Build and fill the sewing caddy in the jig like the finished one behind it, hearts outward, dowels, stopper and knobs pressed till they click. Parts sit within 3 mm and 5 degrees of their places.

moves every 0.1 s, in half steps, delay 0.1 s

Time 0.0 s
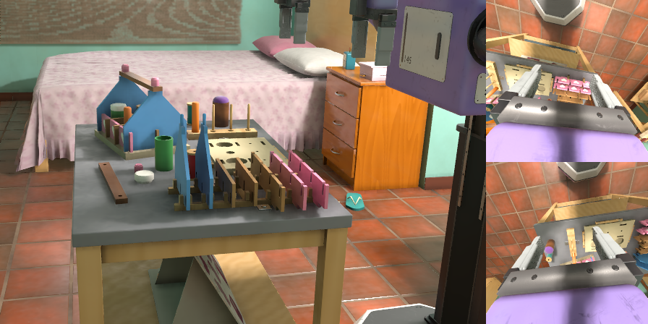C518 R533549647500600500526500404094e564498725 L566548566500600500526500403094e615497498

hold
B505500500
B517500500
B534500501
B548500501
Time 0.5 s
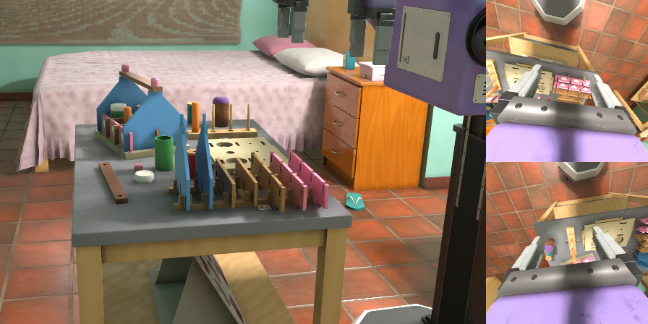C518 R529548645499600500526500404094e558498723 L561547565500600500526500403094e609497497

B556500501
B556500501
B550500501
B537500501
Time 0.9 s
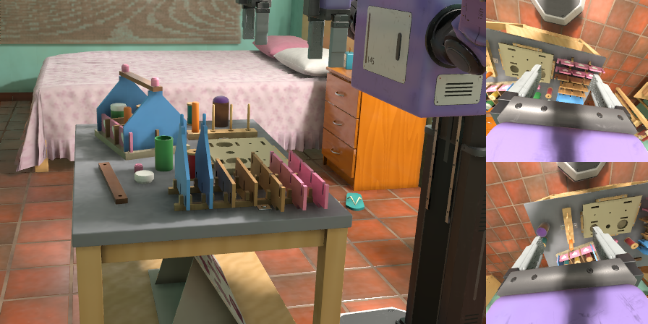C518 R505549639500600500527500404094e537498717 L538548558501600500526500404094e588497491

B520500500
hold
hold
hold
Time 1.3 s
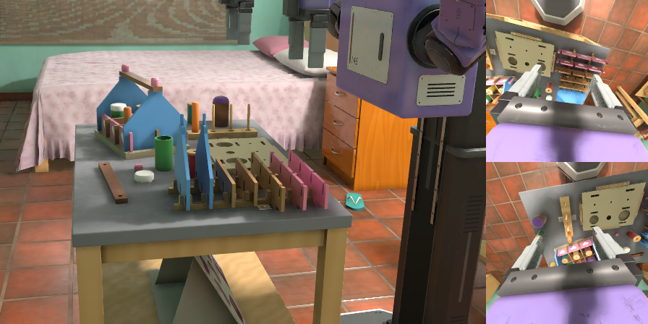C518 R501549638500600500527500404094e532498716 L534548557500600500526500404094e583497490

hold
hold
hold
hold
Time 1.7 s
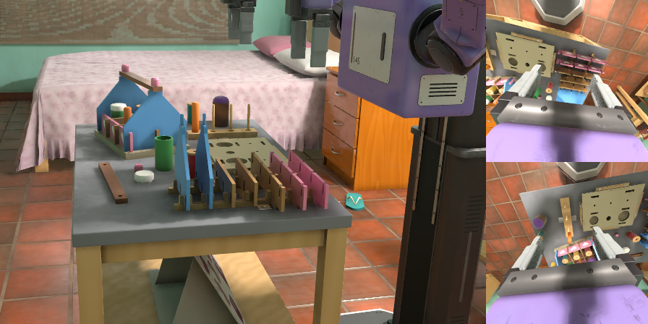C518 R501549638500600500527500404094e532498716 L534548557500600500526500404094e583497490

hold
hold
hold
R496524500500478500460 L499520490500476500460
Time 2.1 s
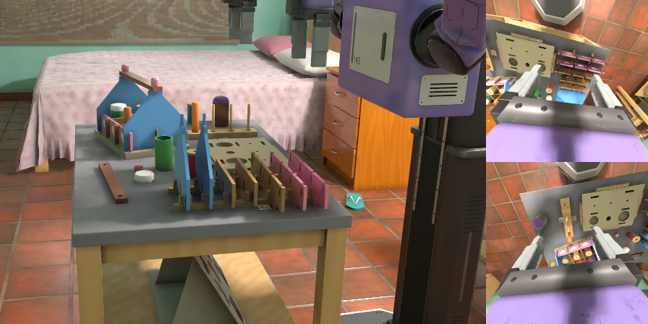C518 R501549638500600500527500404094e532498716 L534548557500600500526500404094e583497490

R496550500500456500460 L501542479500452500460
R493574500500434500460 L502560469500430500460
R491582499500426500468 L502566466500422500470
R488586500500420500500e471554506 L502568466500420500500
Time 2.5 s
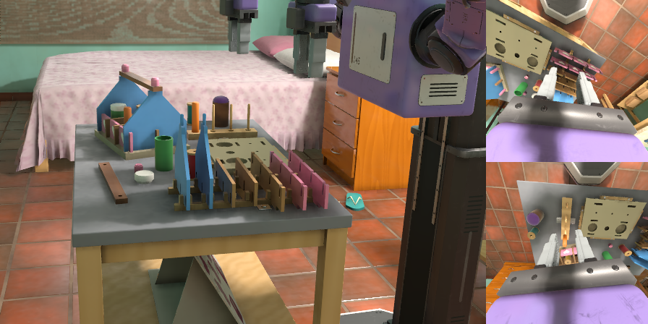C518 R500559638500600500556500417022e528504717 L534556553500600500558500418024e585501486

R490588501500420500500e472554504 L503570467500418500500
R490588501500420500500e475554503 L502568466500418500500
R490588501500422500500 L502568466500418500500
R493582500500438500500 L503568464500420500500
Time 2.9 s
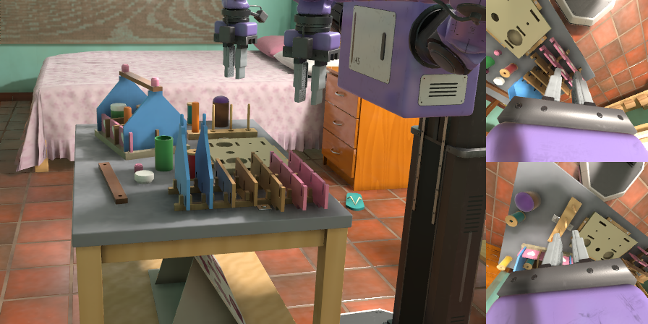C518 R498575638501600500588500453022e523513717 L534569547501600500589499455024e588508483

R496574500500456500500 L503568464499420502500
R497548501499478502500 L503568464499418502500
R500524500 L503568467499422502500
L502568473500436500500
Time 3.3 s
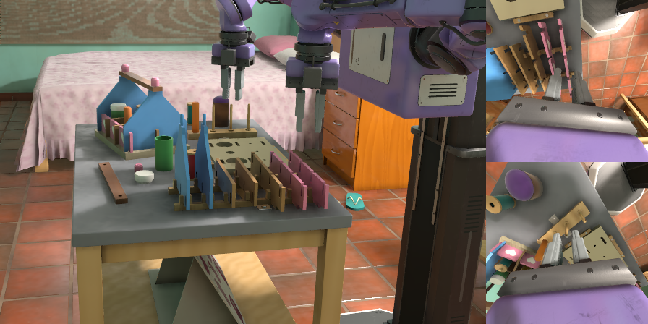C518 R498584638500600500596500471022e522517717 L535581541500600500600500502024e591515480

L501564482500456500500
L501546491500476500500
hold
hold
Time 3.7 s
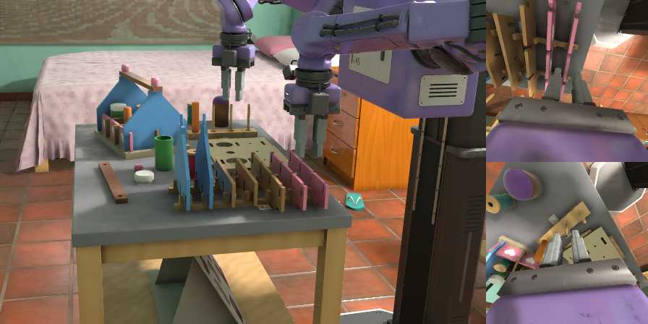C518 R498585638500600500596500471022e522517717 L535590539500600500597500523024e591519479

hold
hold
hold
L500518500
L498538499
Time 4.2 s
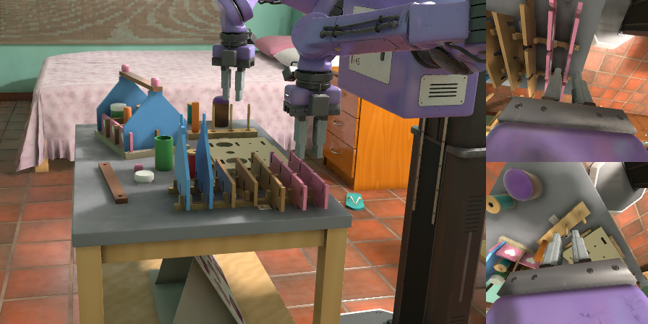C518 R498584638500600500596500471022e522517717 L535590539500600500597500523024e591519479

L500552500
L498552499
L500540500
L500524500
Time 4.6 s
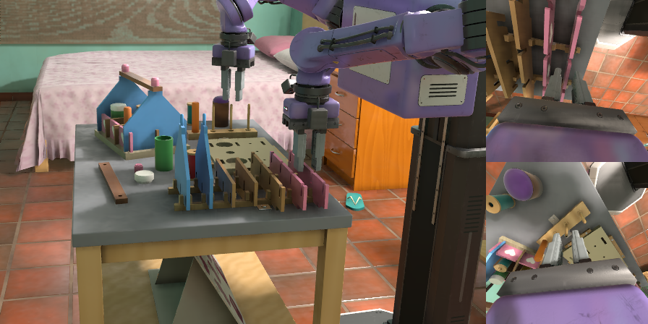C518 R498584638500600500596500471022e522517717 L535598539500600500597500522024e589521479

hold
L500502500500500500476
hold
hold
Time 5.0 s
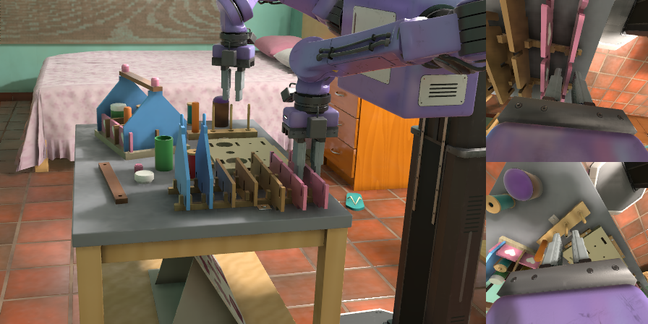C518 R498584638500600500596500471022e522517717 L535600539500600500597500522005e589521479

hold
L500496500
L500472500
L500446504
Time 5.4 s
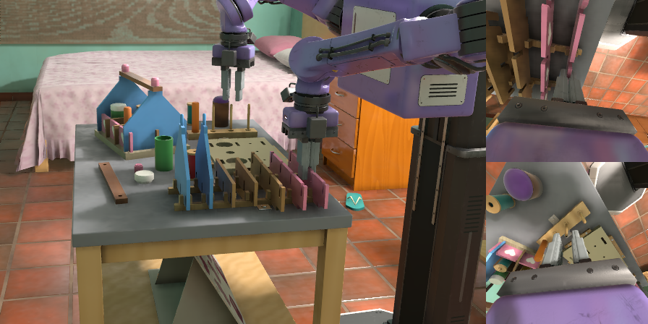C518 R498585638500600500596500471022e522517717 L535599539500600500597500522005e589521479

L495424523
L489422549
L477440593e413454536
L465466628
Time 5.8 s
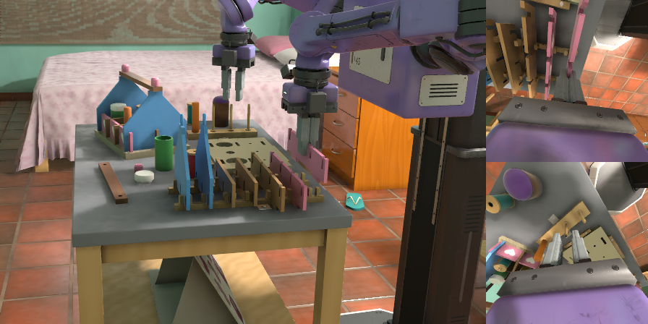C518 R498584638500600500596500471022e522517717 L533586546500600500597500523005e584514481

L461484654
L459492662
L460492663
L461494661
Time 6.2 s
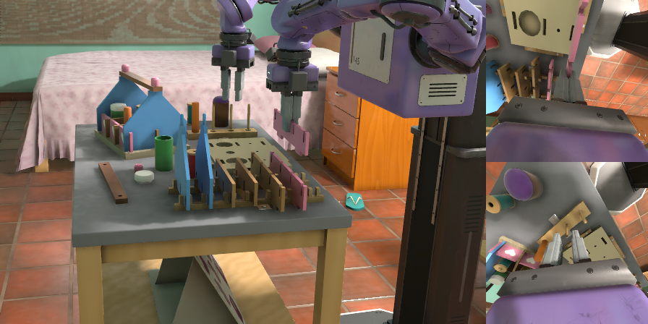C518 R498585638500600500596500471022e522517717 L526584572501600499597500522005e558508498

L464508649
L468526630
L478550587
L489564542
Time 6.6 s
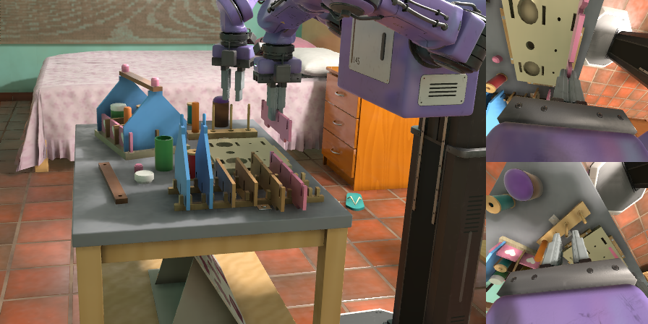C518 R498585638500600500596500471022e522517717 L521587596501600499597500522005e543510518

L497554510
hold
L501510498
hold
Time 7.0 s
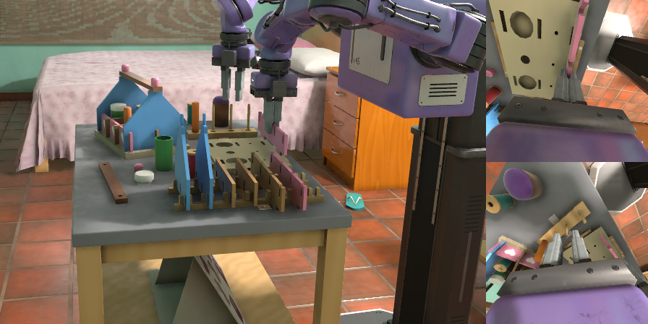C518 R498584638500600500596500471022e522517717 L521594597500600500597500522005e541514519

hold
L500500500
hold
hold
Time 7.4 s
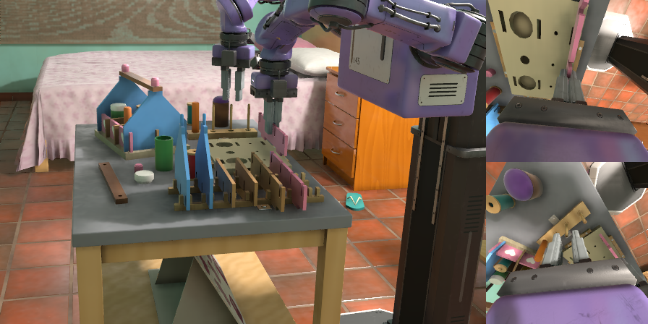C518 R498584638500600500596500471022e522517717 L521594597500600500597500522005e541514519

hold
L498502499
L497504498
L497508498
L498508499
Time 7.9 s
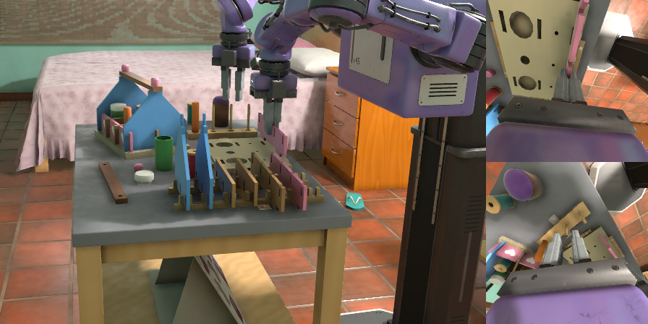C518 R498584638500600500596500471022e522517717 L520595597500600500597500522005e541514519

L501512498
L501512498
L501518498
L498518499
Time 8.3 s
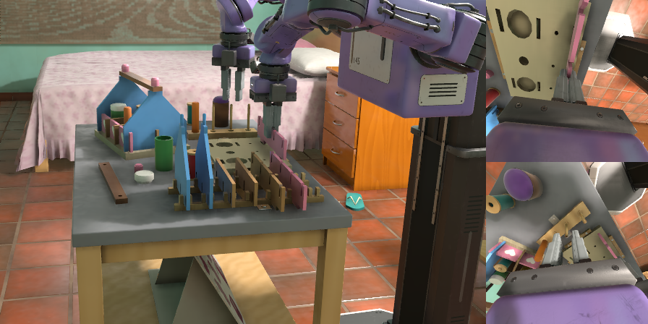C518 R498584638500600500596500471022e522517717 L520597596500600500597500522005e540515519

L500514500
L500508500
L500502500
hold
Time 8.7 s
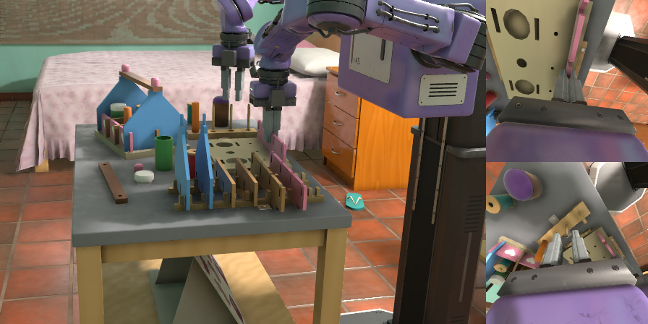C518 R498584638500600500596500471022e522517717 L520599596500600500597500522005e540516520

hold
R498518499 L500500500500500500511
R495540497 L500496500
R495564497e485522491 L500476500
R497576498e483530490 L500450500
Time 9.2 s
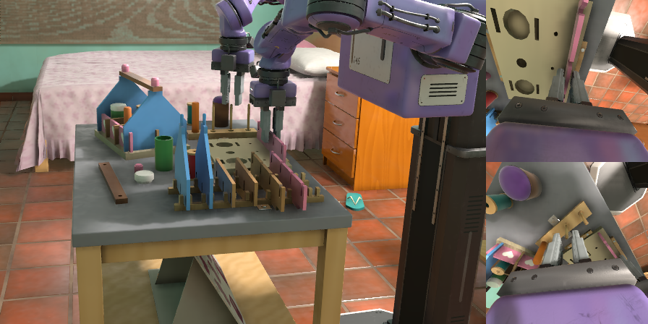C518 R497590637500600500596500471022e520518716 L520598596500600500597500522016e540516519

R501574498e485528493 L500422496
R503564499e488522493 L502410485500500500508
R502542501e493514496 L505422445
R500524500e494510494 L510448401
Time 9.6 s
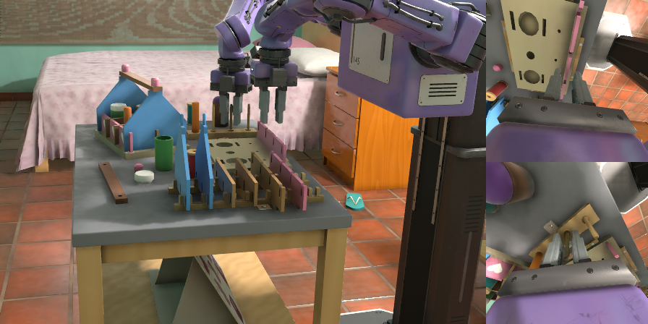C518 R497602638500600500596500471022e518522715 L520584594500600500597500522024e544509515

Re498506499 L513472366
R499502497500500500478 L514486352
R501500498 L516490349
L516492349
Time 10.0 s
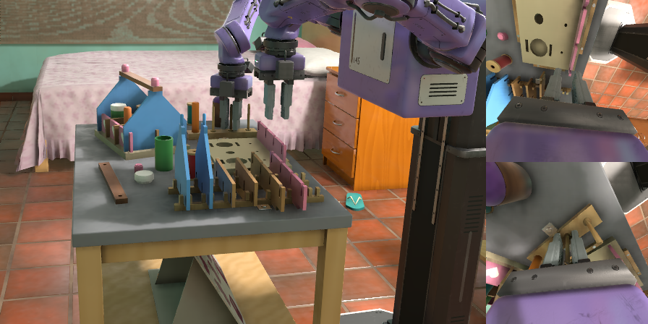C518 R497603637500600500596500471005e518523715 L522580570500600501597500523024e561508497

L515492350
R500496500 L514496352
R500478500 L513514370
R502458497 L510534394
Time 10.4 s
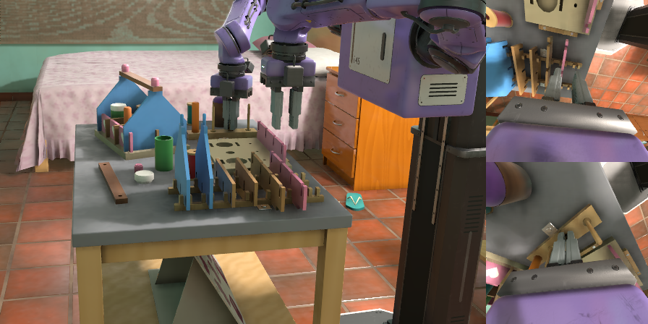C518 R497602637500600500596500471005e518523715 L524579545500600501597500523024e581512483

R513444475500506500500 L507556434
R526446446501514498500 L503562467
R541458413501524498500e457452425 L501550491
R549472392500530500500e449454402 Le495514497
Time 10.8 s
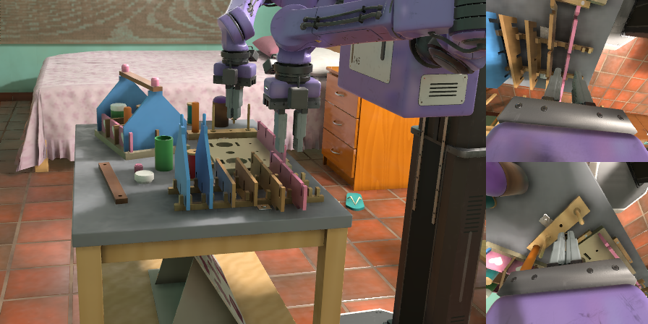C518 R501593630500600500593500464005e515516709 L525588536500600500597500523024e586516480

R553490385498532499500e450462388
R550506394498530499500e458472391
R534528427498520499500
R518544462
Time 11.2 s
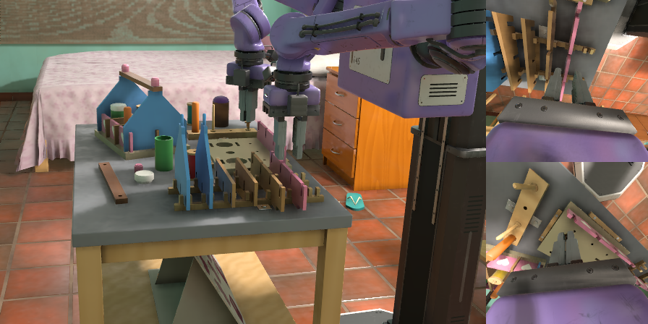C518 R509593611500600501586500449005e507510691 L525590536500600500597500522024e585518480

R504540489
R500524500497502501500
R499508502
hold
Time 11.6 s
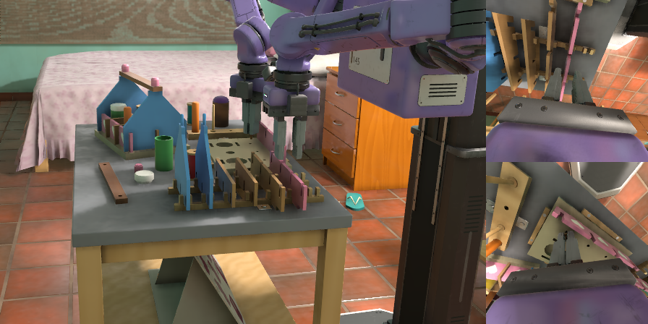C518 R509598610500600500585499447005e505512688 L525589537500600500597500522024e585518480

hold
hold
hold
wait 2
R498502499
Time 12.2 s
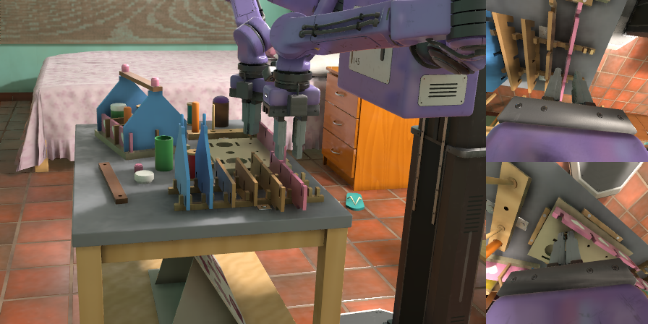C518 R509598610500600500585500447005e505512688 L525589536500600500597500522024e585518480

R497506501503500499500
R497508501
R500510500
R500510500
R500512500
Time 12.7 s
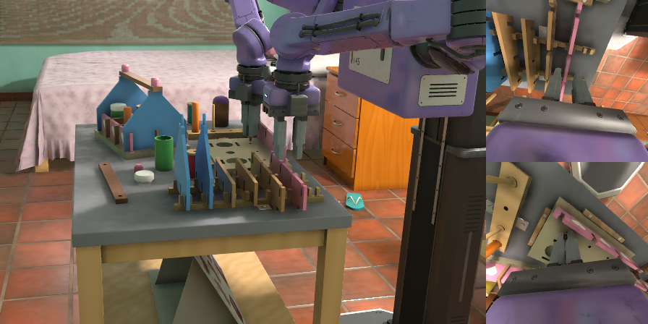C518 R509600610501600501585500447005e505513687 L525589536500600500597500522024e585518480

R500512500
R500512500
hold
hold
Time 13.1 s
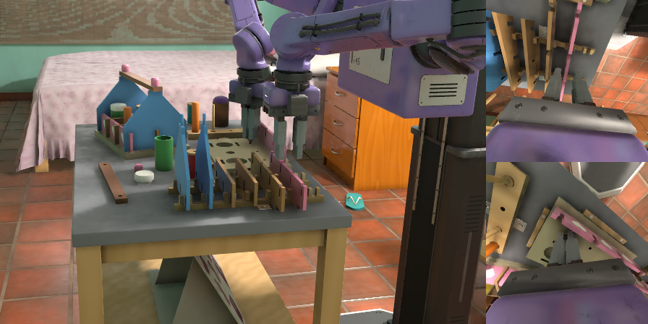C518 R509601610500600501585500447005e504513687 L525589536500600500597500522024e585518480

L500500500
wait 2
R500510500
R500518500
R501524503e494518499
R501526503
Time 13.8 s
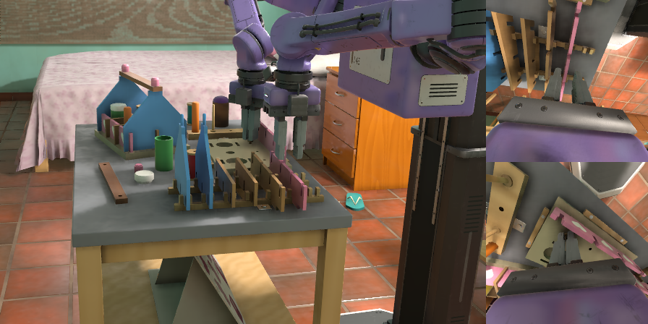C518 R509602610500600501585500447005e504514686 L525589536500600500597500522024e585518480

R501532503
R501536503
R501532503
hold
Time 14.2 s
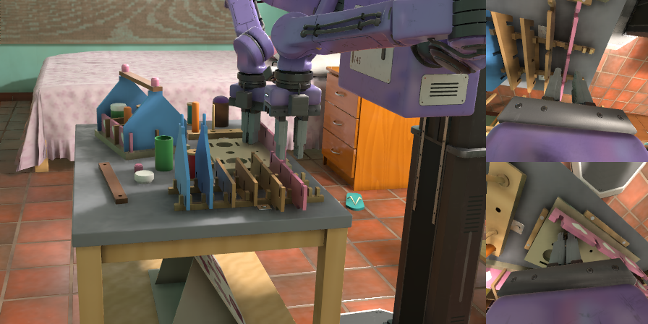C518 R509604610500600500585500447005e504515686 L525589536500600500597500522024e585517480

hold
hold
R501514503 L497520498
R501504503 L498538496
R501502503 L498552496
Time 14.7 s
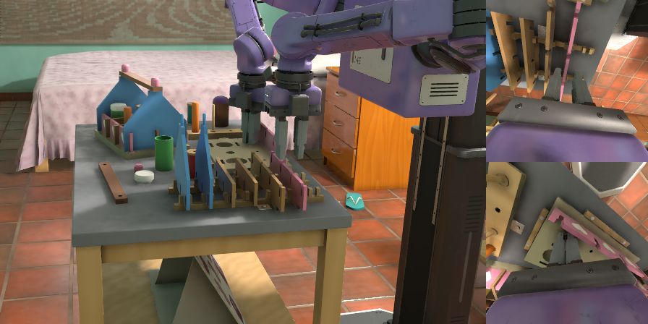C518 R509604610500600500585500447005e504515686 L526591536500600500597500522024e585518480

R501502503501500498510 L498550499
R501500503500500500509 L500538500
R501498503 L502522501
R500476500 L500510500
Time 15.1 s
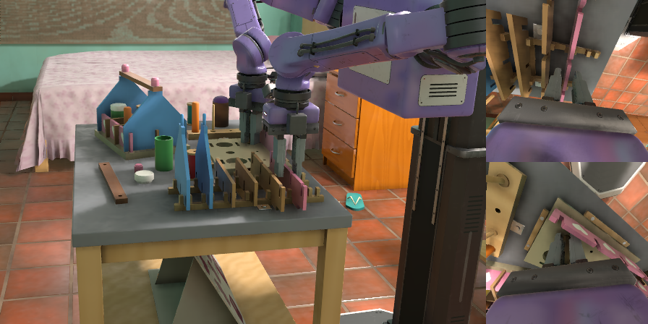C518 R509604610500600500585500447014e504515687 L525599536501600500597499523024e583521480

R500450500e510478511 L500502500499500502476
R500424500e517466515
R500408500e520460517
R500402500e523456516
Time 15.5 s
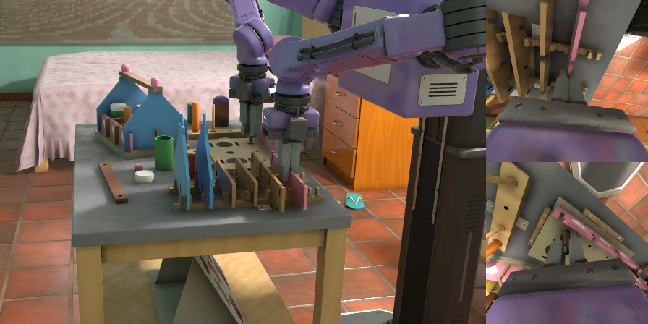C518 R509595610500600500585500447014e506510689 L525600536500600500597500522005e583521480

R499402506501498498508e526458523 L500496500
R499414537501490498500e533474550 L500474500
R497430575500480500500e545496588 L498446503500494500500
R496454615500470500500e558524621 L490420517500474500500
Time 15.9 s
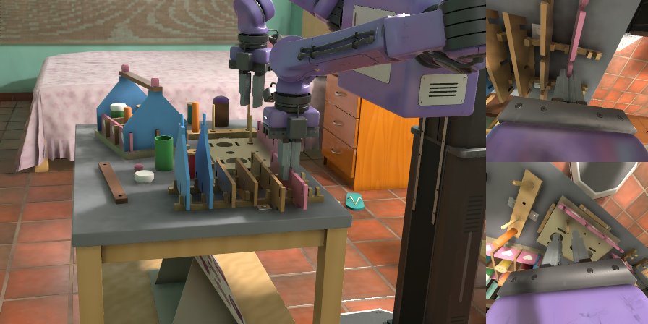C518 R509578613501600500586500450022e512505697 L525598536500600500597500523005e584519480

R497476633500466500500e568548635 L480412533500450500500
R496506626500470500500 L471430544501430498500
R496532603500474500500 L467456548501420498500
R498556562 L467482548501416498500
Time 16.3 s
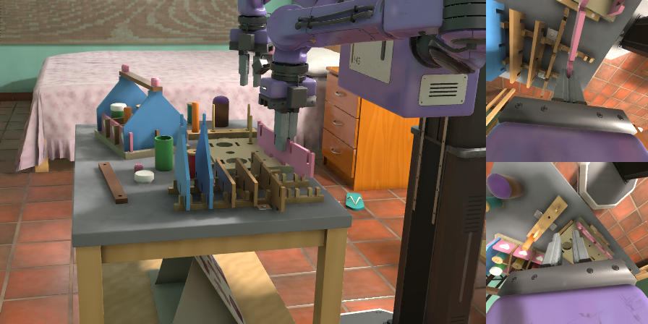C518 R508575634500600499594500466022e524514719 L522584541500600500586500551005e579514483

R500562528503492499500 L466494549502414501500
R500548507 L466498549502414501500
L467500550502414501500
L466498549500414500500
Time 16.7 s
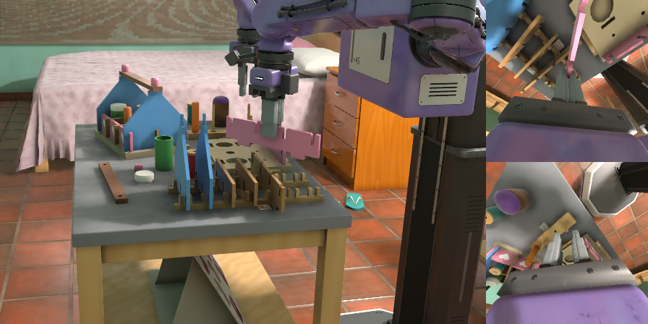C518 R508584640500600500596499471022e525519721 L516583550500600500550500587005e569513488

L467498550500414500500
L467498550500414500500
L467498550502414501500
L466500549502414501500
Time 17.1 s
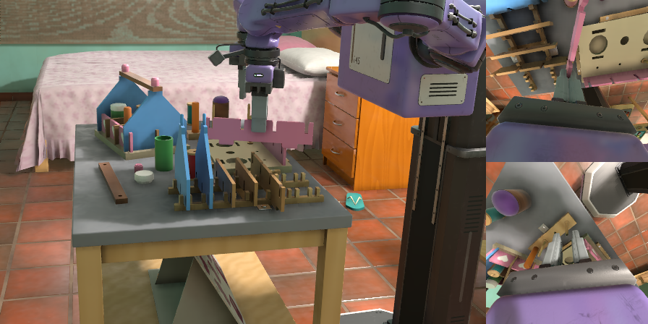C518 R508584640500600500596500471022e525519721 L510582559501600500500500600005e560513494

L466502549502414501500
L466504549500414500500e454516538
L467504550500416500500
L467506550500416500500
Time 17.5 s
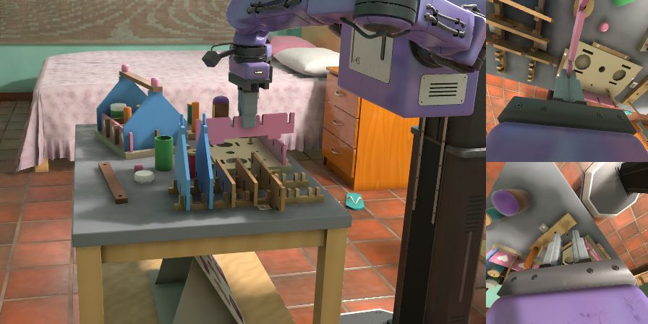C518 R508584640500600500596500471022e525519721 L504583568500600500451500587005e552515501

L467506550500414500500
L467510550500414500500
L466510549500414500500
L466512549500414500500
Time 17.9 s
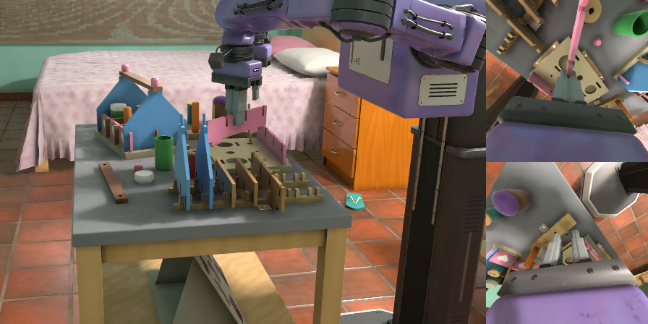C518 R508584640500600500596500471022e525519721 L499584576500600500414500551005e545518509

L466510549500414500500
L467512550501414503500
L468516549501418503500
L476536537502436501500
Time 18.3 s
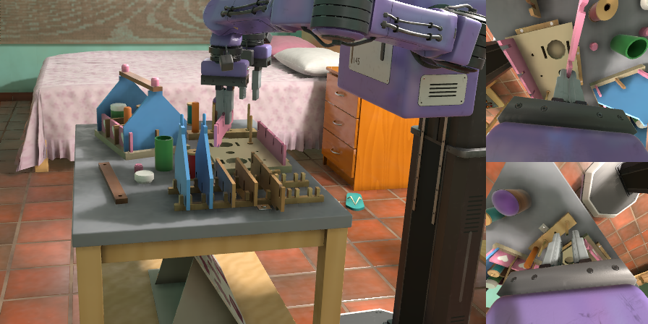C518 R508584640500600500596500471022e525519721 L493586585500600500400500502005e539521517

L484550523500460500500
L494546510500482500500
L498526503
L500508500
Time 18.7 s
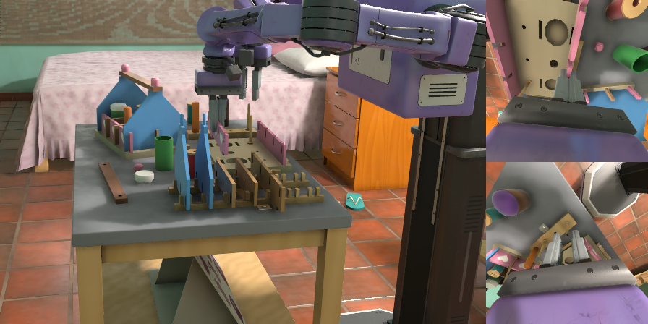C518 R508584640500600500596500471022e525519721 L490593589500600500402500478005e537526521

hold
L501500498500500500500
hold
hold
hold
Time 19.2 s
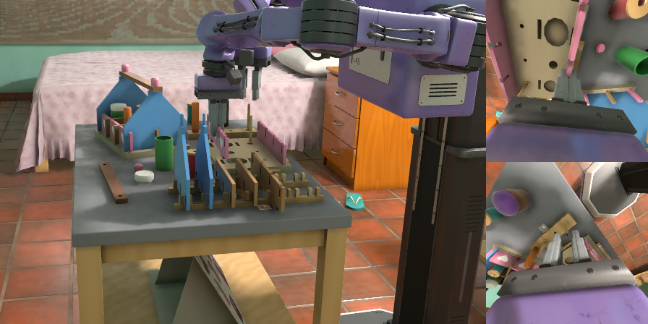C518 R508584640500600500596500471022e525519721 L490594589500600500403500478005e537526521

L501504503
L501508503502500501500
L501512503
L500512500
L500512500
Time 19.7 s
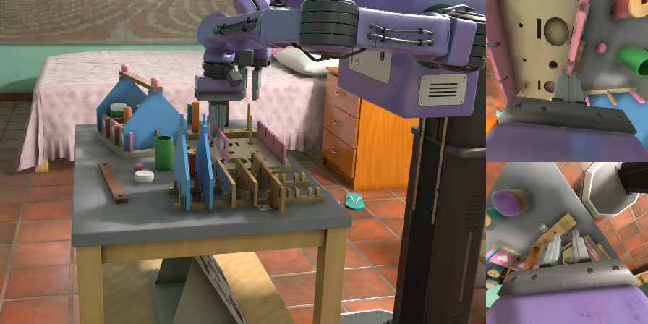C518 R508584640500600500596500471022e525519721 L490595590499600501403500478005e537527520

L500512500
L502516501
L500518500
L500516500
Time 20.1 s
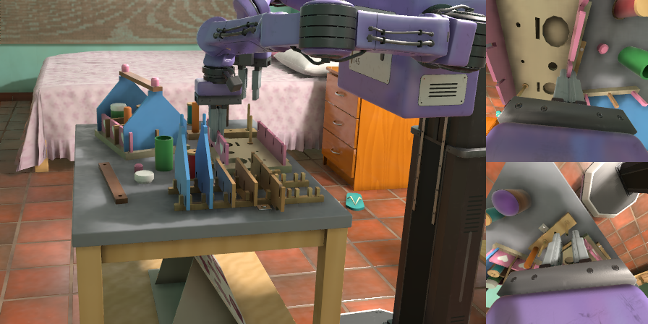C518 R508584640500600500596500471022e525519721 L490598590500600501403500478005e537529521

hold
hold
hold
R500520500 L500502500503500499511
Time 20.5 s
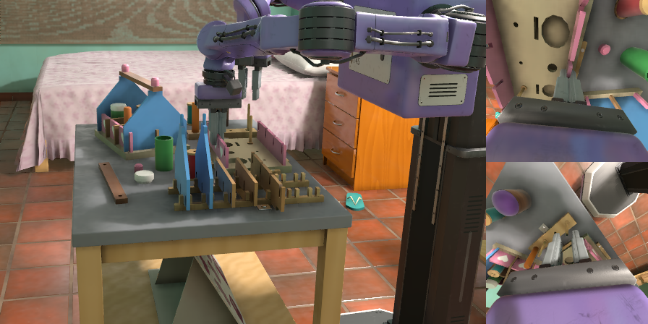C518 R508584640500600500596500471022e525519721 L490599590500600500403499478005e537529521

R500542500 L500498500
R500566500 L501476498
R500576500 L500446500
R500576500e485526493 L502416497
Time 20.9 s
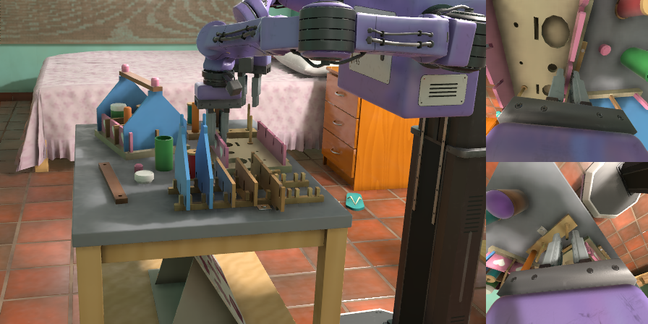C518 R508592640501600500596500471022e524521721 L490597590500600501403500478016e537527520

R502566501e486526492 L507404488500500500508
R503544499e490520494 L523418451
R501524498 L542440411
L558466376
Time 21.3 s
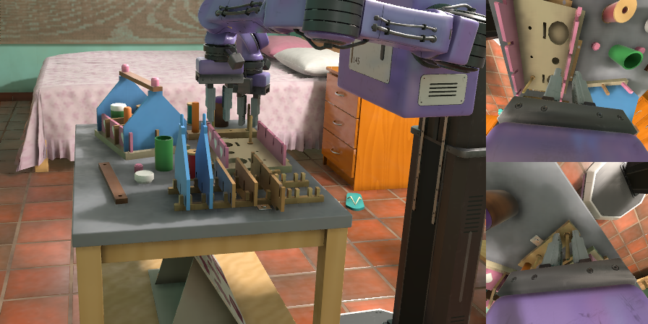C518 R508602640501600500596499471022e522525720 L492582585500600501403500478024e542519514

R499500497501500503478 L565480362
L568488356498500499500
L569490359
L569490359
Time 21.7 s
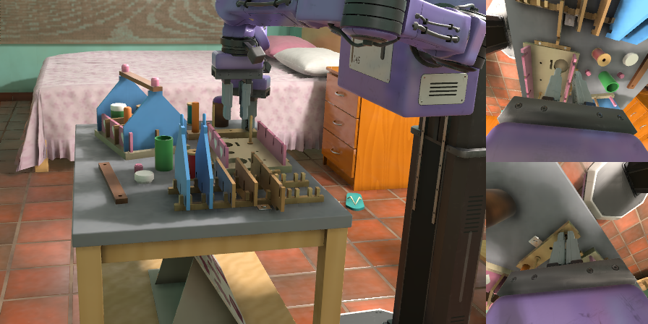C518 R508603640500600500596501471005e522525719 L503578562499600501402499478024e559518494

R500496500 L567494361
R500474500 L559516379498498499500
R501448494 L547542407
R504426463500494500500 L528566447
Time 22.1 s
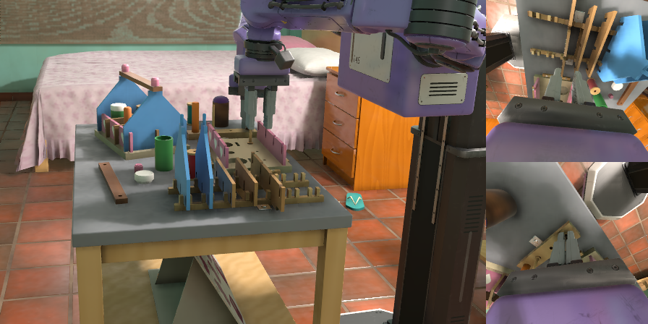C518 R508601640499600500596501471005e522524720 L513579539499600501403499477024e578520482

R508420425501488498500 L513570475
R510422390501480498500e437428395 L502552492
R512430367501478498500e435434375
R517450356498476499500e440450363
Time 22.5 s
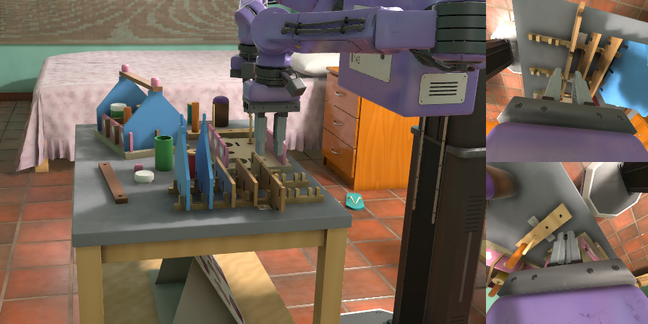C518 R509587627500600501598501478005e513512705 L516589534500600500403500477024e580524480

R518476354498476499500e446470358
R516524365498478499500e451500361
R513564382498480499500e458528372
R509586419e468544410
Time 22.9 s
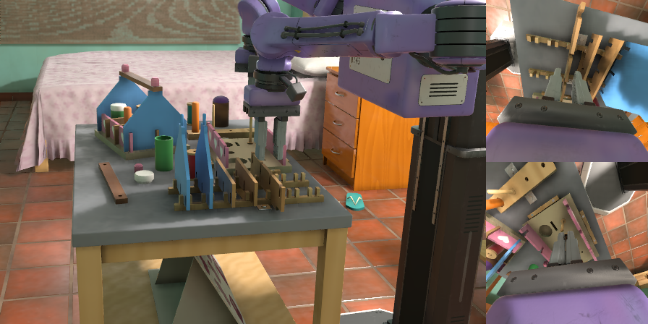C518 R512585603500600502600500492005e504510680 L516589534499600500403499477024e580524481

R505584456497492501500e478546447
R501558487
R498532499
hold
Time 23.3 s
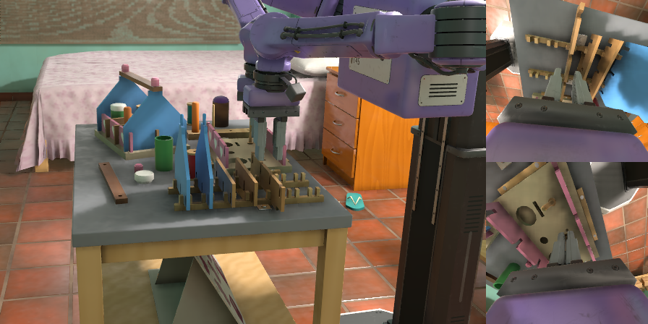C518 R513597594500600501600500497005e501516673 L516589534499600500403500477024e580524480

hold
hold
hold
hold
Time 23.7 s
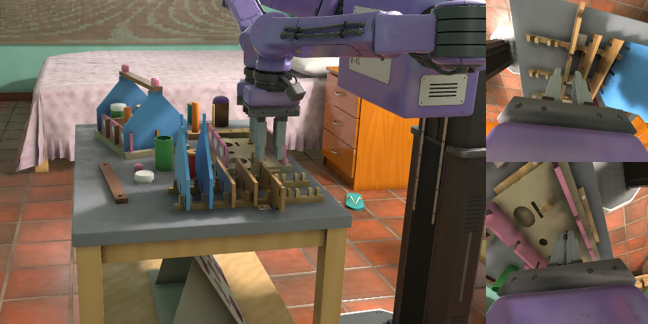C518 R512598595500600501600500497005e501516673 L516589534500600500403500477024e580524481

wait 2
R502508501498500499500
R502514501
R502518501
R500516500
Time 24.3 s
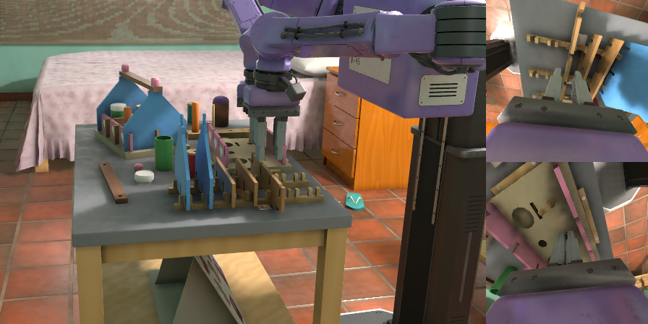C518 R513600595501600500600499497005e501517673 L516589534500600500403500477024e580524481

R500514500
R500510500
R500510500
hold
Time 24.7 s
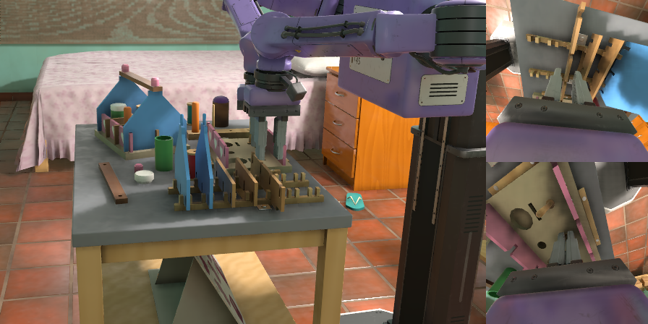C518 R513601595500600500600500497005e501517673 L516589534499600500403499477024e580524480

hold
R498508499
R498504499
hold
R499504497
R501502498
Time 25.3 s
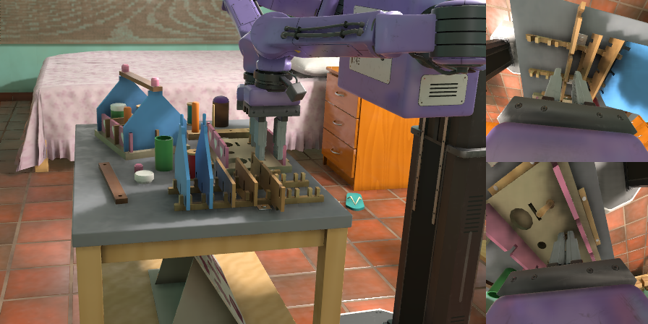C518 R513601595501600500600499497005e501517673 L516589534499600500403500477024e580524480

R503502499
R503500502
R502500504 L500500500
R500500504
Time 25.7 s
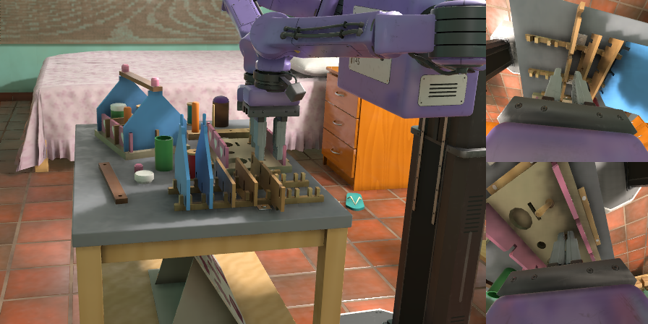C518 R513601595500600500600500497005e501517673 L516589534500600500403500477024e580524481

R498500503
R497500501
R497502498
hold
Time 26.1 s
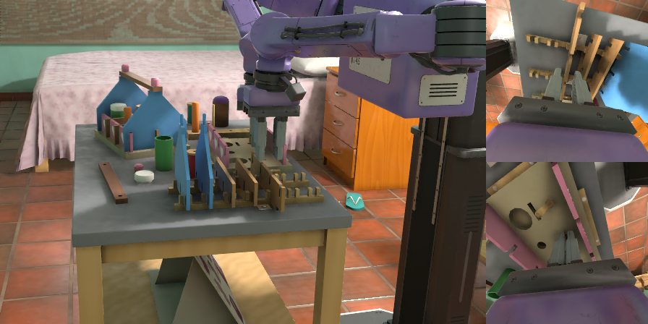C518 R513601595501600500600499497005e501517673 L516589534499600500403500477024e580524481

R498504499
R500506500
R500508500
hold
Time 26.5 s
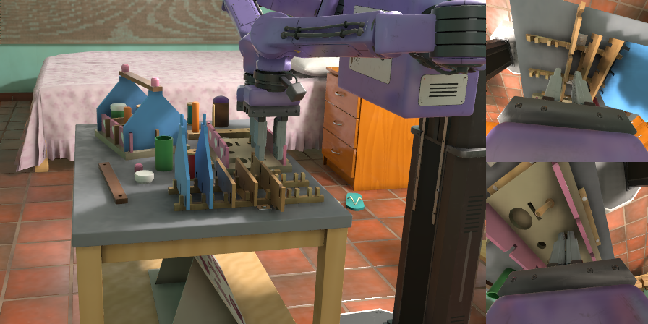C518 R513601595500600500600500497005e501517673 L516589534499600500403500477024e580524481

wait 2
R500512500
R500520500e496518500
R500526500
R500528500
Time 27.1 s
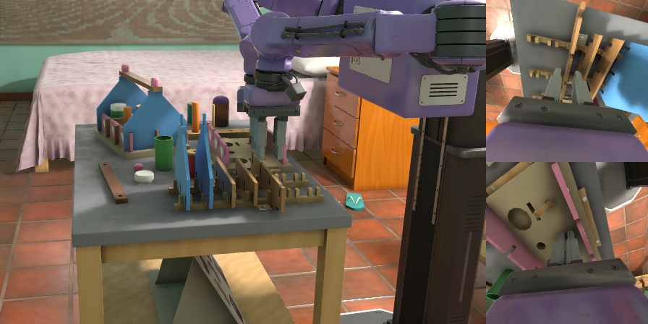C518 R513602595500600500600500497005e500519673 L516589534499600500403499477024e580524481

R500534500
R500538500
hold
R499528502
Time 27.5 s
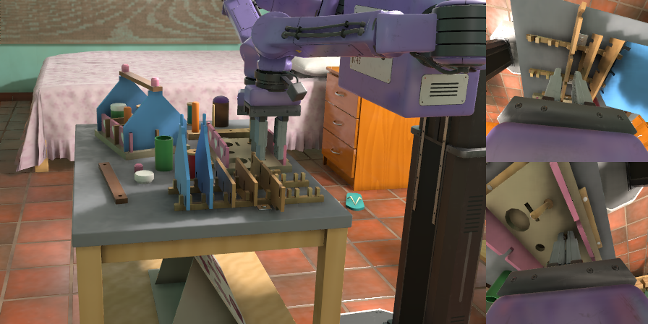C518 R513604595500600500600500497005e500519672 L516589534499600500403499477024e580524481

hold
hold
R499516502 L494520499
R499504502 L494538499499502497500
R499502502 L494554499
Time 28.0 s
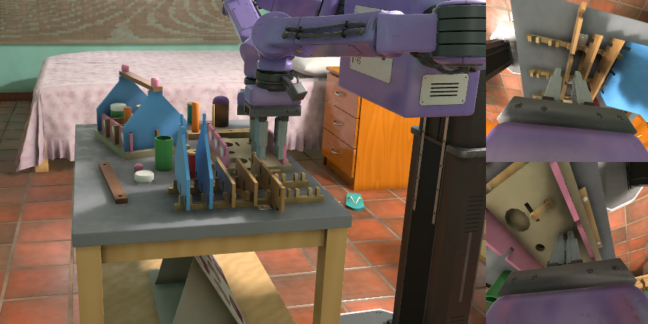C518 R513604595500600499600500497005e500519672 L516591534499600500403499477024e579525481

R499502502501502498510 L496552500
R499502502500502500509 L499540502
R499498502 L500524500
R500474500
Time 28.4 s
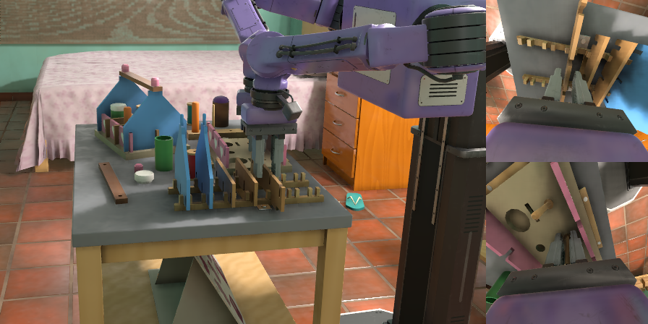C518 R513604595501600500600499496014e500519673 L515599534501600500402501478024e578527481

R500444500e508472510 L500502500500500500476
R501416498e512460514
R502400501e516452516 L502500501
R499392502e520446517
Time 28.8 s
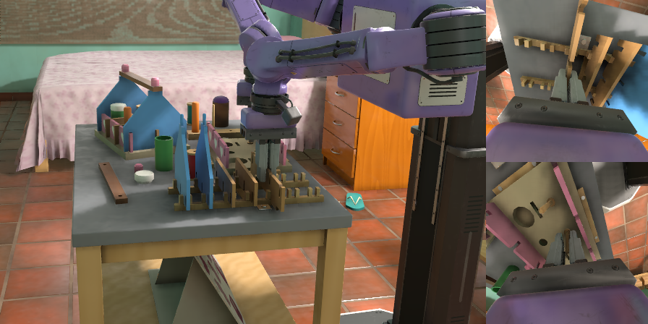C518 R513594595500600499600500496014e502513675 L515600534501600500402501478005e578527481

R494392510501500498508e522448525 L500496500
R474412540e524466554 L500476500
R448436578e525488590 L500450504
R426464612502500501500e528512617 L495432527
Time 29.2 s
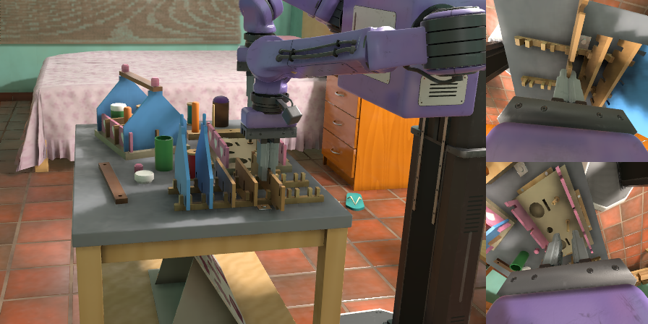C518 R510576598501600500600499496022e506506684 L515598534501600500402501478005e578526481

R414480631e535526624 L489428561
R411490636e542534621 L481446601500500500500
R412496631e545540611 L475470630
R424518615 L473486649
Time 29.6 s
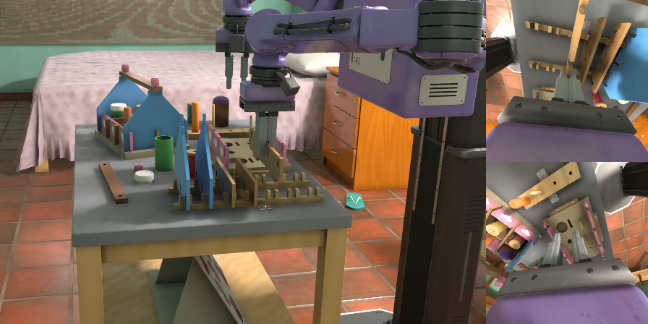C518 R496572620500600499600500496022e513511704 L513587545500600500403500478005e568521486

R440542592 L472492656e388498582
R463566557 L473492657e391504595
R482572526 L473494654
R494554506 L474504648
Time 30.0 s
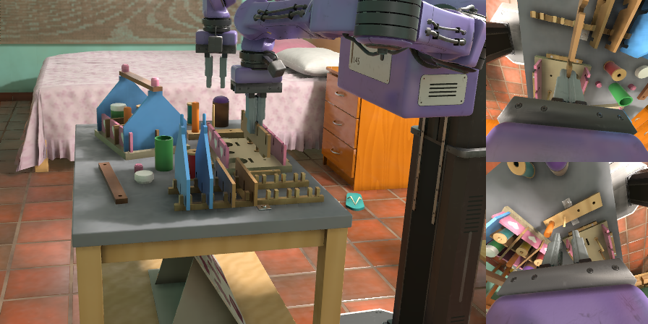C518 R487579635501600500600499496022e517518713 L509585572501600499403500478005e549521503

R500528500 L477518631
R502508501499498502500 L484542588
L492556544
R501498498 L497550512
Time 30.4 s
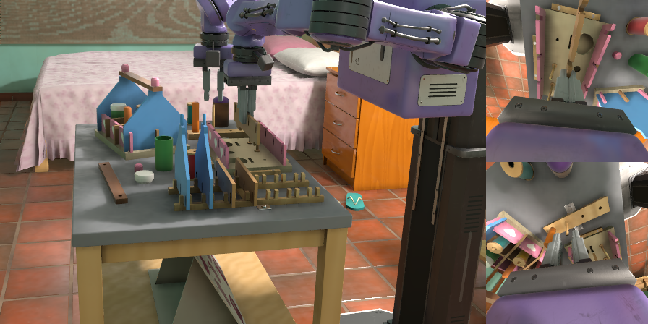C518 R486585635500600500600500497022e517520713 L506589593501600499402500478005e539524517

L498530499
hold
hold
hold
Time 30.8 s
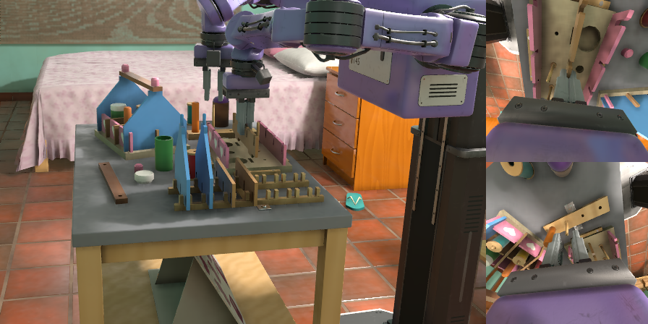C518 R486584635500600500600500497022e517520713 L505594593500600500403500478005e539526517

hold
hold
L500504500
L501508503
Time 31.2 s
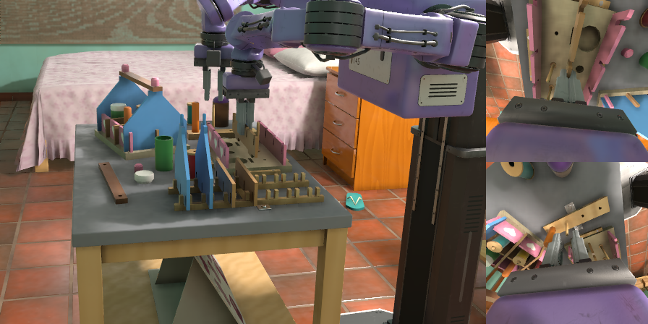C518 R486584635500600500600500497022e517520713 L505594593500600500403500478005e539526517

L500510504
L501510503
L500510500
L500514500
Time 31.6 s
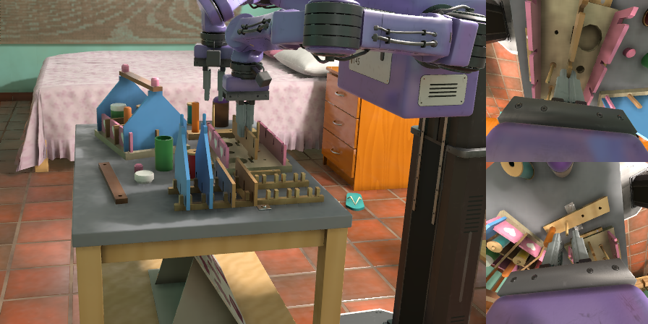C518 R486584635500600500600500497022e517520713 L505596594500600500403500478005e538527518

L500518500
L500520500
L500514500
hold
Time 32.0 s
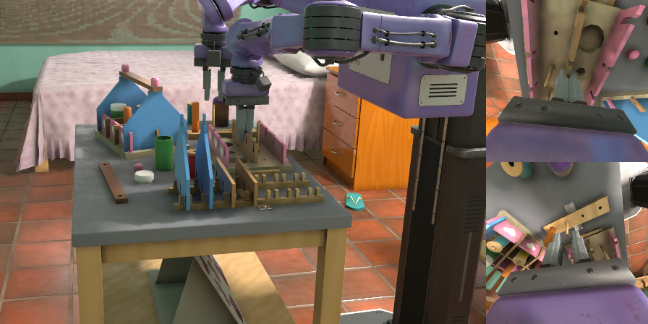C518 R486584635500600500600500497022e517520713 L505599594500600500403500478005e538529518

hold
hold
R500520500 L500500500500500500511
R500540500 L500496500
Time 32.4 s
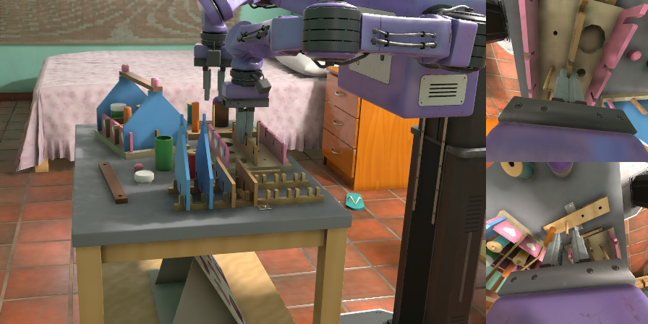C518 R486585635500600500600500497022e517520713 L505599594500600500403500478016e538529518

R500566500 L500474500
R500576500 L500446500
R500576500e488534493 L501416491
R500564500500502500500 L500404477500500500508
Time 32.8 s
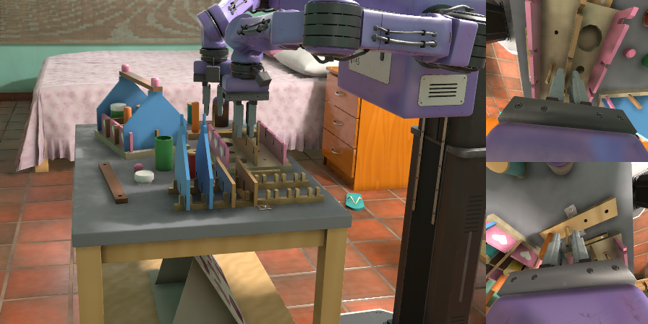C518 R486597635500600500600500497022e515524712 L505592593500600500403500478016e539525517

R500544500 L499420432
R500524500 L498450387
L498476352
R501502498500500500478 L499486338
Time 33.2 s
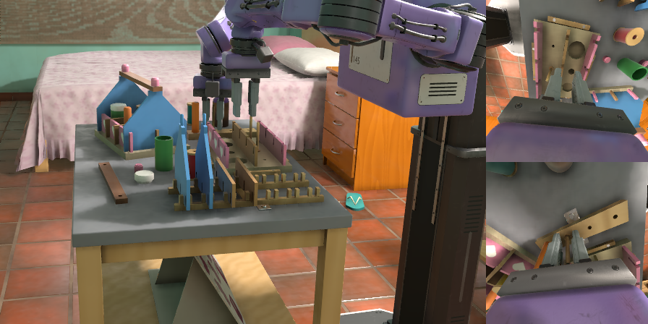C518 R486603635500600500600500496022e514527711 L505581577500600500403500478024e548519505

R501500498 L499488338500500500500
L500492341
L498508356
R500496500 L500530376
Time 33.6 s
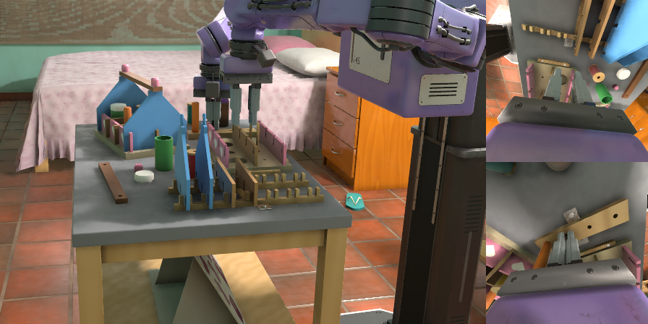C518 R486603635500600500600500496005e514527711 L504579550500600501403500478024e563519490

R500474500 L499554420
R503450495500498500500 L500564461
R519434465500494500500 L499550490
R541432429500490500500e475462452 L500526500
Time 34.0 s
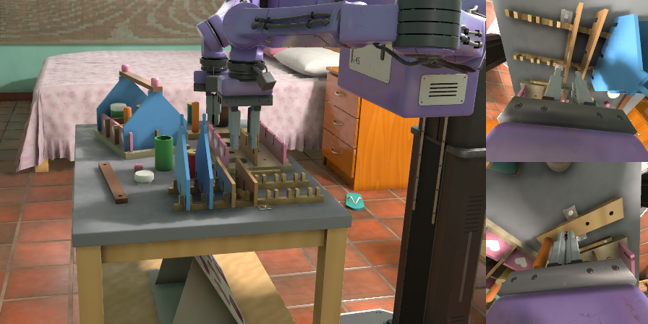C518 R487596633500600500600500497005e514524711 L504589540500600500403500478024e568523486

R560440393502486501500e458458419
R569450374500484500500e454458398
R574460365500482500500e456458383
R574466365498480499500e464462373
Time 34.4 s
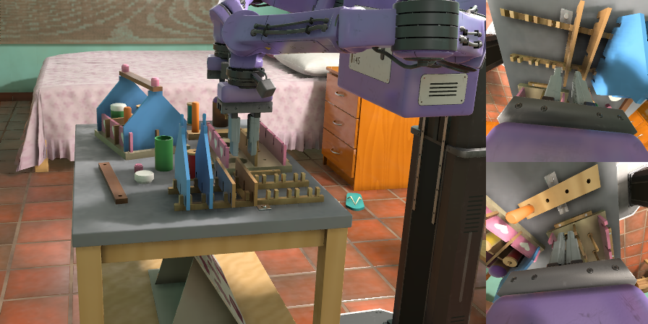C518 R498587613500600501600500506005e507516695 L504589540500600500403500478024e568523486

R574478365498480499500e472472364
R575492363498482499500e479486361 L500500500
R572524368498484499500e485506362
R564554382498484499500e489526374
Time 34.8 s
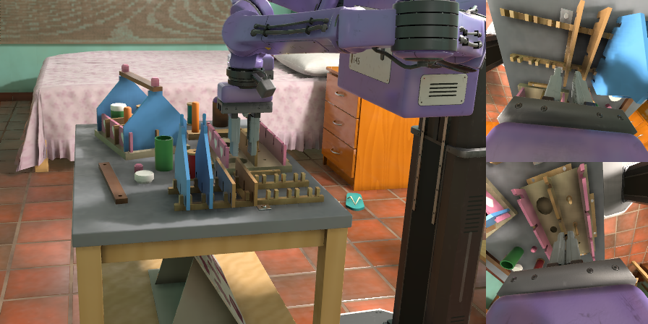C518 R510585590500600501598500517005e502512671 L504590540500600500403500478024e568523486

R544574419e492540409
R523576458497494501500e493546446
R507554485e494530482
R501530498
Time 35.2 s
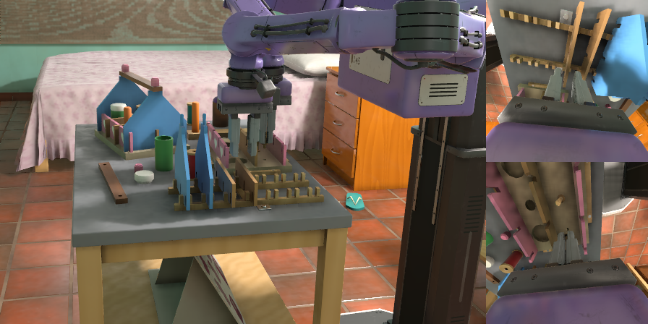C518 R516597579500600501597500522005e501519658 L504590540500600500403500478024e568523486

hold
hold
hold
hold
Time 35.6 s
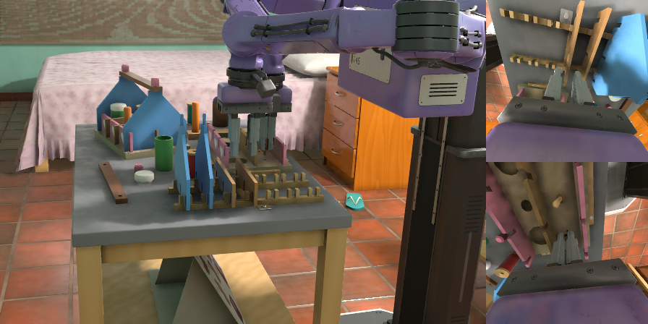C518 R516598579500600500597500522005e501519658 L504590540500600500403500478024e568523486

hold
hold
R500500500
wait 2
R500504500
R501508503498500499500
R501510503
R501510503
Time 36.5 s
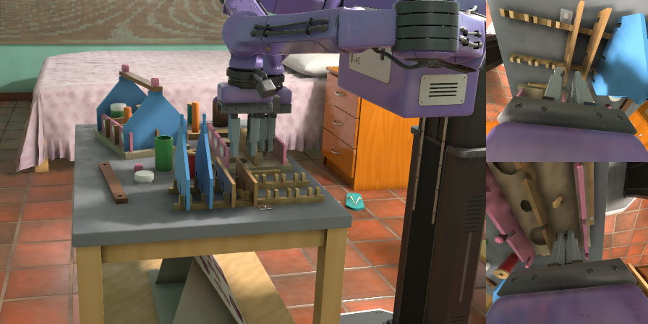C518 R516599579500600500598500522005e500520659 L504590540500600500403500478024e568523486

R500510500
R500512500
R500512500
R500512500
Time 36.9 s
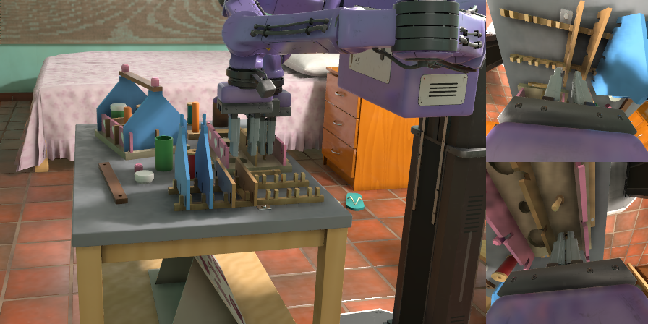C518 R516601579500600499597500522005e500521658 L504590540500600500403500478024e568523486

hold
hold
hold
R500512500
R500518500
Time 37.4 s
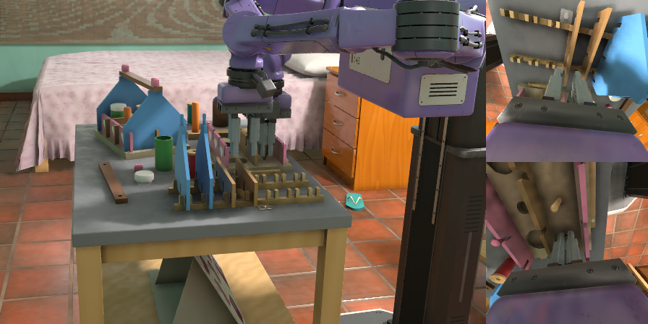C518 R516602579500600499597500522005e500521658 L504590540500600500403500478024e568523486

R500524500
R500528500
R500532500e497524498
R500532500
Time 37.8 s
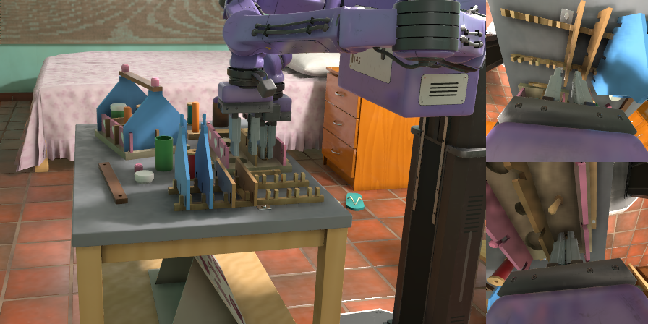C518 R516603579500600499597500522005e500522658 L504589540500600500403500478024e568523486

R499530502501500498500
hold
hold
R499516502 L497518498
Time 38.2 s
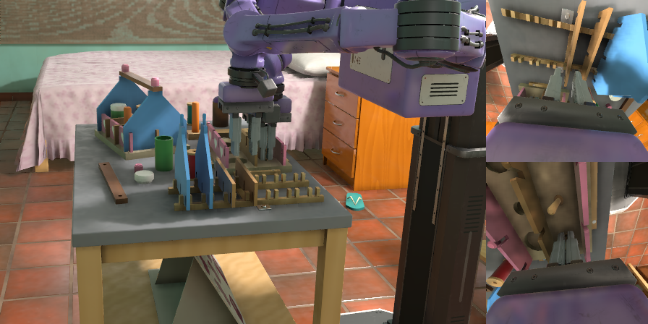C518 R516604579500600499597500522005e500523658 L504589540500600500403500478024e568523486

R499504502 L496534500
R499502502 L496548500
R499502502503500499510 L497546501
R499502502500500500509 L500534500
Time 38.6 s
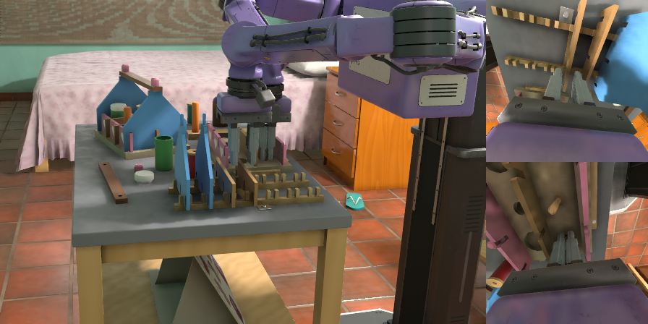C518 R516604579501600499597500522007e500522658 L504596540500600500403500478024e567526487

R499498502 L500520500
R500474500500500500500
R500446500e504472509 L500504500500500500476
R500418500e507460511
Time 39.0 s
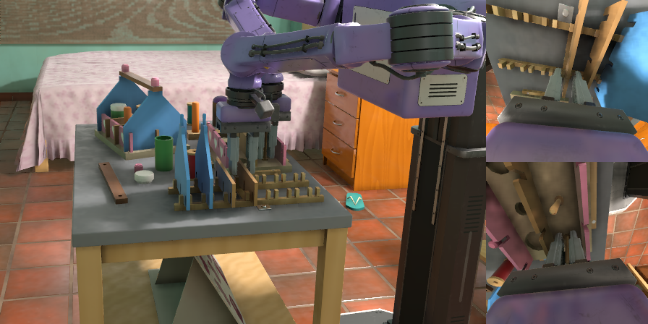C518 R516600579500600500597500522014e500520658 L503599540500600500403500478012e566527487

R500404500e510452515
R500396500e513446513
R497398505500500500536e515446518 L502496501
R480416537e511458548 L502474501
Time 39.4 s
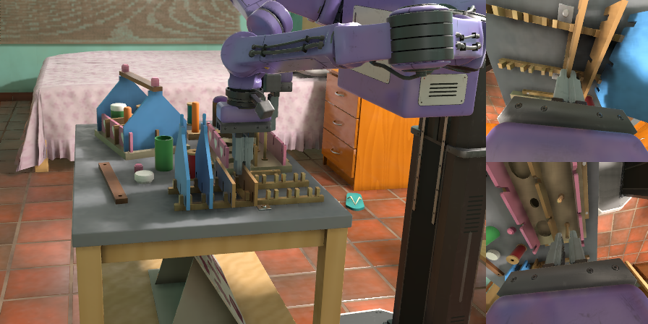C518 R516583580500600500597500522035e502512661 L504599540500600500403500478005e566527487

R463438573e508474584 L501448505500506500500
R444466609e506496618 L506434529500528500500
R434486629e511512633 L512438558499552502500
R431500638e520524638 L519452581499572502500
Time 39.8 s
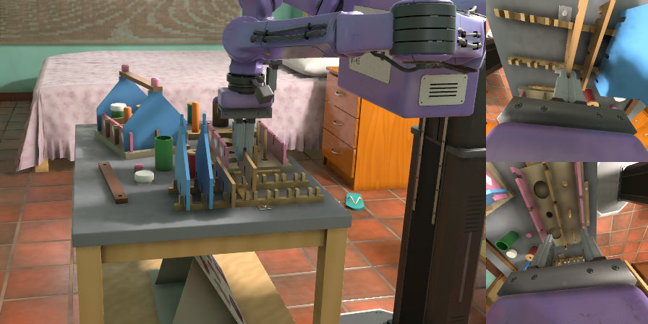C518 R508575595500600499597500522050e504509679 L505589544500600500400500491005e566522488

R428504639e530530637 L520466587500580500500
R428506639e539534629 L521474590500584500500
R428504639e548538622 L521476590500586500500
R430504640e556536613 L521476590500586500500
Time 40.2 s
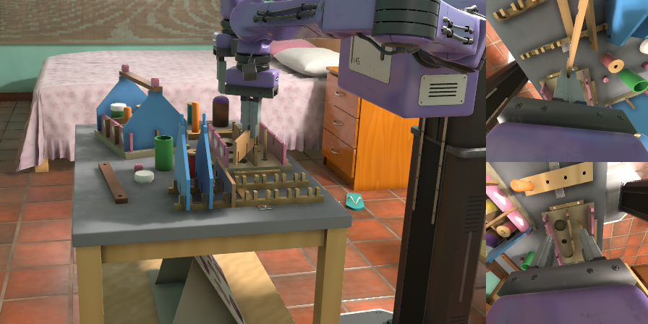C518 R496575619500600499597500522050e511515702 L508584559500600500408500540005e559518493

R430506640e558540601 L522476591500584500500
R428506639e560542587 L521476590500584500500
R428506639 L521476590500584500500
R427506640 L521478590500584500500
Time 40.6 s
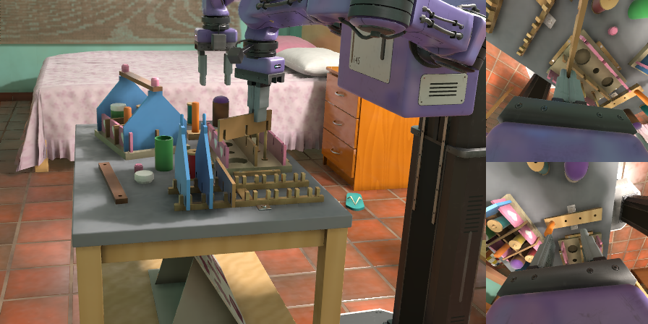C518 R484575643500600499597500522050e521522718 L512580575500600500440500580005e552514502

R429508637 L521488585501580498500
R441530617 L515516565501560498500
R455554590 L510542538500538500500
R473572552 L503544514
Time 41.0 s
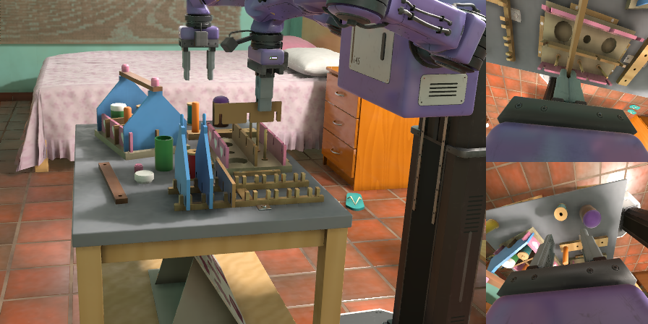C518 R474579664501600499597500522050e530527726 L515581587500600499475501597005e546513510

R487572522 L501526503
R497550505 L500508500502500501500
hold
hold
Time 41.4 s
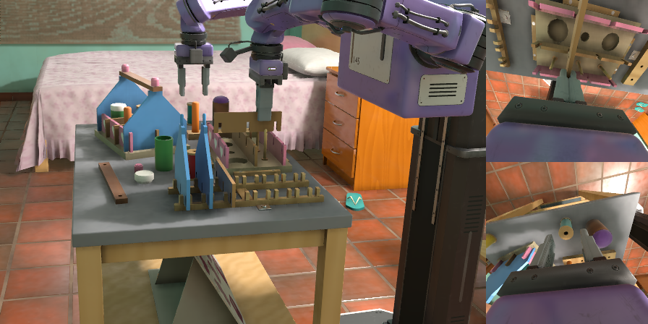C518 R472589667501600500597499522050e530529727 L515585588500600500478500597005e545514511

hold
hold
L501504498
L502508497501500498500
L502510497
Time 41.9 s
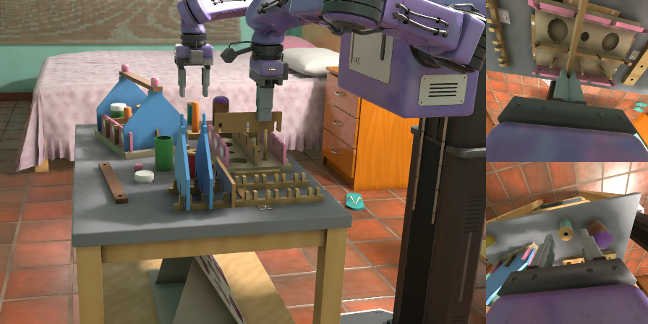C518 R472589667500600500597500522050e530529727 L516585588500600500477500597005e545515510

L501510498
L500510500
L500514500
L500522500
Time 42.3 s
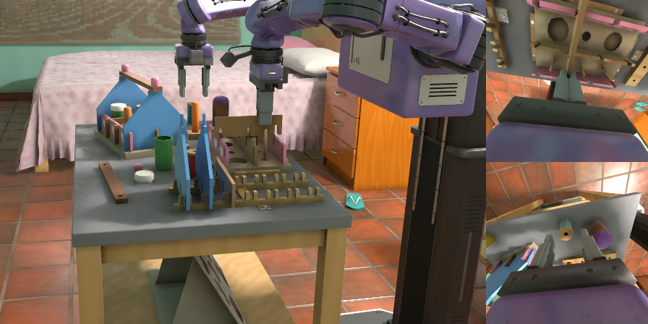C518 R472589667500600500597500522050e530529727 L516587587501600500477500597005e545516510

L500530500
L500536500
L500536500
L500526500
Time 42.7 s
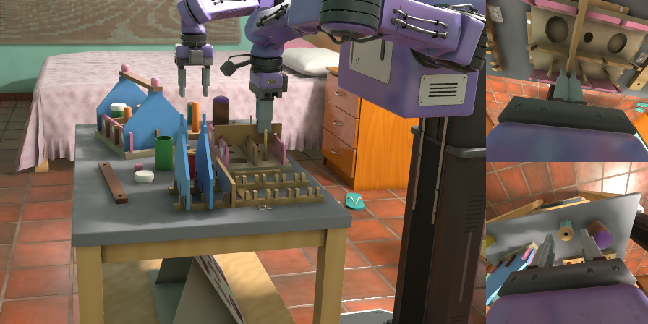C518 R472589667500600500597500522050e530529727 L516593587501600500477500597005e544518510

hold
hold
hold
hold
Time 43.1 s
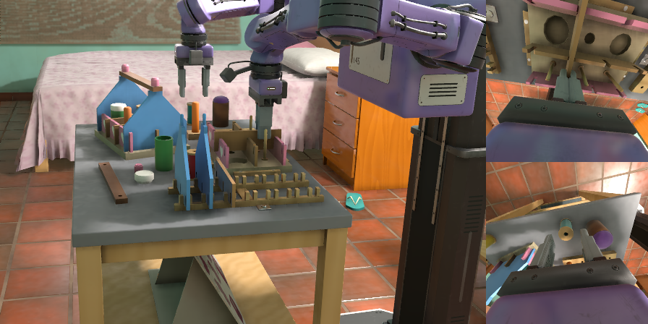C518 R472589667500600500597500522050e530529727 L516594587501600500477500597005e544519511

hold
hold
L500510500
L500520500
L503524499
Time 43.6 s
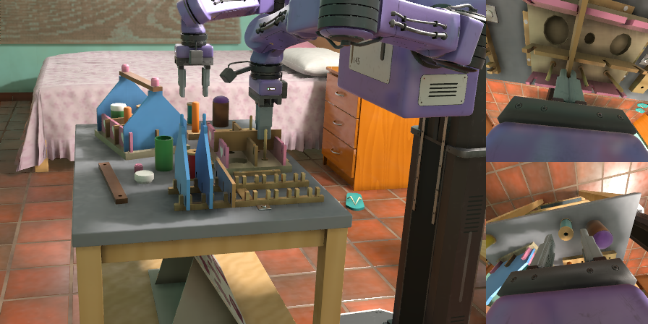C518 R472589667500600500597500522050e530529727 L516596587501600500477500597005e543520511

L500518500
hold
L500504500500500500511
hold
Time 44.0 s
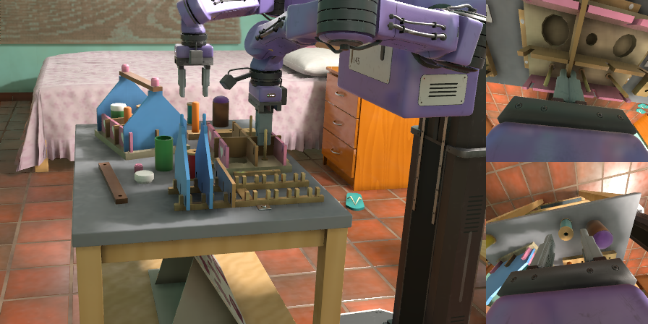C518 R472589667500600500597500522050e530529727 L516598587500600500477500597015e543521511

hold
hold
L500496500
L500474500
L501448498500498500500
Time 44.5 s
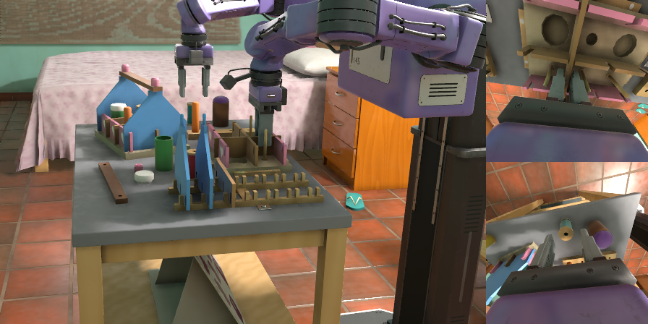C518 R472589667500600500597500522050e530529727 L516597587501600500477500597016e543521511

L499420495499496502500
L496408488499488502508
L484420465495468504500
L474444438491444504500
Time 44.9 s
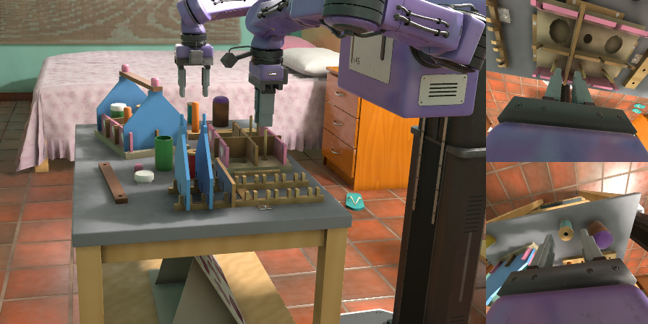C518 R472589667500600500597500522050e530529727 L515583585499600500470500596024e547514509

L465468418488428504500
R501500498 L462480412487422506500
L460486411486422508500
L464488413486422508500
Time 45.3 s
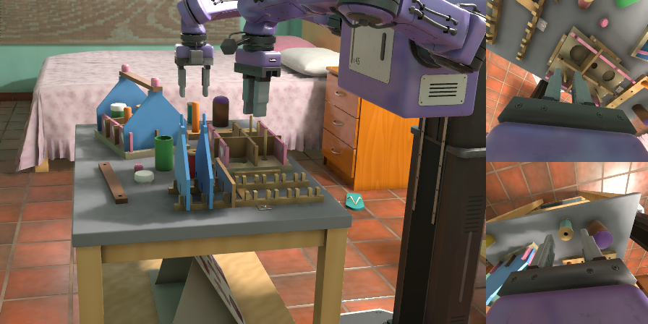C518 R472589667500600500597500522050e530529727 L508578571498600492432504573024e552510504

L464488413486422508500
L464486413487422506500
L464488413487422506500
L464488413487422506500
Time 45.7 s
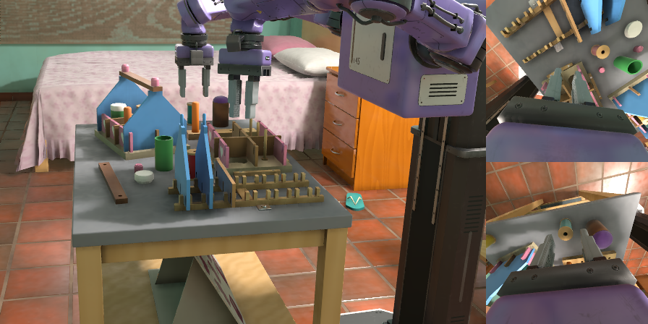C518 R472589667500600500597500522050e530529727 L502576556499599483406505533024e555509501

L466490414486424508500
L466498417486426508500
L474528431489438507500
L480560448491452504500
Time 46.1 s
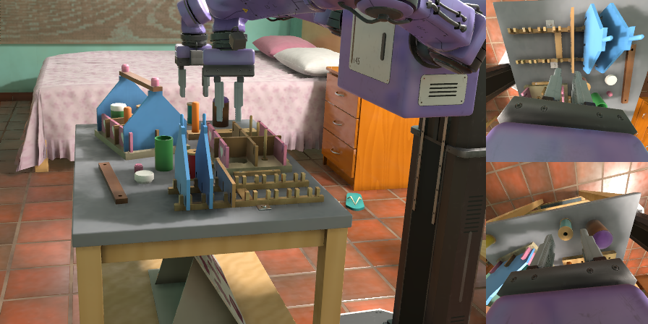C518 R472589667500600500597500522050e530529727 L495576542504597476401501489024e556509500

L490580470495474501500
L494576487
L499552497499498502500
hold
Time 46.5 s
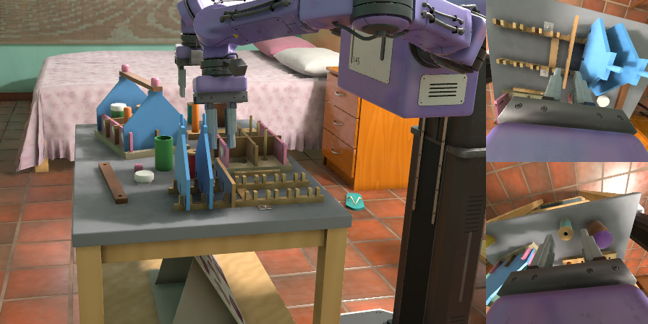C518 R472589667500600500597500522050e530529727 L494589538507596475403501477024e553516500

L502506501
hold
hold
L500516500
L498532499
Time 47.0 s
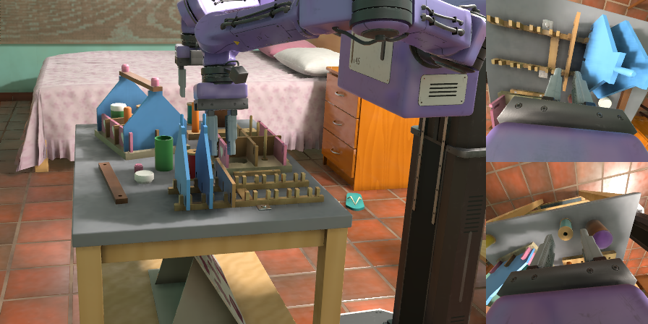C518 R472589667500600500597500522050e530529727 L494590538506597475403500477024e553516499

L500546500
L498546499
L500536500
L500522500
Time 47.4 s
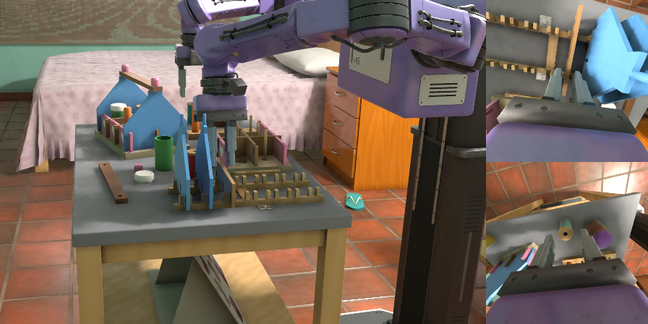C518 R472589667500600500597500522050e530529727 L494597538506597475403500477024e552520499

hold
L500502500500502500476
hold
hold
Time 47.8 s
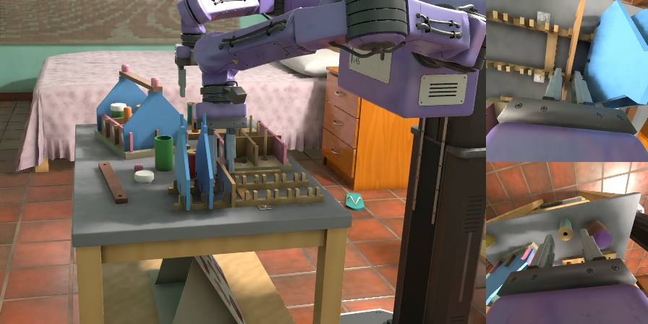C518 R472589667500600500597500522050e530529727 L494599538506597475403500478005e552521500

hold
L502496501
L502472501
L503446507500504500500
L509430536500524500500
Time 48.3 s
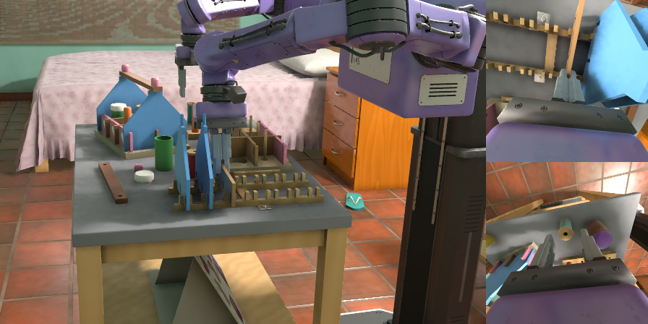C518 R472589667500600500597500522050e530529727 L494596538506597475402500478005e553519499

L519432572500550500500
L526444604500572500500
L529456618500582500500
L532468622500584500500
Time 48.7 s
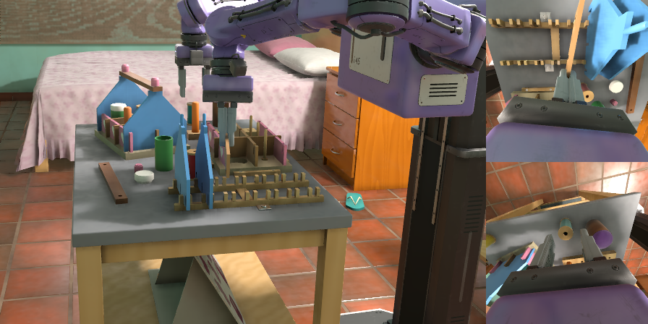C518 R472589667500600500597500522050e530529727 L497585550498597474400500508005e552512503

L533476623501584498500
L532480625501586498500
L532482625501586498500
L531482626502586501500
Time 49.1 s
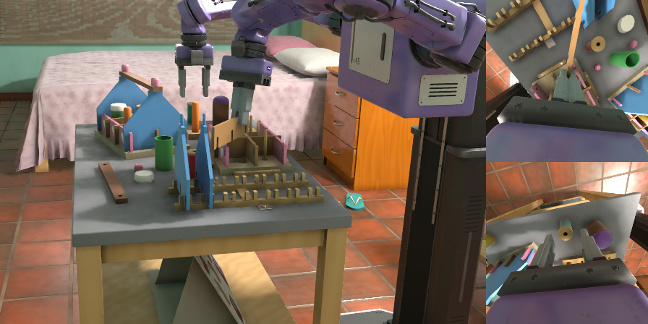C518 R472589667500600500597500522050e530529727 L503581572486597478417501556005e547508512

L534482626502584501500
L536484627502584501500
L534490621502582501500
L524516592502562501500
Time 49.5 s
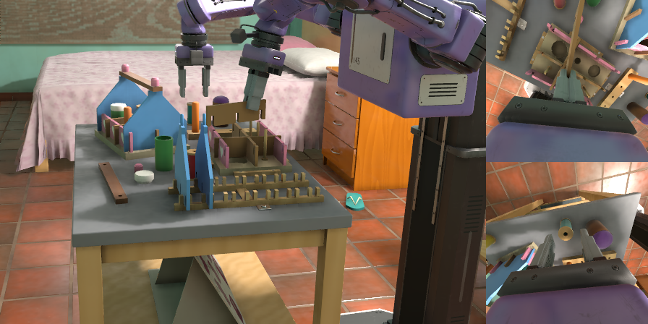C518 R472589667500600500597500522050e530529727 L509578593477597488456501590005e543506522

L514542555503538499500
L504544521
L500528504
L500508500500500500500
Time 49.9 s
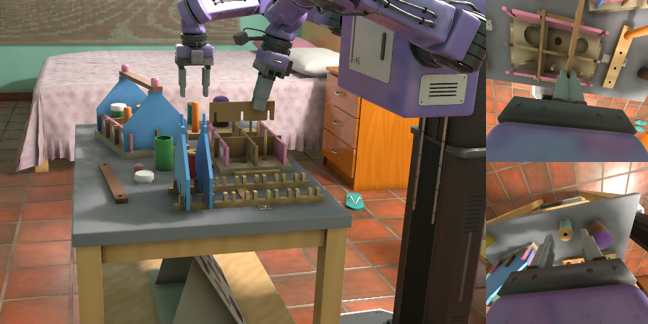C518 R472589667500600500597500522050e530529727 L512584603475597494478500597005e540509526

hold
hold
hold
hold
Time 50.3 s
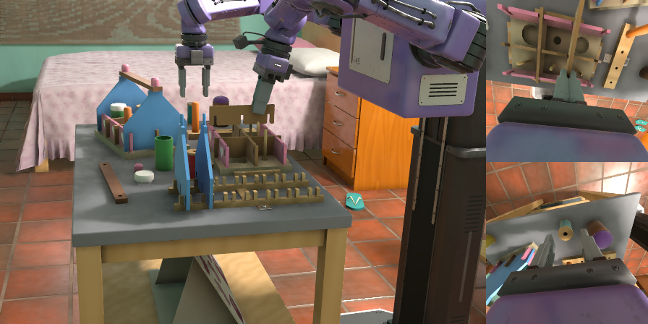C518 R472589667500600500597500522050e530529727 L512584603475597494477500597005e539509526

L498506499
L498510499
L498512499497498501500
L500510500
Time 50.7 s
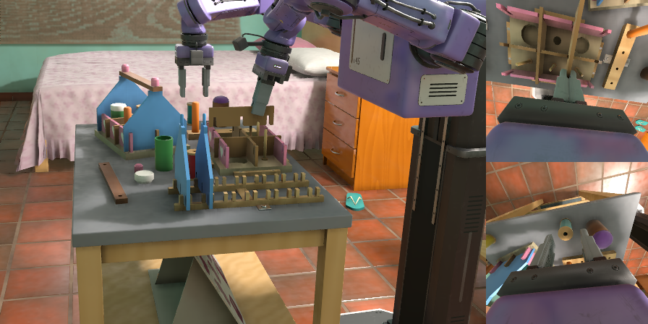C518 R472589667500600500597500522050e530529727 L512586603475597494477500597005e539510526

L500510500
L500512500
L501522498
L501530498
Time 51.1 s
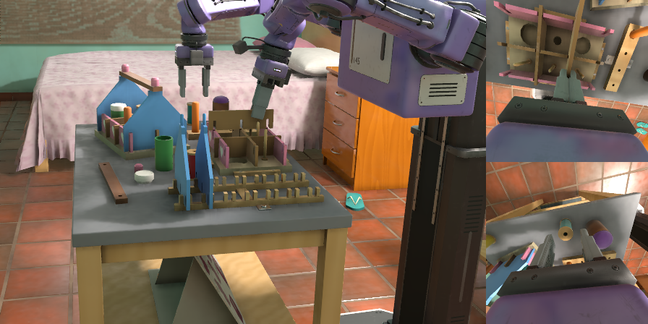C518 R472589667500600500597500522050e530529727 L512588603475597493477501597005e539511527

L503538499
L500538500
L500526500
L500512500
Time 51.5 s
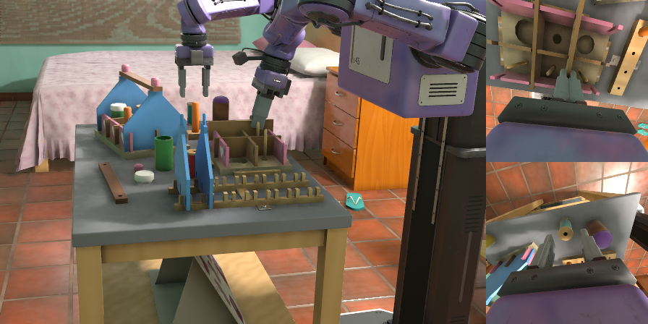C518 R472589667500600500597500522050e530529727 L512594603475597493477501597005e537514528

hold
hold
R497514498502500501500 L500510500
R495528497 L500520500
R495540497 L500524500
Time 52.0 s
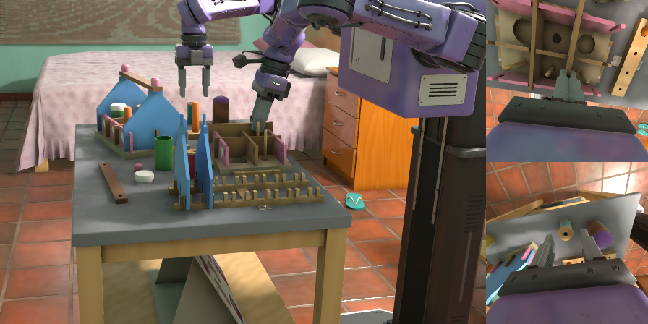C518 R472590666500600500597500522050e530529727 L512595603475597493477501597005e537515528

R498540499 L500516500
R500530500 L500508500
R502518501 L501504498500500500511
hold
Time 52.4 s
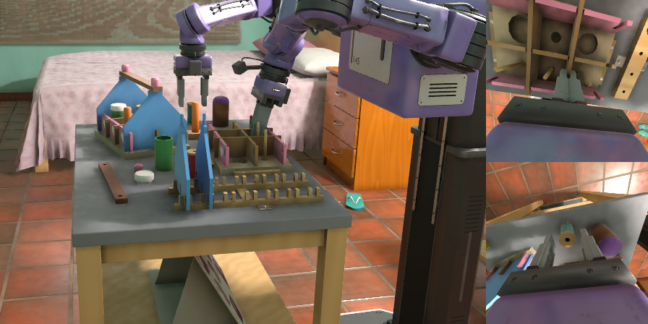C518 R471596666500600500597500522050e529530726 L512598603475597493477501597005e536516529

hold
L500500500
R500500500500500500475 L500494500
L500474500
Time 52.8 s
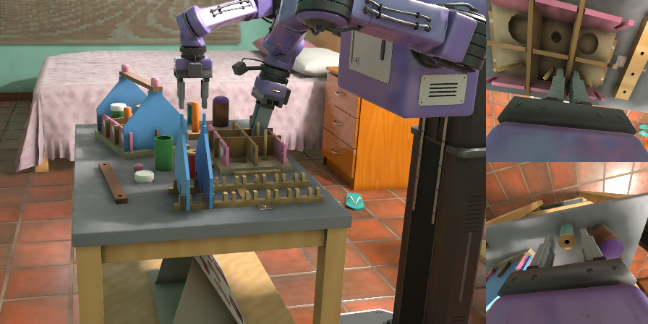C518 R471597666500600500597500522050e529530726 L512598603475597493477501597016e536516529

L500448500
L500424500
R501496498 L498410496501500498534
R503474495500500500492 L482418473503500495500
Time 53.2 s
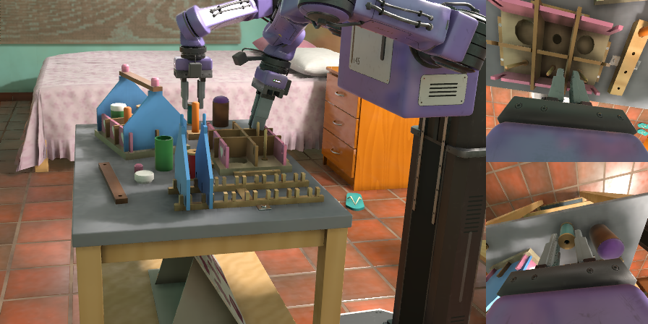C518 R471597666500600500597500522031e529530726 L512589603475597493477501597016e539510527

R509450485 L462434442503500490500
R532436451e491490492 L441462408504500486500
R556436415 L429484389505500484500
R577444388 L421498380504500481500
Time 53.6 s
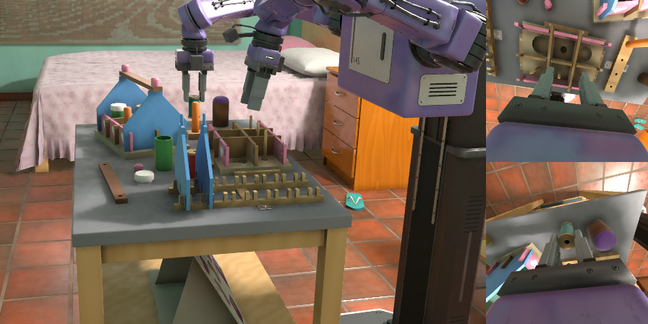C518 R474589662500600500598500522030e528529725 L505578593481598495477500597050e544509516

R583446377 L420504377504500481500
R586448377 L420502377504500481500
R587448375 L422506381504502481500
R587448375e445448420 L428516391505502484500
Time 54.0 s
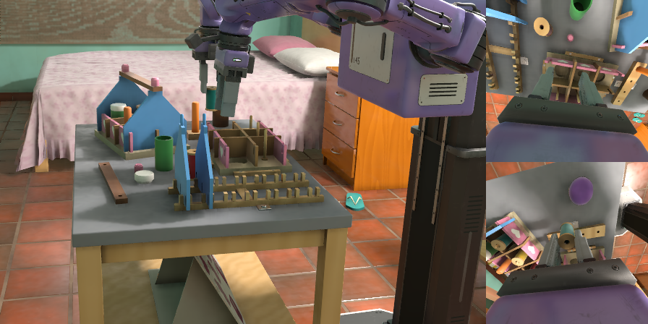C518 R488580641499600501597500522030e520521716 L490579572492600498477500597050e548512508

R587448375 L437532406504500486500
R584450376 L460550439
R579456384 L481558470
R561490415 L497544493
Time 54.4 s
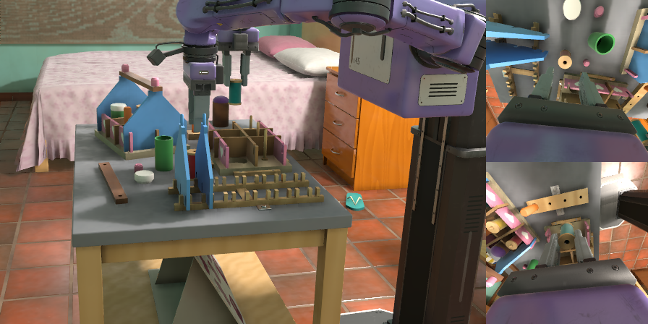C518 R503571619500600501597500522030e511510700 L480585557500600501477500597050e547517507

R537524450e478498452
R515536479
R504524493 L500500504
hold
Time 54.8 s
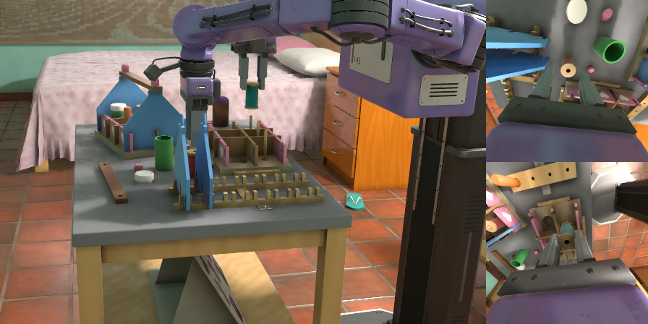C518 R509573610500600501597500522030e508510693 L480589557500600500477500597050e546518507

hold
R500500500
L500500500
hold
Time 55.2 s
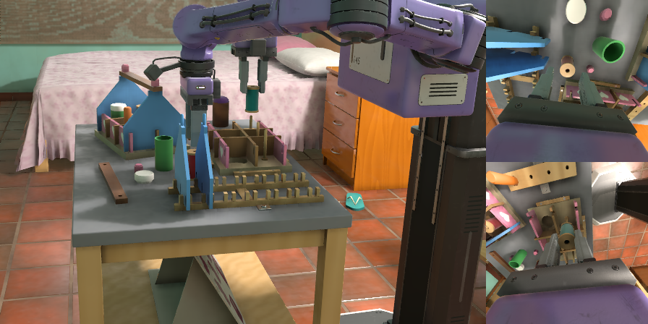C518 R509574610500600500597500522030e508510694 L480589557500600500477500597050e546518507

R500500500
hold
hold
hold
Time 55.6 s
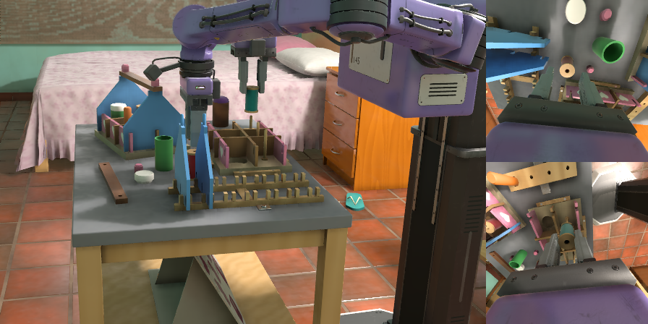C518 R509574610500600500597500522030e508510693 L480589557500600500477500597050e546518507

R500506500
R499512502
R499516502500498500500
R499516502
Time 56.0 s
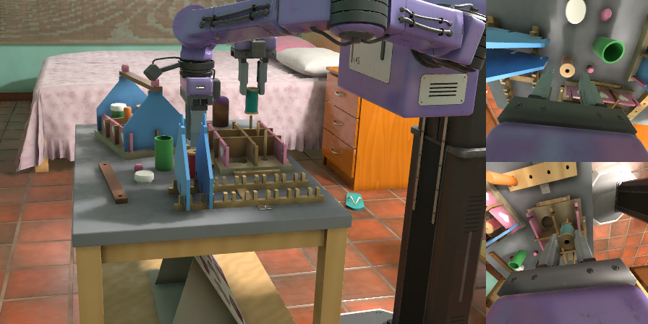C518 R509576610500600500597500522030e508511693 L480589557500600500477500597050e546518507

R500518500
R502520501
R502516501
hold
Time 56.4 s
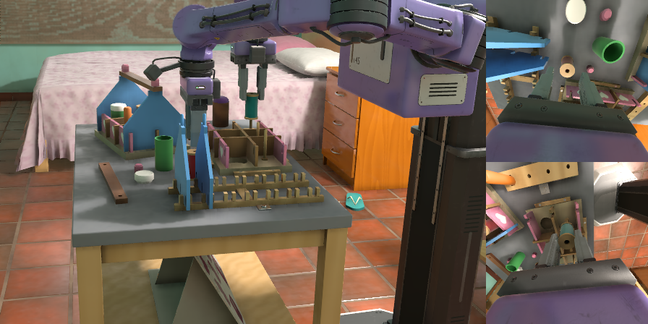C518 R509579610500600500597500523030e507512693 L480589557500600500477500597050e546518507

hold
hold
R500514500 L500514500
R501530498 L497528501
R501546498e489528498 L497540501
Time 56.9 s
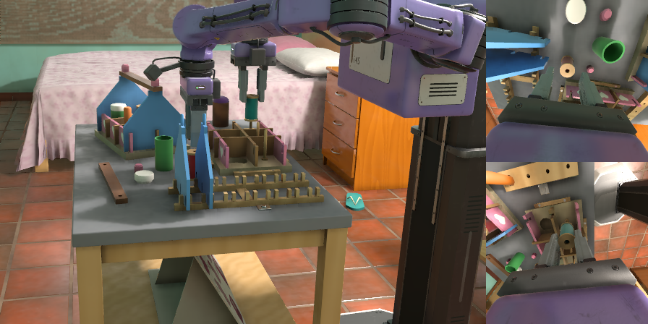C518 R509580611500600500597500523030e507513693 L480590557500600500477500597050e546519507

R500552500 L498540499
R500552500 L500532500
R500546500 L501518498
R501534498
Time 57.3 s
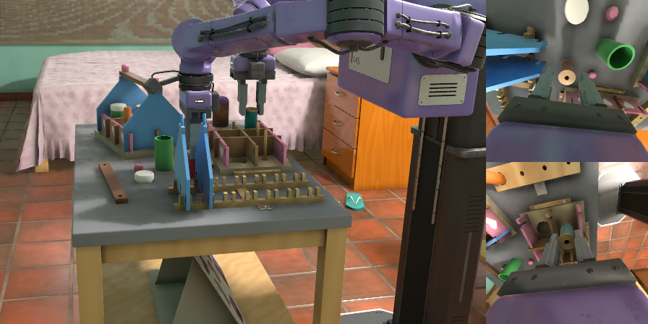C518 R509589610500600501597500523030e505518692 L480596557500600500477500597050e545522507

R500520500 L501502498500502500475
R500510500
hold
hold
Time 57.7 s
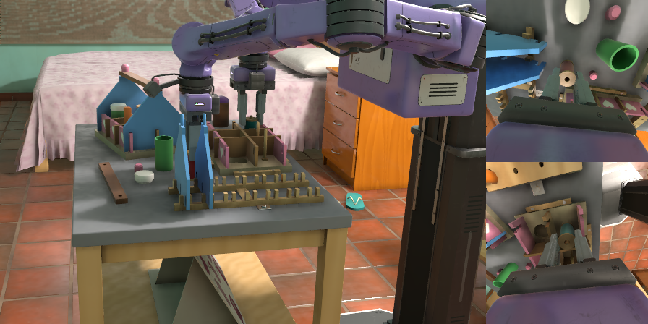C518 R509593610500600500597500523030e505519692 L480597557500600500478500598029e545522507

R500502500500500500511
L500500500500500500495
hold
hold
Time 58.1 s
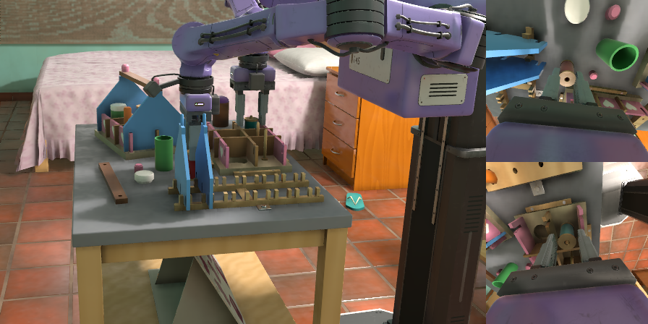C518 R509593610500600500597500523041e505519692 L480597557500600500478500598029e545522507

R500494500 L502496501
R500474500 L509474505500498500500
R499448502e508478510 L518448513500494500500
R490422508e516468516 L545416530500490500500
R475410518500500500494e520468529 L574402547500484500500
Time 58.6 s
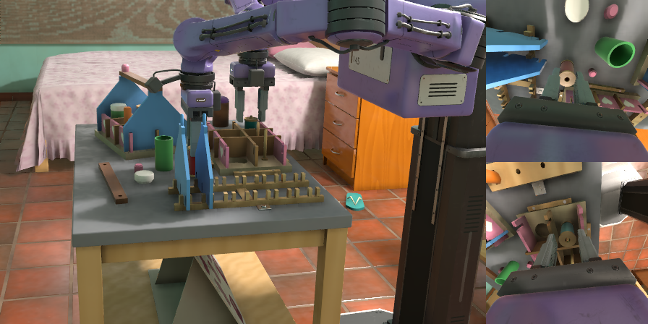C518 R509588610500600500597500523041e506516693 L482592558500600500476500597029e547518506

R439424540e525482543 L603406565501480498500
R405446562e527502556 L618422576501476498500
R379466577e526514558 L626440581501474498500
R373476580e523516551 L622452580499476497500
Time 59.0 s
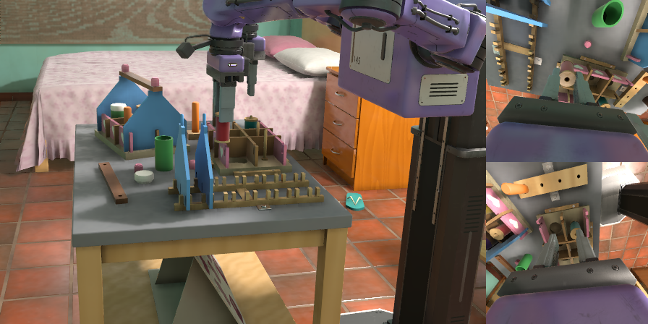C518 R498575618500600500597500523035e511515702 L499576569499600500464499593029e552510503

R380488575e515520537 L602476564499480497500
R397508566 L574498544501486498500
R431534545 L540512522501492498500
R463554522 L515510509
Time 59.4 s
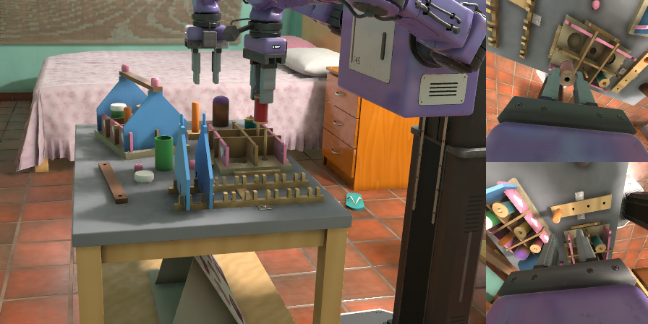C518 R478574631500600500597500523035e513518707 L516573579499600500454500589029e553508504

R490548505 L503506502
hold
hold
hold
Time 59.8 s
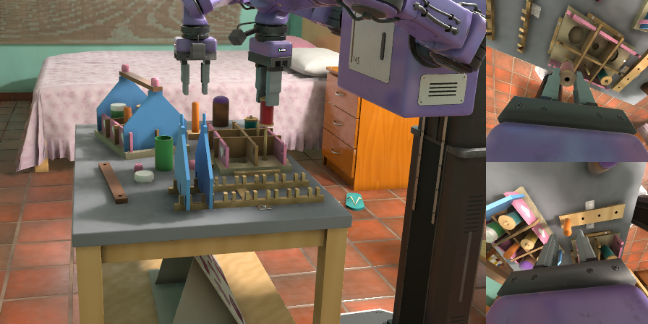C518 R475581632500600500597500523035e512521707 L517574579500600500453500588029e553508504

hold
hold
L499502502
L501506503
L501508503
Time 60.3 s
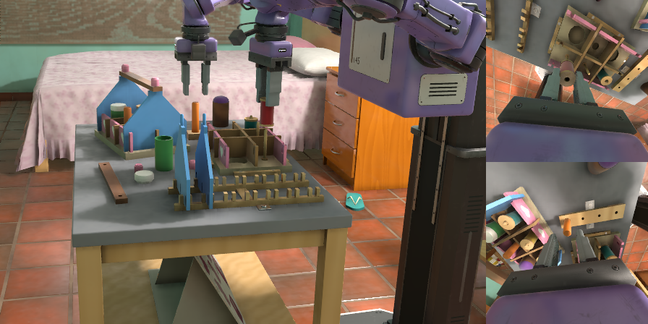C518 R475580632500600500597500523035e512521707 L517574580500600500453500588029e552509504

L502510501
L500512500
L500514500
L500518500
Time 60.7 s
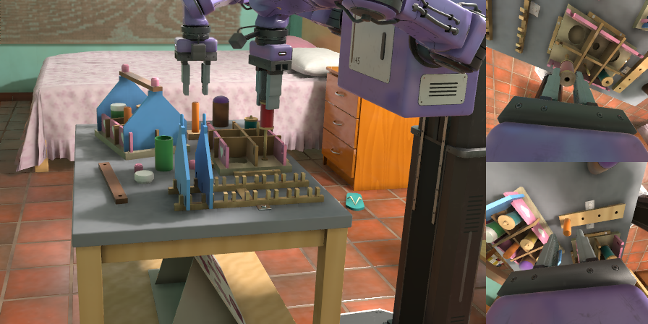C518 R475580632500600500597500523035e512521707 L517576580500600500453500588029e552509504

L500518500
L500514500
hold
hold
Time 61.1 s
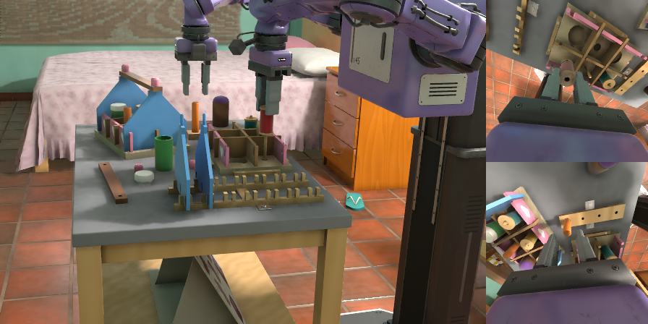C518 R475580632500600500597500523035e512521707 L517579580500600500453500588029e551511504

hold
R500518500 L501516498
R500538500 L501532498e493520500
R500554500 L500548500e488530500
R501554498 L500550500
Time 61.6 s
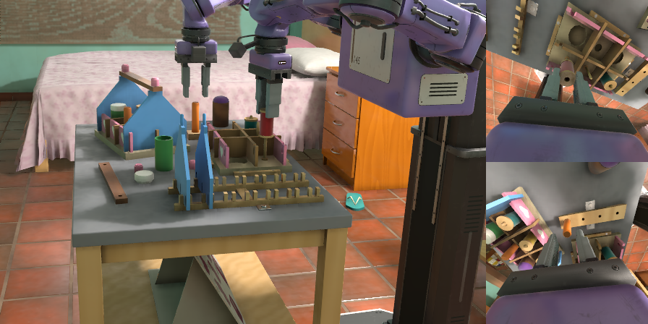C518 R475584632500600500597500523035e512523707 L517582580500600500453500588029e550513504

R501540498 L500550500
R501524498 L502546501
R500508500 L502534501
R500502500500502500477 L500520500
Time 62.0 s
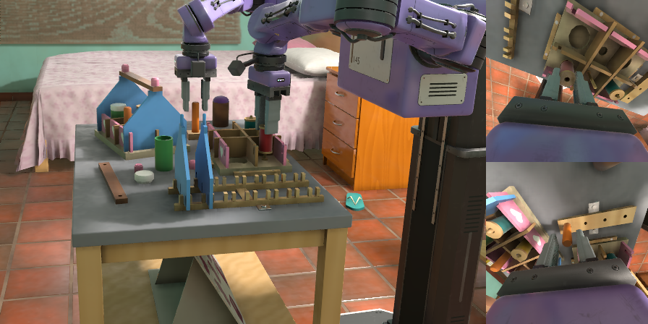C518 R475591632500600500597500523035e511524707 L517591580500600500453500588029e549517504

L500510500
hold
hold
L500500500500498500513
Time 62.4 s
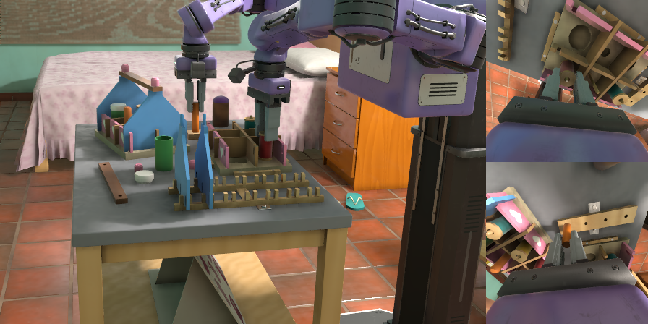C518 R475591632500600500598500522016e511524707 L517592580500600500453500588029e549518504

R500500500500500500495
hold
hold
L501496498
L501474498
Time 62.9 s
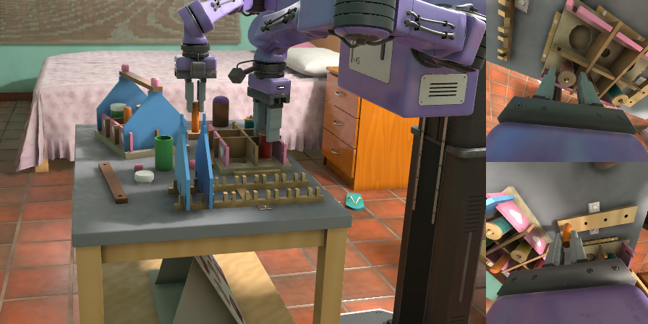C518 R475591632500600500598500522016e511524707 L517592580500600500453500588042e549518504

L498448499
L485422498
R502496501 L465416495500496500514
R502472501e504494505 L424436487500490500500
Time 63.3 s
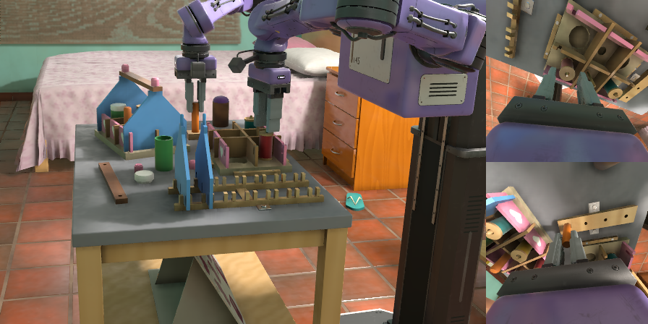C518 R475591632500600500598500522016e511524707 L516583579500600500453500588043e550513504

R502446497e503488502 L386466480500484500500
R515424472e497472486 L358490473498480499500
R531422441 L349498472500478500500
R553434404 L349498472500478500500
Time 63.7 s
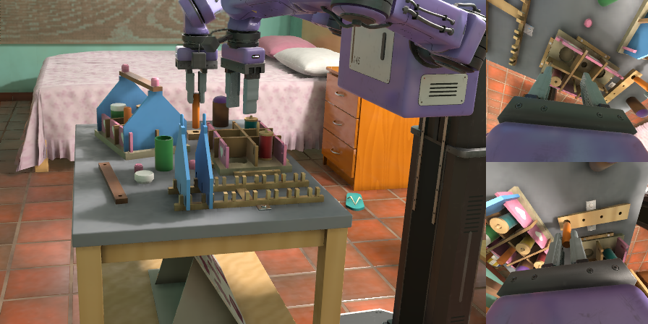C518 R477582630500600500598500522016e511520705 L496577576501600500444501583056e546512511

R567452377 L350502470501478503500
R577468360e466460393 L360512472499480502500
R578482358e470470384 L379528476499482502500
R573510371e474488388 L420550485
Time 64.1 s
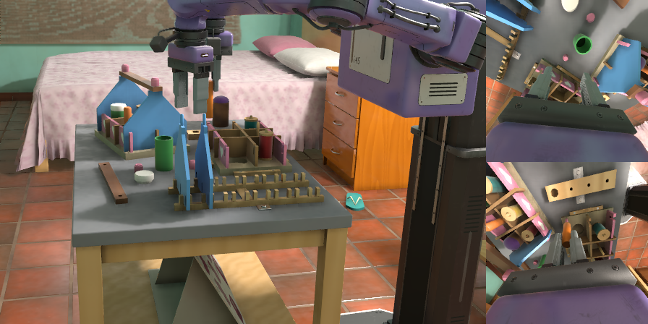C518 R488573609500600501597500522016e505512688 L471577572501600500434501575056e537516525

R563538391e480502402 L460560492
R541564429e484520434 L488550497
R521572466e486534466
R503556490
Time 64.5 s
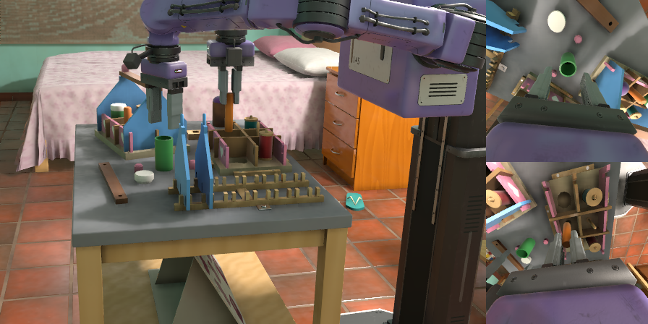C518 R498580591500600501597500522016e502514674 L463586570501600500432501573056e535522529

R499532502
hold
hold
hold
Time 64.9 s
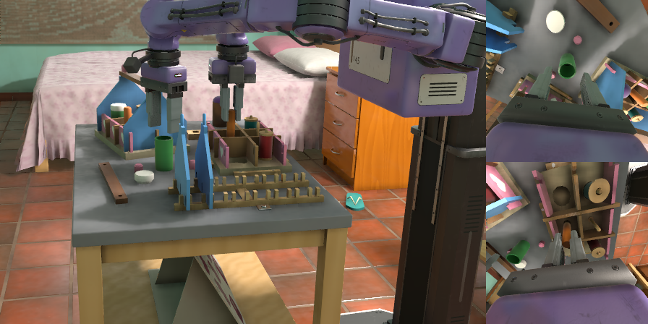C518 R497586591500600500598500522016e501516674 L463586571500600500432500573056e535522529

hold
R501508503
R501514503497498501500
R502518501
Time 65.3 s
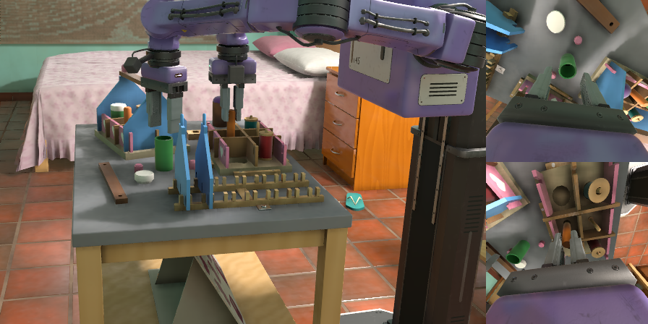C518 R498586591500600500598500522016e501517674 L463586571500600500432500573056e535522529

R500518500
R500520500
R500522500
R500516500
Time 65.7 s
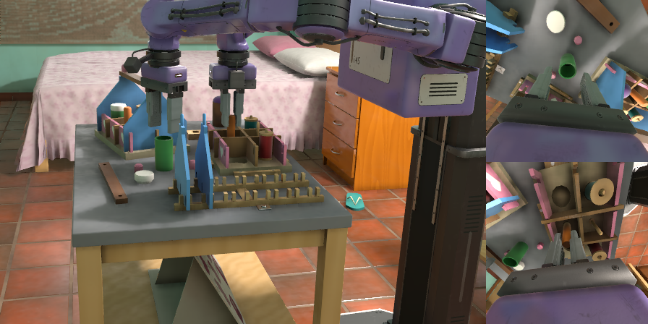C518 R498590591500600499597500523016e501519674 L463586571500600500432500573056e535522529

hold
hold
R500502500500500500511 L500512500
R500498500 L497526501
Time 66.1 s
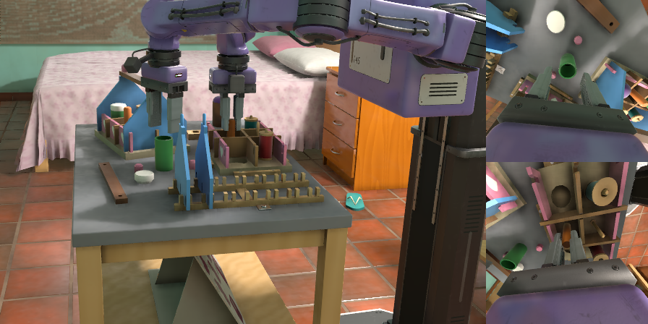C518 R498591591500600499597501523017e500519674 L463586571500600500432500573056e535522529

R500474500 L497538501
R497444501e507474504 L497538501
R488416509502500501500e511464513 L500528500
R473406521502498501522e513466522 L502516501
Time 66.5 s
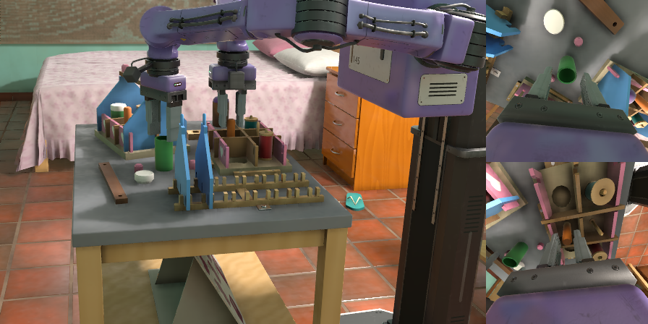C518 R497586591500600499597501523027e501515675 L463592571501600500432500573056e534525529

R438422549504494500500 L502508501
R403446572504492500500 L500504500502500501478
R378464590504490500500
R371470595504488500500e507516554
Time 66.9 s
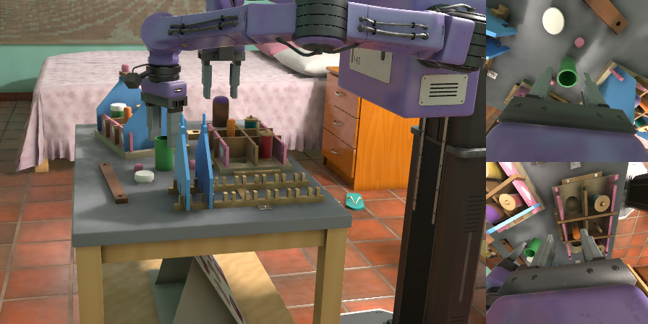C518 R486573600499600501596501526049e504512683 L463594571500600500432500573037e534526528

R372470596505488503500e505520543 L500500500
R372472596505488503500 L500496500
R372472596505488503500 L500474500500500500496
R372472596506488501500 L502448501
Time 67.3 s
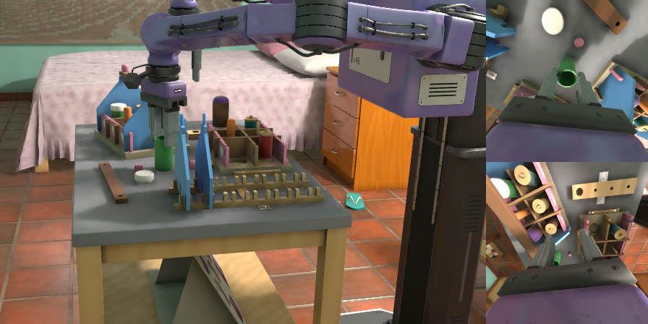C518 R464568617498600503594501533049e505515689 L463594571500600501432500573037e535525528

R372472596506488501500e495508492 L508420510500498500500
R372470596505488503500e490516482 L522410522500494500500
R371470595505488503500 L549422555500488500500
R374480592507488504500 L576444588498482499500
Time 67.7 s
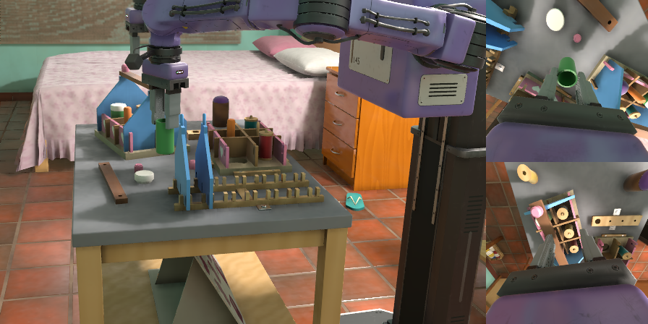C518 R442562634498600506592500540049e503517687 L465581573499600501430499572037e536518528

R388524582505490503500 L595466613498478499500
R404574570504492505500 L601474619501476498500
R421614557504494505500 L602478622501476498500
R435626545504494505500 L598486617501476498500
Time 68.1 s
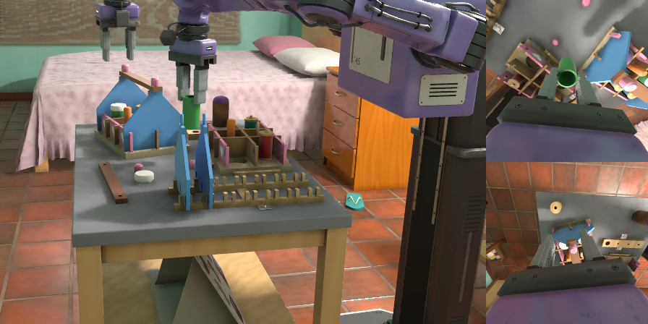C518 R423568648497600508589499545049e500523678 L481574591499600500422499562037e537513529

R458616526 L580520592501480498500
R479596511 L555556564
R493560500 L528580531501494498500
L512580512
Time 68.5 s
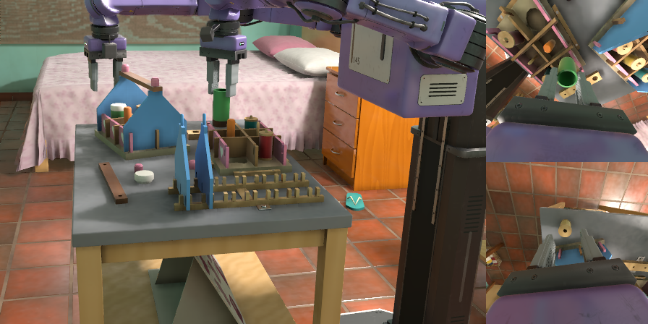C518 R416587653496599509588500547049e499531673 L494578606500600500416500554037e535515534

L503556502
L500530500
hold
hold
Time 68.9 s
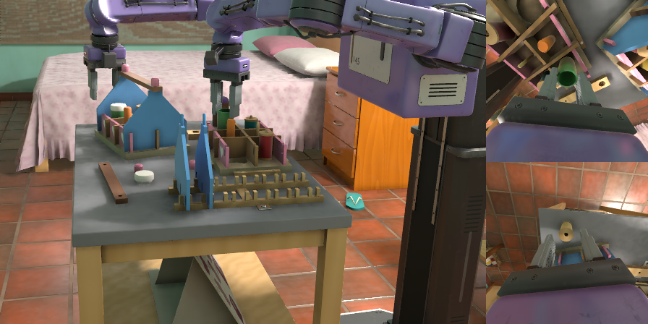C518 R416589653495599509588500547049e499532674 L494588607500600500415500553037e534519534

hold
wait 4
L500504500
L500508500
L500512500
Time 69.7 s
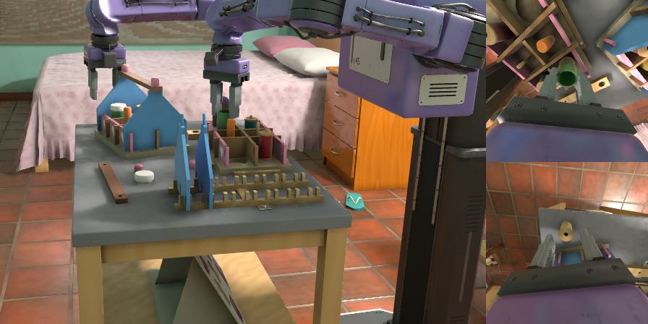C518 R416589653495599509588500547049e499532674 L494588607500600500415500553037e534520534

L500510500
L500512500
L500512500
L500514500
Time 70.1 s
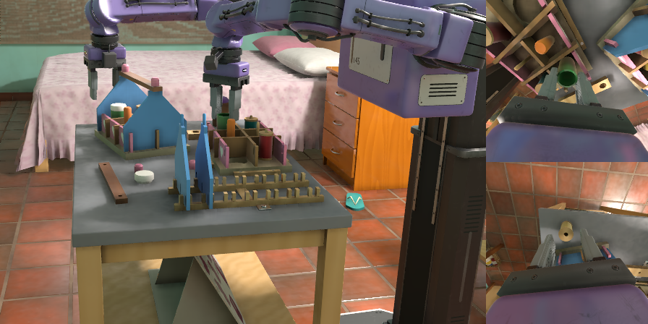C518 R416589653495599509588500547049e499532674 L494590607500600500415500553037e534521534

L500514500
hold
hold
hold
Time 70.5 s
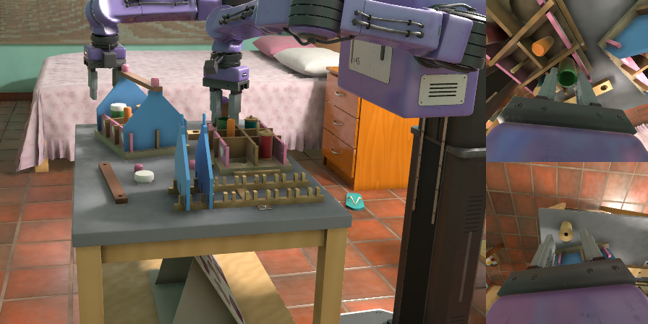C518 R416589653495599509588500547049e499532674 L494592607500600500415500553037e534522534

hold
R498514499 L500504500
R495528497 L500508500
R495540497
R498538496 L500504500500500500511
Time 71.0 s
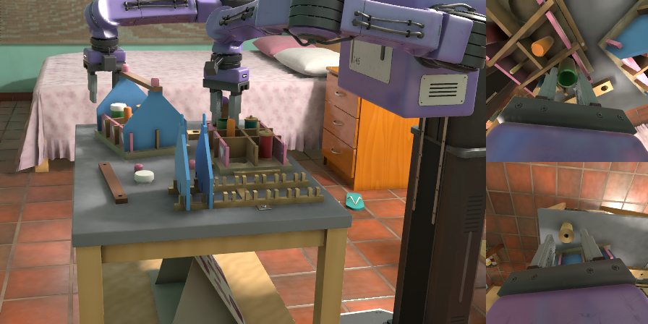C518 R415593653495599509588500547049e499534671 L494593607500600500415500553037e534522535

R500530500
R500518500 L500496500
R500508500 L500476500
R501502498500500500475 L499452495
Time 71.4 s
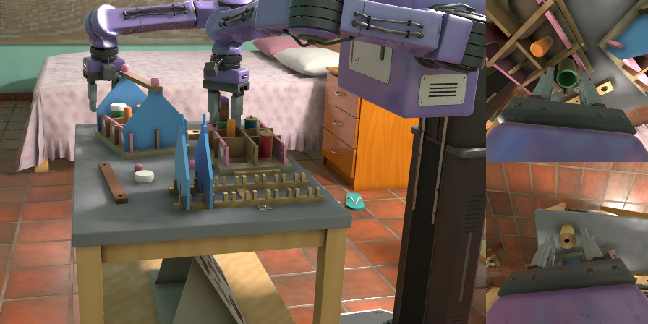C518 R415597653495599509588500547049e499535671 L494592607500600500415500553048e534522535

L485438475500496500500
L466438447500492500508
L446458416500488500500
R500494500 L431480393500486500500
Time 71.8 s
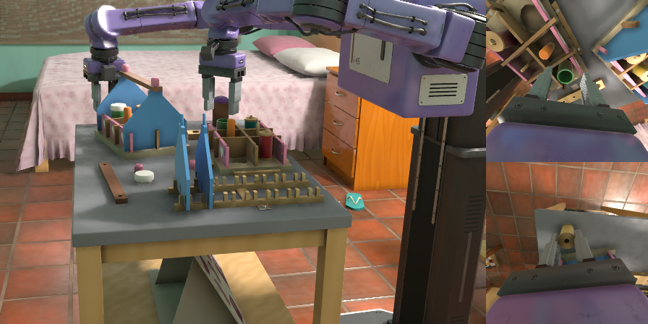C518 R416597653495599509588500547030e499535671 L489582600500600500413500550056e536517530

R501472498500500500493e500494507 L423504379500486500500e508500467
R504440498500500500504e501480514 L420516377500484500500e509516461
R515400490 L422522378500484500500e507518469
R531370484 L423524379500484500500e503524476
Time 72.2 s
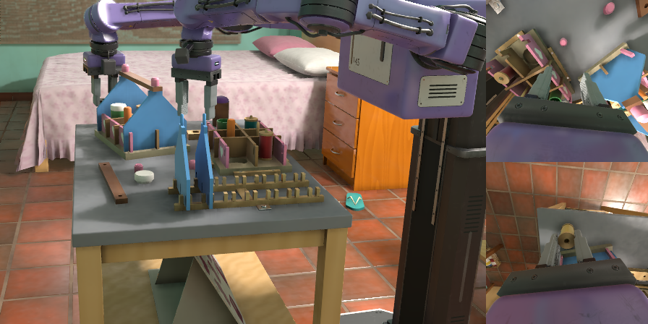C518 R416588652495599509588500547030e499532673 L475584579501600500409500542056e537519523

R542354476 L423528379499484502500e498528487
R549346473 L423530379499484502500e495532497
R550346472 L426536386499484502500
R556356469 L435544398499486502500
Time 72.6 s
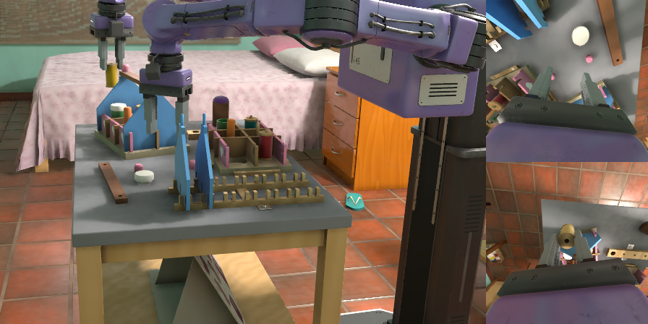C518 R423562648494599509588501547030e501520680 L462589559500600501405500533056e537524522

R582400454 L457556432
R611452436 L477560468
R634496424e524478561 L494544494
R644518421e519486549
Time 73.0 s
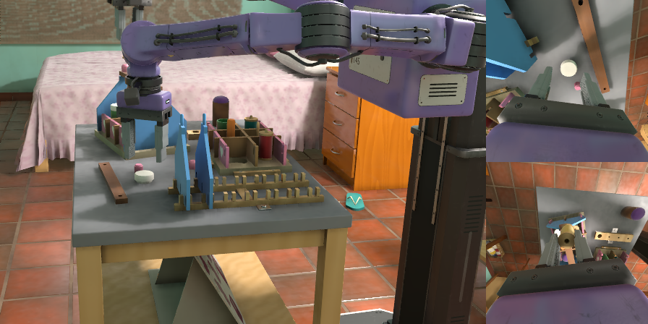C518 R440550638494599510588501547030e505512687 L456598550500600500404500529056e535530525

R645528419e514490534 L501506503
R643532418e510488518
R641534417
R641534417
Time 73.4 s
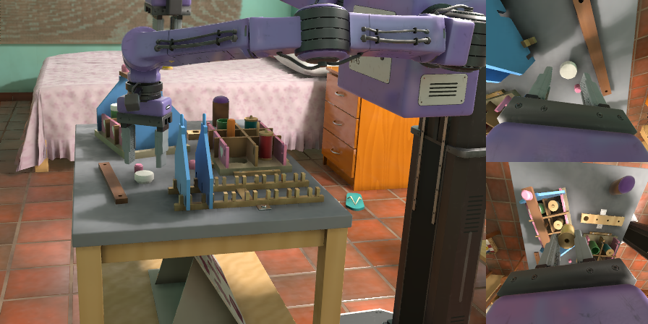C518 R464555624494599509588501547030e507510692 L456599550500600500404500529056e535531525

R642534420
R642534420e496482467
R642534420e494484456
R643534418e491484441
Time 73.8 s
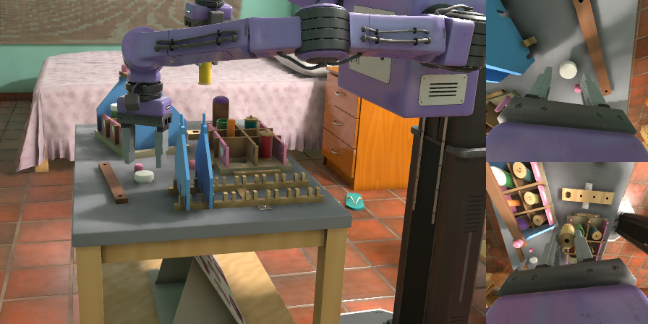C518 R488560610494599510588501547030e507506687 L456599550500600500404500529056e535530525

R640534419e493480430
R633536423e494482424
R597550444e492500437
R557560467
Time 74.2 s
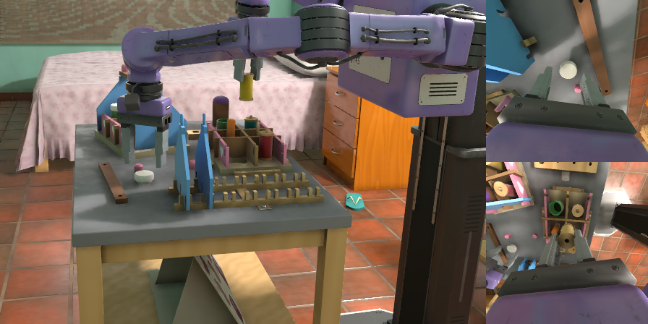C518 R510566596494599510588501547030e506503674 L456599550500600500404500529056e535530525

R523552488
R507530497
hold
hold
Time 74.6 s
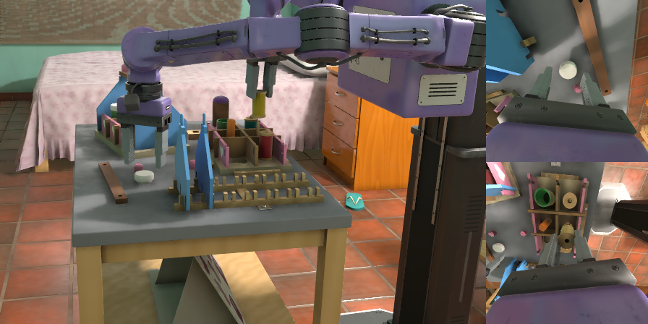C518 R513573595495599509588500547030e505505672 L456599550500600500404500529056e535531525

hold
hold
hold
R500508500
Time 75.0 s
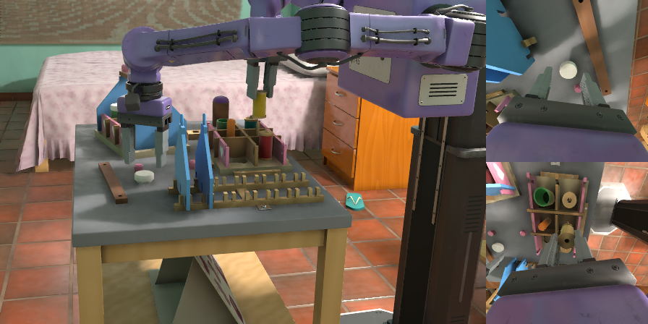C518 R513573595495599509588500547030e505505672 L456599550500600500404500529056e535531525

R502516501498500499500
R502520501
R499518502
R500518500
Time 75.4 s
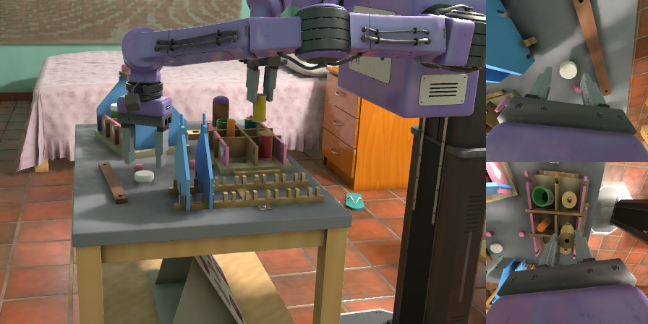C518 R513576595496600509588500547030e504507672 L456599550500600500404500529056e535531525

R500520500
hold
hold
hold
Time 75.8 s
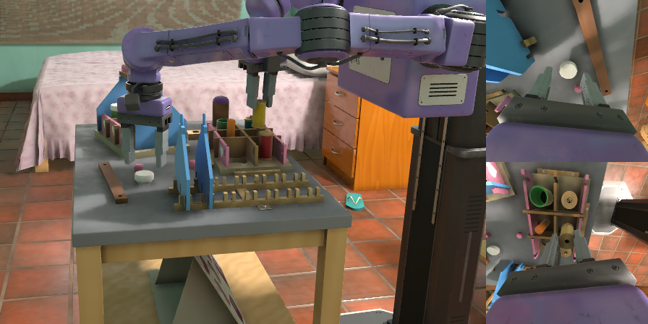C518 R513579595496600509588500547029e504508672 L456599550500600500404500529056e535531525

hold
R500516500 L497512501
R500532500e492522498 L496526500
R500548500e489530496 L495536501
R500552500e489532496 L497538501
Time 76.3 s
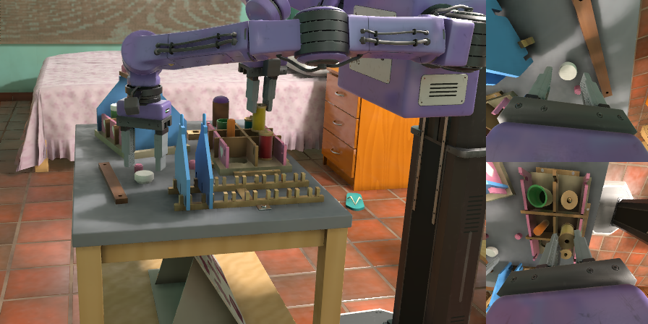C518 R513583595496600509588500547029e503511671 L455602550500600500404500529056e535533526

R500550500e490530494 L500528500
R502546501 L501518498
R503534499
R502522501 L500502500500500500473
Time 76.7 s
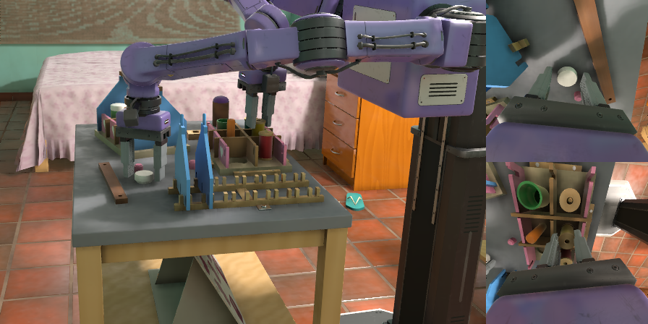C518 R513591595496600509588500547029e501516670 L455606550500600500404500529056e534535527

R500510500
hold
hold
R500500500500500500513
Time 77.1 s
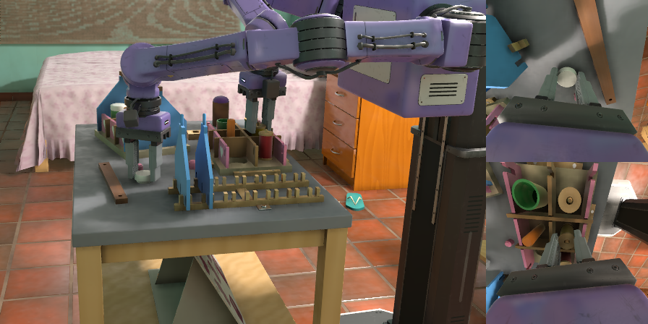C518 R513592595495600508588500547029e501516670 L455606550500600500404500529037e534535527

hold
L500500500500500500490
hold
R500496500
R500476500
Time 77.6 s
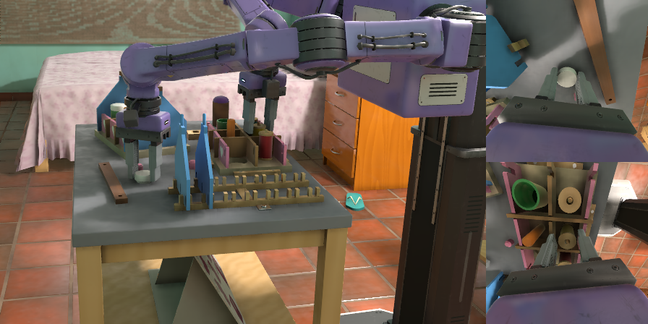C518 R513592595496600509588500547042e501516670 L455606550500600500404500529036e534535527

R500450500 L502496501
R499422506e513460517 L504474505
R496410519500500500520e517458534 L511450516500498500500
R482426557498500499500e518474574 L533436550500494500500
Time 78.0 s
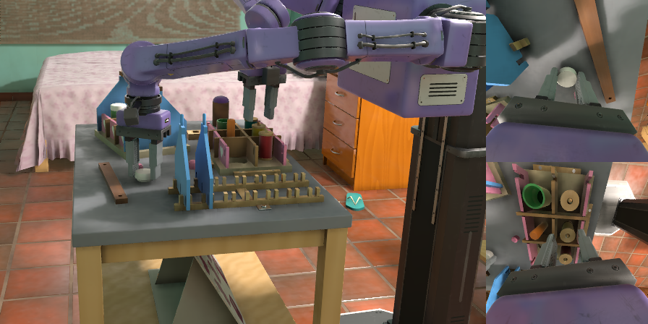C518 R512581596495600508588500547059e503510673 L456603551500600500404500529036e535533526

R469452598497500498500e524494615 L557438588500488500500
R459476630495500497500e532518648 L575444615501484498500
R455488644e544532655 L582448627501484498500
R454494645497500498500e560540653 L586452629501484498500
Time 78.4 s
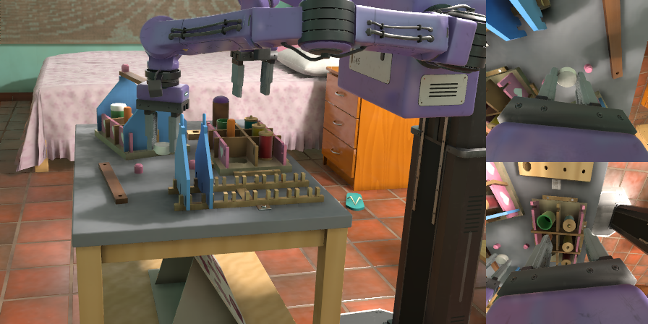C518 R506575615496600505588501547062e508511695 L467593568499600500402499521036e537525522

R454494643498500496500e571546641 L586452629501484498500
R455494641498500496500e582554631 L587452627501482498500
R454494643498500496500 L586452629501482498500
R455494644497500498500 L586452629501484498500
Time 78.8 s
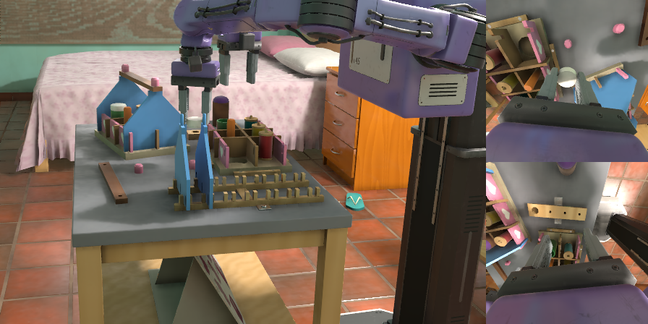C518 R499573639498600502588500547062e522520719 L482584589499600500401499511036e537519526

R455498641497502498500 L581460621501484498500
R461514623 L560492590
R467536601499500497500 L536528552
R479556562 L514538520500498500500
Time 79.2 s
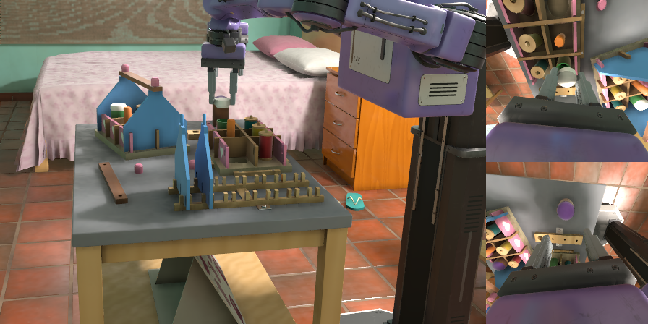C518 R492575662499600499588501547062e538529731 L494582607500600500400500504036e535517533

R488564528 L502526504
R498548508 L498508499
hold
R502506501
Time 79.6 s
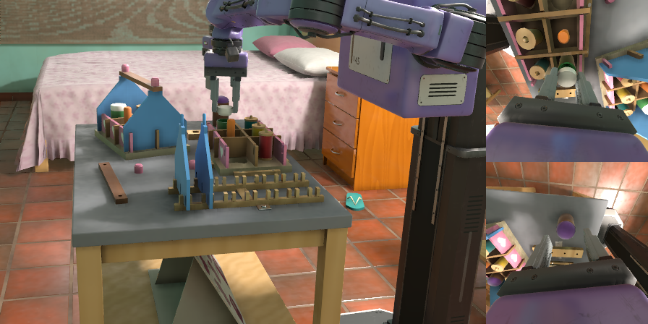C518 R491583665500600500588500547062e540532733 L494585607500600500400500503036e534519534

hold
hold
hold
hold
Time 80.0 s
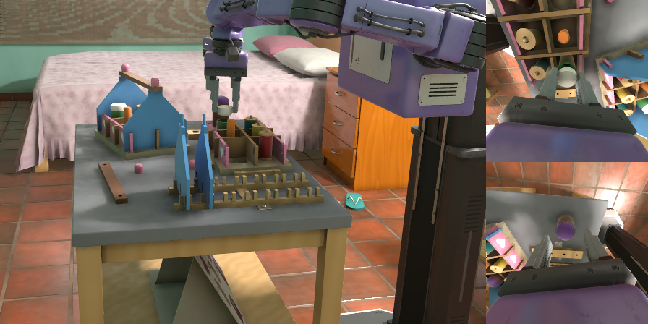C518 R491584665500600500588500547062e540532733 L494585607500600500400500503036e534519534

L501506498
R500500500 L499512497501500498500
L499516497
L499514497
L500512500
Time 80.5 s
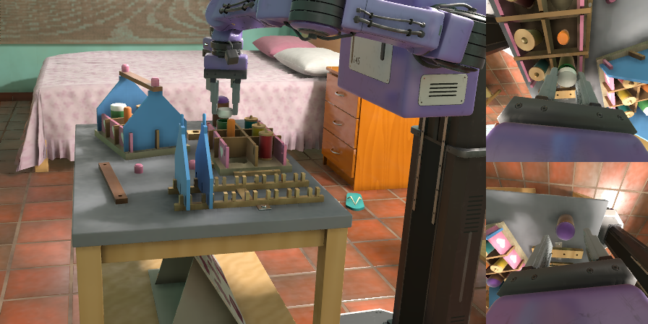C518 R491584665500600500588500547062e540532733 L494587607501600500400501503036e534521534

L502512501
L502512501
L500512500
hold
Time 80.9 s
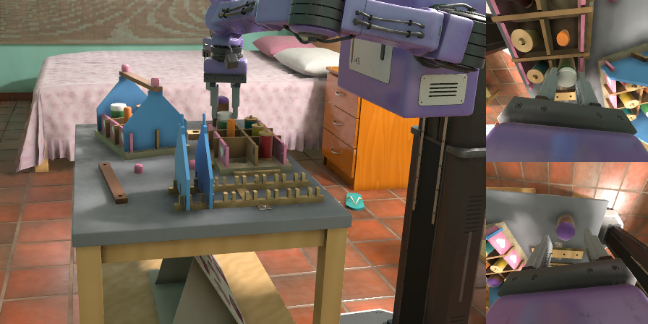C518 R491584665500600500588500547062e540532733 L494589607501600500400501503036e534522534

L500504500
hold
hold
L501508498
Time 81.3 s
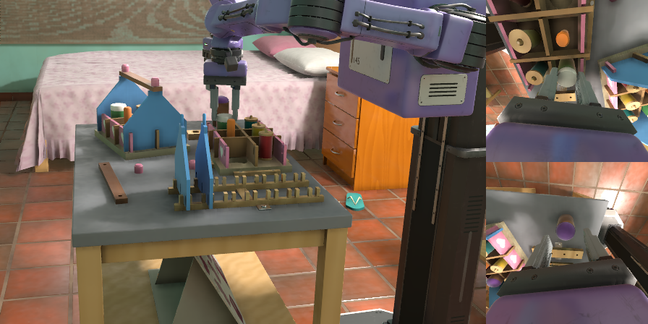C518 R491584665500600500588500547062e540532733 L494590607500600500400500503036e534522534

L501516498
L501524498
L501530498
hold
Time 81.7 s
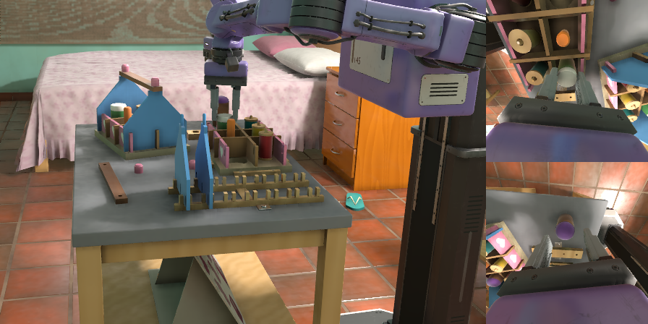C518 R491583665500600500588500547062e540532733 L494590607499600501400499503036e534522534

hold
L498528499
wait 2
R492520498 L499514497
R490538497 L499504497
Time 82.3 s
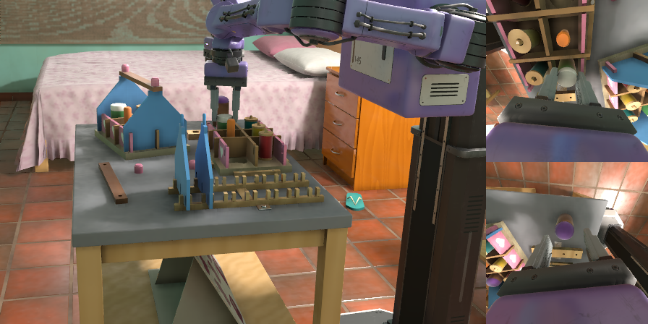C518 R491583665500600500588500547062e540532733 L494590607500600501400500503036e534522534

R491554495 L499500497
R495554497 L501500498498500499512
R501540498
R500522500 L501496498
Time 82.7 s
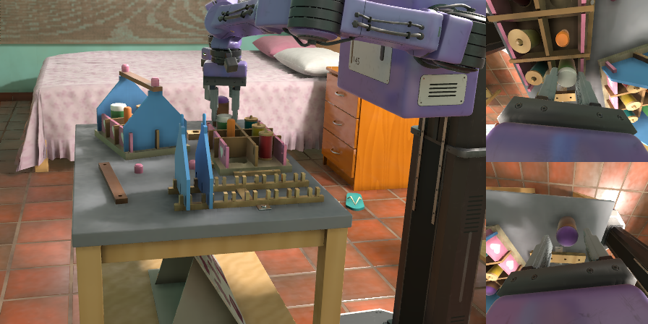C518 R490592665500600500588500547062e539533732 L494590607501600500400500503048e534522534

R500508500 L500472500
R500502500499502502477 L498448492
L495430455500496500500
L494430410500492500478
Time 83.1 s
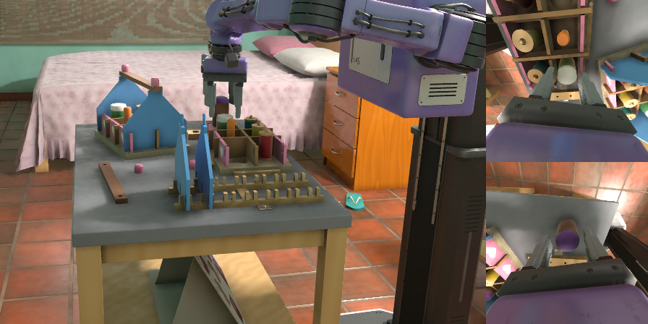C518 R490594665500600500588500547043e539533733 L494585606500600500400500503048e535518532

R501500498500500500500 L490438370500486500500
R499496497 L488448353500486500500
R501476498500500500495 L488452346500486500500
R500450500 L488454346498486499500
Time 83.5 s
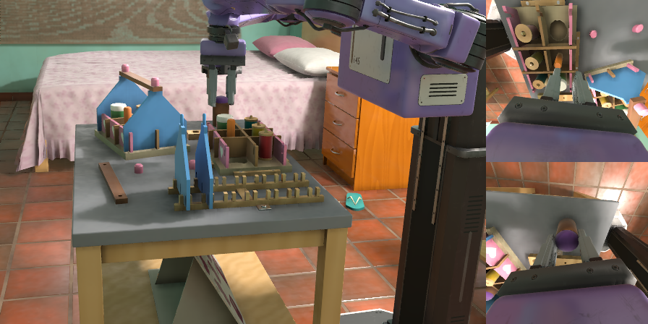C518 R490594664500600500588500547042e539533733 L492574585500600500400500496026e543513515

R502424492500500500500 L488454346498484499500
R505412477 L489456344498484499500
R508422437 L487456343500486500500
R513442398e423454446 L487456343498486499500
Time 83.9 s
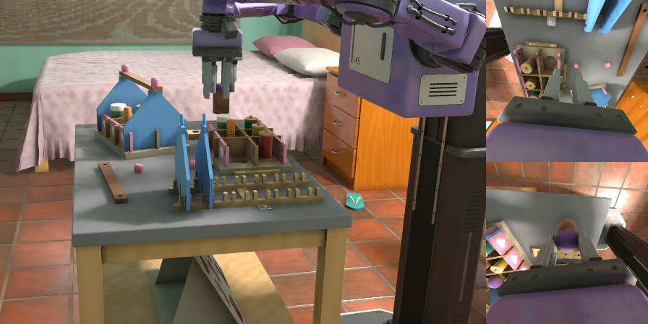C518 R491581663500600499588501547042e537529731 L489566558500600500401500487026e554510501

R518460366 L488456346498486499500
R521470354 L488464353498486499500
R522472352 L492498393500490500500
R522472352e418444385 L496532437
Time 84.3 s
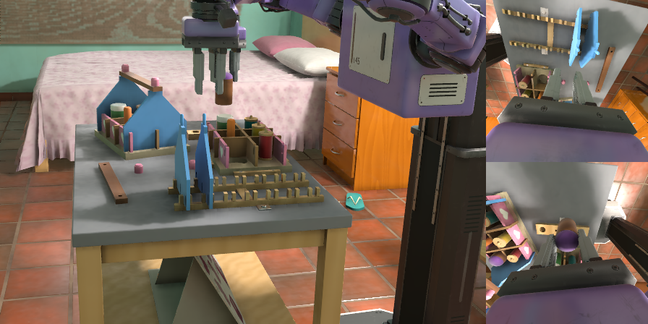C518 R493574640500600501588500547042e520519716 L487559532500600501402500479026e563508494

R522472352e427450377 L498540476498498499500
R520474351e439454370
R520474351e451458365
R520474351e464462359
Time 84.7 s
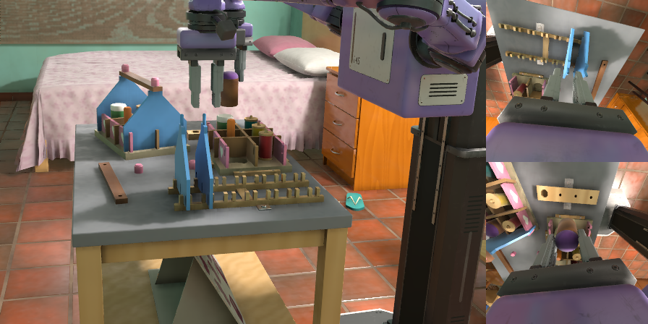C518 R496569615500600501588499547042e508510694 L486564527500600500403500478026e563511493

R523472350e475470359
R522480352e485478358
R519510364e490498370
R515550385e490522389
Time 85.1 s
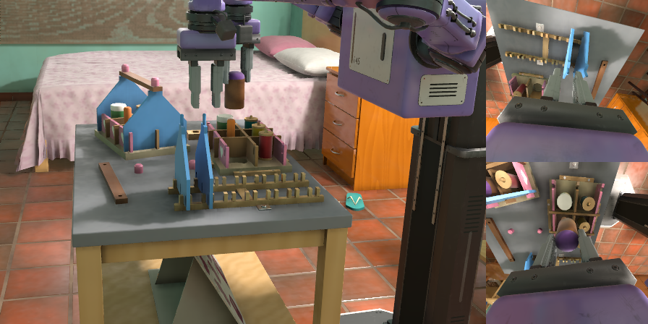C518 R500565589500600501588499547042e505506669 L486564527500600500403500477026e563510493

R509586424e488542423
R503600460e485554456
R499596486
R499582497
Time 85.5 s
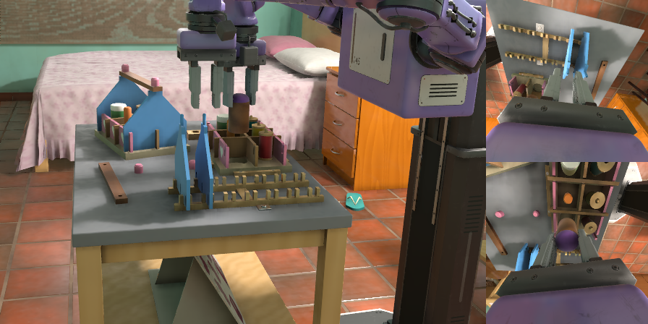C518 R501578576500600500588500547042e502513659 L486564527500600500403500477026e563510493

R499556502
R499528502
hold
hold
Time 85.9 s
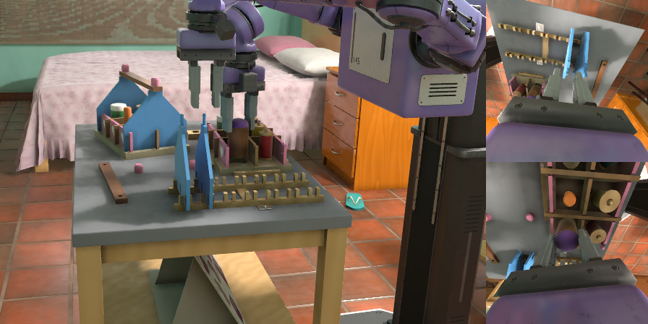C518 R501587576500600500588500547042e501516658 L486564527500600500403500477026e563510493

R499500502
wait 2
R499504502
R498508503
R498510503
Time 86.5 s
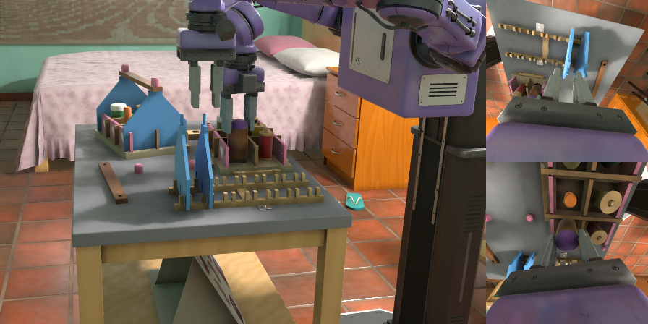C518 R501588576500600500588500547042e501517658 L486564527500600500403500477026e563511493

R499510502
R500510500
R502514501
R500518500
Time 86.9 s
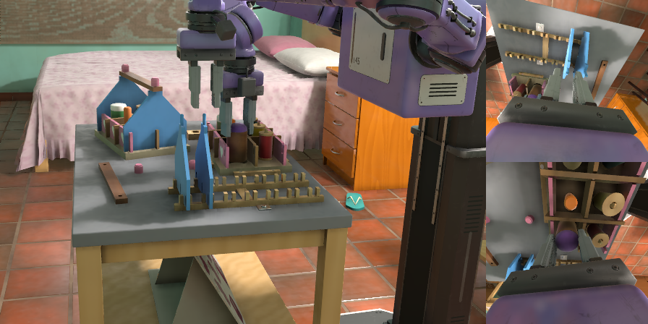C518 R501590576500600500588500547042e501518658 L486564527500600500403500477026e563511493

R502520501
R500516500
R500508500502500501500
R500502500e498508499
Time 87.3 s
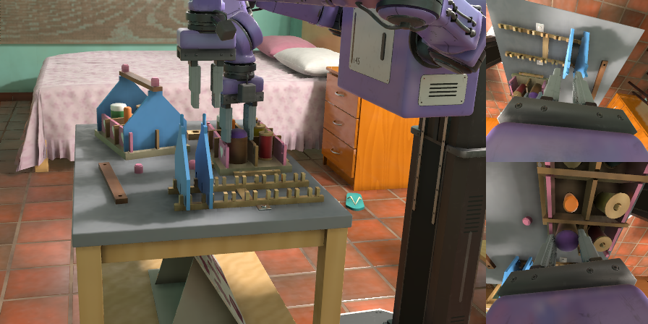C518 R501593576500600500588500547042e501519658 L486564527500600500403500477026e563511493

Re498508499
hold
hold
R500500500500500500511 L500522500
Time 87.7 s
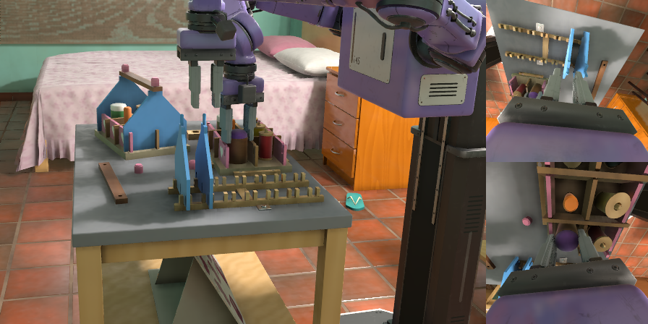C518 R501593576500600500588500547042e501520658 L486564527500600500403500477026e563510493

R500496500 L498544499
R500472500 L498572499
R499444502 L498584499
R495412509 L500582500
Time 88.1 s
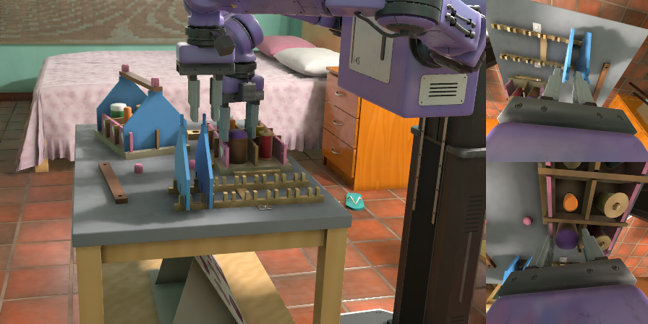C518 R501589576500600500588500547053e501517658 L486574527500600500403500477026e562515492

R487402525500500500516e511452532 L502570501
R468416565e505468569 L502546501
R446444605e504484605 L502526501
R430466635e507500628 L499510502
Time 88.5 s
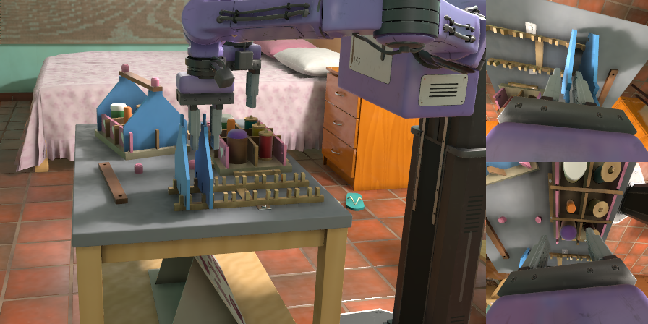C518 R496575585499600500588501547069e502511669 L486584527500600500403500477026e561519491

R423476647e516508633 L499504502500500500474
R425478648e523514628
R425478648e532516622
R426478647e536520611
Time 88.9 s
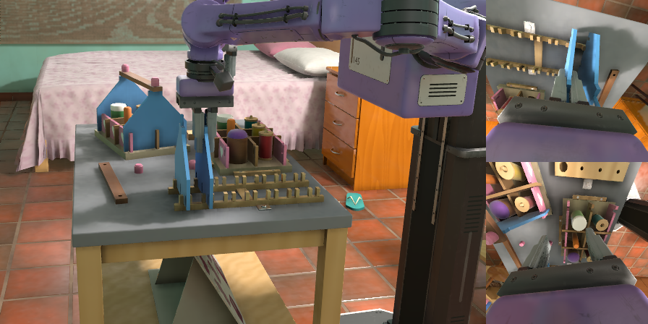C518 R484570610499600499588501547069e506513691 L486584527500600500403500478010e561519491

R424480646 L500494500
R426488642 L499472502
R432500632 L501448505500506500500
R453528593 L515436525500526500500
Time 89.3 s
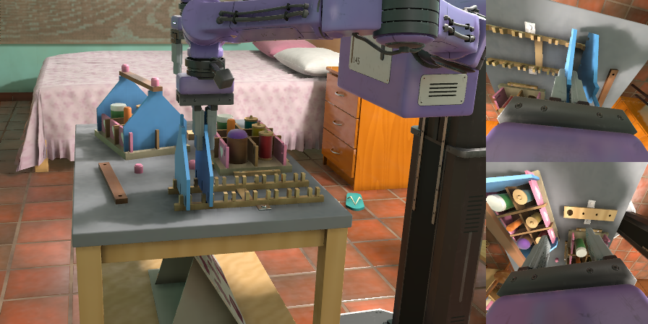C518 R471567635500600499588501547069e514516708 L486581527500600500402500478010e562518492

R476552551e510534527 L530440551500552500500
R492550516 L541456571500572500500
R498530503 L544468578500582500500
L543476580500584500500
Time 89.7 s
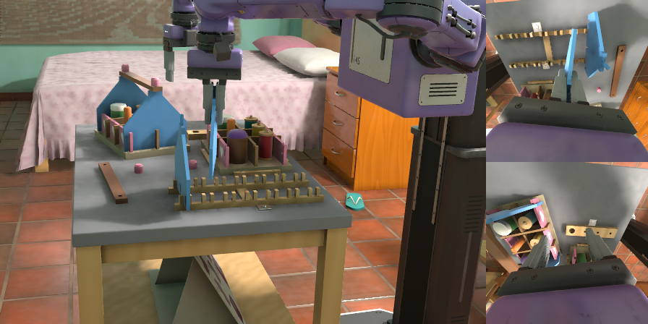C518 R468575641500600500588500547069e515521711 L492572537500600500401500515010e563512492

L545476581500584500500
L546476582500584500500
L546478582500584500500
L545478581500584500500
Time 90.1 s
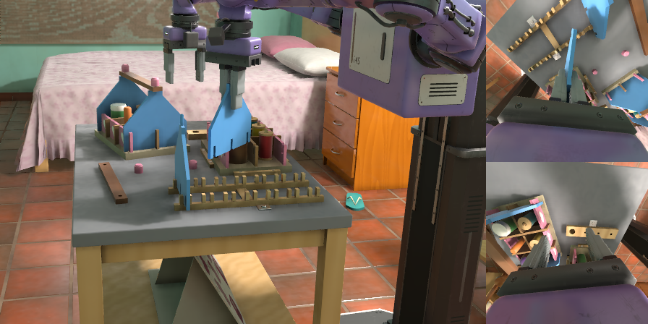C518 R468575641500600500588500547069e515521711 L500568551500600500421500561010e562509495

L545478581501584498500
L545478581500584500500
L544482578500580500500
L532508559502560501500
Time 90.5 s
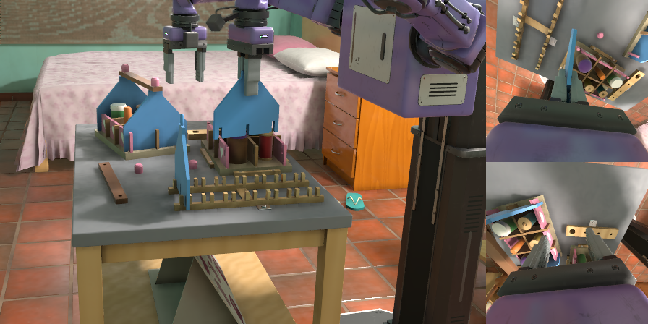C518 R468575641500600500588500547069e515521711 L508564565500600499461500592010e559505499

L519536537501538498500
L509540517
L502526504
hold
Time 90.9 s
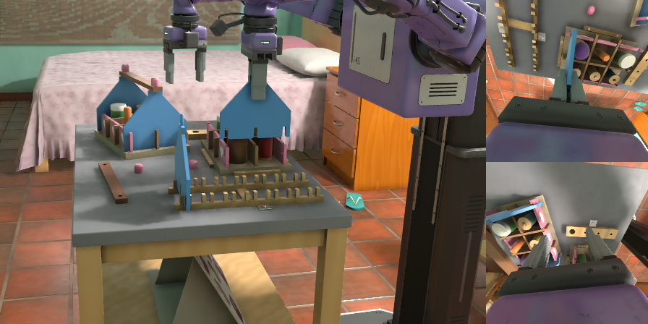C518 R468575641500600500588500547069e515521711 L510570570500600500477500597010e557506501

L503502499502500501500
L502500501
hold
hold
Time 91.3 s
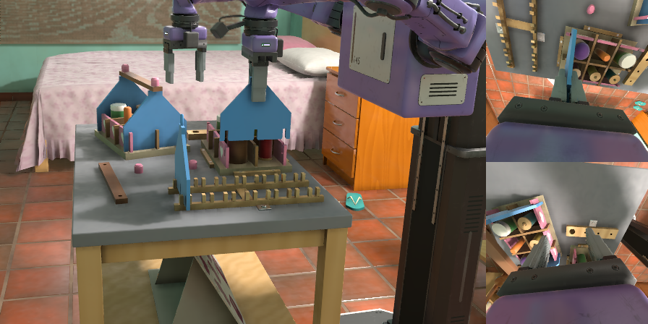C518 R468575641500600500588500547069e515521711 L511570570500600501477499597010e557507500

L502504501498500499500
L503508502498502499500
L504510500
L502510501
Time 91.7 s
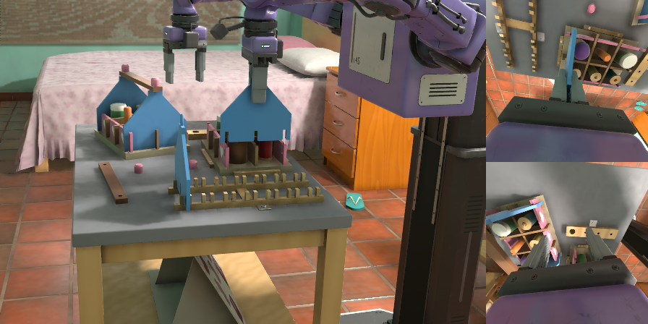C518 R468575641500600500588500547069e515521711 L511571571500600500478500598010e557507501

L500512500
L500514500
L500522500
L500530500
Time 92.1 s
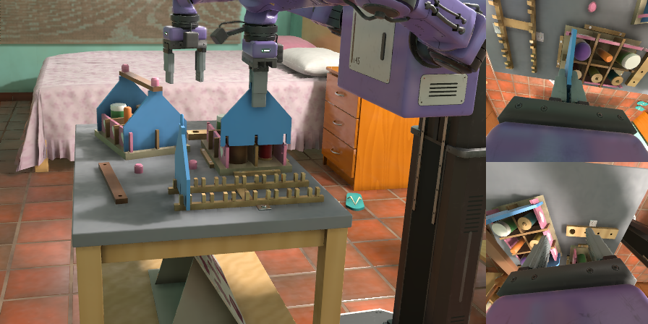C518 R468575641500600500588500547069e515521711 L511574571500600500478500598010e556508500

L500536500
L501536498
L500524500
hold
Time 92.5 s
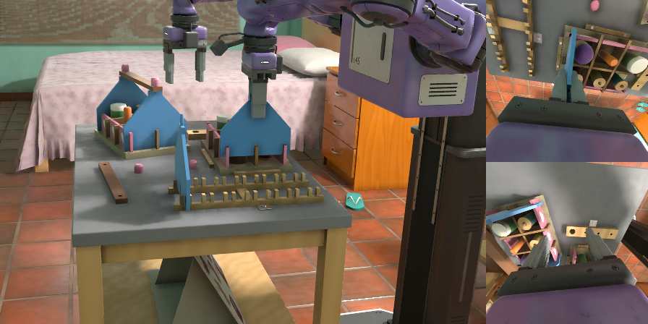C518 R468575641500600500588500547069e515521711 L511580570500600500478500598010e555511500

L502504501
hold
hold
L500498500501500498500
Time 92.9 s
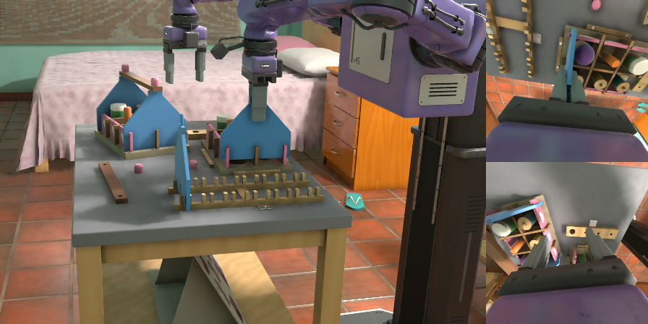C518 R468575641500600500588500547069e515521711 L511580570500600500478500598010e555511500

L500500500
L500510500
L500520500
L500522500
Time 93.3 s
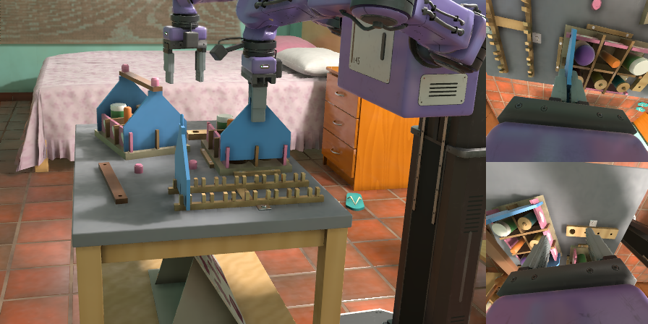C518 R468575641500600500588500547069e515521711 L511582570501600500478500598010e554512500

L500516500
L502508501
L502504501500500500510
L502502501500500500506
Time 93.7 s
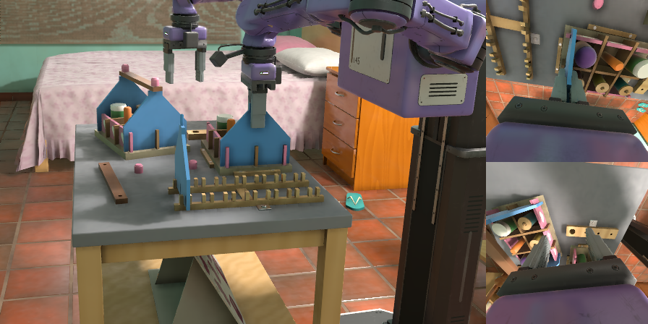C518 R468575641500600500588500547069e515521711 L511584570501600500478500597015e554513500

hold
hold
L500494500
L500474500
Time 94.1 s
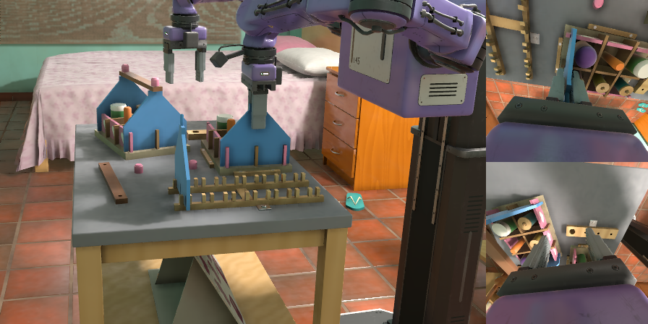C518 R468575641500600500588500547069e515521711 L511584570501600500478500598016e554513500

L500448500
L500420500
L500404500
L501396498
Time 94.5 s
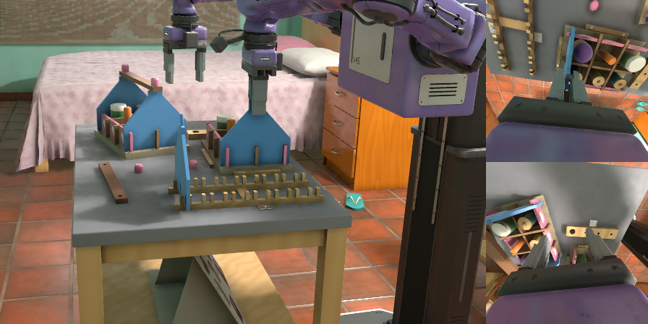C518 R468575641500600500588500547069e515521711 L511572571501600500478500598016e556507500

L497398493500496500510
L482416475500476500500
L465436453500452500500
L450464432500434500500
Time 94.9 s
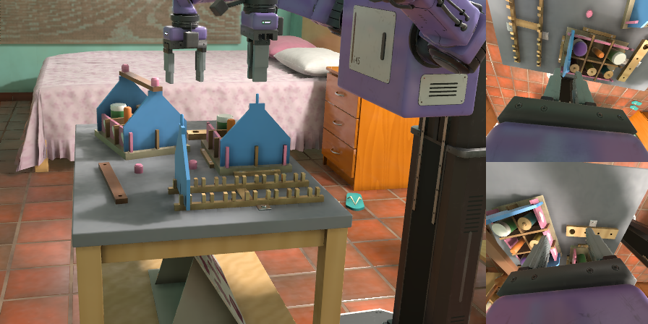C518 R468575641500600500588500547069e515521711 L509557567500600500466500594026e560501501

L443482424500426500500
L441492420498422499500
L441494420498420499500
L441494420498420499500
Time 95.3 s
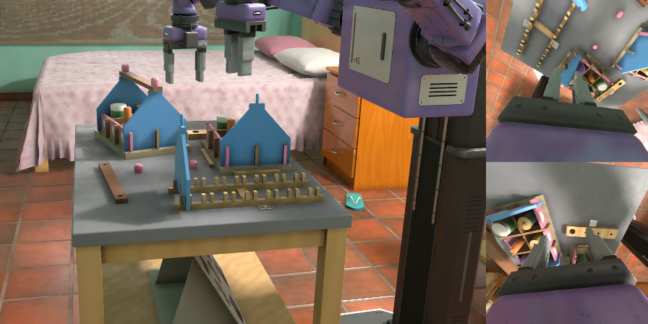C518 R468575641500600500588500547069e515521711 L498554554501600500428500569026e562502499

L441496420499422502500
L442496418499422502500
L444496419499422502500
L443496421500422500500
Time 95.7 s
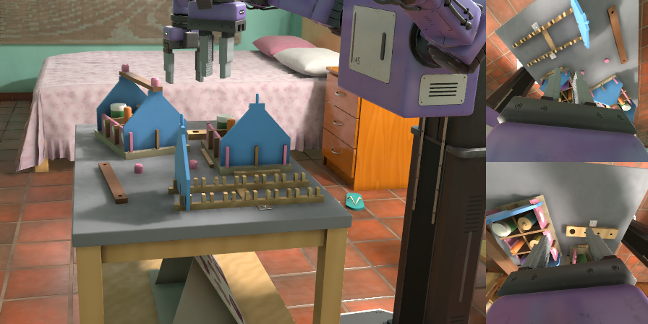C518 R468575641499600500588500547069e515521711 L488553540500600501404500528026e561503499

L441500423498424499500
L447516429498430499500
L454536440497440501500
L473556460499462502500
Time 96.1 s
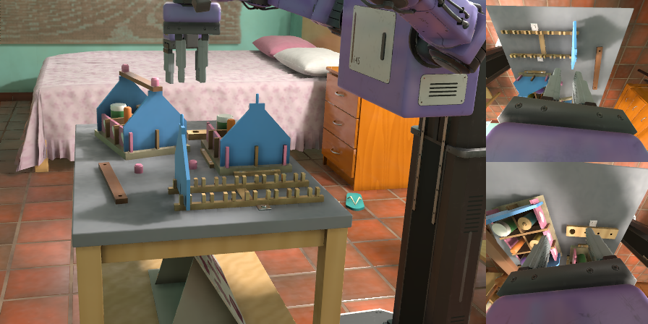C518 R468575641499600500588500547069e515521711 L478555527501600500401501485026e557505501

L486562480499482502500
L498546496
hold
hold
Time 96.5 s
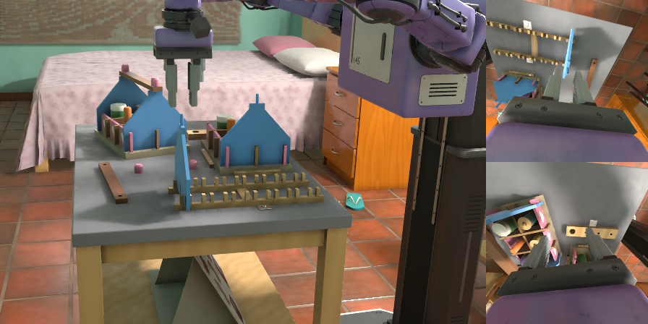C518 R468575641500600500588500547069e515521711 L476564525500600500403500477026e556509499

L502500501
hold
L500504500
L499522502
L497544501
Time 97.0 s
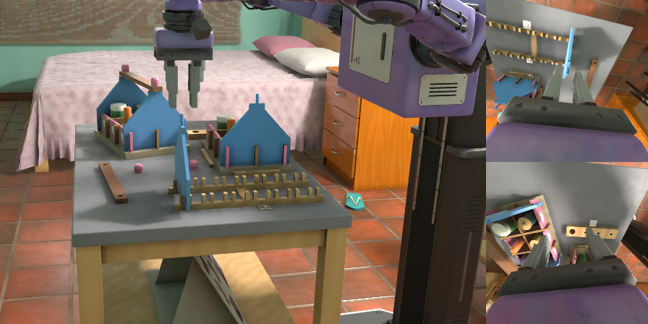C518 R468575641500600500588500547069e515521711 L476564525500600500403500477026e556510499

L497570501
L498582499
L500584500
L500572500
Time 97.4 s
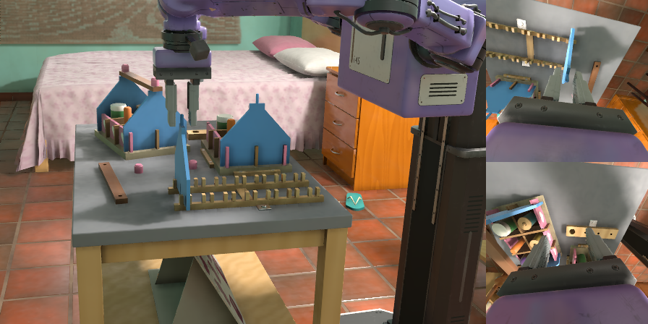C518 R468575641500600500588500547069e515521711 L476576525500600500403500478026e555516498

L502548501
L500526500
Le503512495
L500502500500500500474
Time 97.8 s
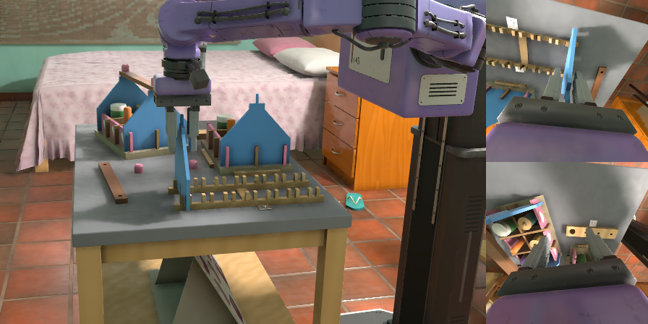C518 R468575641500600500588500547069e515521711 L476584525500600500403500478026e555519497

hold
hold
hold
L500496500
L500476500
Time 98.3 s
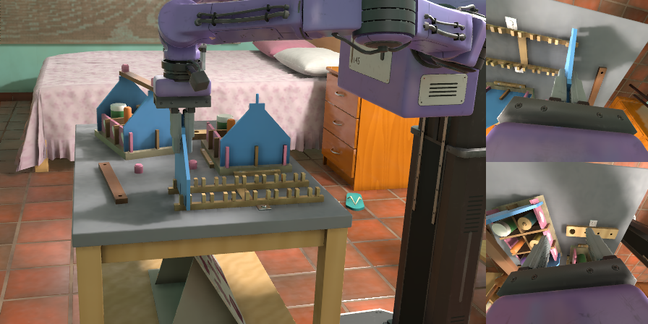C518 R468575641500600500588500547069e515521711 L476584525500600500403500478010e555520497

L501450503502502501500
L506428520501510503500
L513422548500524500500
L523436586500542500500
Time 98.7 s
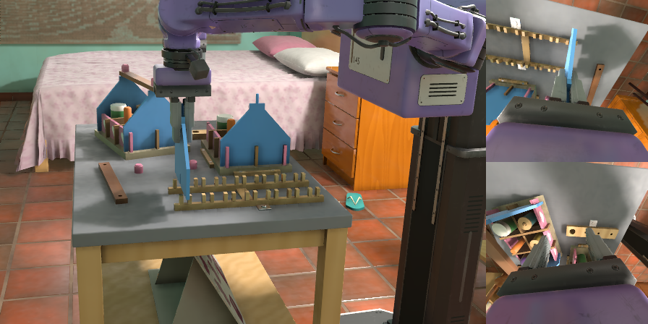C518 R468575641500600500588500547069e515521711 L477576527500600500402500481010e556515498

L528454620498558499500
L533468639500568500500
L536472645500570500500
L538474647501572498500
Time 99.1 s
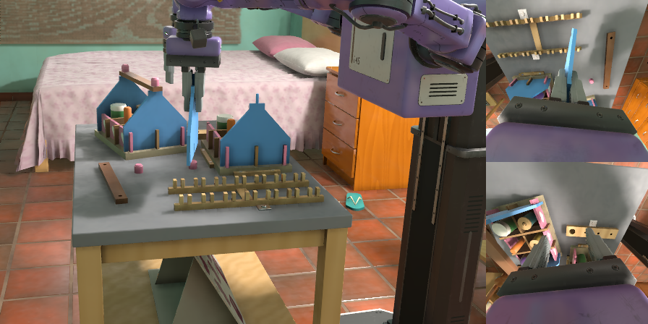C518 R468575641500600500588500547069e515521711 L482568547500600500401500515010e553510503

L538476647500572500500
L536476645500572500500
L536474645502570501500
L538474647503570499500
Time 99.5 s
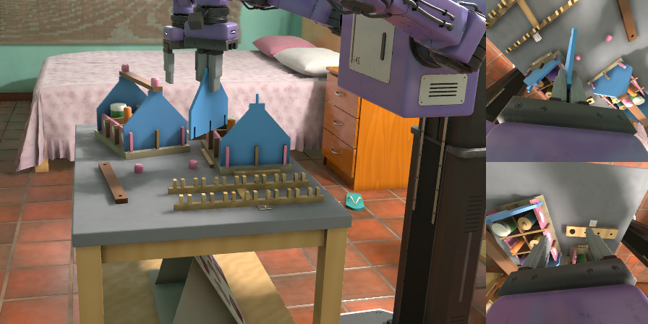C518 R468575641500600500588500547069e515521711 L488564572500600499417500555010e547506514

L538476647503570499500
L538484647500572500500
L534492644500570500500
L534508637502566501500
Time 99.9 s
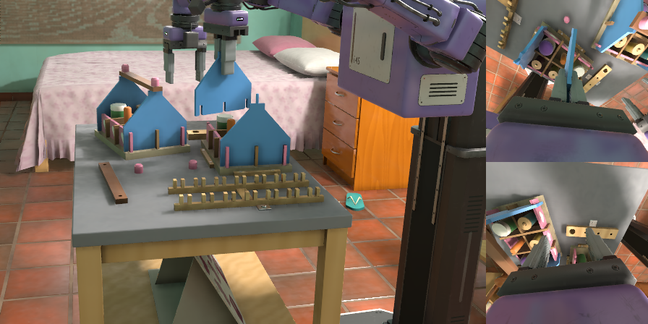C518 R468575641500600500588500547069e515521711 L495560598500600499447501585010e541503530

L528526620502558501500
L521548578502540501500
L509558536
L500548507
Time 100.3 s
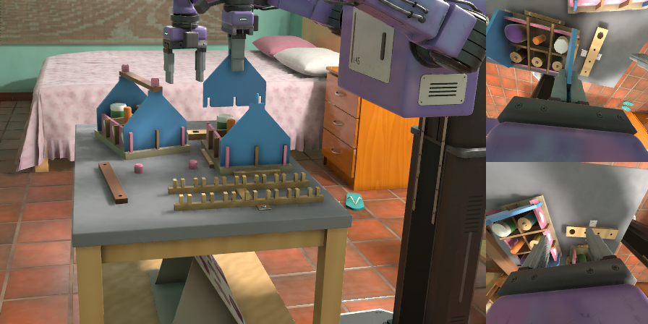C518 R468575641500600500588500547069e515521711 L500565617500600499477501597010e537506542

L499528497
hold
hold
hold
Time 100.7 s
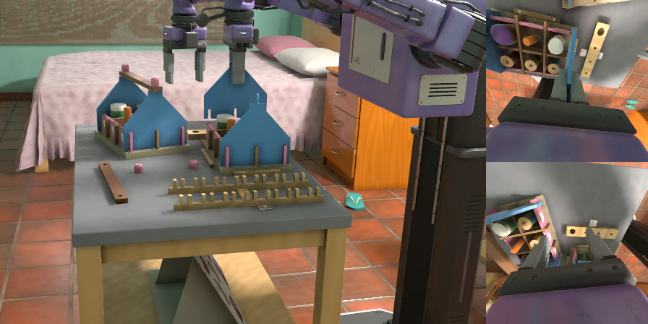C518 R468575641500600500588500547069e515521711 L500570617500600500478500597010e537508541

hold
L498498499
hold
hold
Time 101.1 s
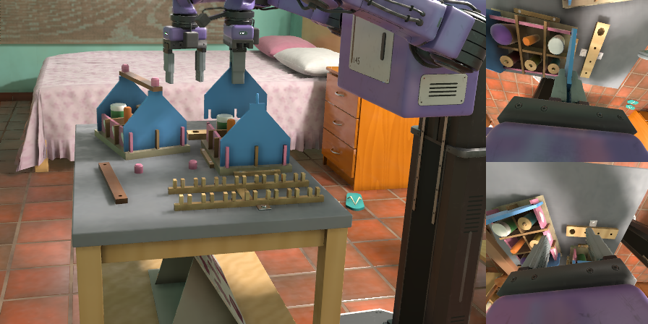C518 R468575641500600500588500547069e515521711 L500570617500600500477500597010e537508541

L498504499
L498508496
L498512496
L499512497
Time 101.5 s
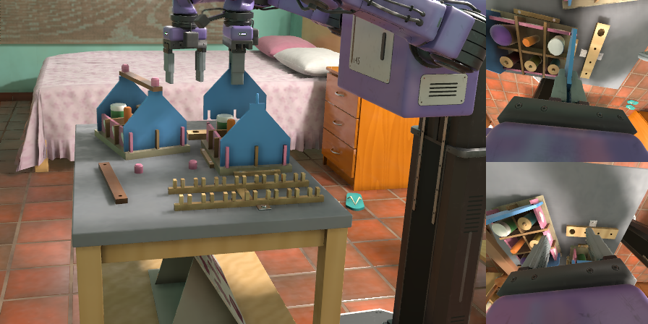C518 R468575641500600500588500547069e515521711 L500571616500600500477500597010e536509541

L500512500
L500514500
L500522500
L501530498
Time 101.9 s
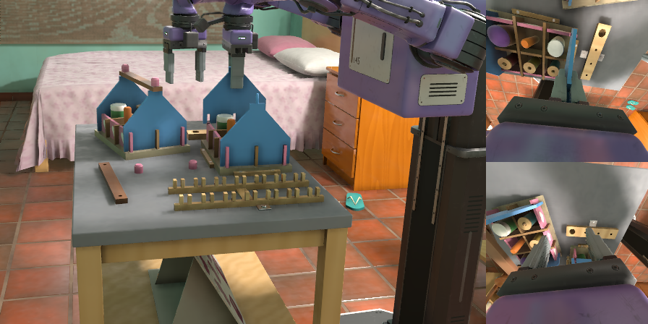C518 R468575641500600500588500547069e515521711 L500574616500600500477500597010e536510541

L501536498
L502536501
L502526501
hold
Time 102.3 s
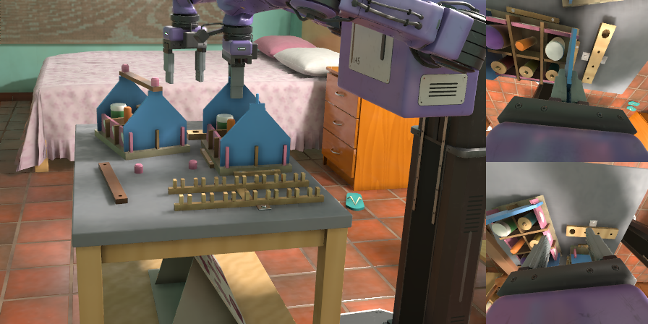C518 R468575641500600500588500547069e515521711 L500580616500600500477500597010e535513541

hold
hold
L500510500
L500518500
L500522500
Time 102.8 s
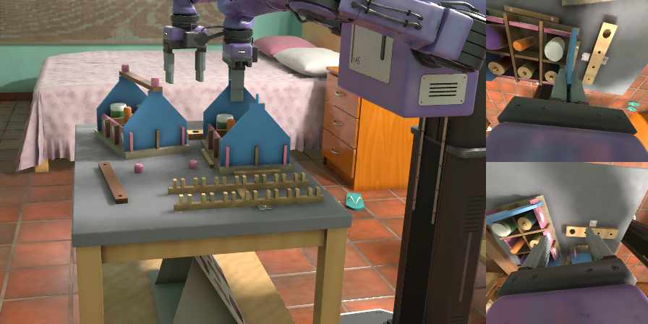C518 R468575641500600500588500547069e515521711 L500581616500600500477500597010e535514541

L500516500
L501508498
L501504498500498500510
L500500500501498498506
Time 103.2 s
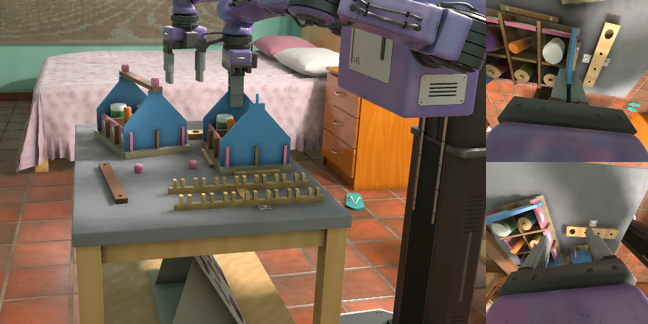C518 R468575641500600500588500547069e515521711 L500584616500600500477500597010e534515541

L500500500
hold
L500496500
L500474500
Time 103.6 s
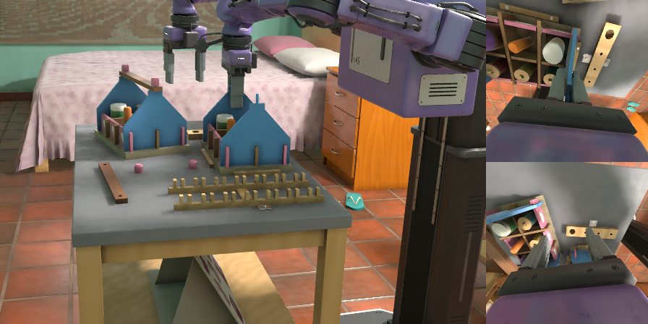C518 R468575641500600500588500547069e515521711 L500584616501600500477500597016e534515541

L500446500
L501418498
L501402498
L501392498
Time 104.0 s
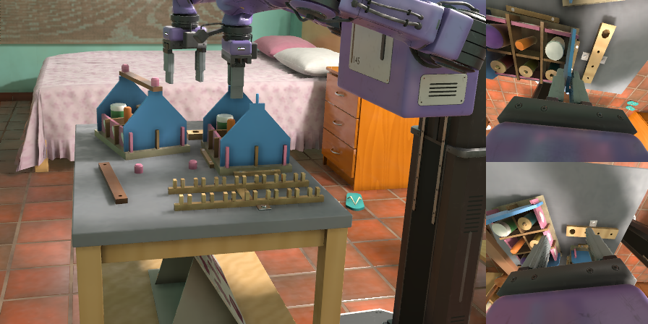C518 R468575641500600500588500547069e515521711 L500574616501600500477500597016e536509541

L495398492500494500526
L472436465500472500500
L450484432498448499500
L430530404498428499500
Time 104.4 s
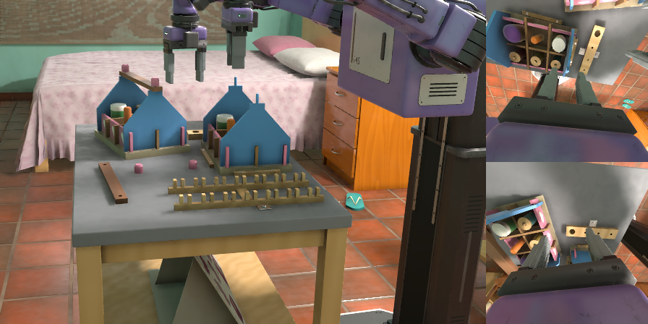C518 R468575641499600500588500547069e515521711 L498559613500600500468500595042e539504539

L423552395500422500500
L421560394500420500500
L423562395500420500500
L423560395497418501500
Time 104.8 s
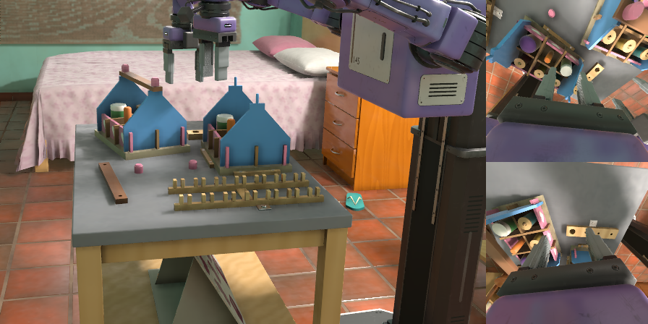C518 R468575641500600500588500547069e515521711 L484567596501600501429500570042e538510530

L423562395499418502500
L421562394499418502500
L421562394500420500500
L423560395500420500500
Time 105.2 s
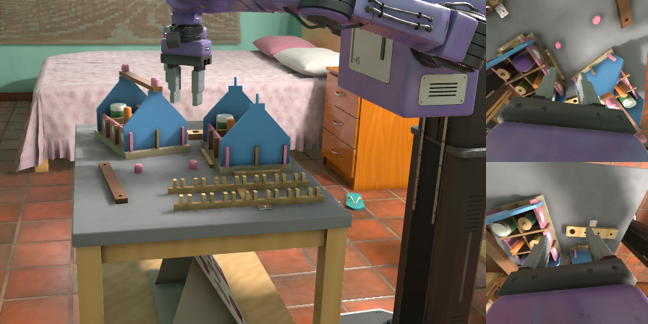C518 R468575641499600500588500547069e515521711 L470578578500600501404500528042e537518527

L425562396500420500500
L428568403499424502500
L435574414497432501500
L457578444497456501500
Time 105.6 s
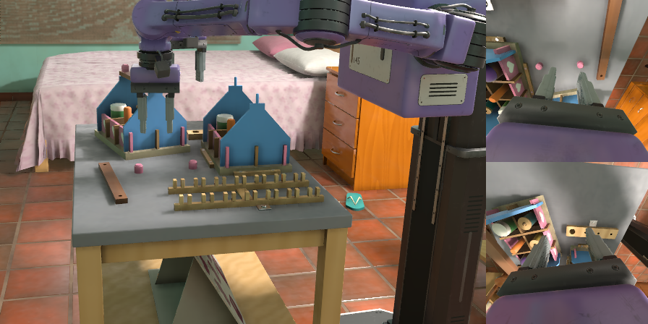C518 R468575641499600500588500547069e515521711 L457589560500600501402501481042e534527530

L479574473499478502500
L494552494
hold
hold
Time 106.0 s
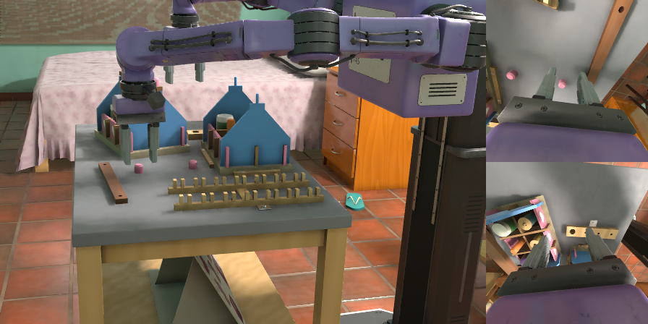C518 R468575641500600500588500547069e515521711 L453601555500600500406500466042e533534532

hold
hold
hold
R499500497 L501500498
R500500496500498500500 L502500497 B500500497
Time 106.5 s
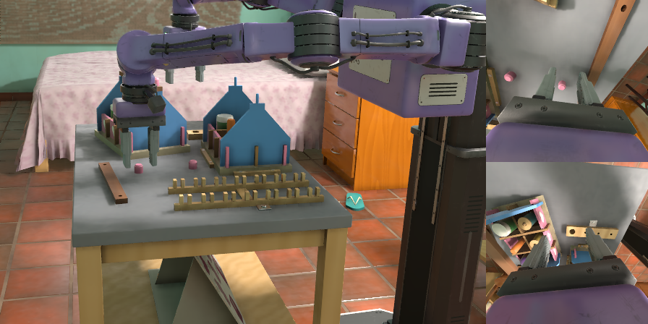C518 R468575641500600500588500547069e515521711 L453601555500600500406500467042e533534532

R500500493 L503500495500498500500 B500500494
R500500493 L502498492 B500500491
R499500490500498500500 L504498489 B500500488
R497500486500496500500 L508498484500498500500 B500500485
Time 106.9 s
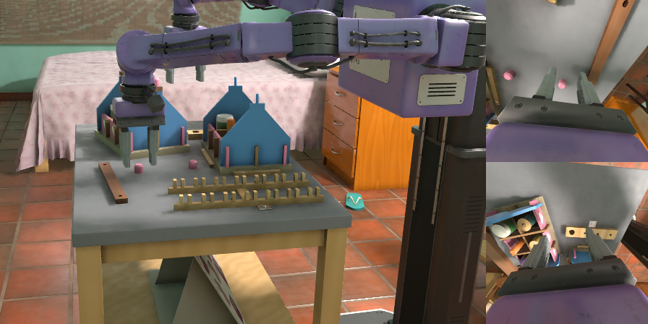C518 R468575643500600500589500546069e516521712 L452601557500600500405500468042e532533532

R496500479 L509500477500496500500 B500500483
R495498474498494499500 L511500469500494500500 B500500481
R495498466500494500500 L514500464500492500500 B500500479
R492498463500492500500 L516500458500492500500 B500500478
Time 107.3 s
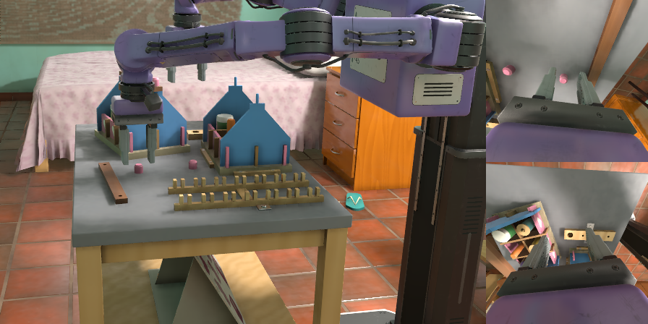C518 R469575646500600500590500544069e519520713 L451601560500600500405500470042e529532531

R491500457500492500500 L518500455500490500500 B500500477
R490500454500490500500 L519500449500490500500 B500500476
R491500453500490500500 L520500447500490500500 B500500475
R489500452500490500500 L521498445500490500500 B500500475
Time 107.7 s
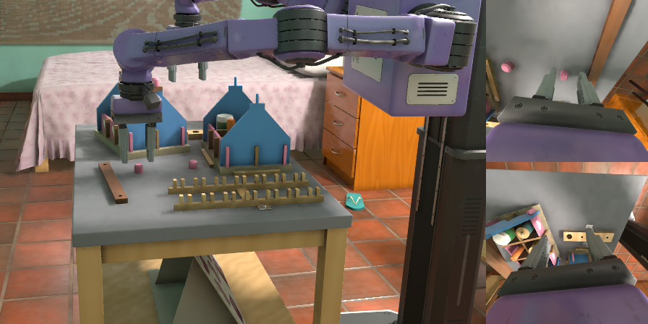C518 R469575647500600500590500543069e522519713 L450601562499600500404499471042e526531527

R490500450500490500500e477504465 L521498445501490498500 B500500475
R489500449499490502500 L521498442501490498500 B500500476
R489500449499488502500 L521500442498490499500 B500500478
R489500449500488500500 L521500442498490499500 B500500479
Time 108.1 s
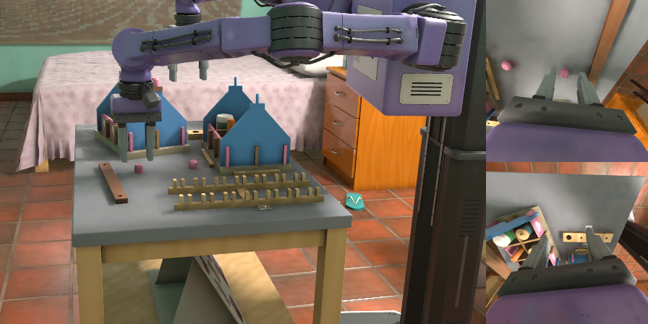C518 R470575648500600500590500543069e524519712 L450601562500600500404500471042e523530523

R489498449500490500500 L521500445500490500500 B500500481
R490498454500490500500 L520500447500490500500 B500500483
R491500457499492502500 L517500452500490500500 B500500486
R492500463499492502500 L515500455500492500500 B500500488
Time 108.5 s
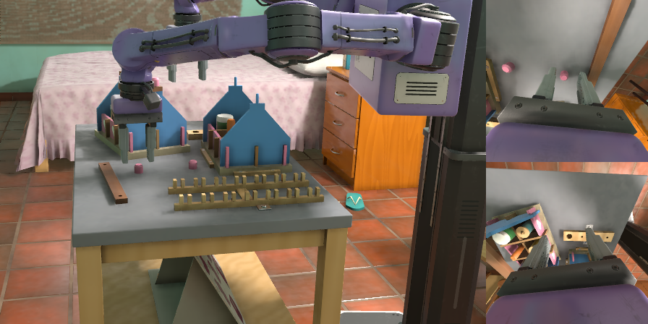C518 R469575646500600500590500544069e525518709 L451601560499600500405499470042e522529519

R492500467500494500500 L514500462500492500500 B500500491
R493500473500494500500 L512500468 B500500494
R496500476e490506482 L510500476501496498500 B500500497
R497500482500496500500 L508500479501496498500
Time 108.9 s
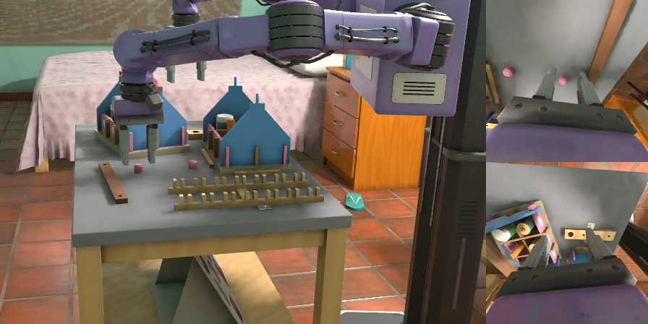C518 R468575643500600500589500545069e524518706 L452601557499600500405499469042e523529516

R498500487 L507500485
R499500490500498500500 L506500490
R500500493 L504500493498498499500
hold
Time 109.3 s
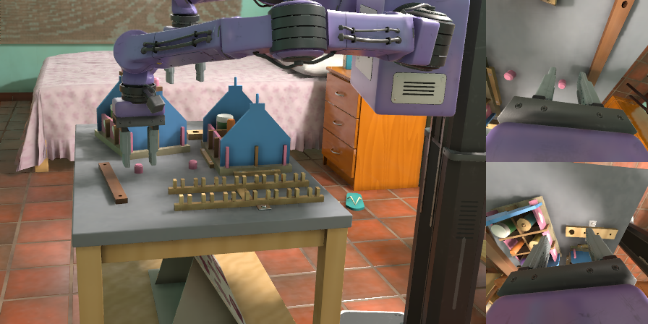C518 R468575641500600500589500546069e523519704 L453601555500600500406500467042e524529514

hold
hold
L486494489
L471488475
L450482456
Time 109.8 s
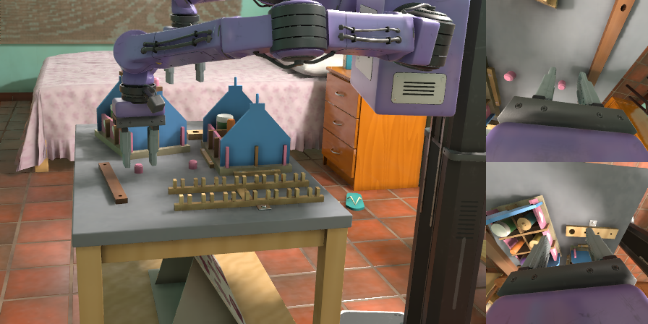C518 R468575641500600500589500546069e523519704 L452601554500600500406500466042e523528515

L440482448
L448498455
L466516470
L485522486
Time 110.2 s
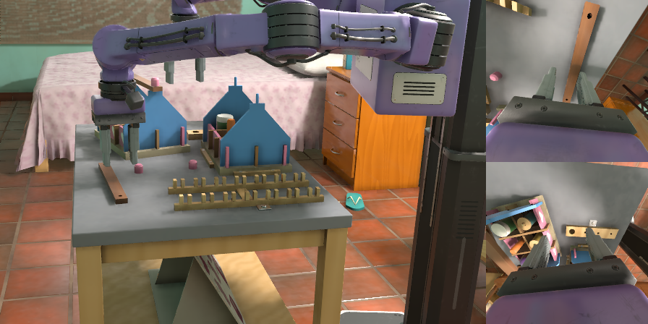C518 R468575641500600500589500546069e523519704 L442599546501600500406501466042e520530521

hold
hold
hold
L496502502
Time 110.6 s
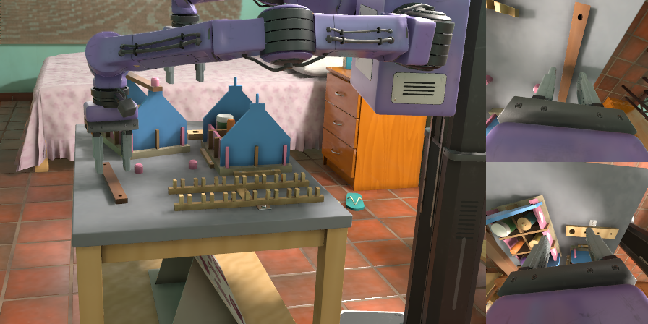C518 R468575641500600500589500546069e523519704 L441601545500600500406500467042e520531521

L491508504
L491526504
L495540501
L499538502
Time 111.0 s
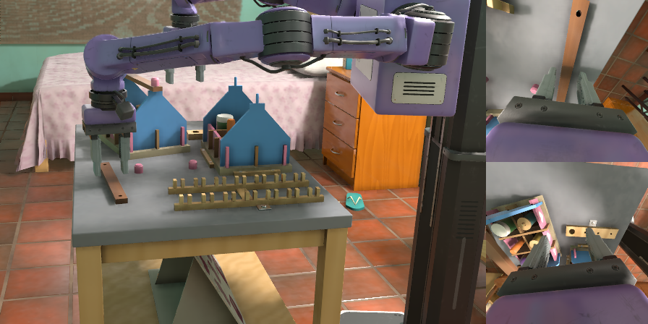C518 R468575641500600500589500546069e523519704 L440604546500600500406500467042e519533524

L500524500
L500508500501500503500
L502504501499500502473
hold
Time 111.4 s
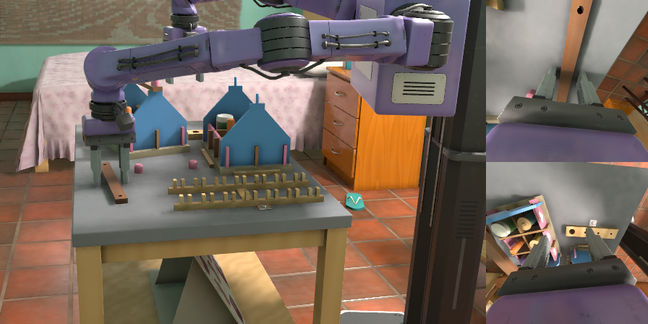C518 R468575641500600500589500546069e523519704 L440608546500600500406500466037e519535524

L500500500
hold
L500496500
L505476503500502500492
L514448511
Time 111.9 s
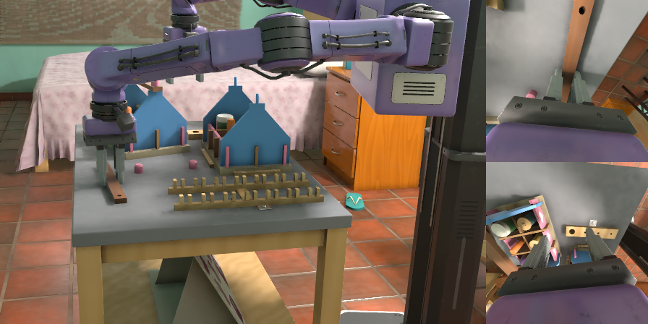C518 R468575641500600500589500546069e523519704 L440607546500600500406500467021e519534523

L534416525
L553394539500502500500
L567382547
L573378553501504498500
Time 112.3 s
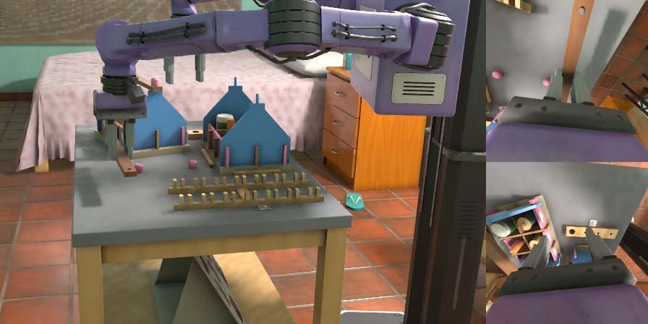C518 R468575641500600500589500546069e523519704 L447591551499600499405499468021e523524516

L576378555
L580384560501504498500
L592402567501504498500
L605424577501504498500
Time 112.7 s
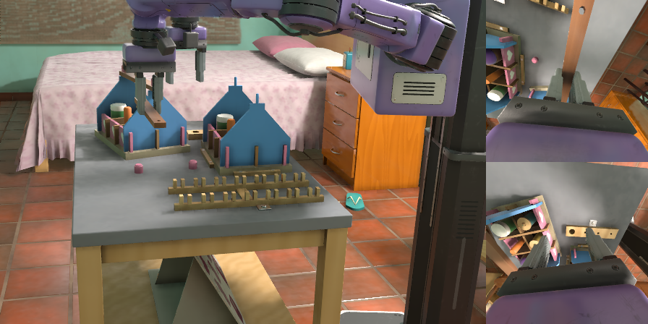C518 R468575641500600500589500546069e523519704 L461571561499600500405499470021e529514511

L614448585499504497500
L620464588499506497500
L622476592
L622480592501506498500
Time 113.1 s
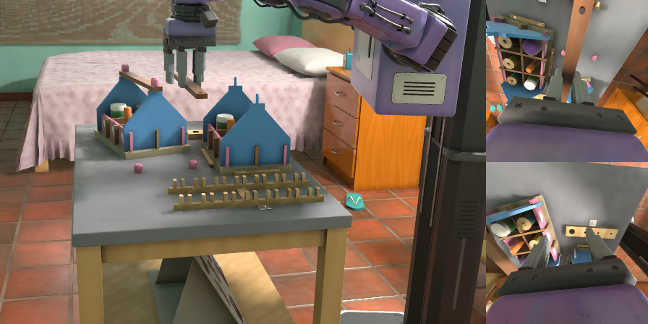C518 R468575641500600500589500546069e523519704 L481563576499600499404499473021e533509509

L623480590501506498500
L616482586
L592498567501504498500
L563516547
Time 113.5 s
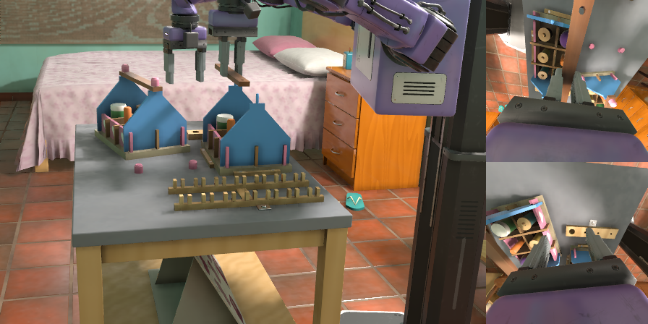C518 R468575641500600500589500546069e523519704 L501560590499600499403499475021e532506512

L532522524
hold
L503506502
hold
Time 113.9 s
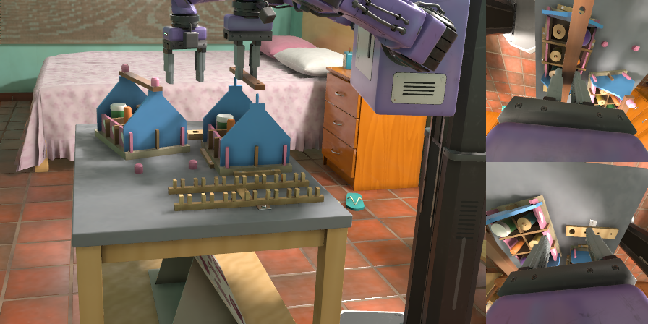C518 R468575641500600500589500546069e523519704 L505563593500600500403500476021e531507513

hold
hold
L501504503500502500500
L500508504
L501512505
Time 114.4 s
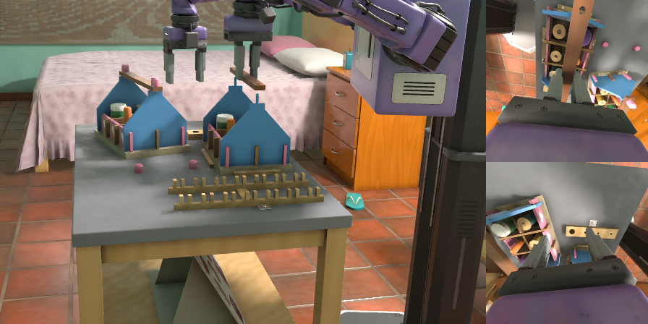C518 R468575641500600500589500546069e523519704 L505564593500600500403500476021e531508513

L501512503
L500512500
L500512500
L500512500
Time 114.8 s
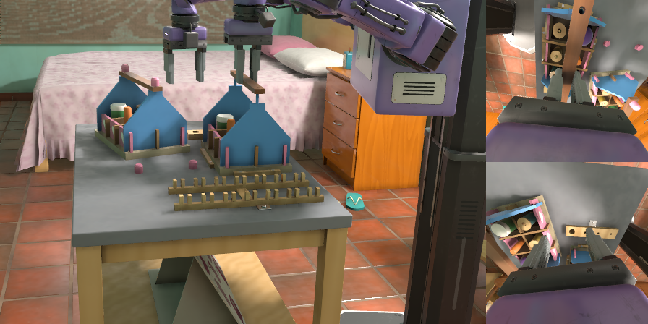C518 R468575641500600500589500546069e523519704 L505566594500600500403500477021e530509513

L500512500
L500510500
hold
hold
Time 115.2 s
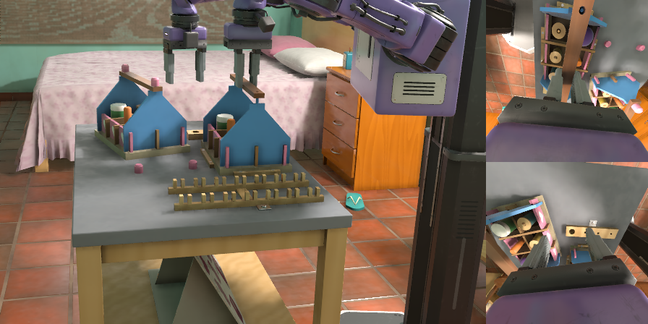C518 R468575641500600500589500546069e523519704 L505568594500600500403500477021e530509513

hold
L500508500
L500518500
L501520498
L501516498
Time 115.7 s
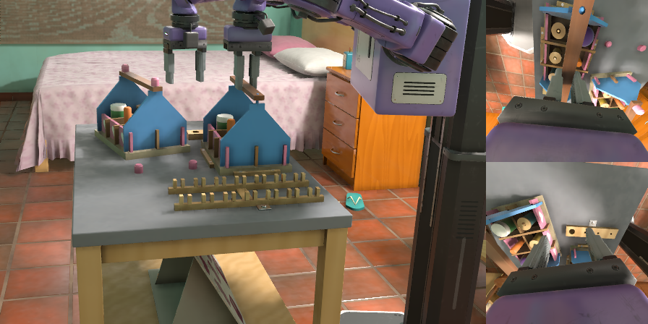C518 R468575641500600500589500546069e523519704 L505570594500600500403500477021e529510513

L500508500
L500504500500500500511
hold
hold
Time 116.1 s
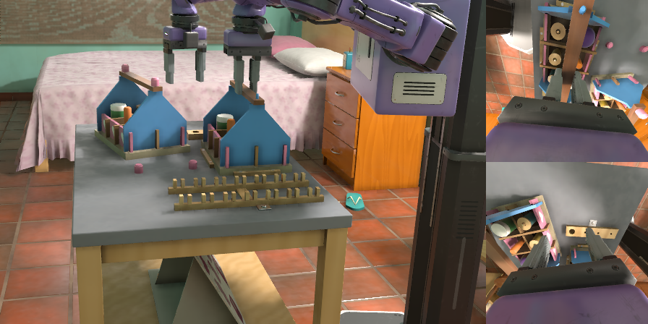C518 R468575641500600500589500546069e523519704 L505572593500600500403500477032e529511513

L500500500
L502496501
L502476501
L498454499500504500500
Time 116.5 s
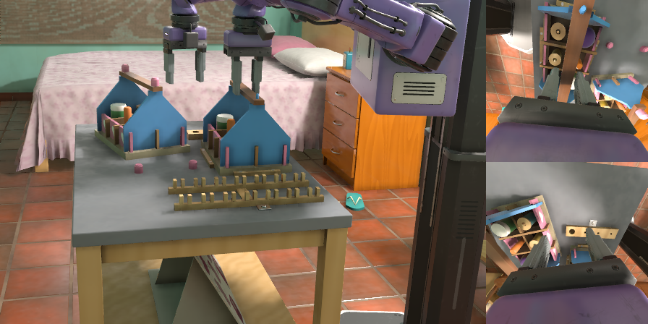C518 R468575641500600500589500546069e523519704 L506571593500600500403500477032e529510513

L482448487500522500500
L465458472500542500504
L449486457500560500500
L439514449500568500500
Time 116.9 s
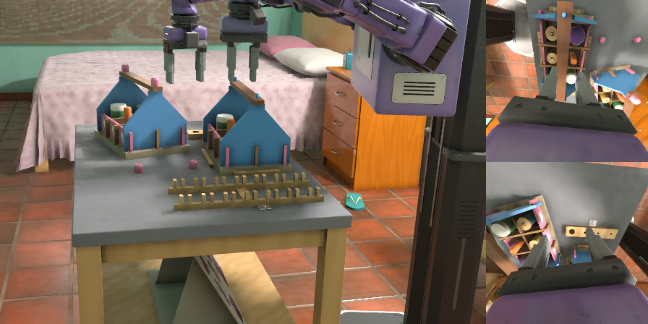C518 R468575641500600500589500546069e523519704 L501563590500600500400500497036e532507512

L436546447500574500500
L434570446500576500500
L436592447499576502500
L436604447499574502500
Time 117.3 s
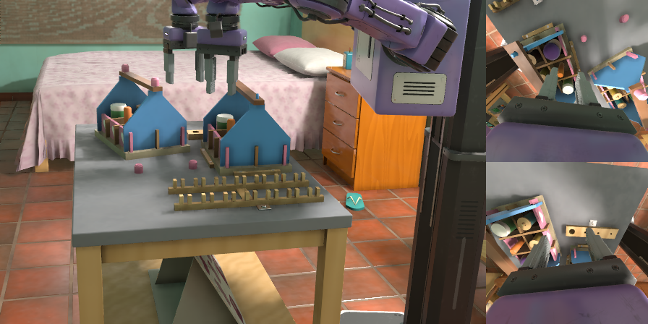C518 R468575641500600500589500546069e523519704 L489574581501600500409500540036e532512509

L440612452499570502500
L448612459499562502500
L467600473499540502500
L485582486499520502500
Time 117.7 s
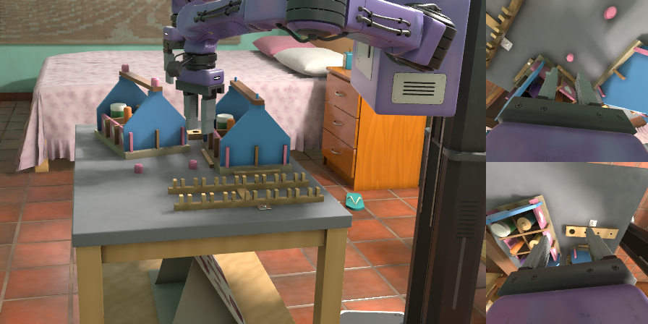C518 R468575641500600500589500546069e523519704 L480593573500600500430500571036e530519508

L497550498
hold
hold
hold
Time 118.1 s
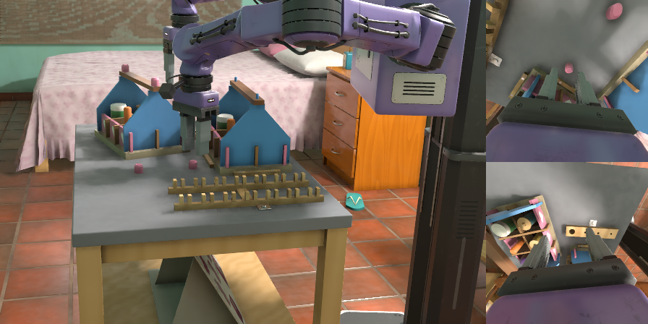C518 R468575641500600500589500546069e523519704 L479599573500600500431500573036e529522509

L496502500
L488508500
L488518500
L495526501
L500534500
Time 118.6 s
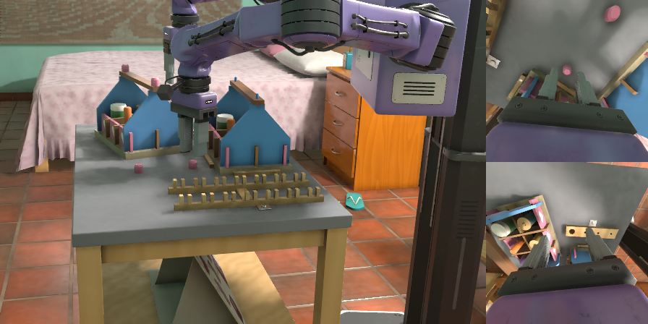C518 R468575641500600500589500546069e523519704 L478601573500600500431500573036e528523510

L500534500
L501526498
L500516500
L500508500
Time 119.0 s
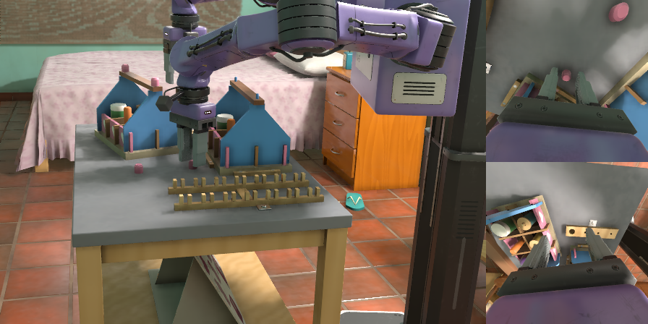C518 R468575641500600500589500546069e523519704 L478606573500600500431500573036e527525510

L500502500502500501474
hold
hold
hold
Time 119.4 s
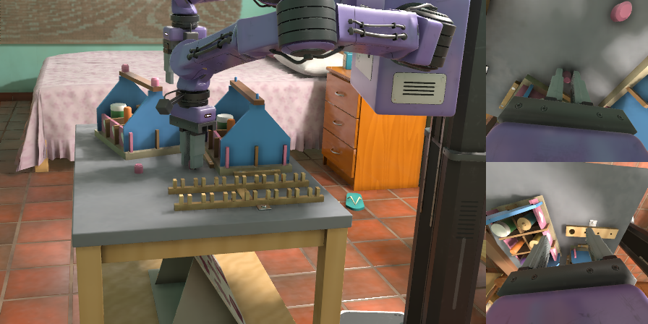C518 R468575641500600500589500546069e523519704 L478607573500600500431499573017e527526510

L502496501
L504476500
L513450498
L530414497
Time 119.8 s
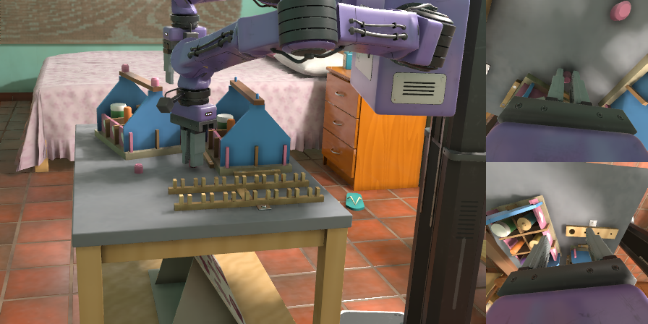C518 R468575641500600500589500546069e523519704 L478603573499600501431499573017e528524509

L551392496
L568376496
L576372497e549452464
L582372496e551458465
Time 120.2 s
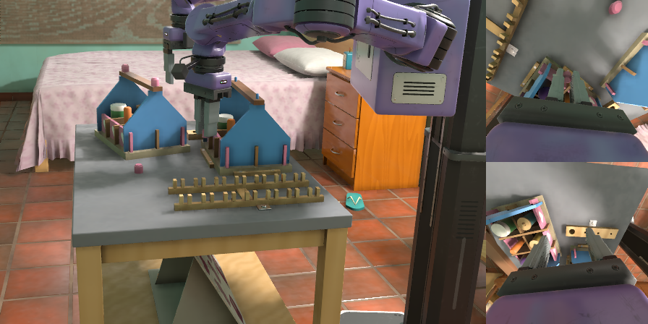C518 R468575641500600500589500546069e523519704 L488584572499600501431498573017e535515503

L587376494
L593384493
L596398492
L580434495
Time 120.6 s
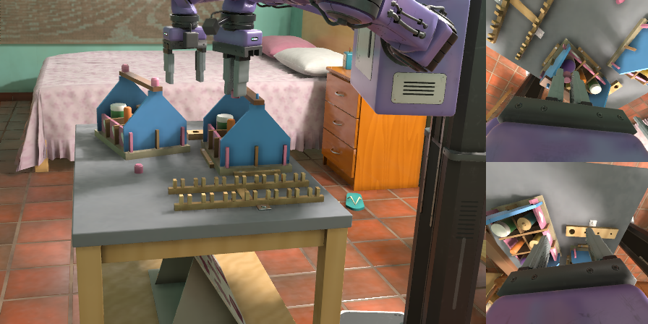C518 R468575641500600500589500546069e523519704 L504563571499600501431498573017e545509497

L557470495
L529498499
L512504500
hold
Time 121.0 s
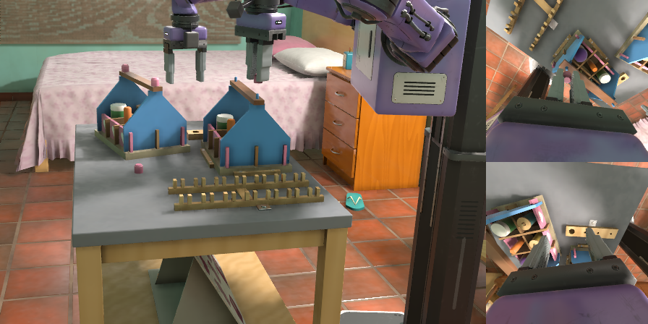C518 R468575641500600500589500546069e523519704 L511560570499600500431499573017e548508495

hold
L500500500
hold
hold
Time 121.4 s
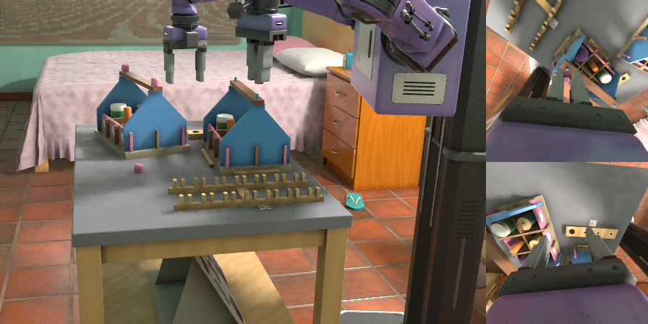C518 R468575641500600500589500546069e523519704 L511560570500600500431499573017e548509495

hold
L498514499
L498526496498500499500
L498528496
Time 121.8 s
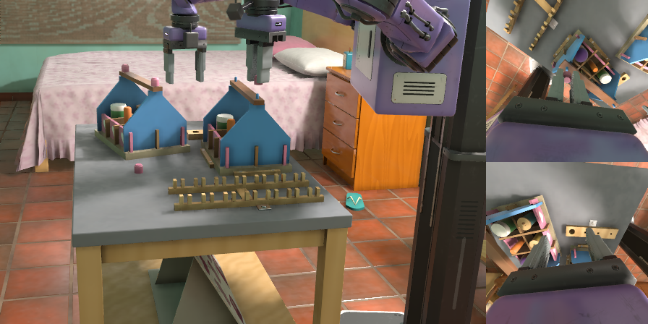C518 R468575641500600500589500546069e523519704 L511562570500600500431500573017e548509495

L498520499
L500514500
L500514500
L500516500
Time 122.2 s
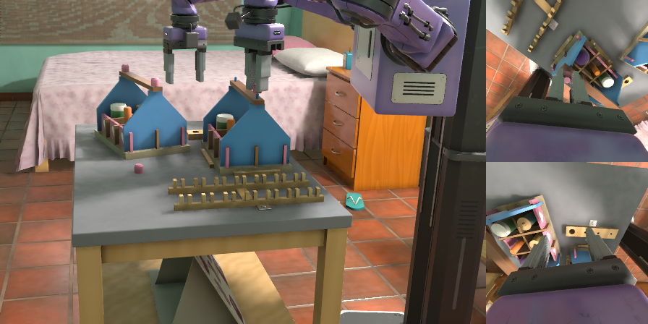C518 R468575641500600500589500546069e523519704 L511565570500600500431500573017e548510495

L500518500
L500514500
hold
hold
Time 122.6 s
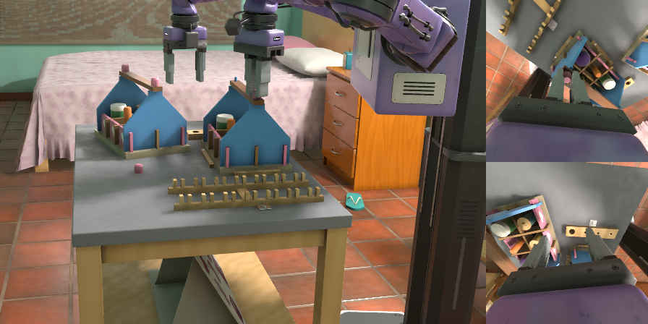C518 R468575641500600500589500546069e523519704 L510567570500600500431500573017e547511494

hold
L500502500500500500510
L500502500500500500509
hold
hold
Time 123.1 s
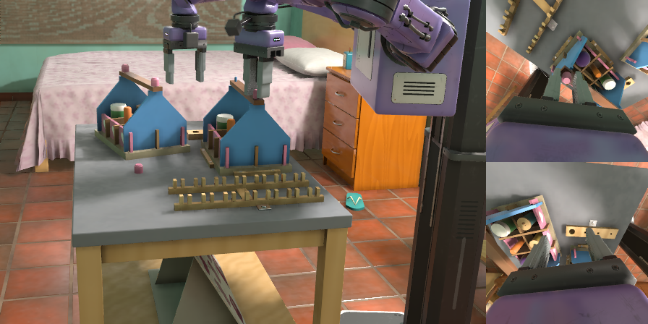C518 R468575641500600500589500546069e523519704 L510568570500600500431500573026e547511494

L502490501
L502472501
L502466501
L502476501
L502490501
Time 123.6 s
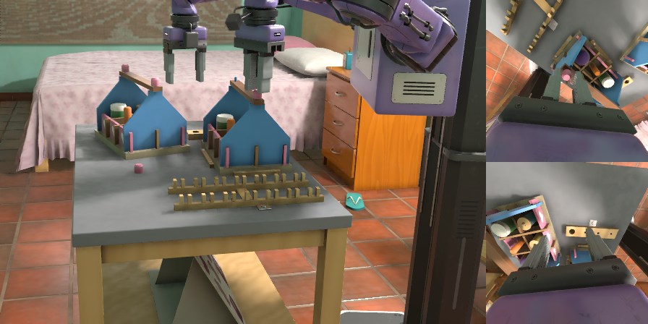C518 R468575641500600500589500546069e523519704 L511564570500600500431500573026e548509495

hold
hold
L500500500500500500474
hold
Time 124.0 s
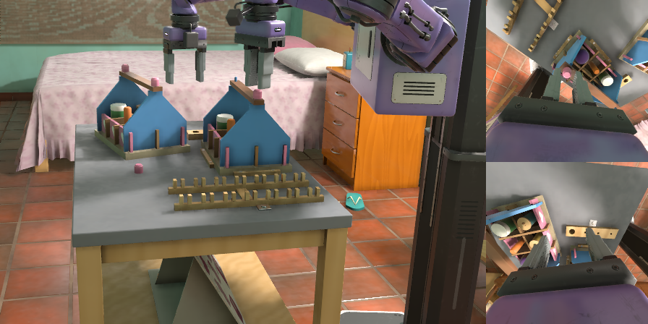C518 R468575641500600500589500546069e523519704 L511563570500600500431500573014e548509495

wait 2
L500502500
L500506500
L500512500
L500516500
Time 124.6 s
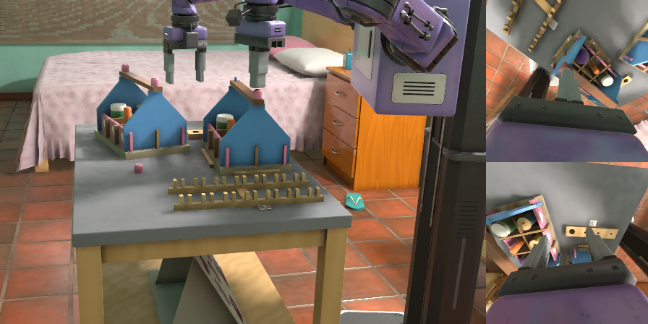C518 R468575641500600500589500546069e523519704 L511564570500600500431500573000e548510495

L500520500
L500524500
L501528498
hold
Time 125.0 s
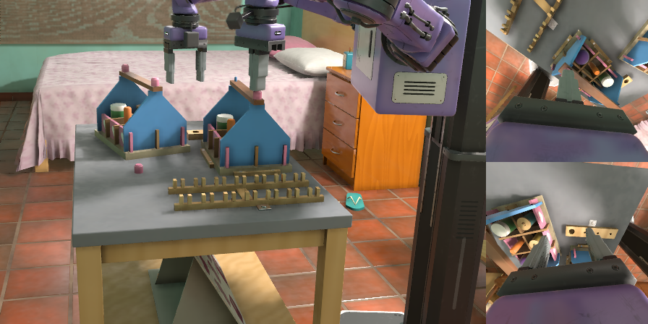C518 R468575641500600500589500546069e523519704 L511565570499600500431499573000e548510495

hold
hold
L501510498
L499492497
L497468498
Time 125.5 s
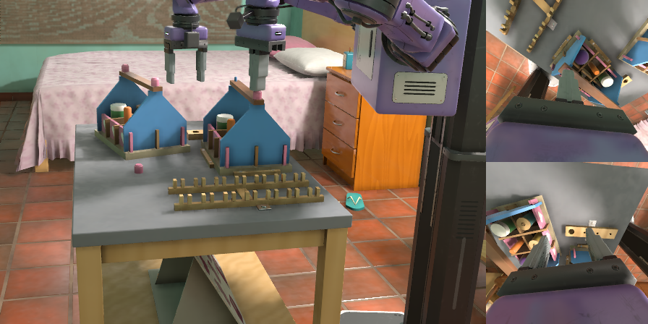C518 R468575641500600500589500546069e523519704 L511565570499600500431500573000e548510495

L485450498501500498536
L449472495
L407518491
L374562485
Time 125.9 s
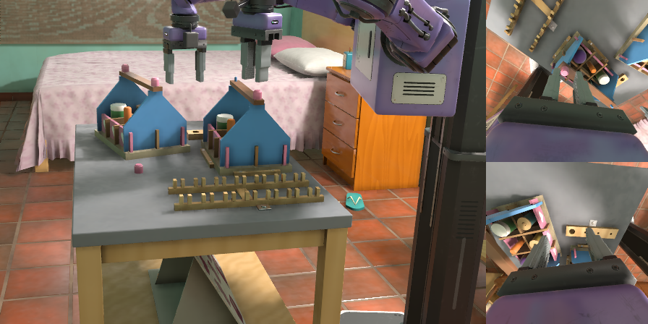C518 R468575641500600500589500546069e523519704 L506559570500600500431500573036e546508497

L361580482
L360582481
L363582483
L363582483
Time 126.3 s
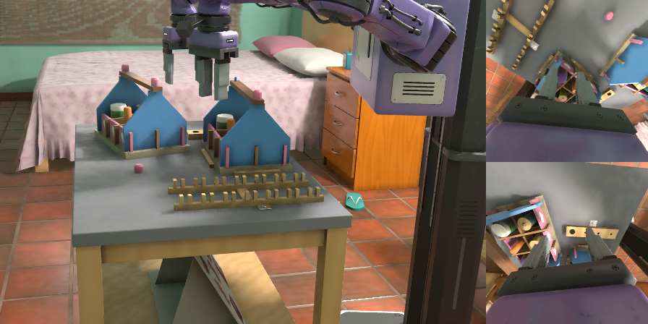C518 R468575641500600500589500546069e523519704 L482572567501600500431501573036e535512505

L362584485
L365586484
L378588485
L417586490
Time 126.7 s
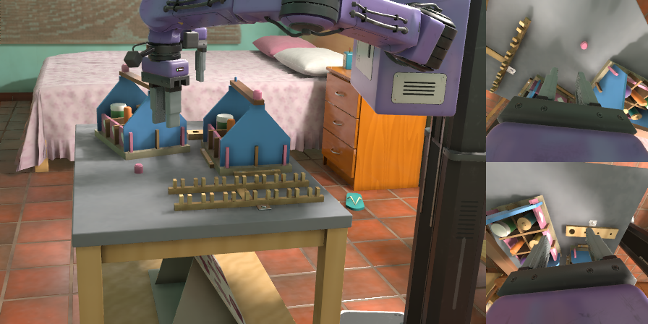C518 R468575641500600500589500546069e523519704 L459586565502600500431501573036e524519517

L456580495
L487554499
L498528499
hold
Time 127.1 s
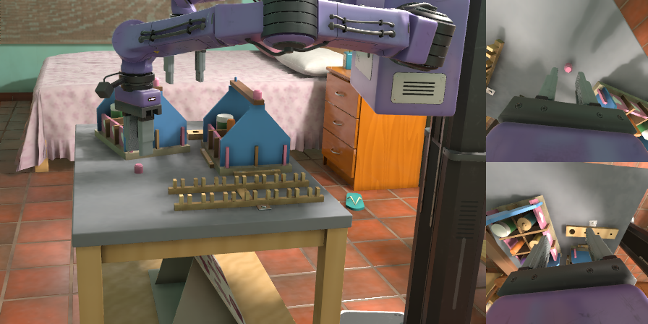C518 R468575641500600500589500546069e523519704 L451599564501600500431501573036e521525521

hold
hold
L498512503
L498526503
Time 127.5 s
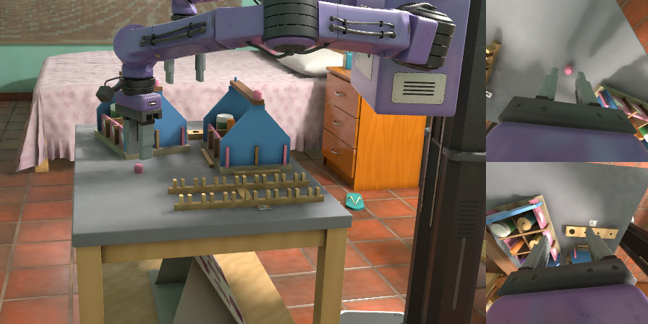C518 R468575641500600500589500546069e523519704 L451599564500600500431500573036e521526521

L498538503
L497538501
L499530502
L500518500
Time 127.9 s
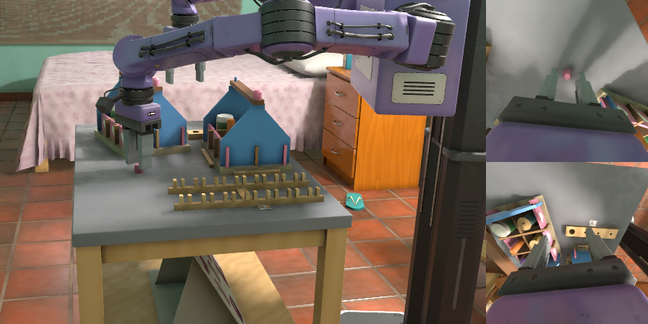C518 R468575641500600500589500546069e523519704 L450606564500600500431500573036e520529522

hold
L500502500499500502474
hold
hold
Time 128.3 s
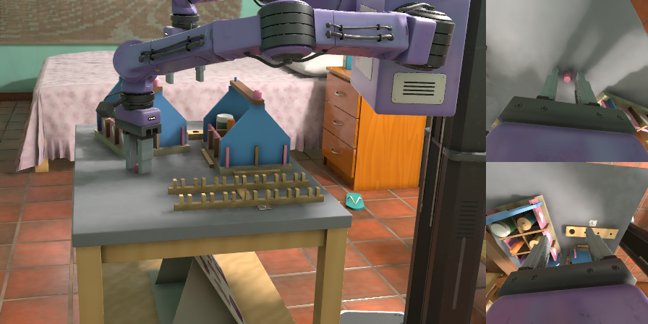C518 R468575641500600500589500546069e523519704 L451607564500600500431500573017e520529522

hold
L502496501
L506476506
L513450513
L536428538
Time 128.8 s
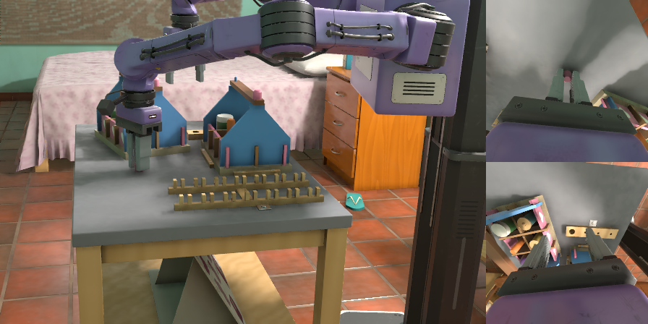C518 R468575641500600500589500546069e523519704 L451604565499600500431500573017e520527521

L560416564
L578412587
L586410594
L589412596e508458507
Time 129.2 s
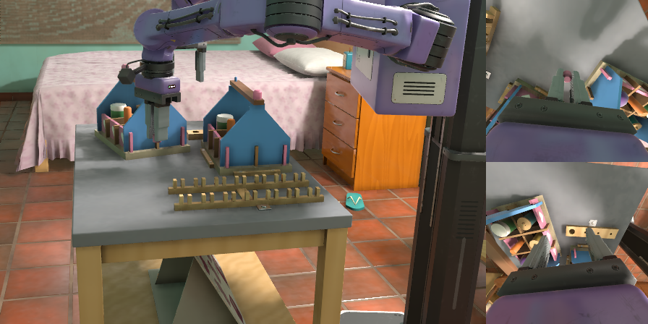C518 R468575641500600500589500546069e523519704 L463589577499600500431500573017e523518520

L591414597
L593416598
L590416599501502498500
L592416600
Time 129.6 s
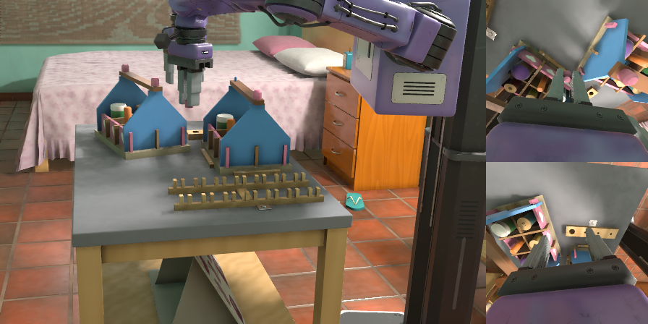C518 R468575641500600500589500546069e523519704 L479574594499600500431500573017e524511523

L592416600
L591418597
L585426591
L565460570
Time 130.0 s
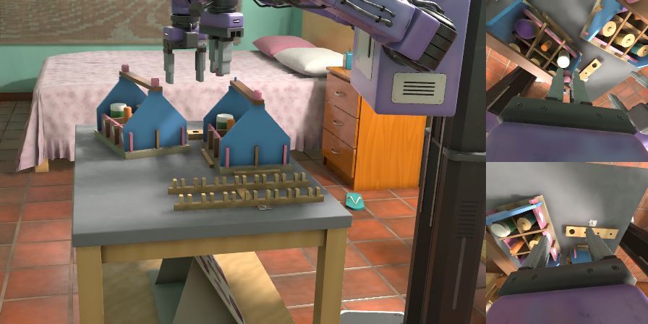C518 R468575641500600500589500546069e523519704 L494560610499600500432500573017e524503532

L542496546
L520518521
hold
hold
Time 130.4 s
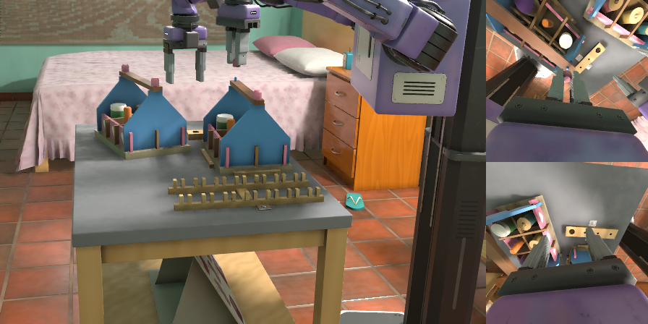C518 R468575641500600500589500546069e523519704 L500560616500600500432500573017e523503535

L500502500
hold
hold
hold
L500508500
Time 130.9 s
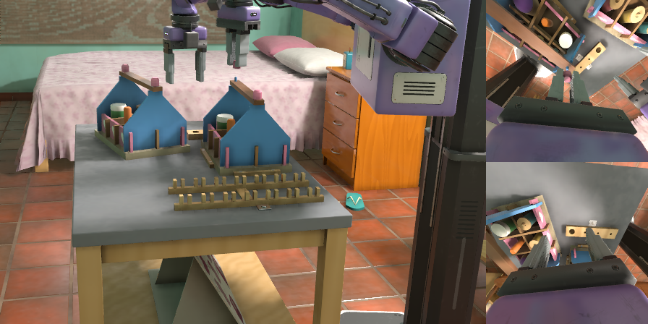C518 R468575641500600500589500546069e523519704 L500560616500600500432500573017e523503535

L500516500
L500524500
L500524500500498500500
L500522500
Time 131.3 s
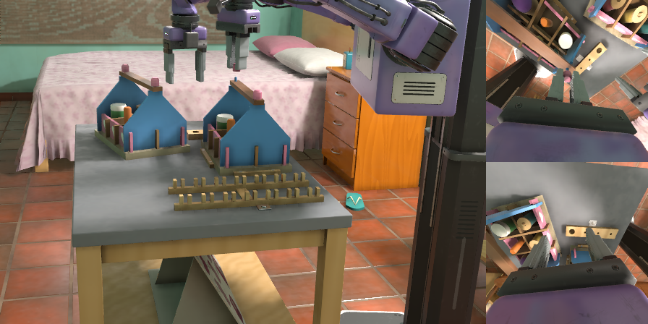C518 R468575641500600500589500546069e523519704 L500563616500600500432500573017e522505535

L500518500
L500518500
L500518500
L500514500
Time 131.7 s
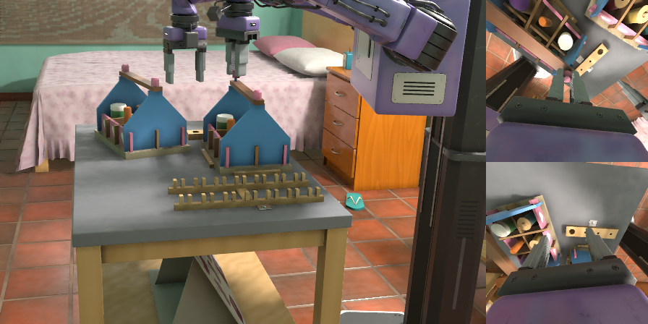C518 R468575641500600500589500546069e523519704 L500566616500600500431500573017e521506535

L500508500
hold
hold
L500502500500500500510
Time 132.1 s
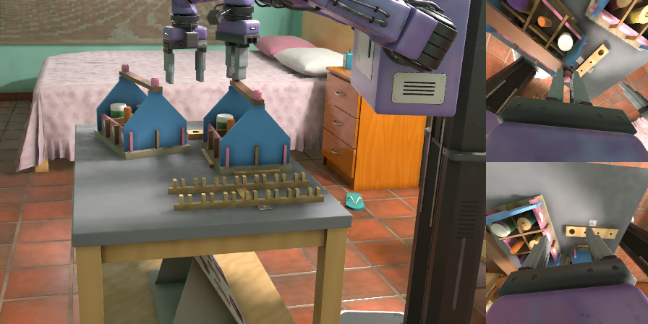C518 R468575641500600500589500546069e523519704 L500567616500600500431500573017e521507535

L500502500500500500509
hold
hold
L500490500
L500472500
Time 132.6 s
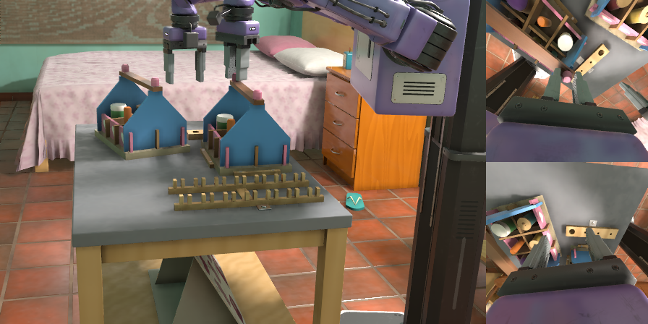C518 R468575641500600500589500546069e523519704 L500568617500600500431500573026e521507535

L500466500
hold
L503490499
L500498500
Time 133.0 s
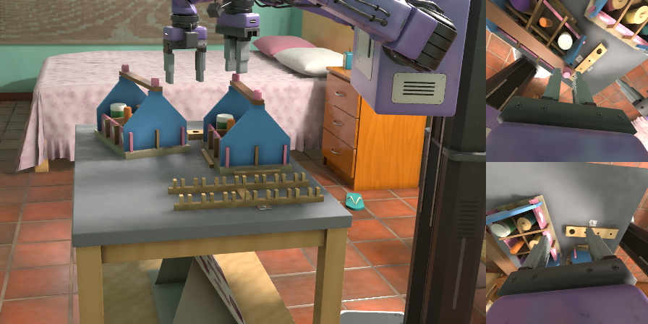C518 R468575641500600500589500546069e523519704 L500563616500600500431500573026e522505535

L500500500500500500474
hold
L500500500
hold
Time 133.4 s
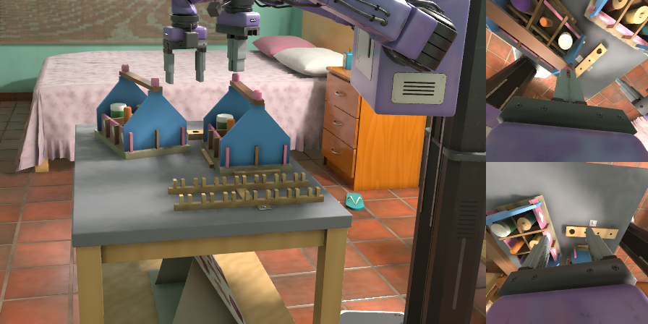C518 R468575641500600500589500546069e523519704 L500563617500600500431500573000e522505535

hold
L500504500
L500508500
L500514500
L500518500
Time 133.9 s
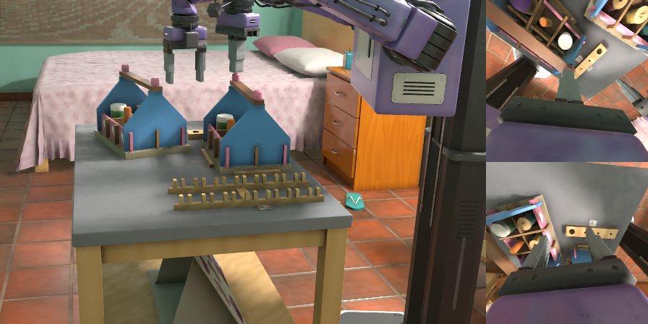C518 R468575641500600500589500546069e523519704 L500564617500600500431500573000e522505535

L500522500
L501528498
hold
hold
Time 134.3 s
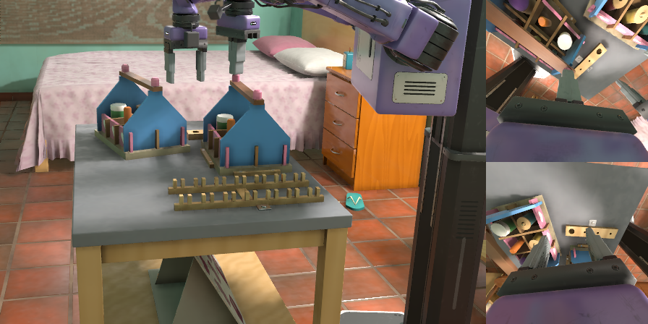C518 R469575641500600500589500546069e523519704 L500565617499600501431499572000e522506535

hold
L501510498
L501492498
L500470496
L504450486
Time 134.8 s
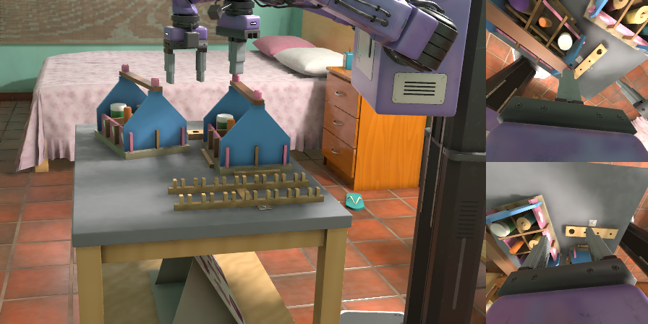C518 R468575641500600500589500546069e523519704 L500564616499600500431500573000e522505535

L515450448
L526464406500500500540
L532482372500500500540
L534488359500500500540
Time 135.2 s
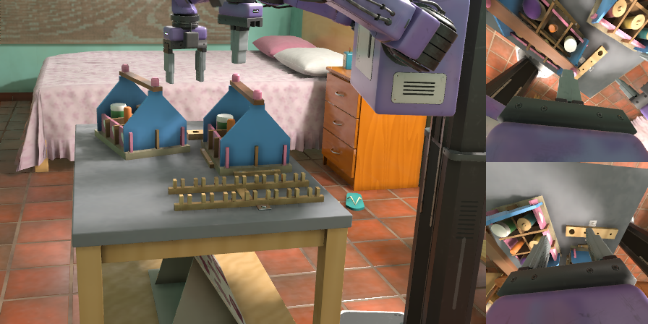C518 R468575642500600500589500546069e523519704 L502557607499600500431499573016e528502523

L536492356498500499539
L537492357
L539494358
L537494357
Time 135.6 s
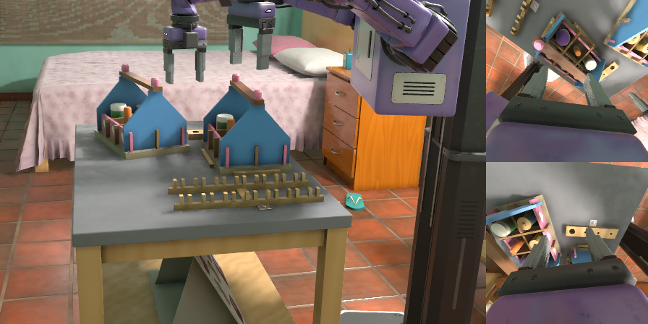C518 R468575641500600500589500546069e523519704 L508555582499600500431499573070e542505501

L538494355
L537492354
L536492358
L536496367
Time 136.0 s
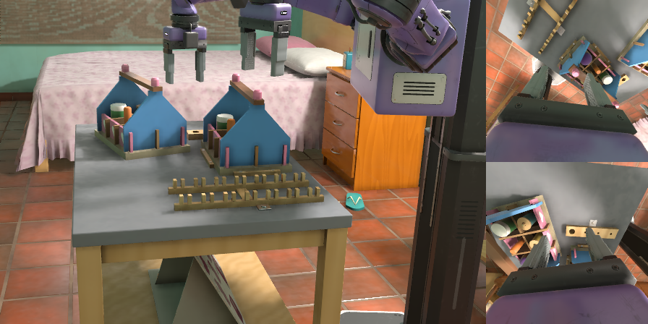C518 R468575641500600500589500546069e523519704 L514554557499600501431499573070e562514485

L527516402
L517534438
L507532474
L502518489498500499500
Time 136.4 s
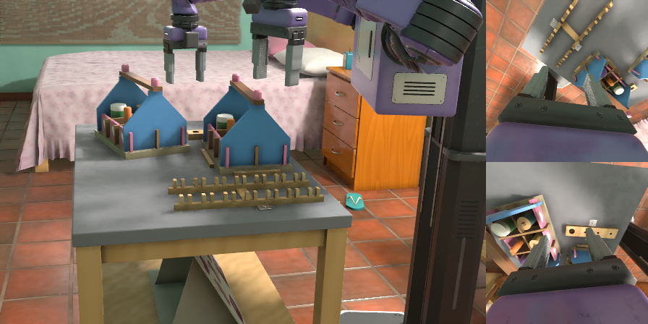C518 R468575641500600500589500546069e523519704 L518557540500600501431499573070e573525480

L501504498
hold
hold
hold
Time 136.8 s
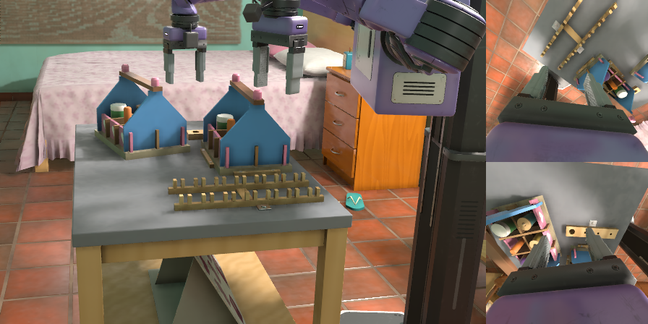C518 R468575641500600500589500546069e523519704 L518558540500600500431500573070e573525480

hold
hold
hold
hold
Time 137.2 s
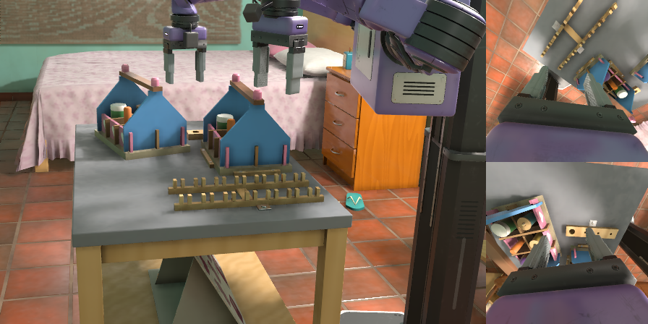C518 R468575641500600500589500546069e523519704 L518558540500600500431500573070e573525480

hold
hold
hold
hold
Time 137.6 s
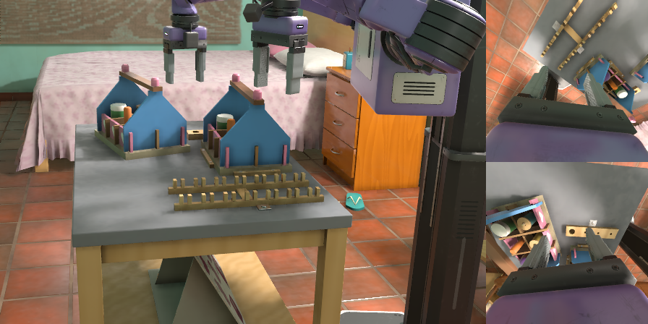C518 R468575641500600500589500546069e523519704 L518558540500600500431500573070e573525480

done
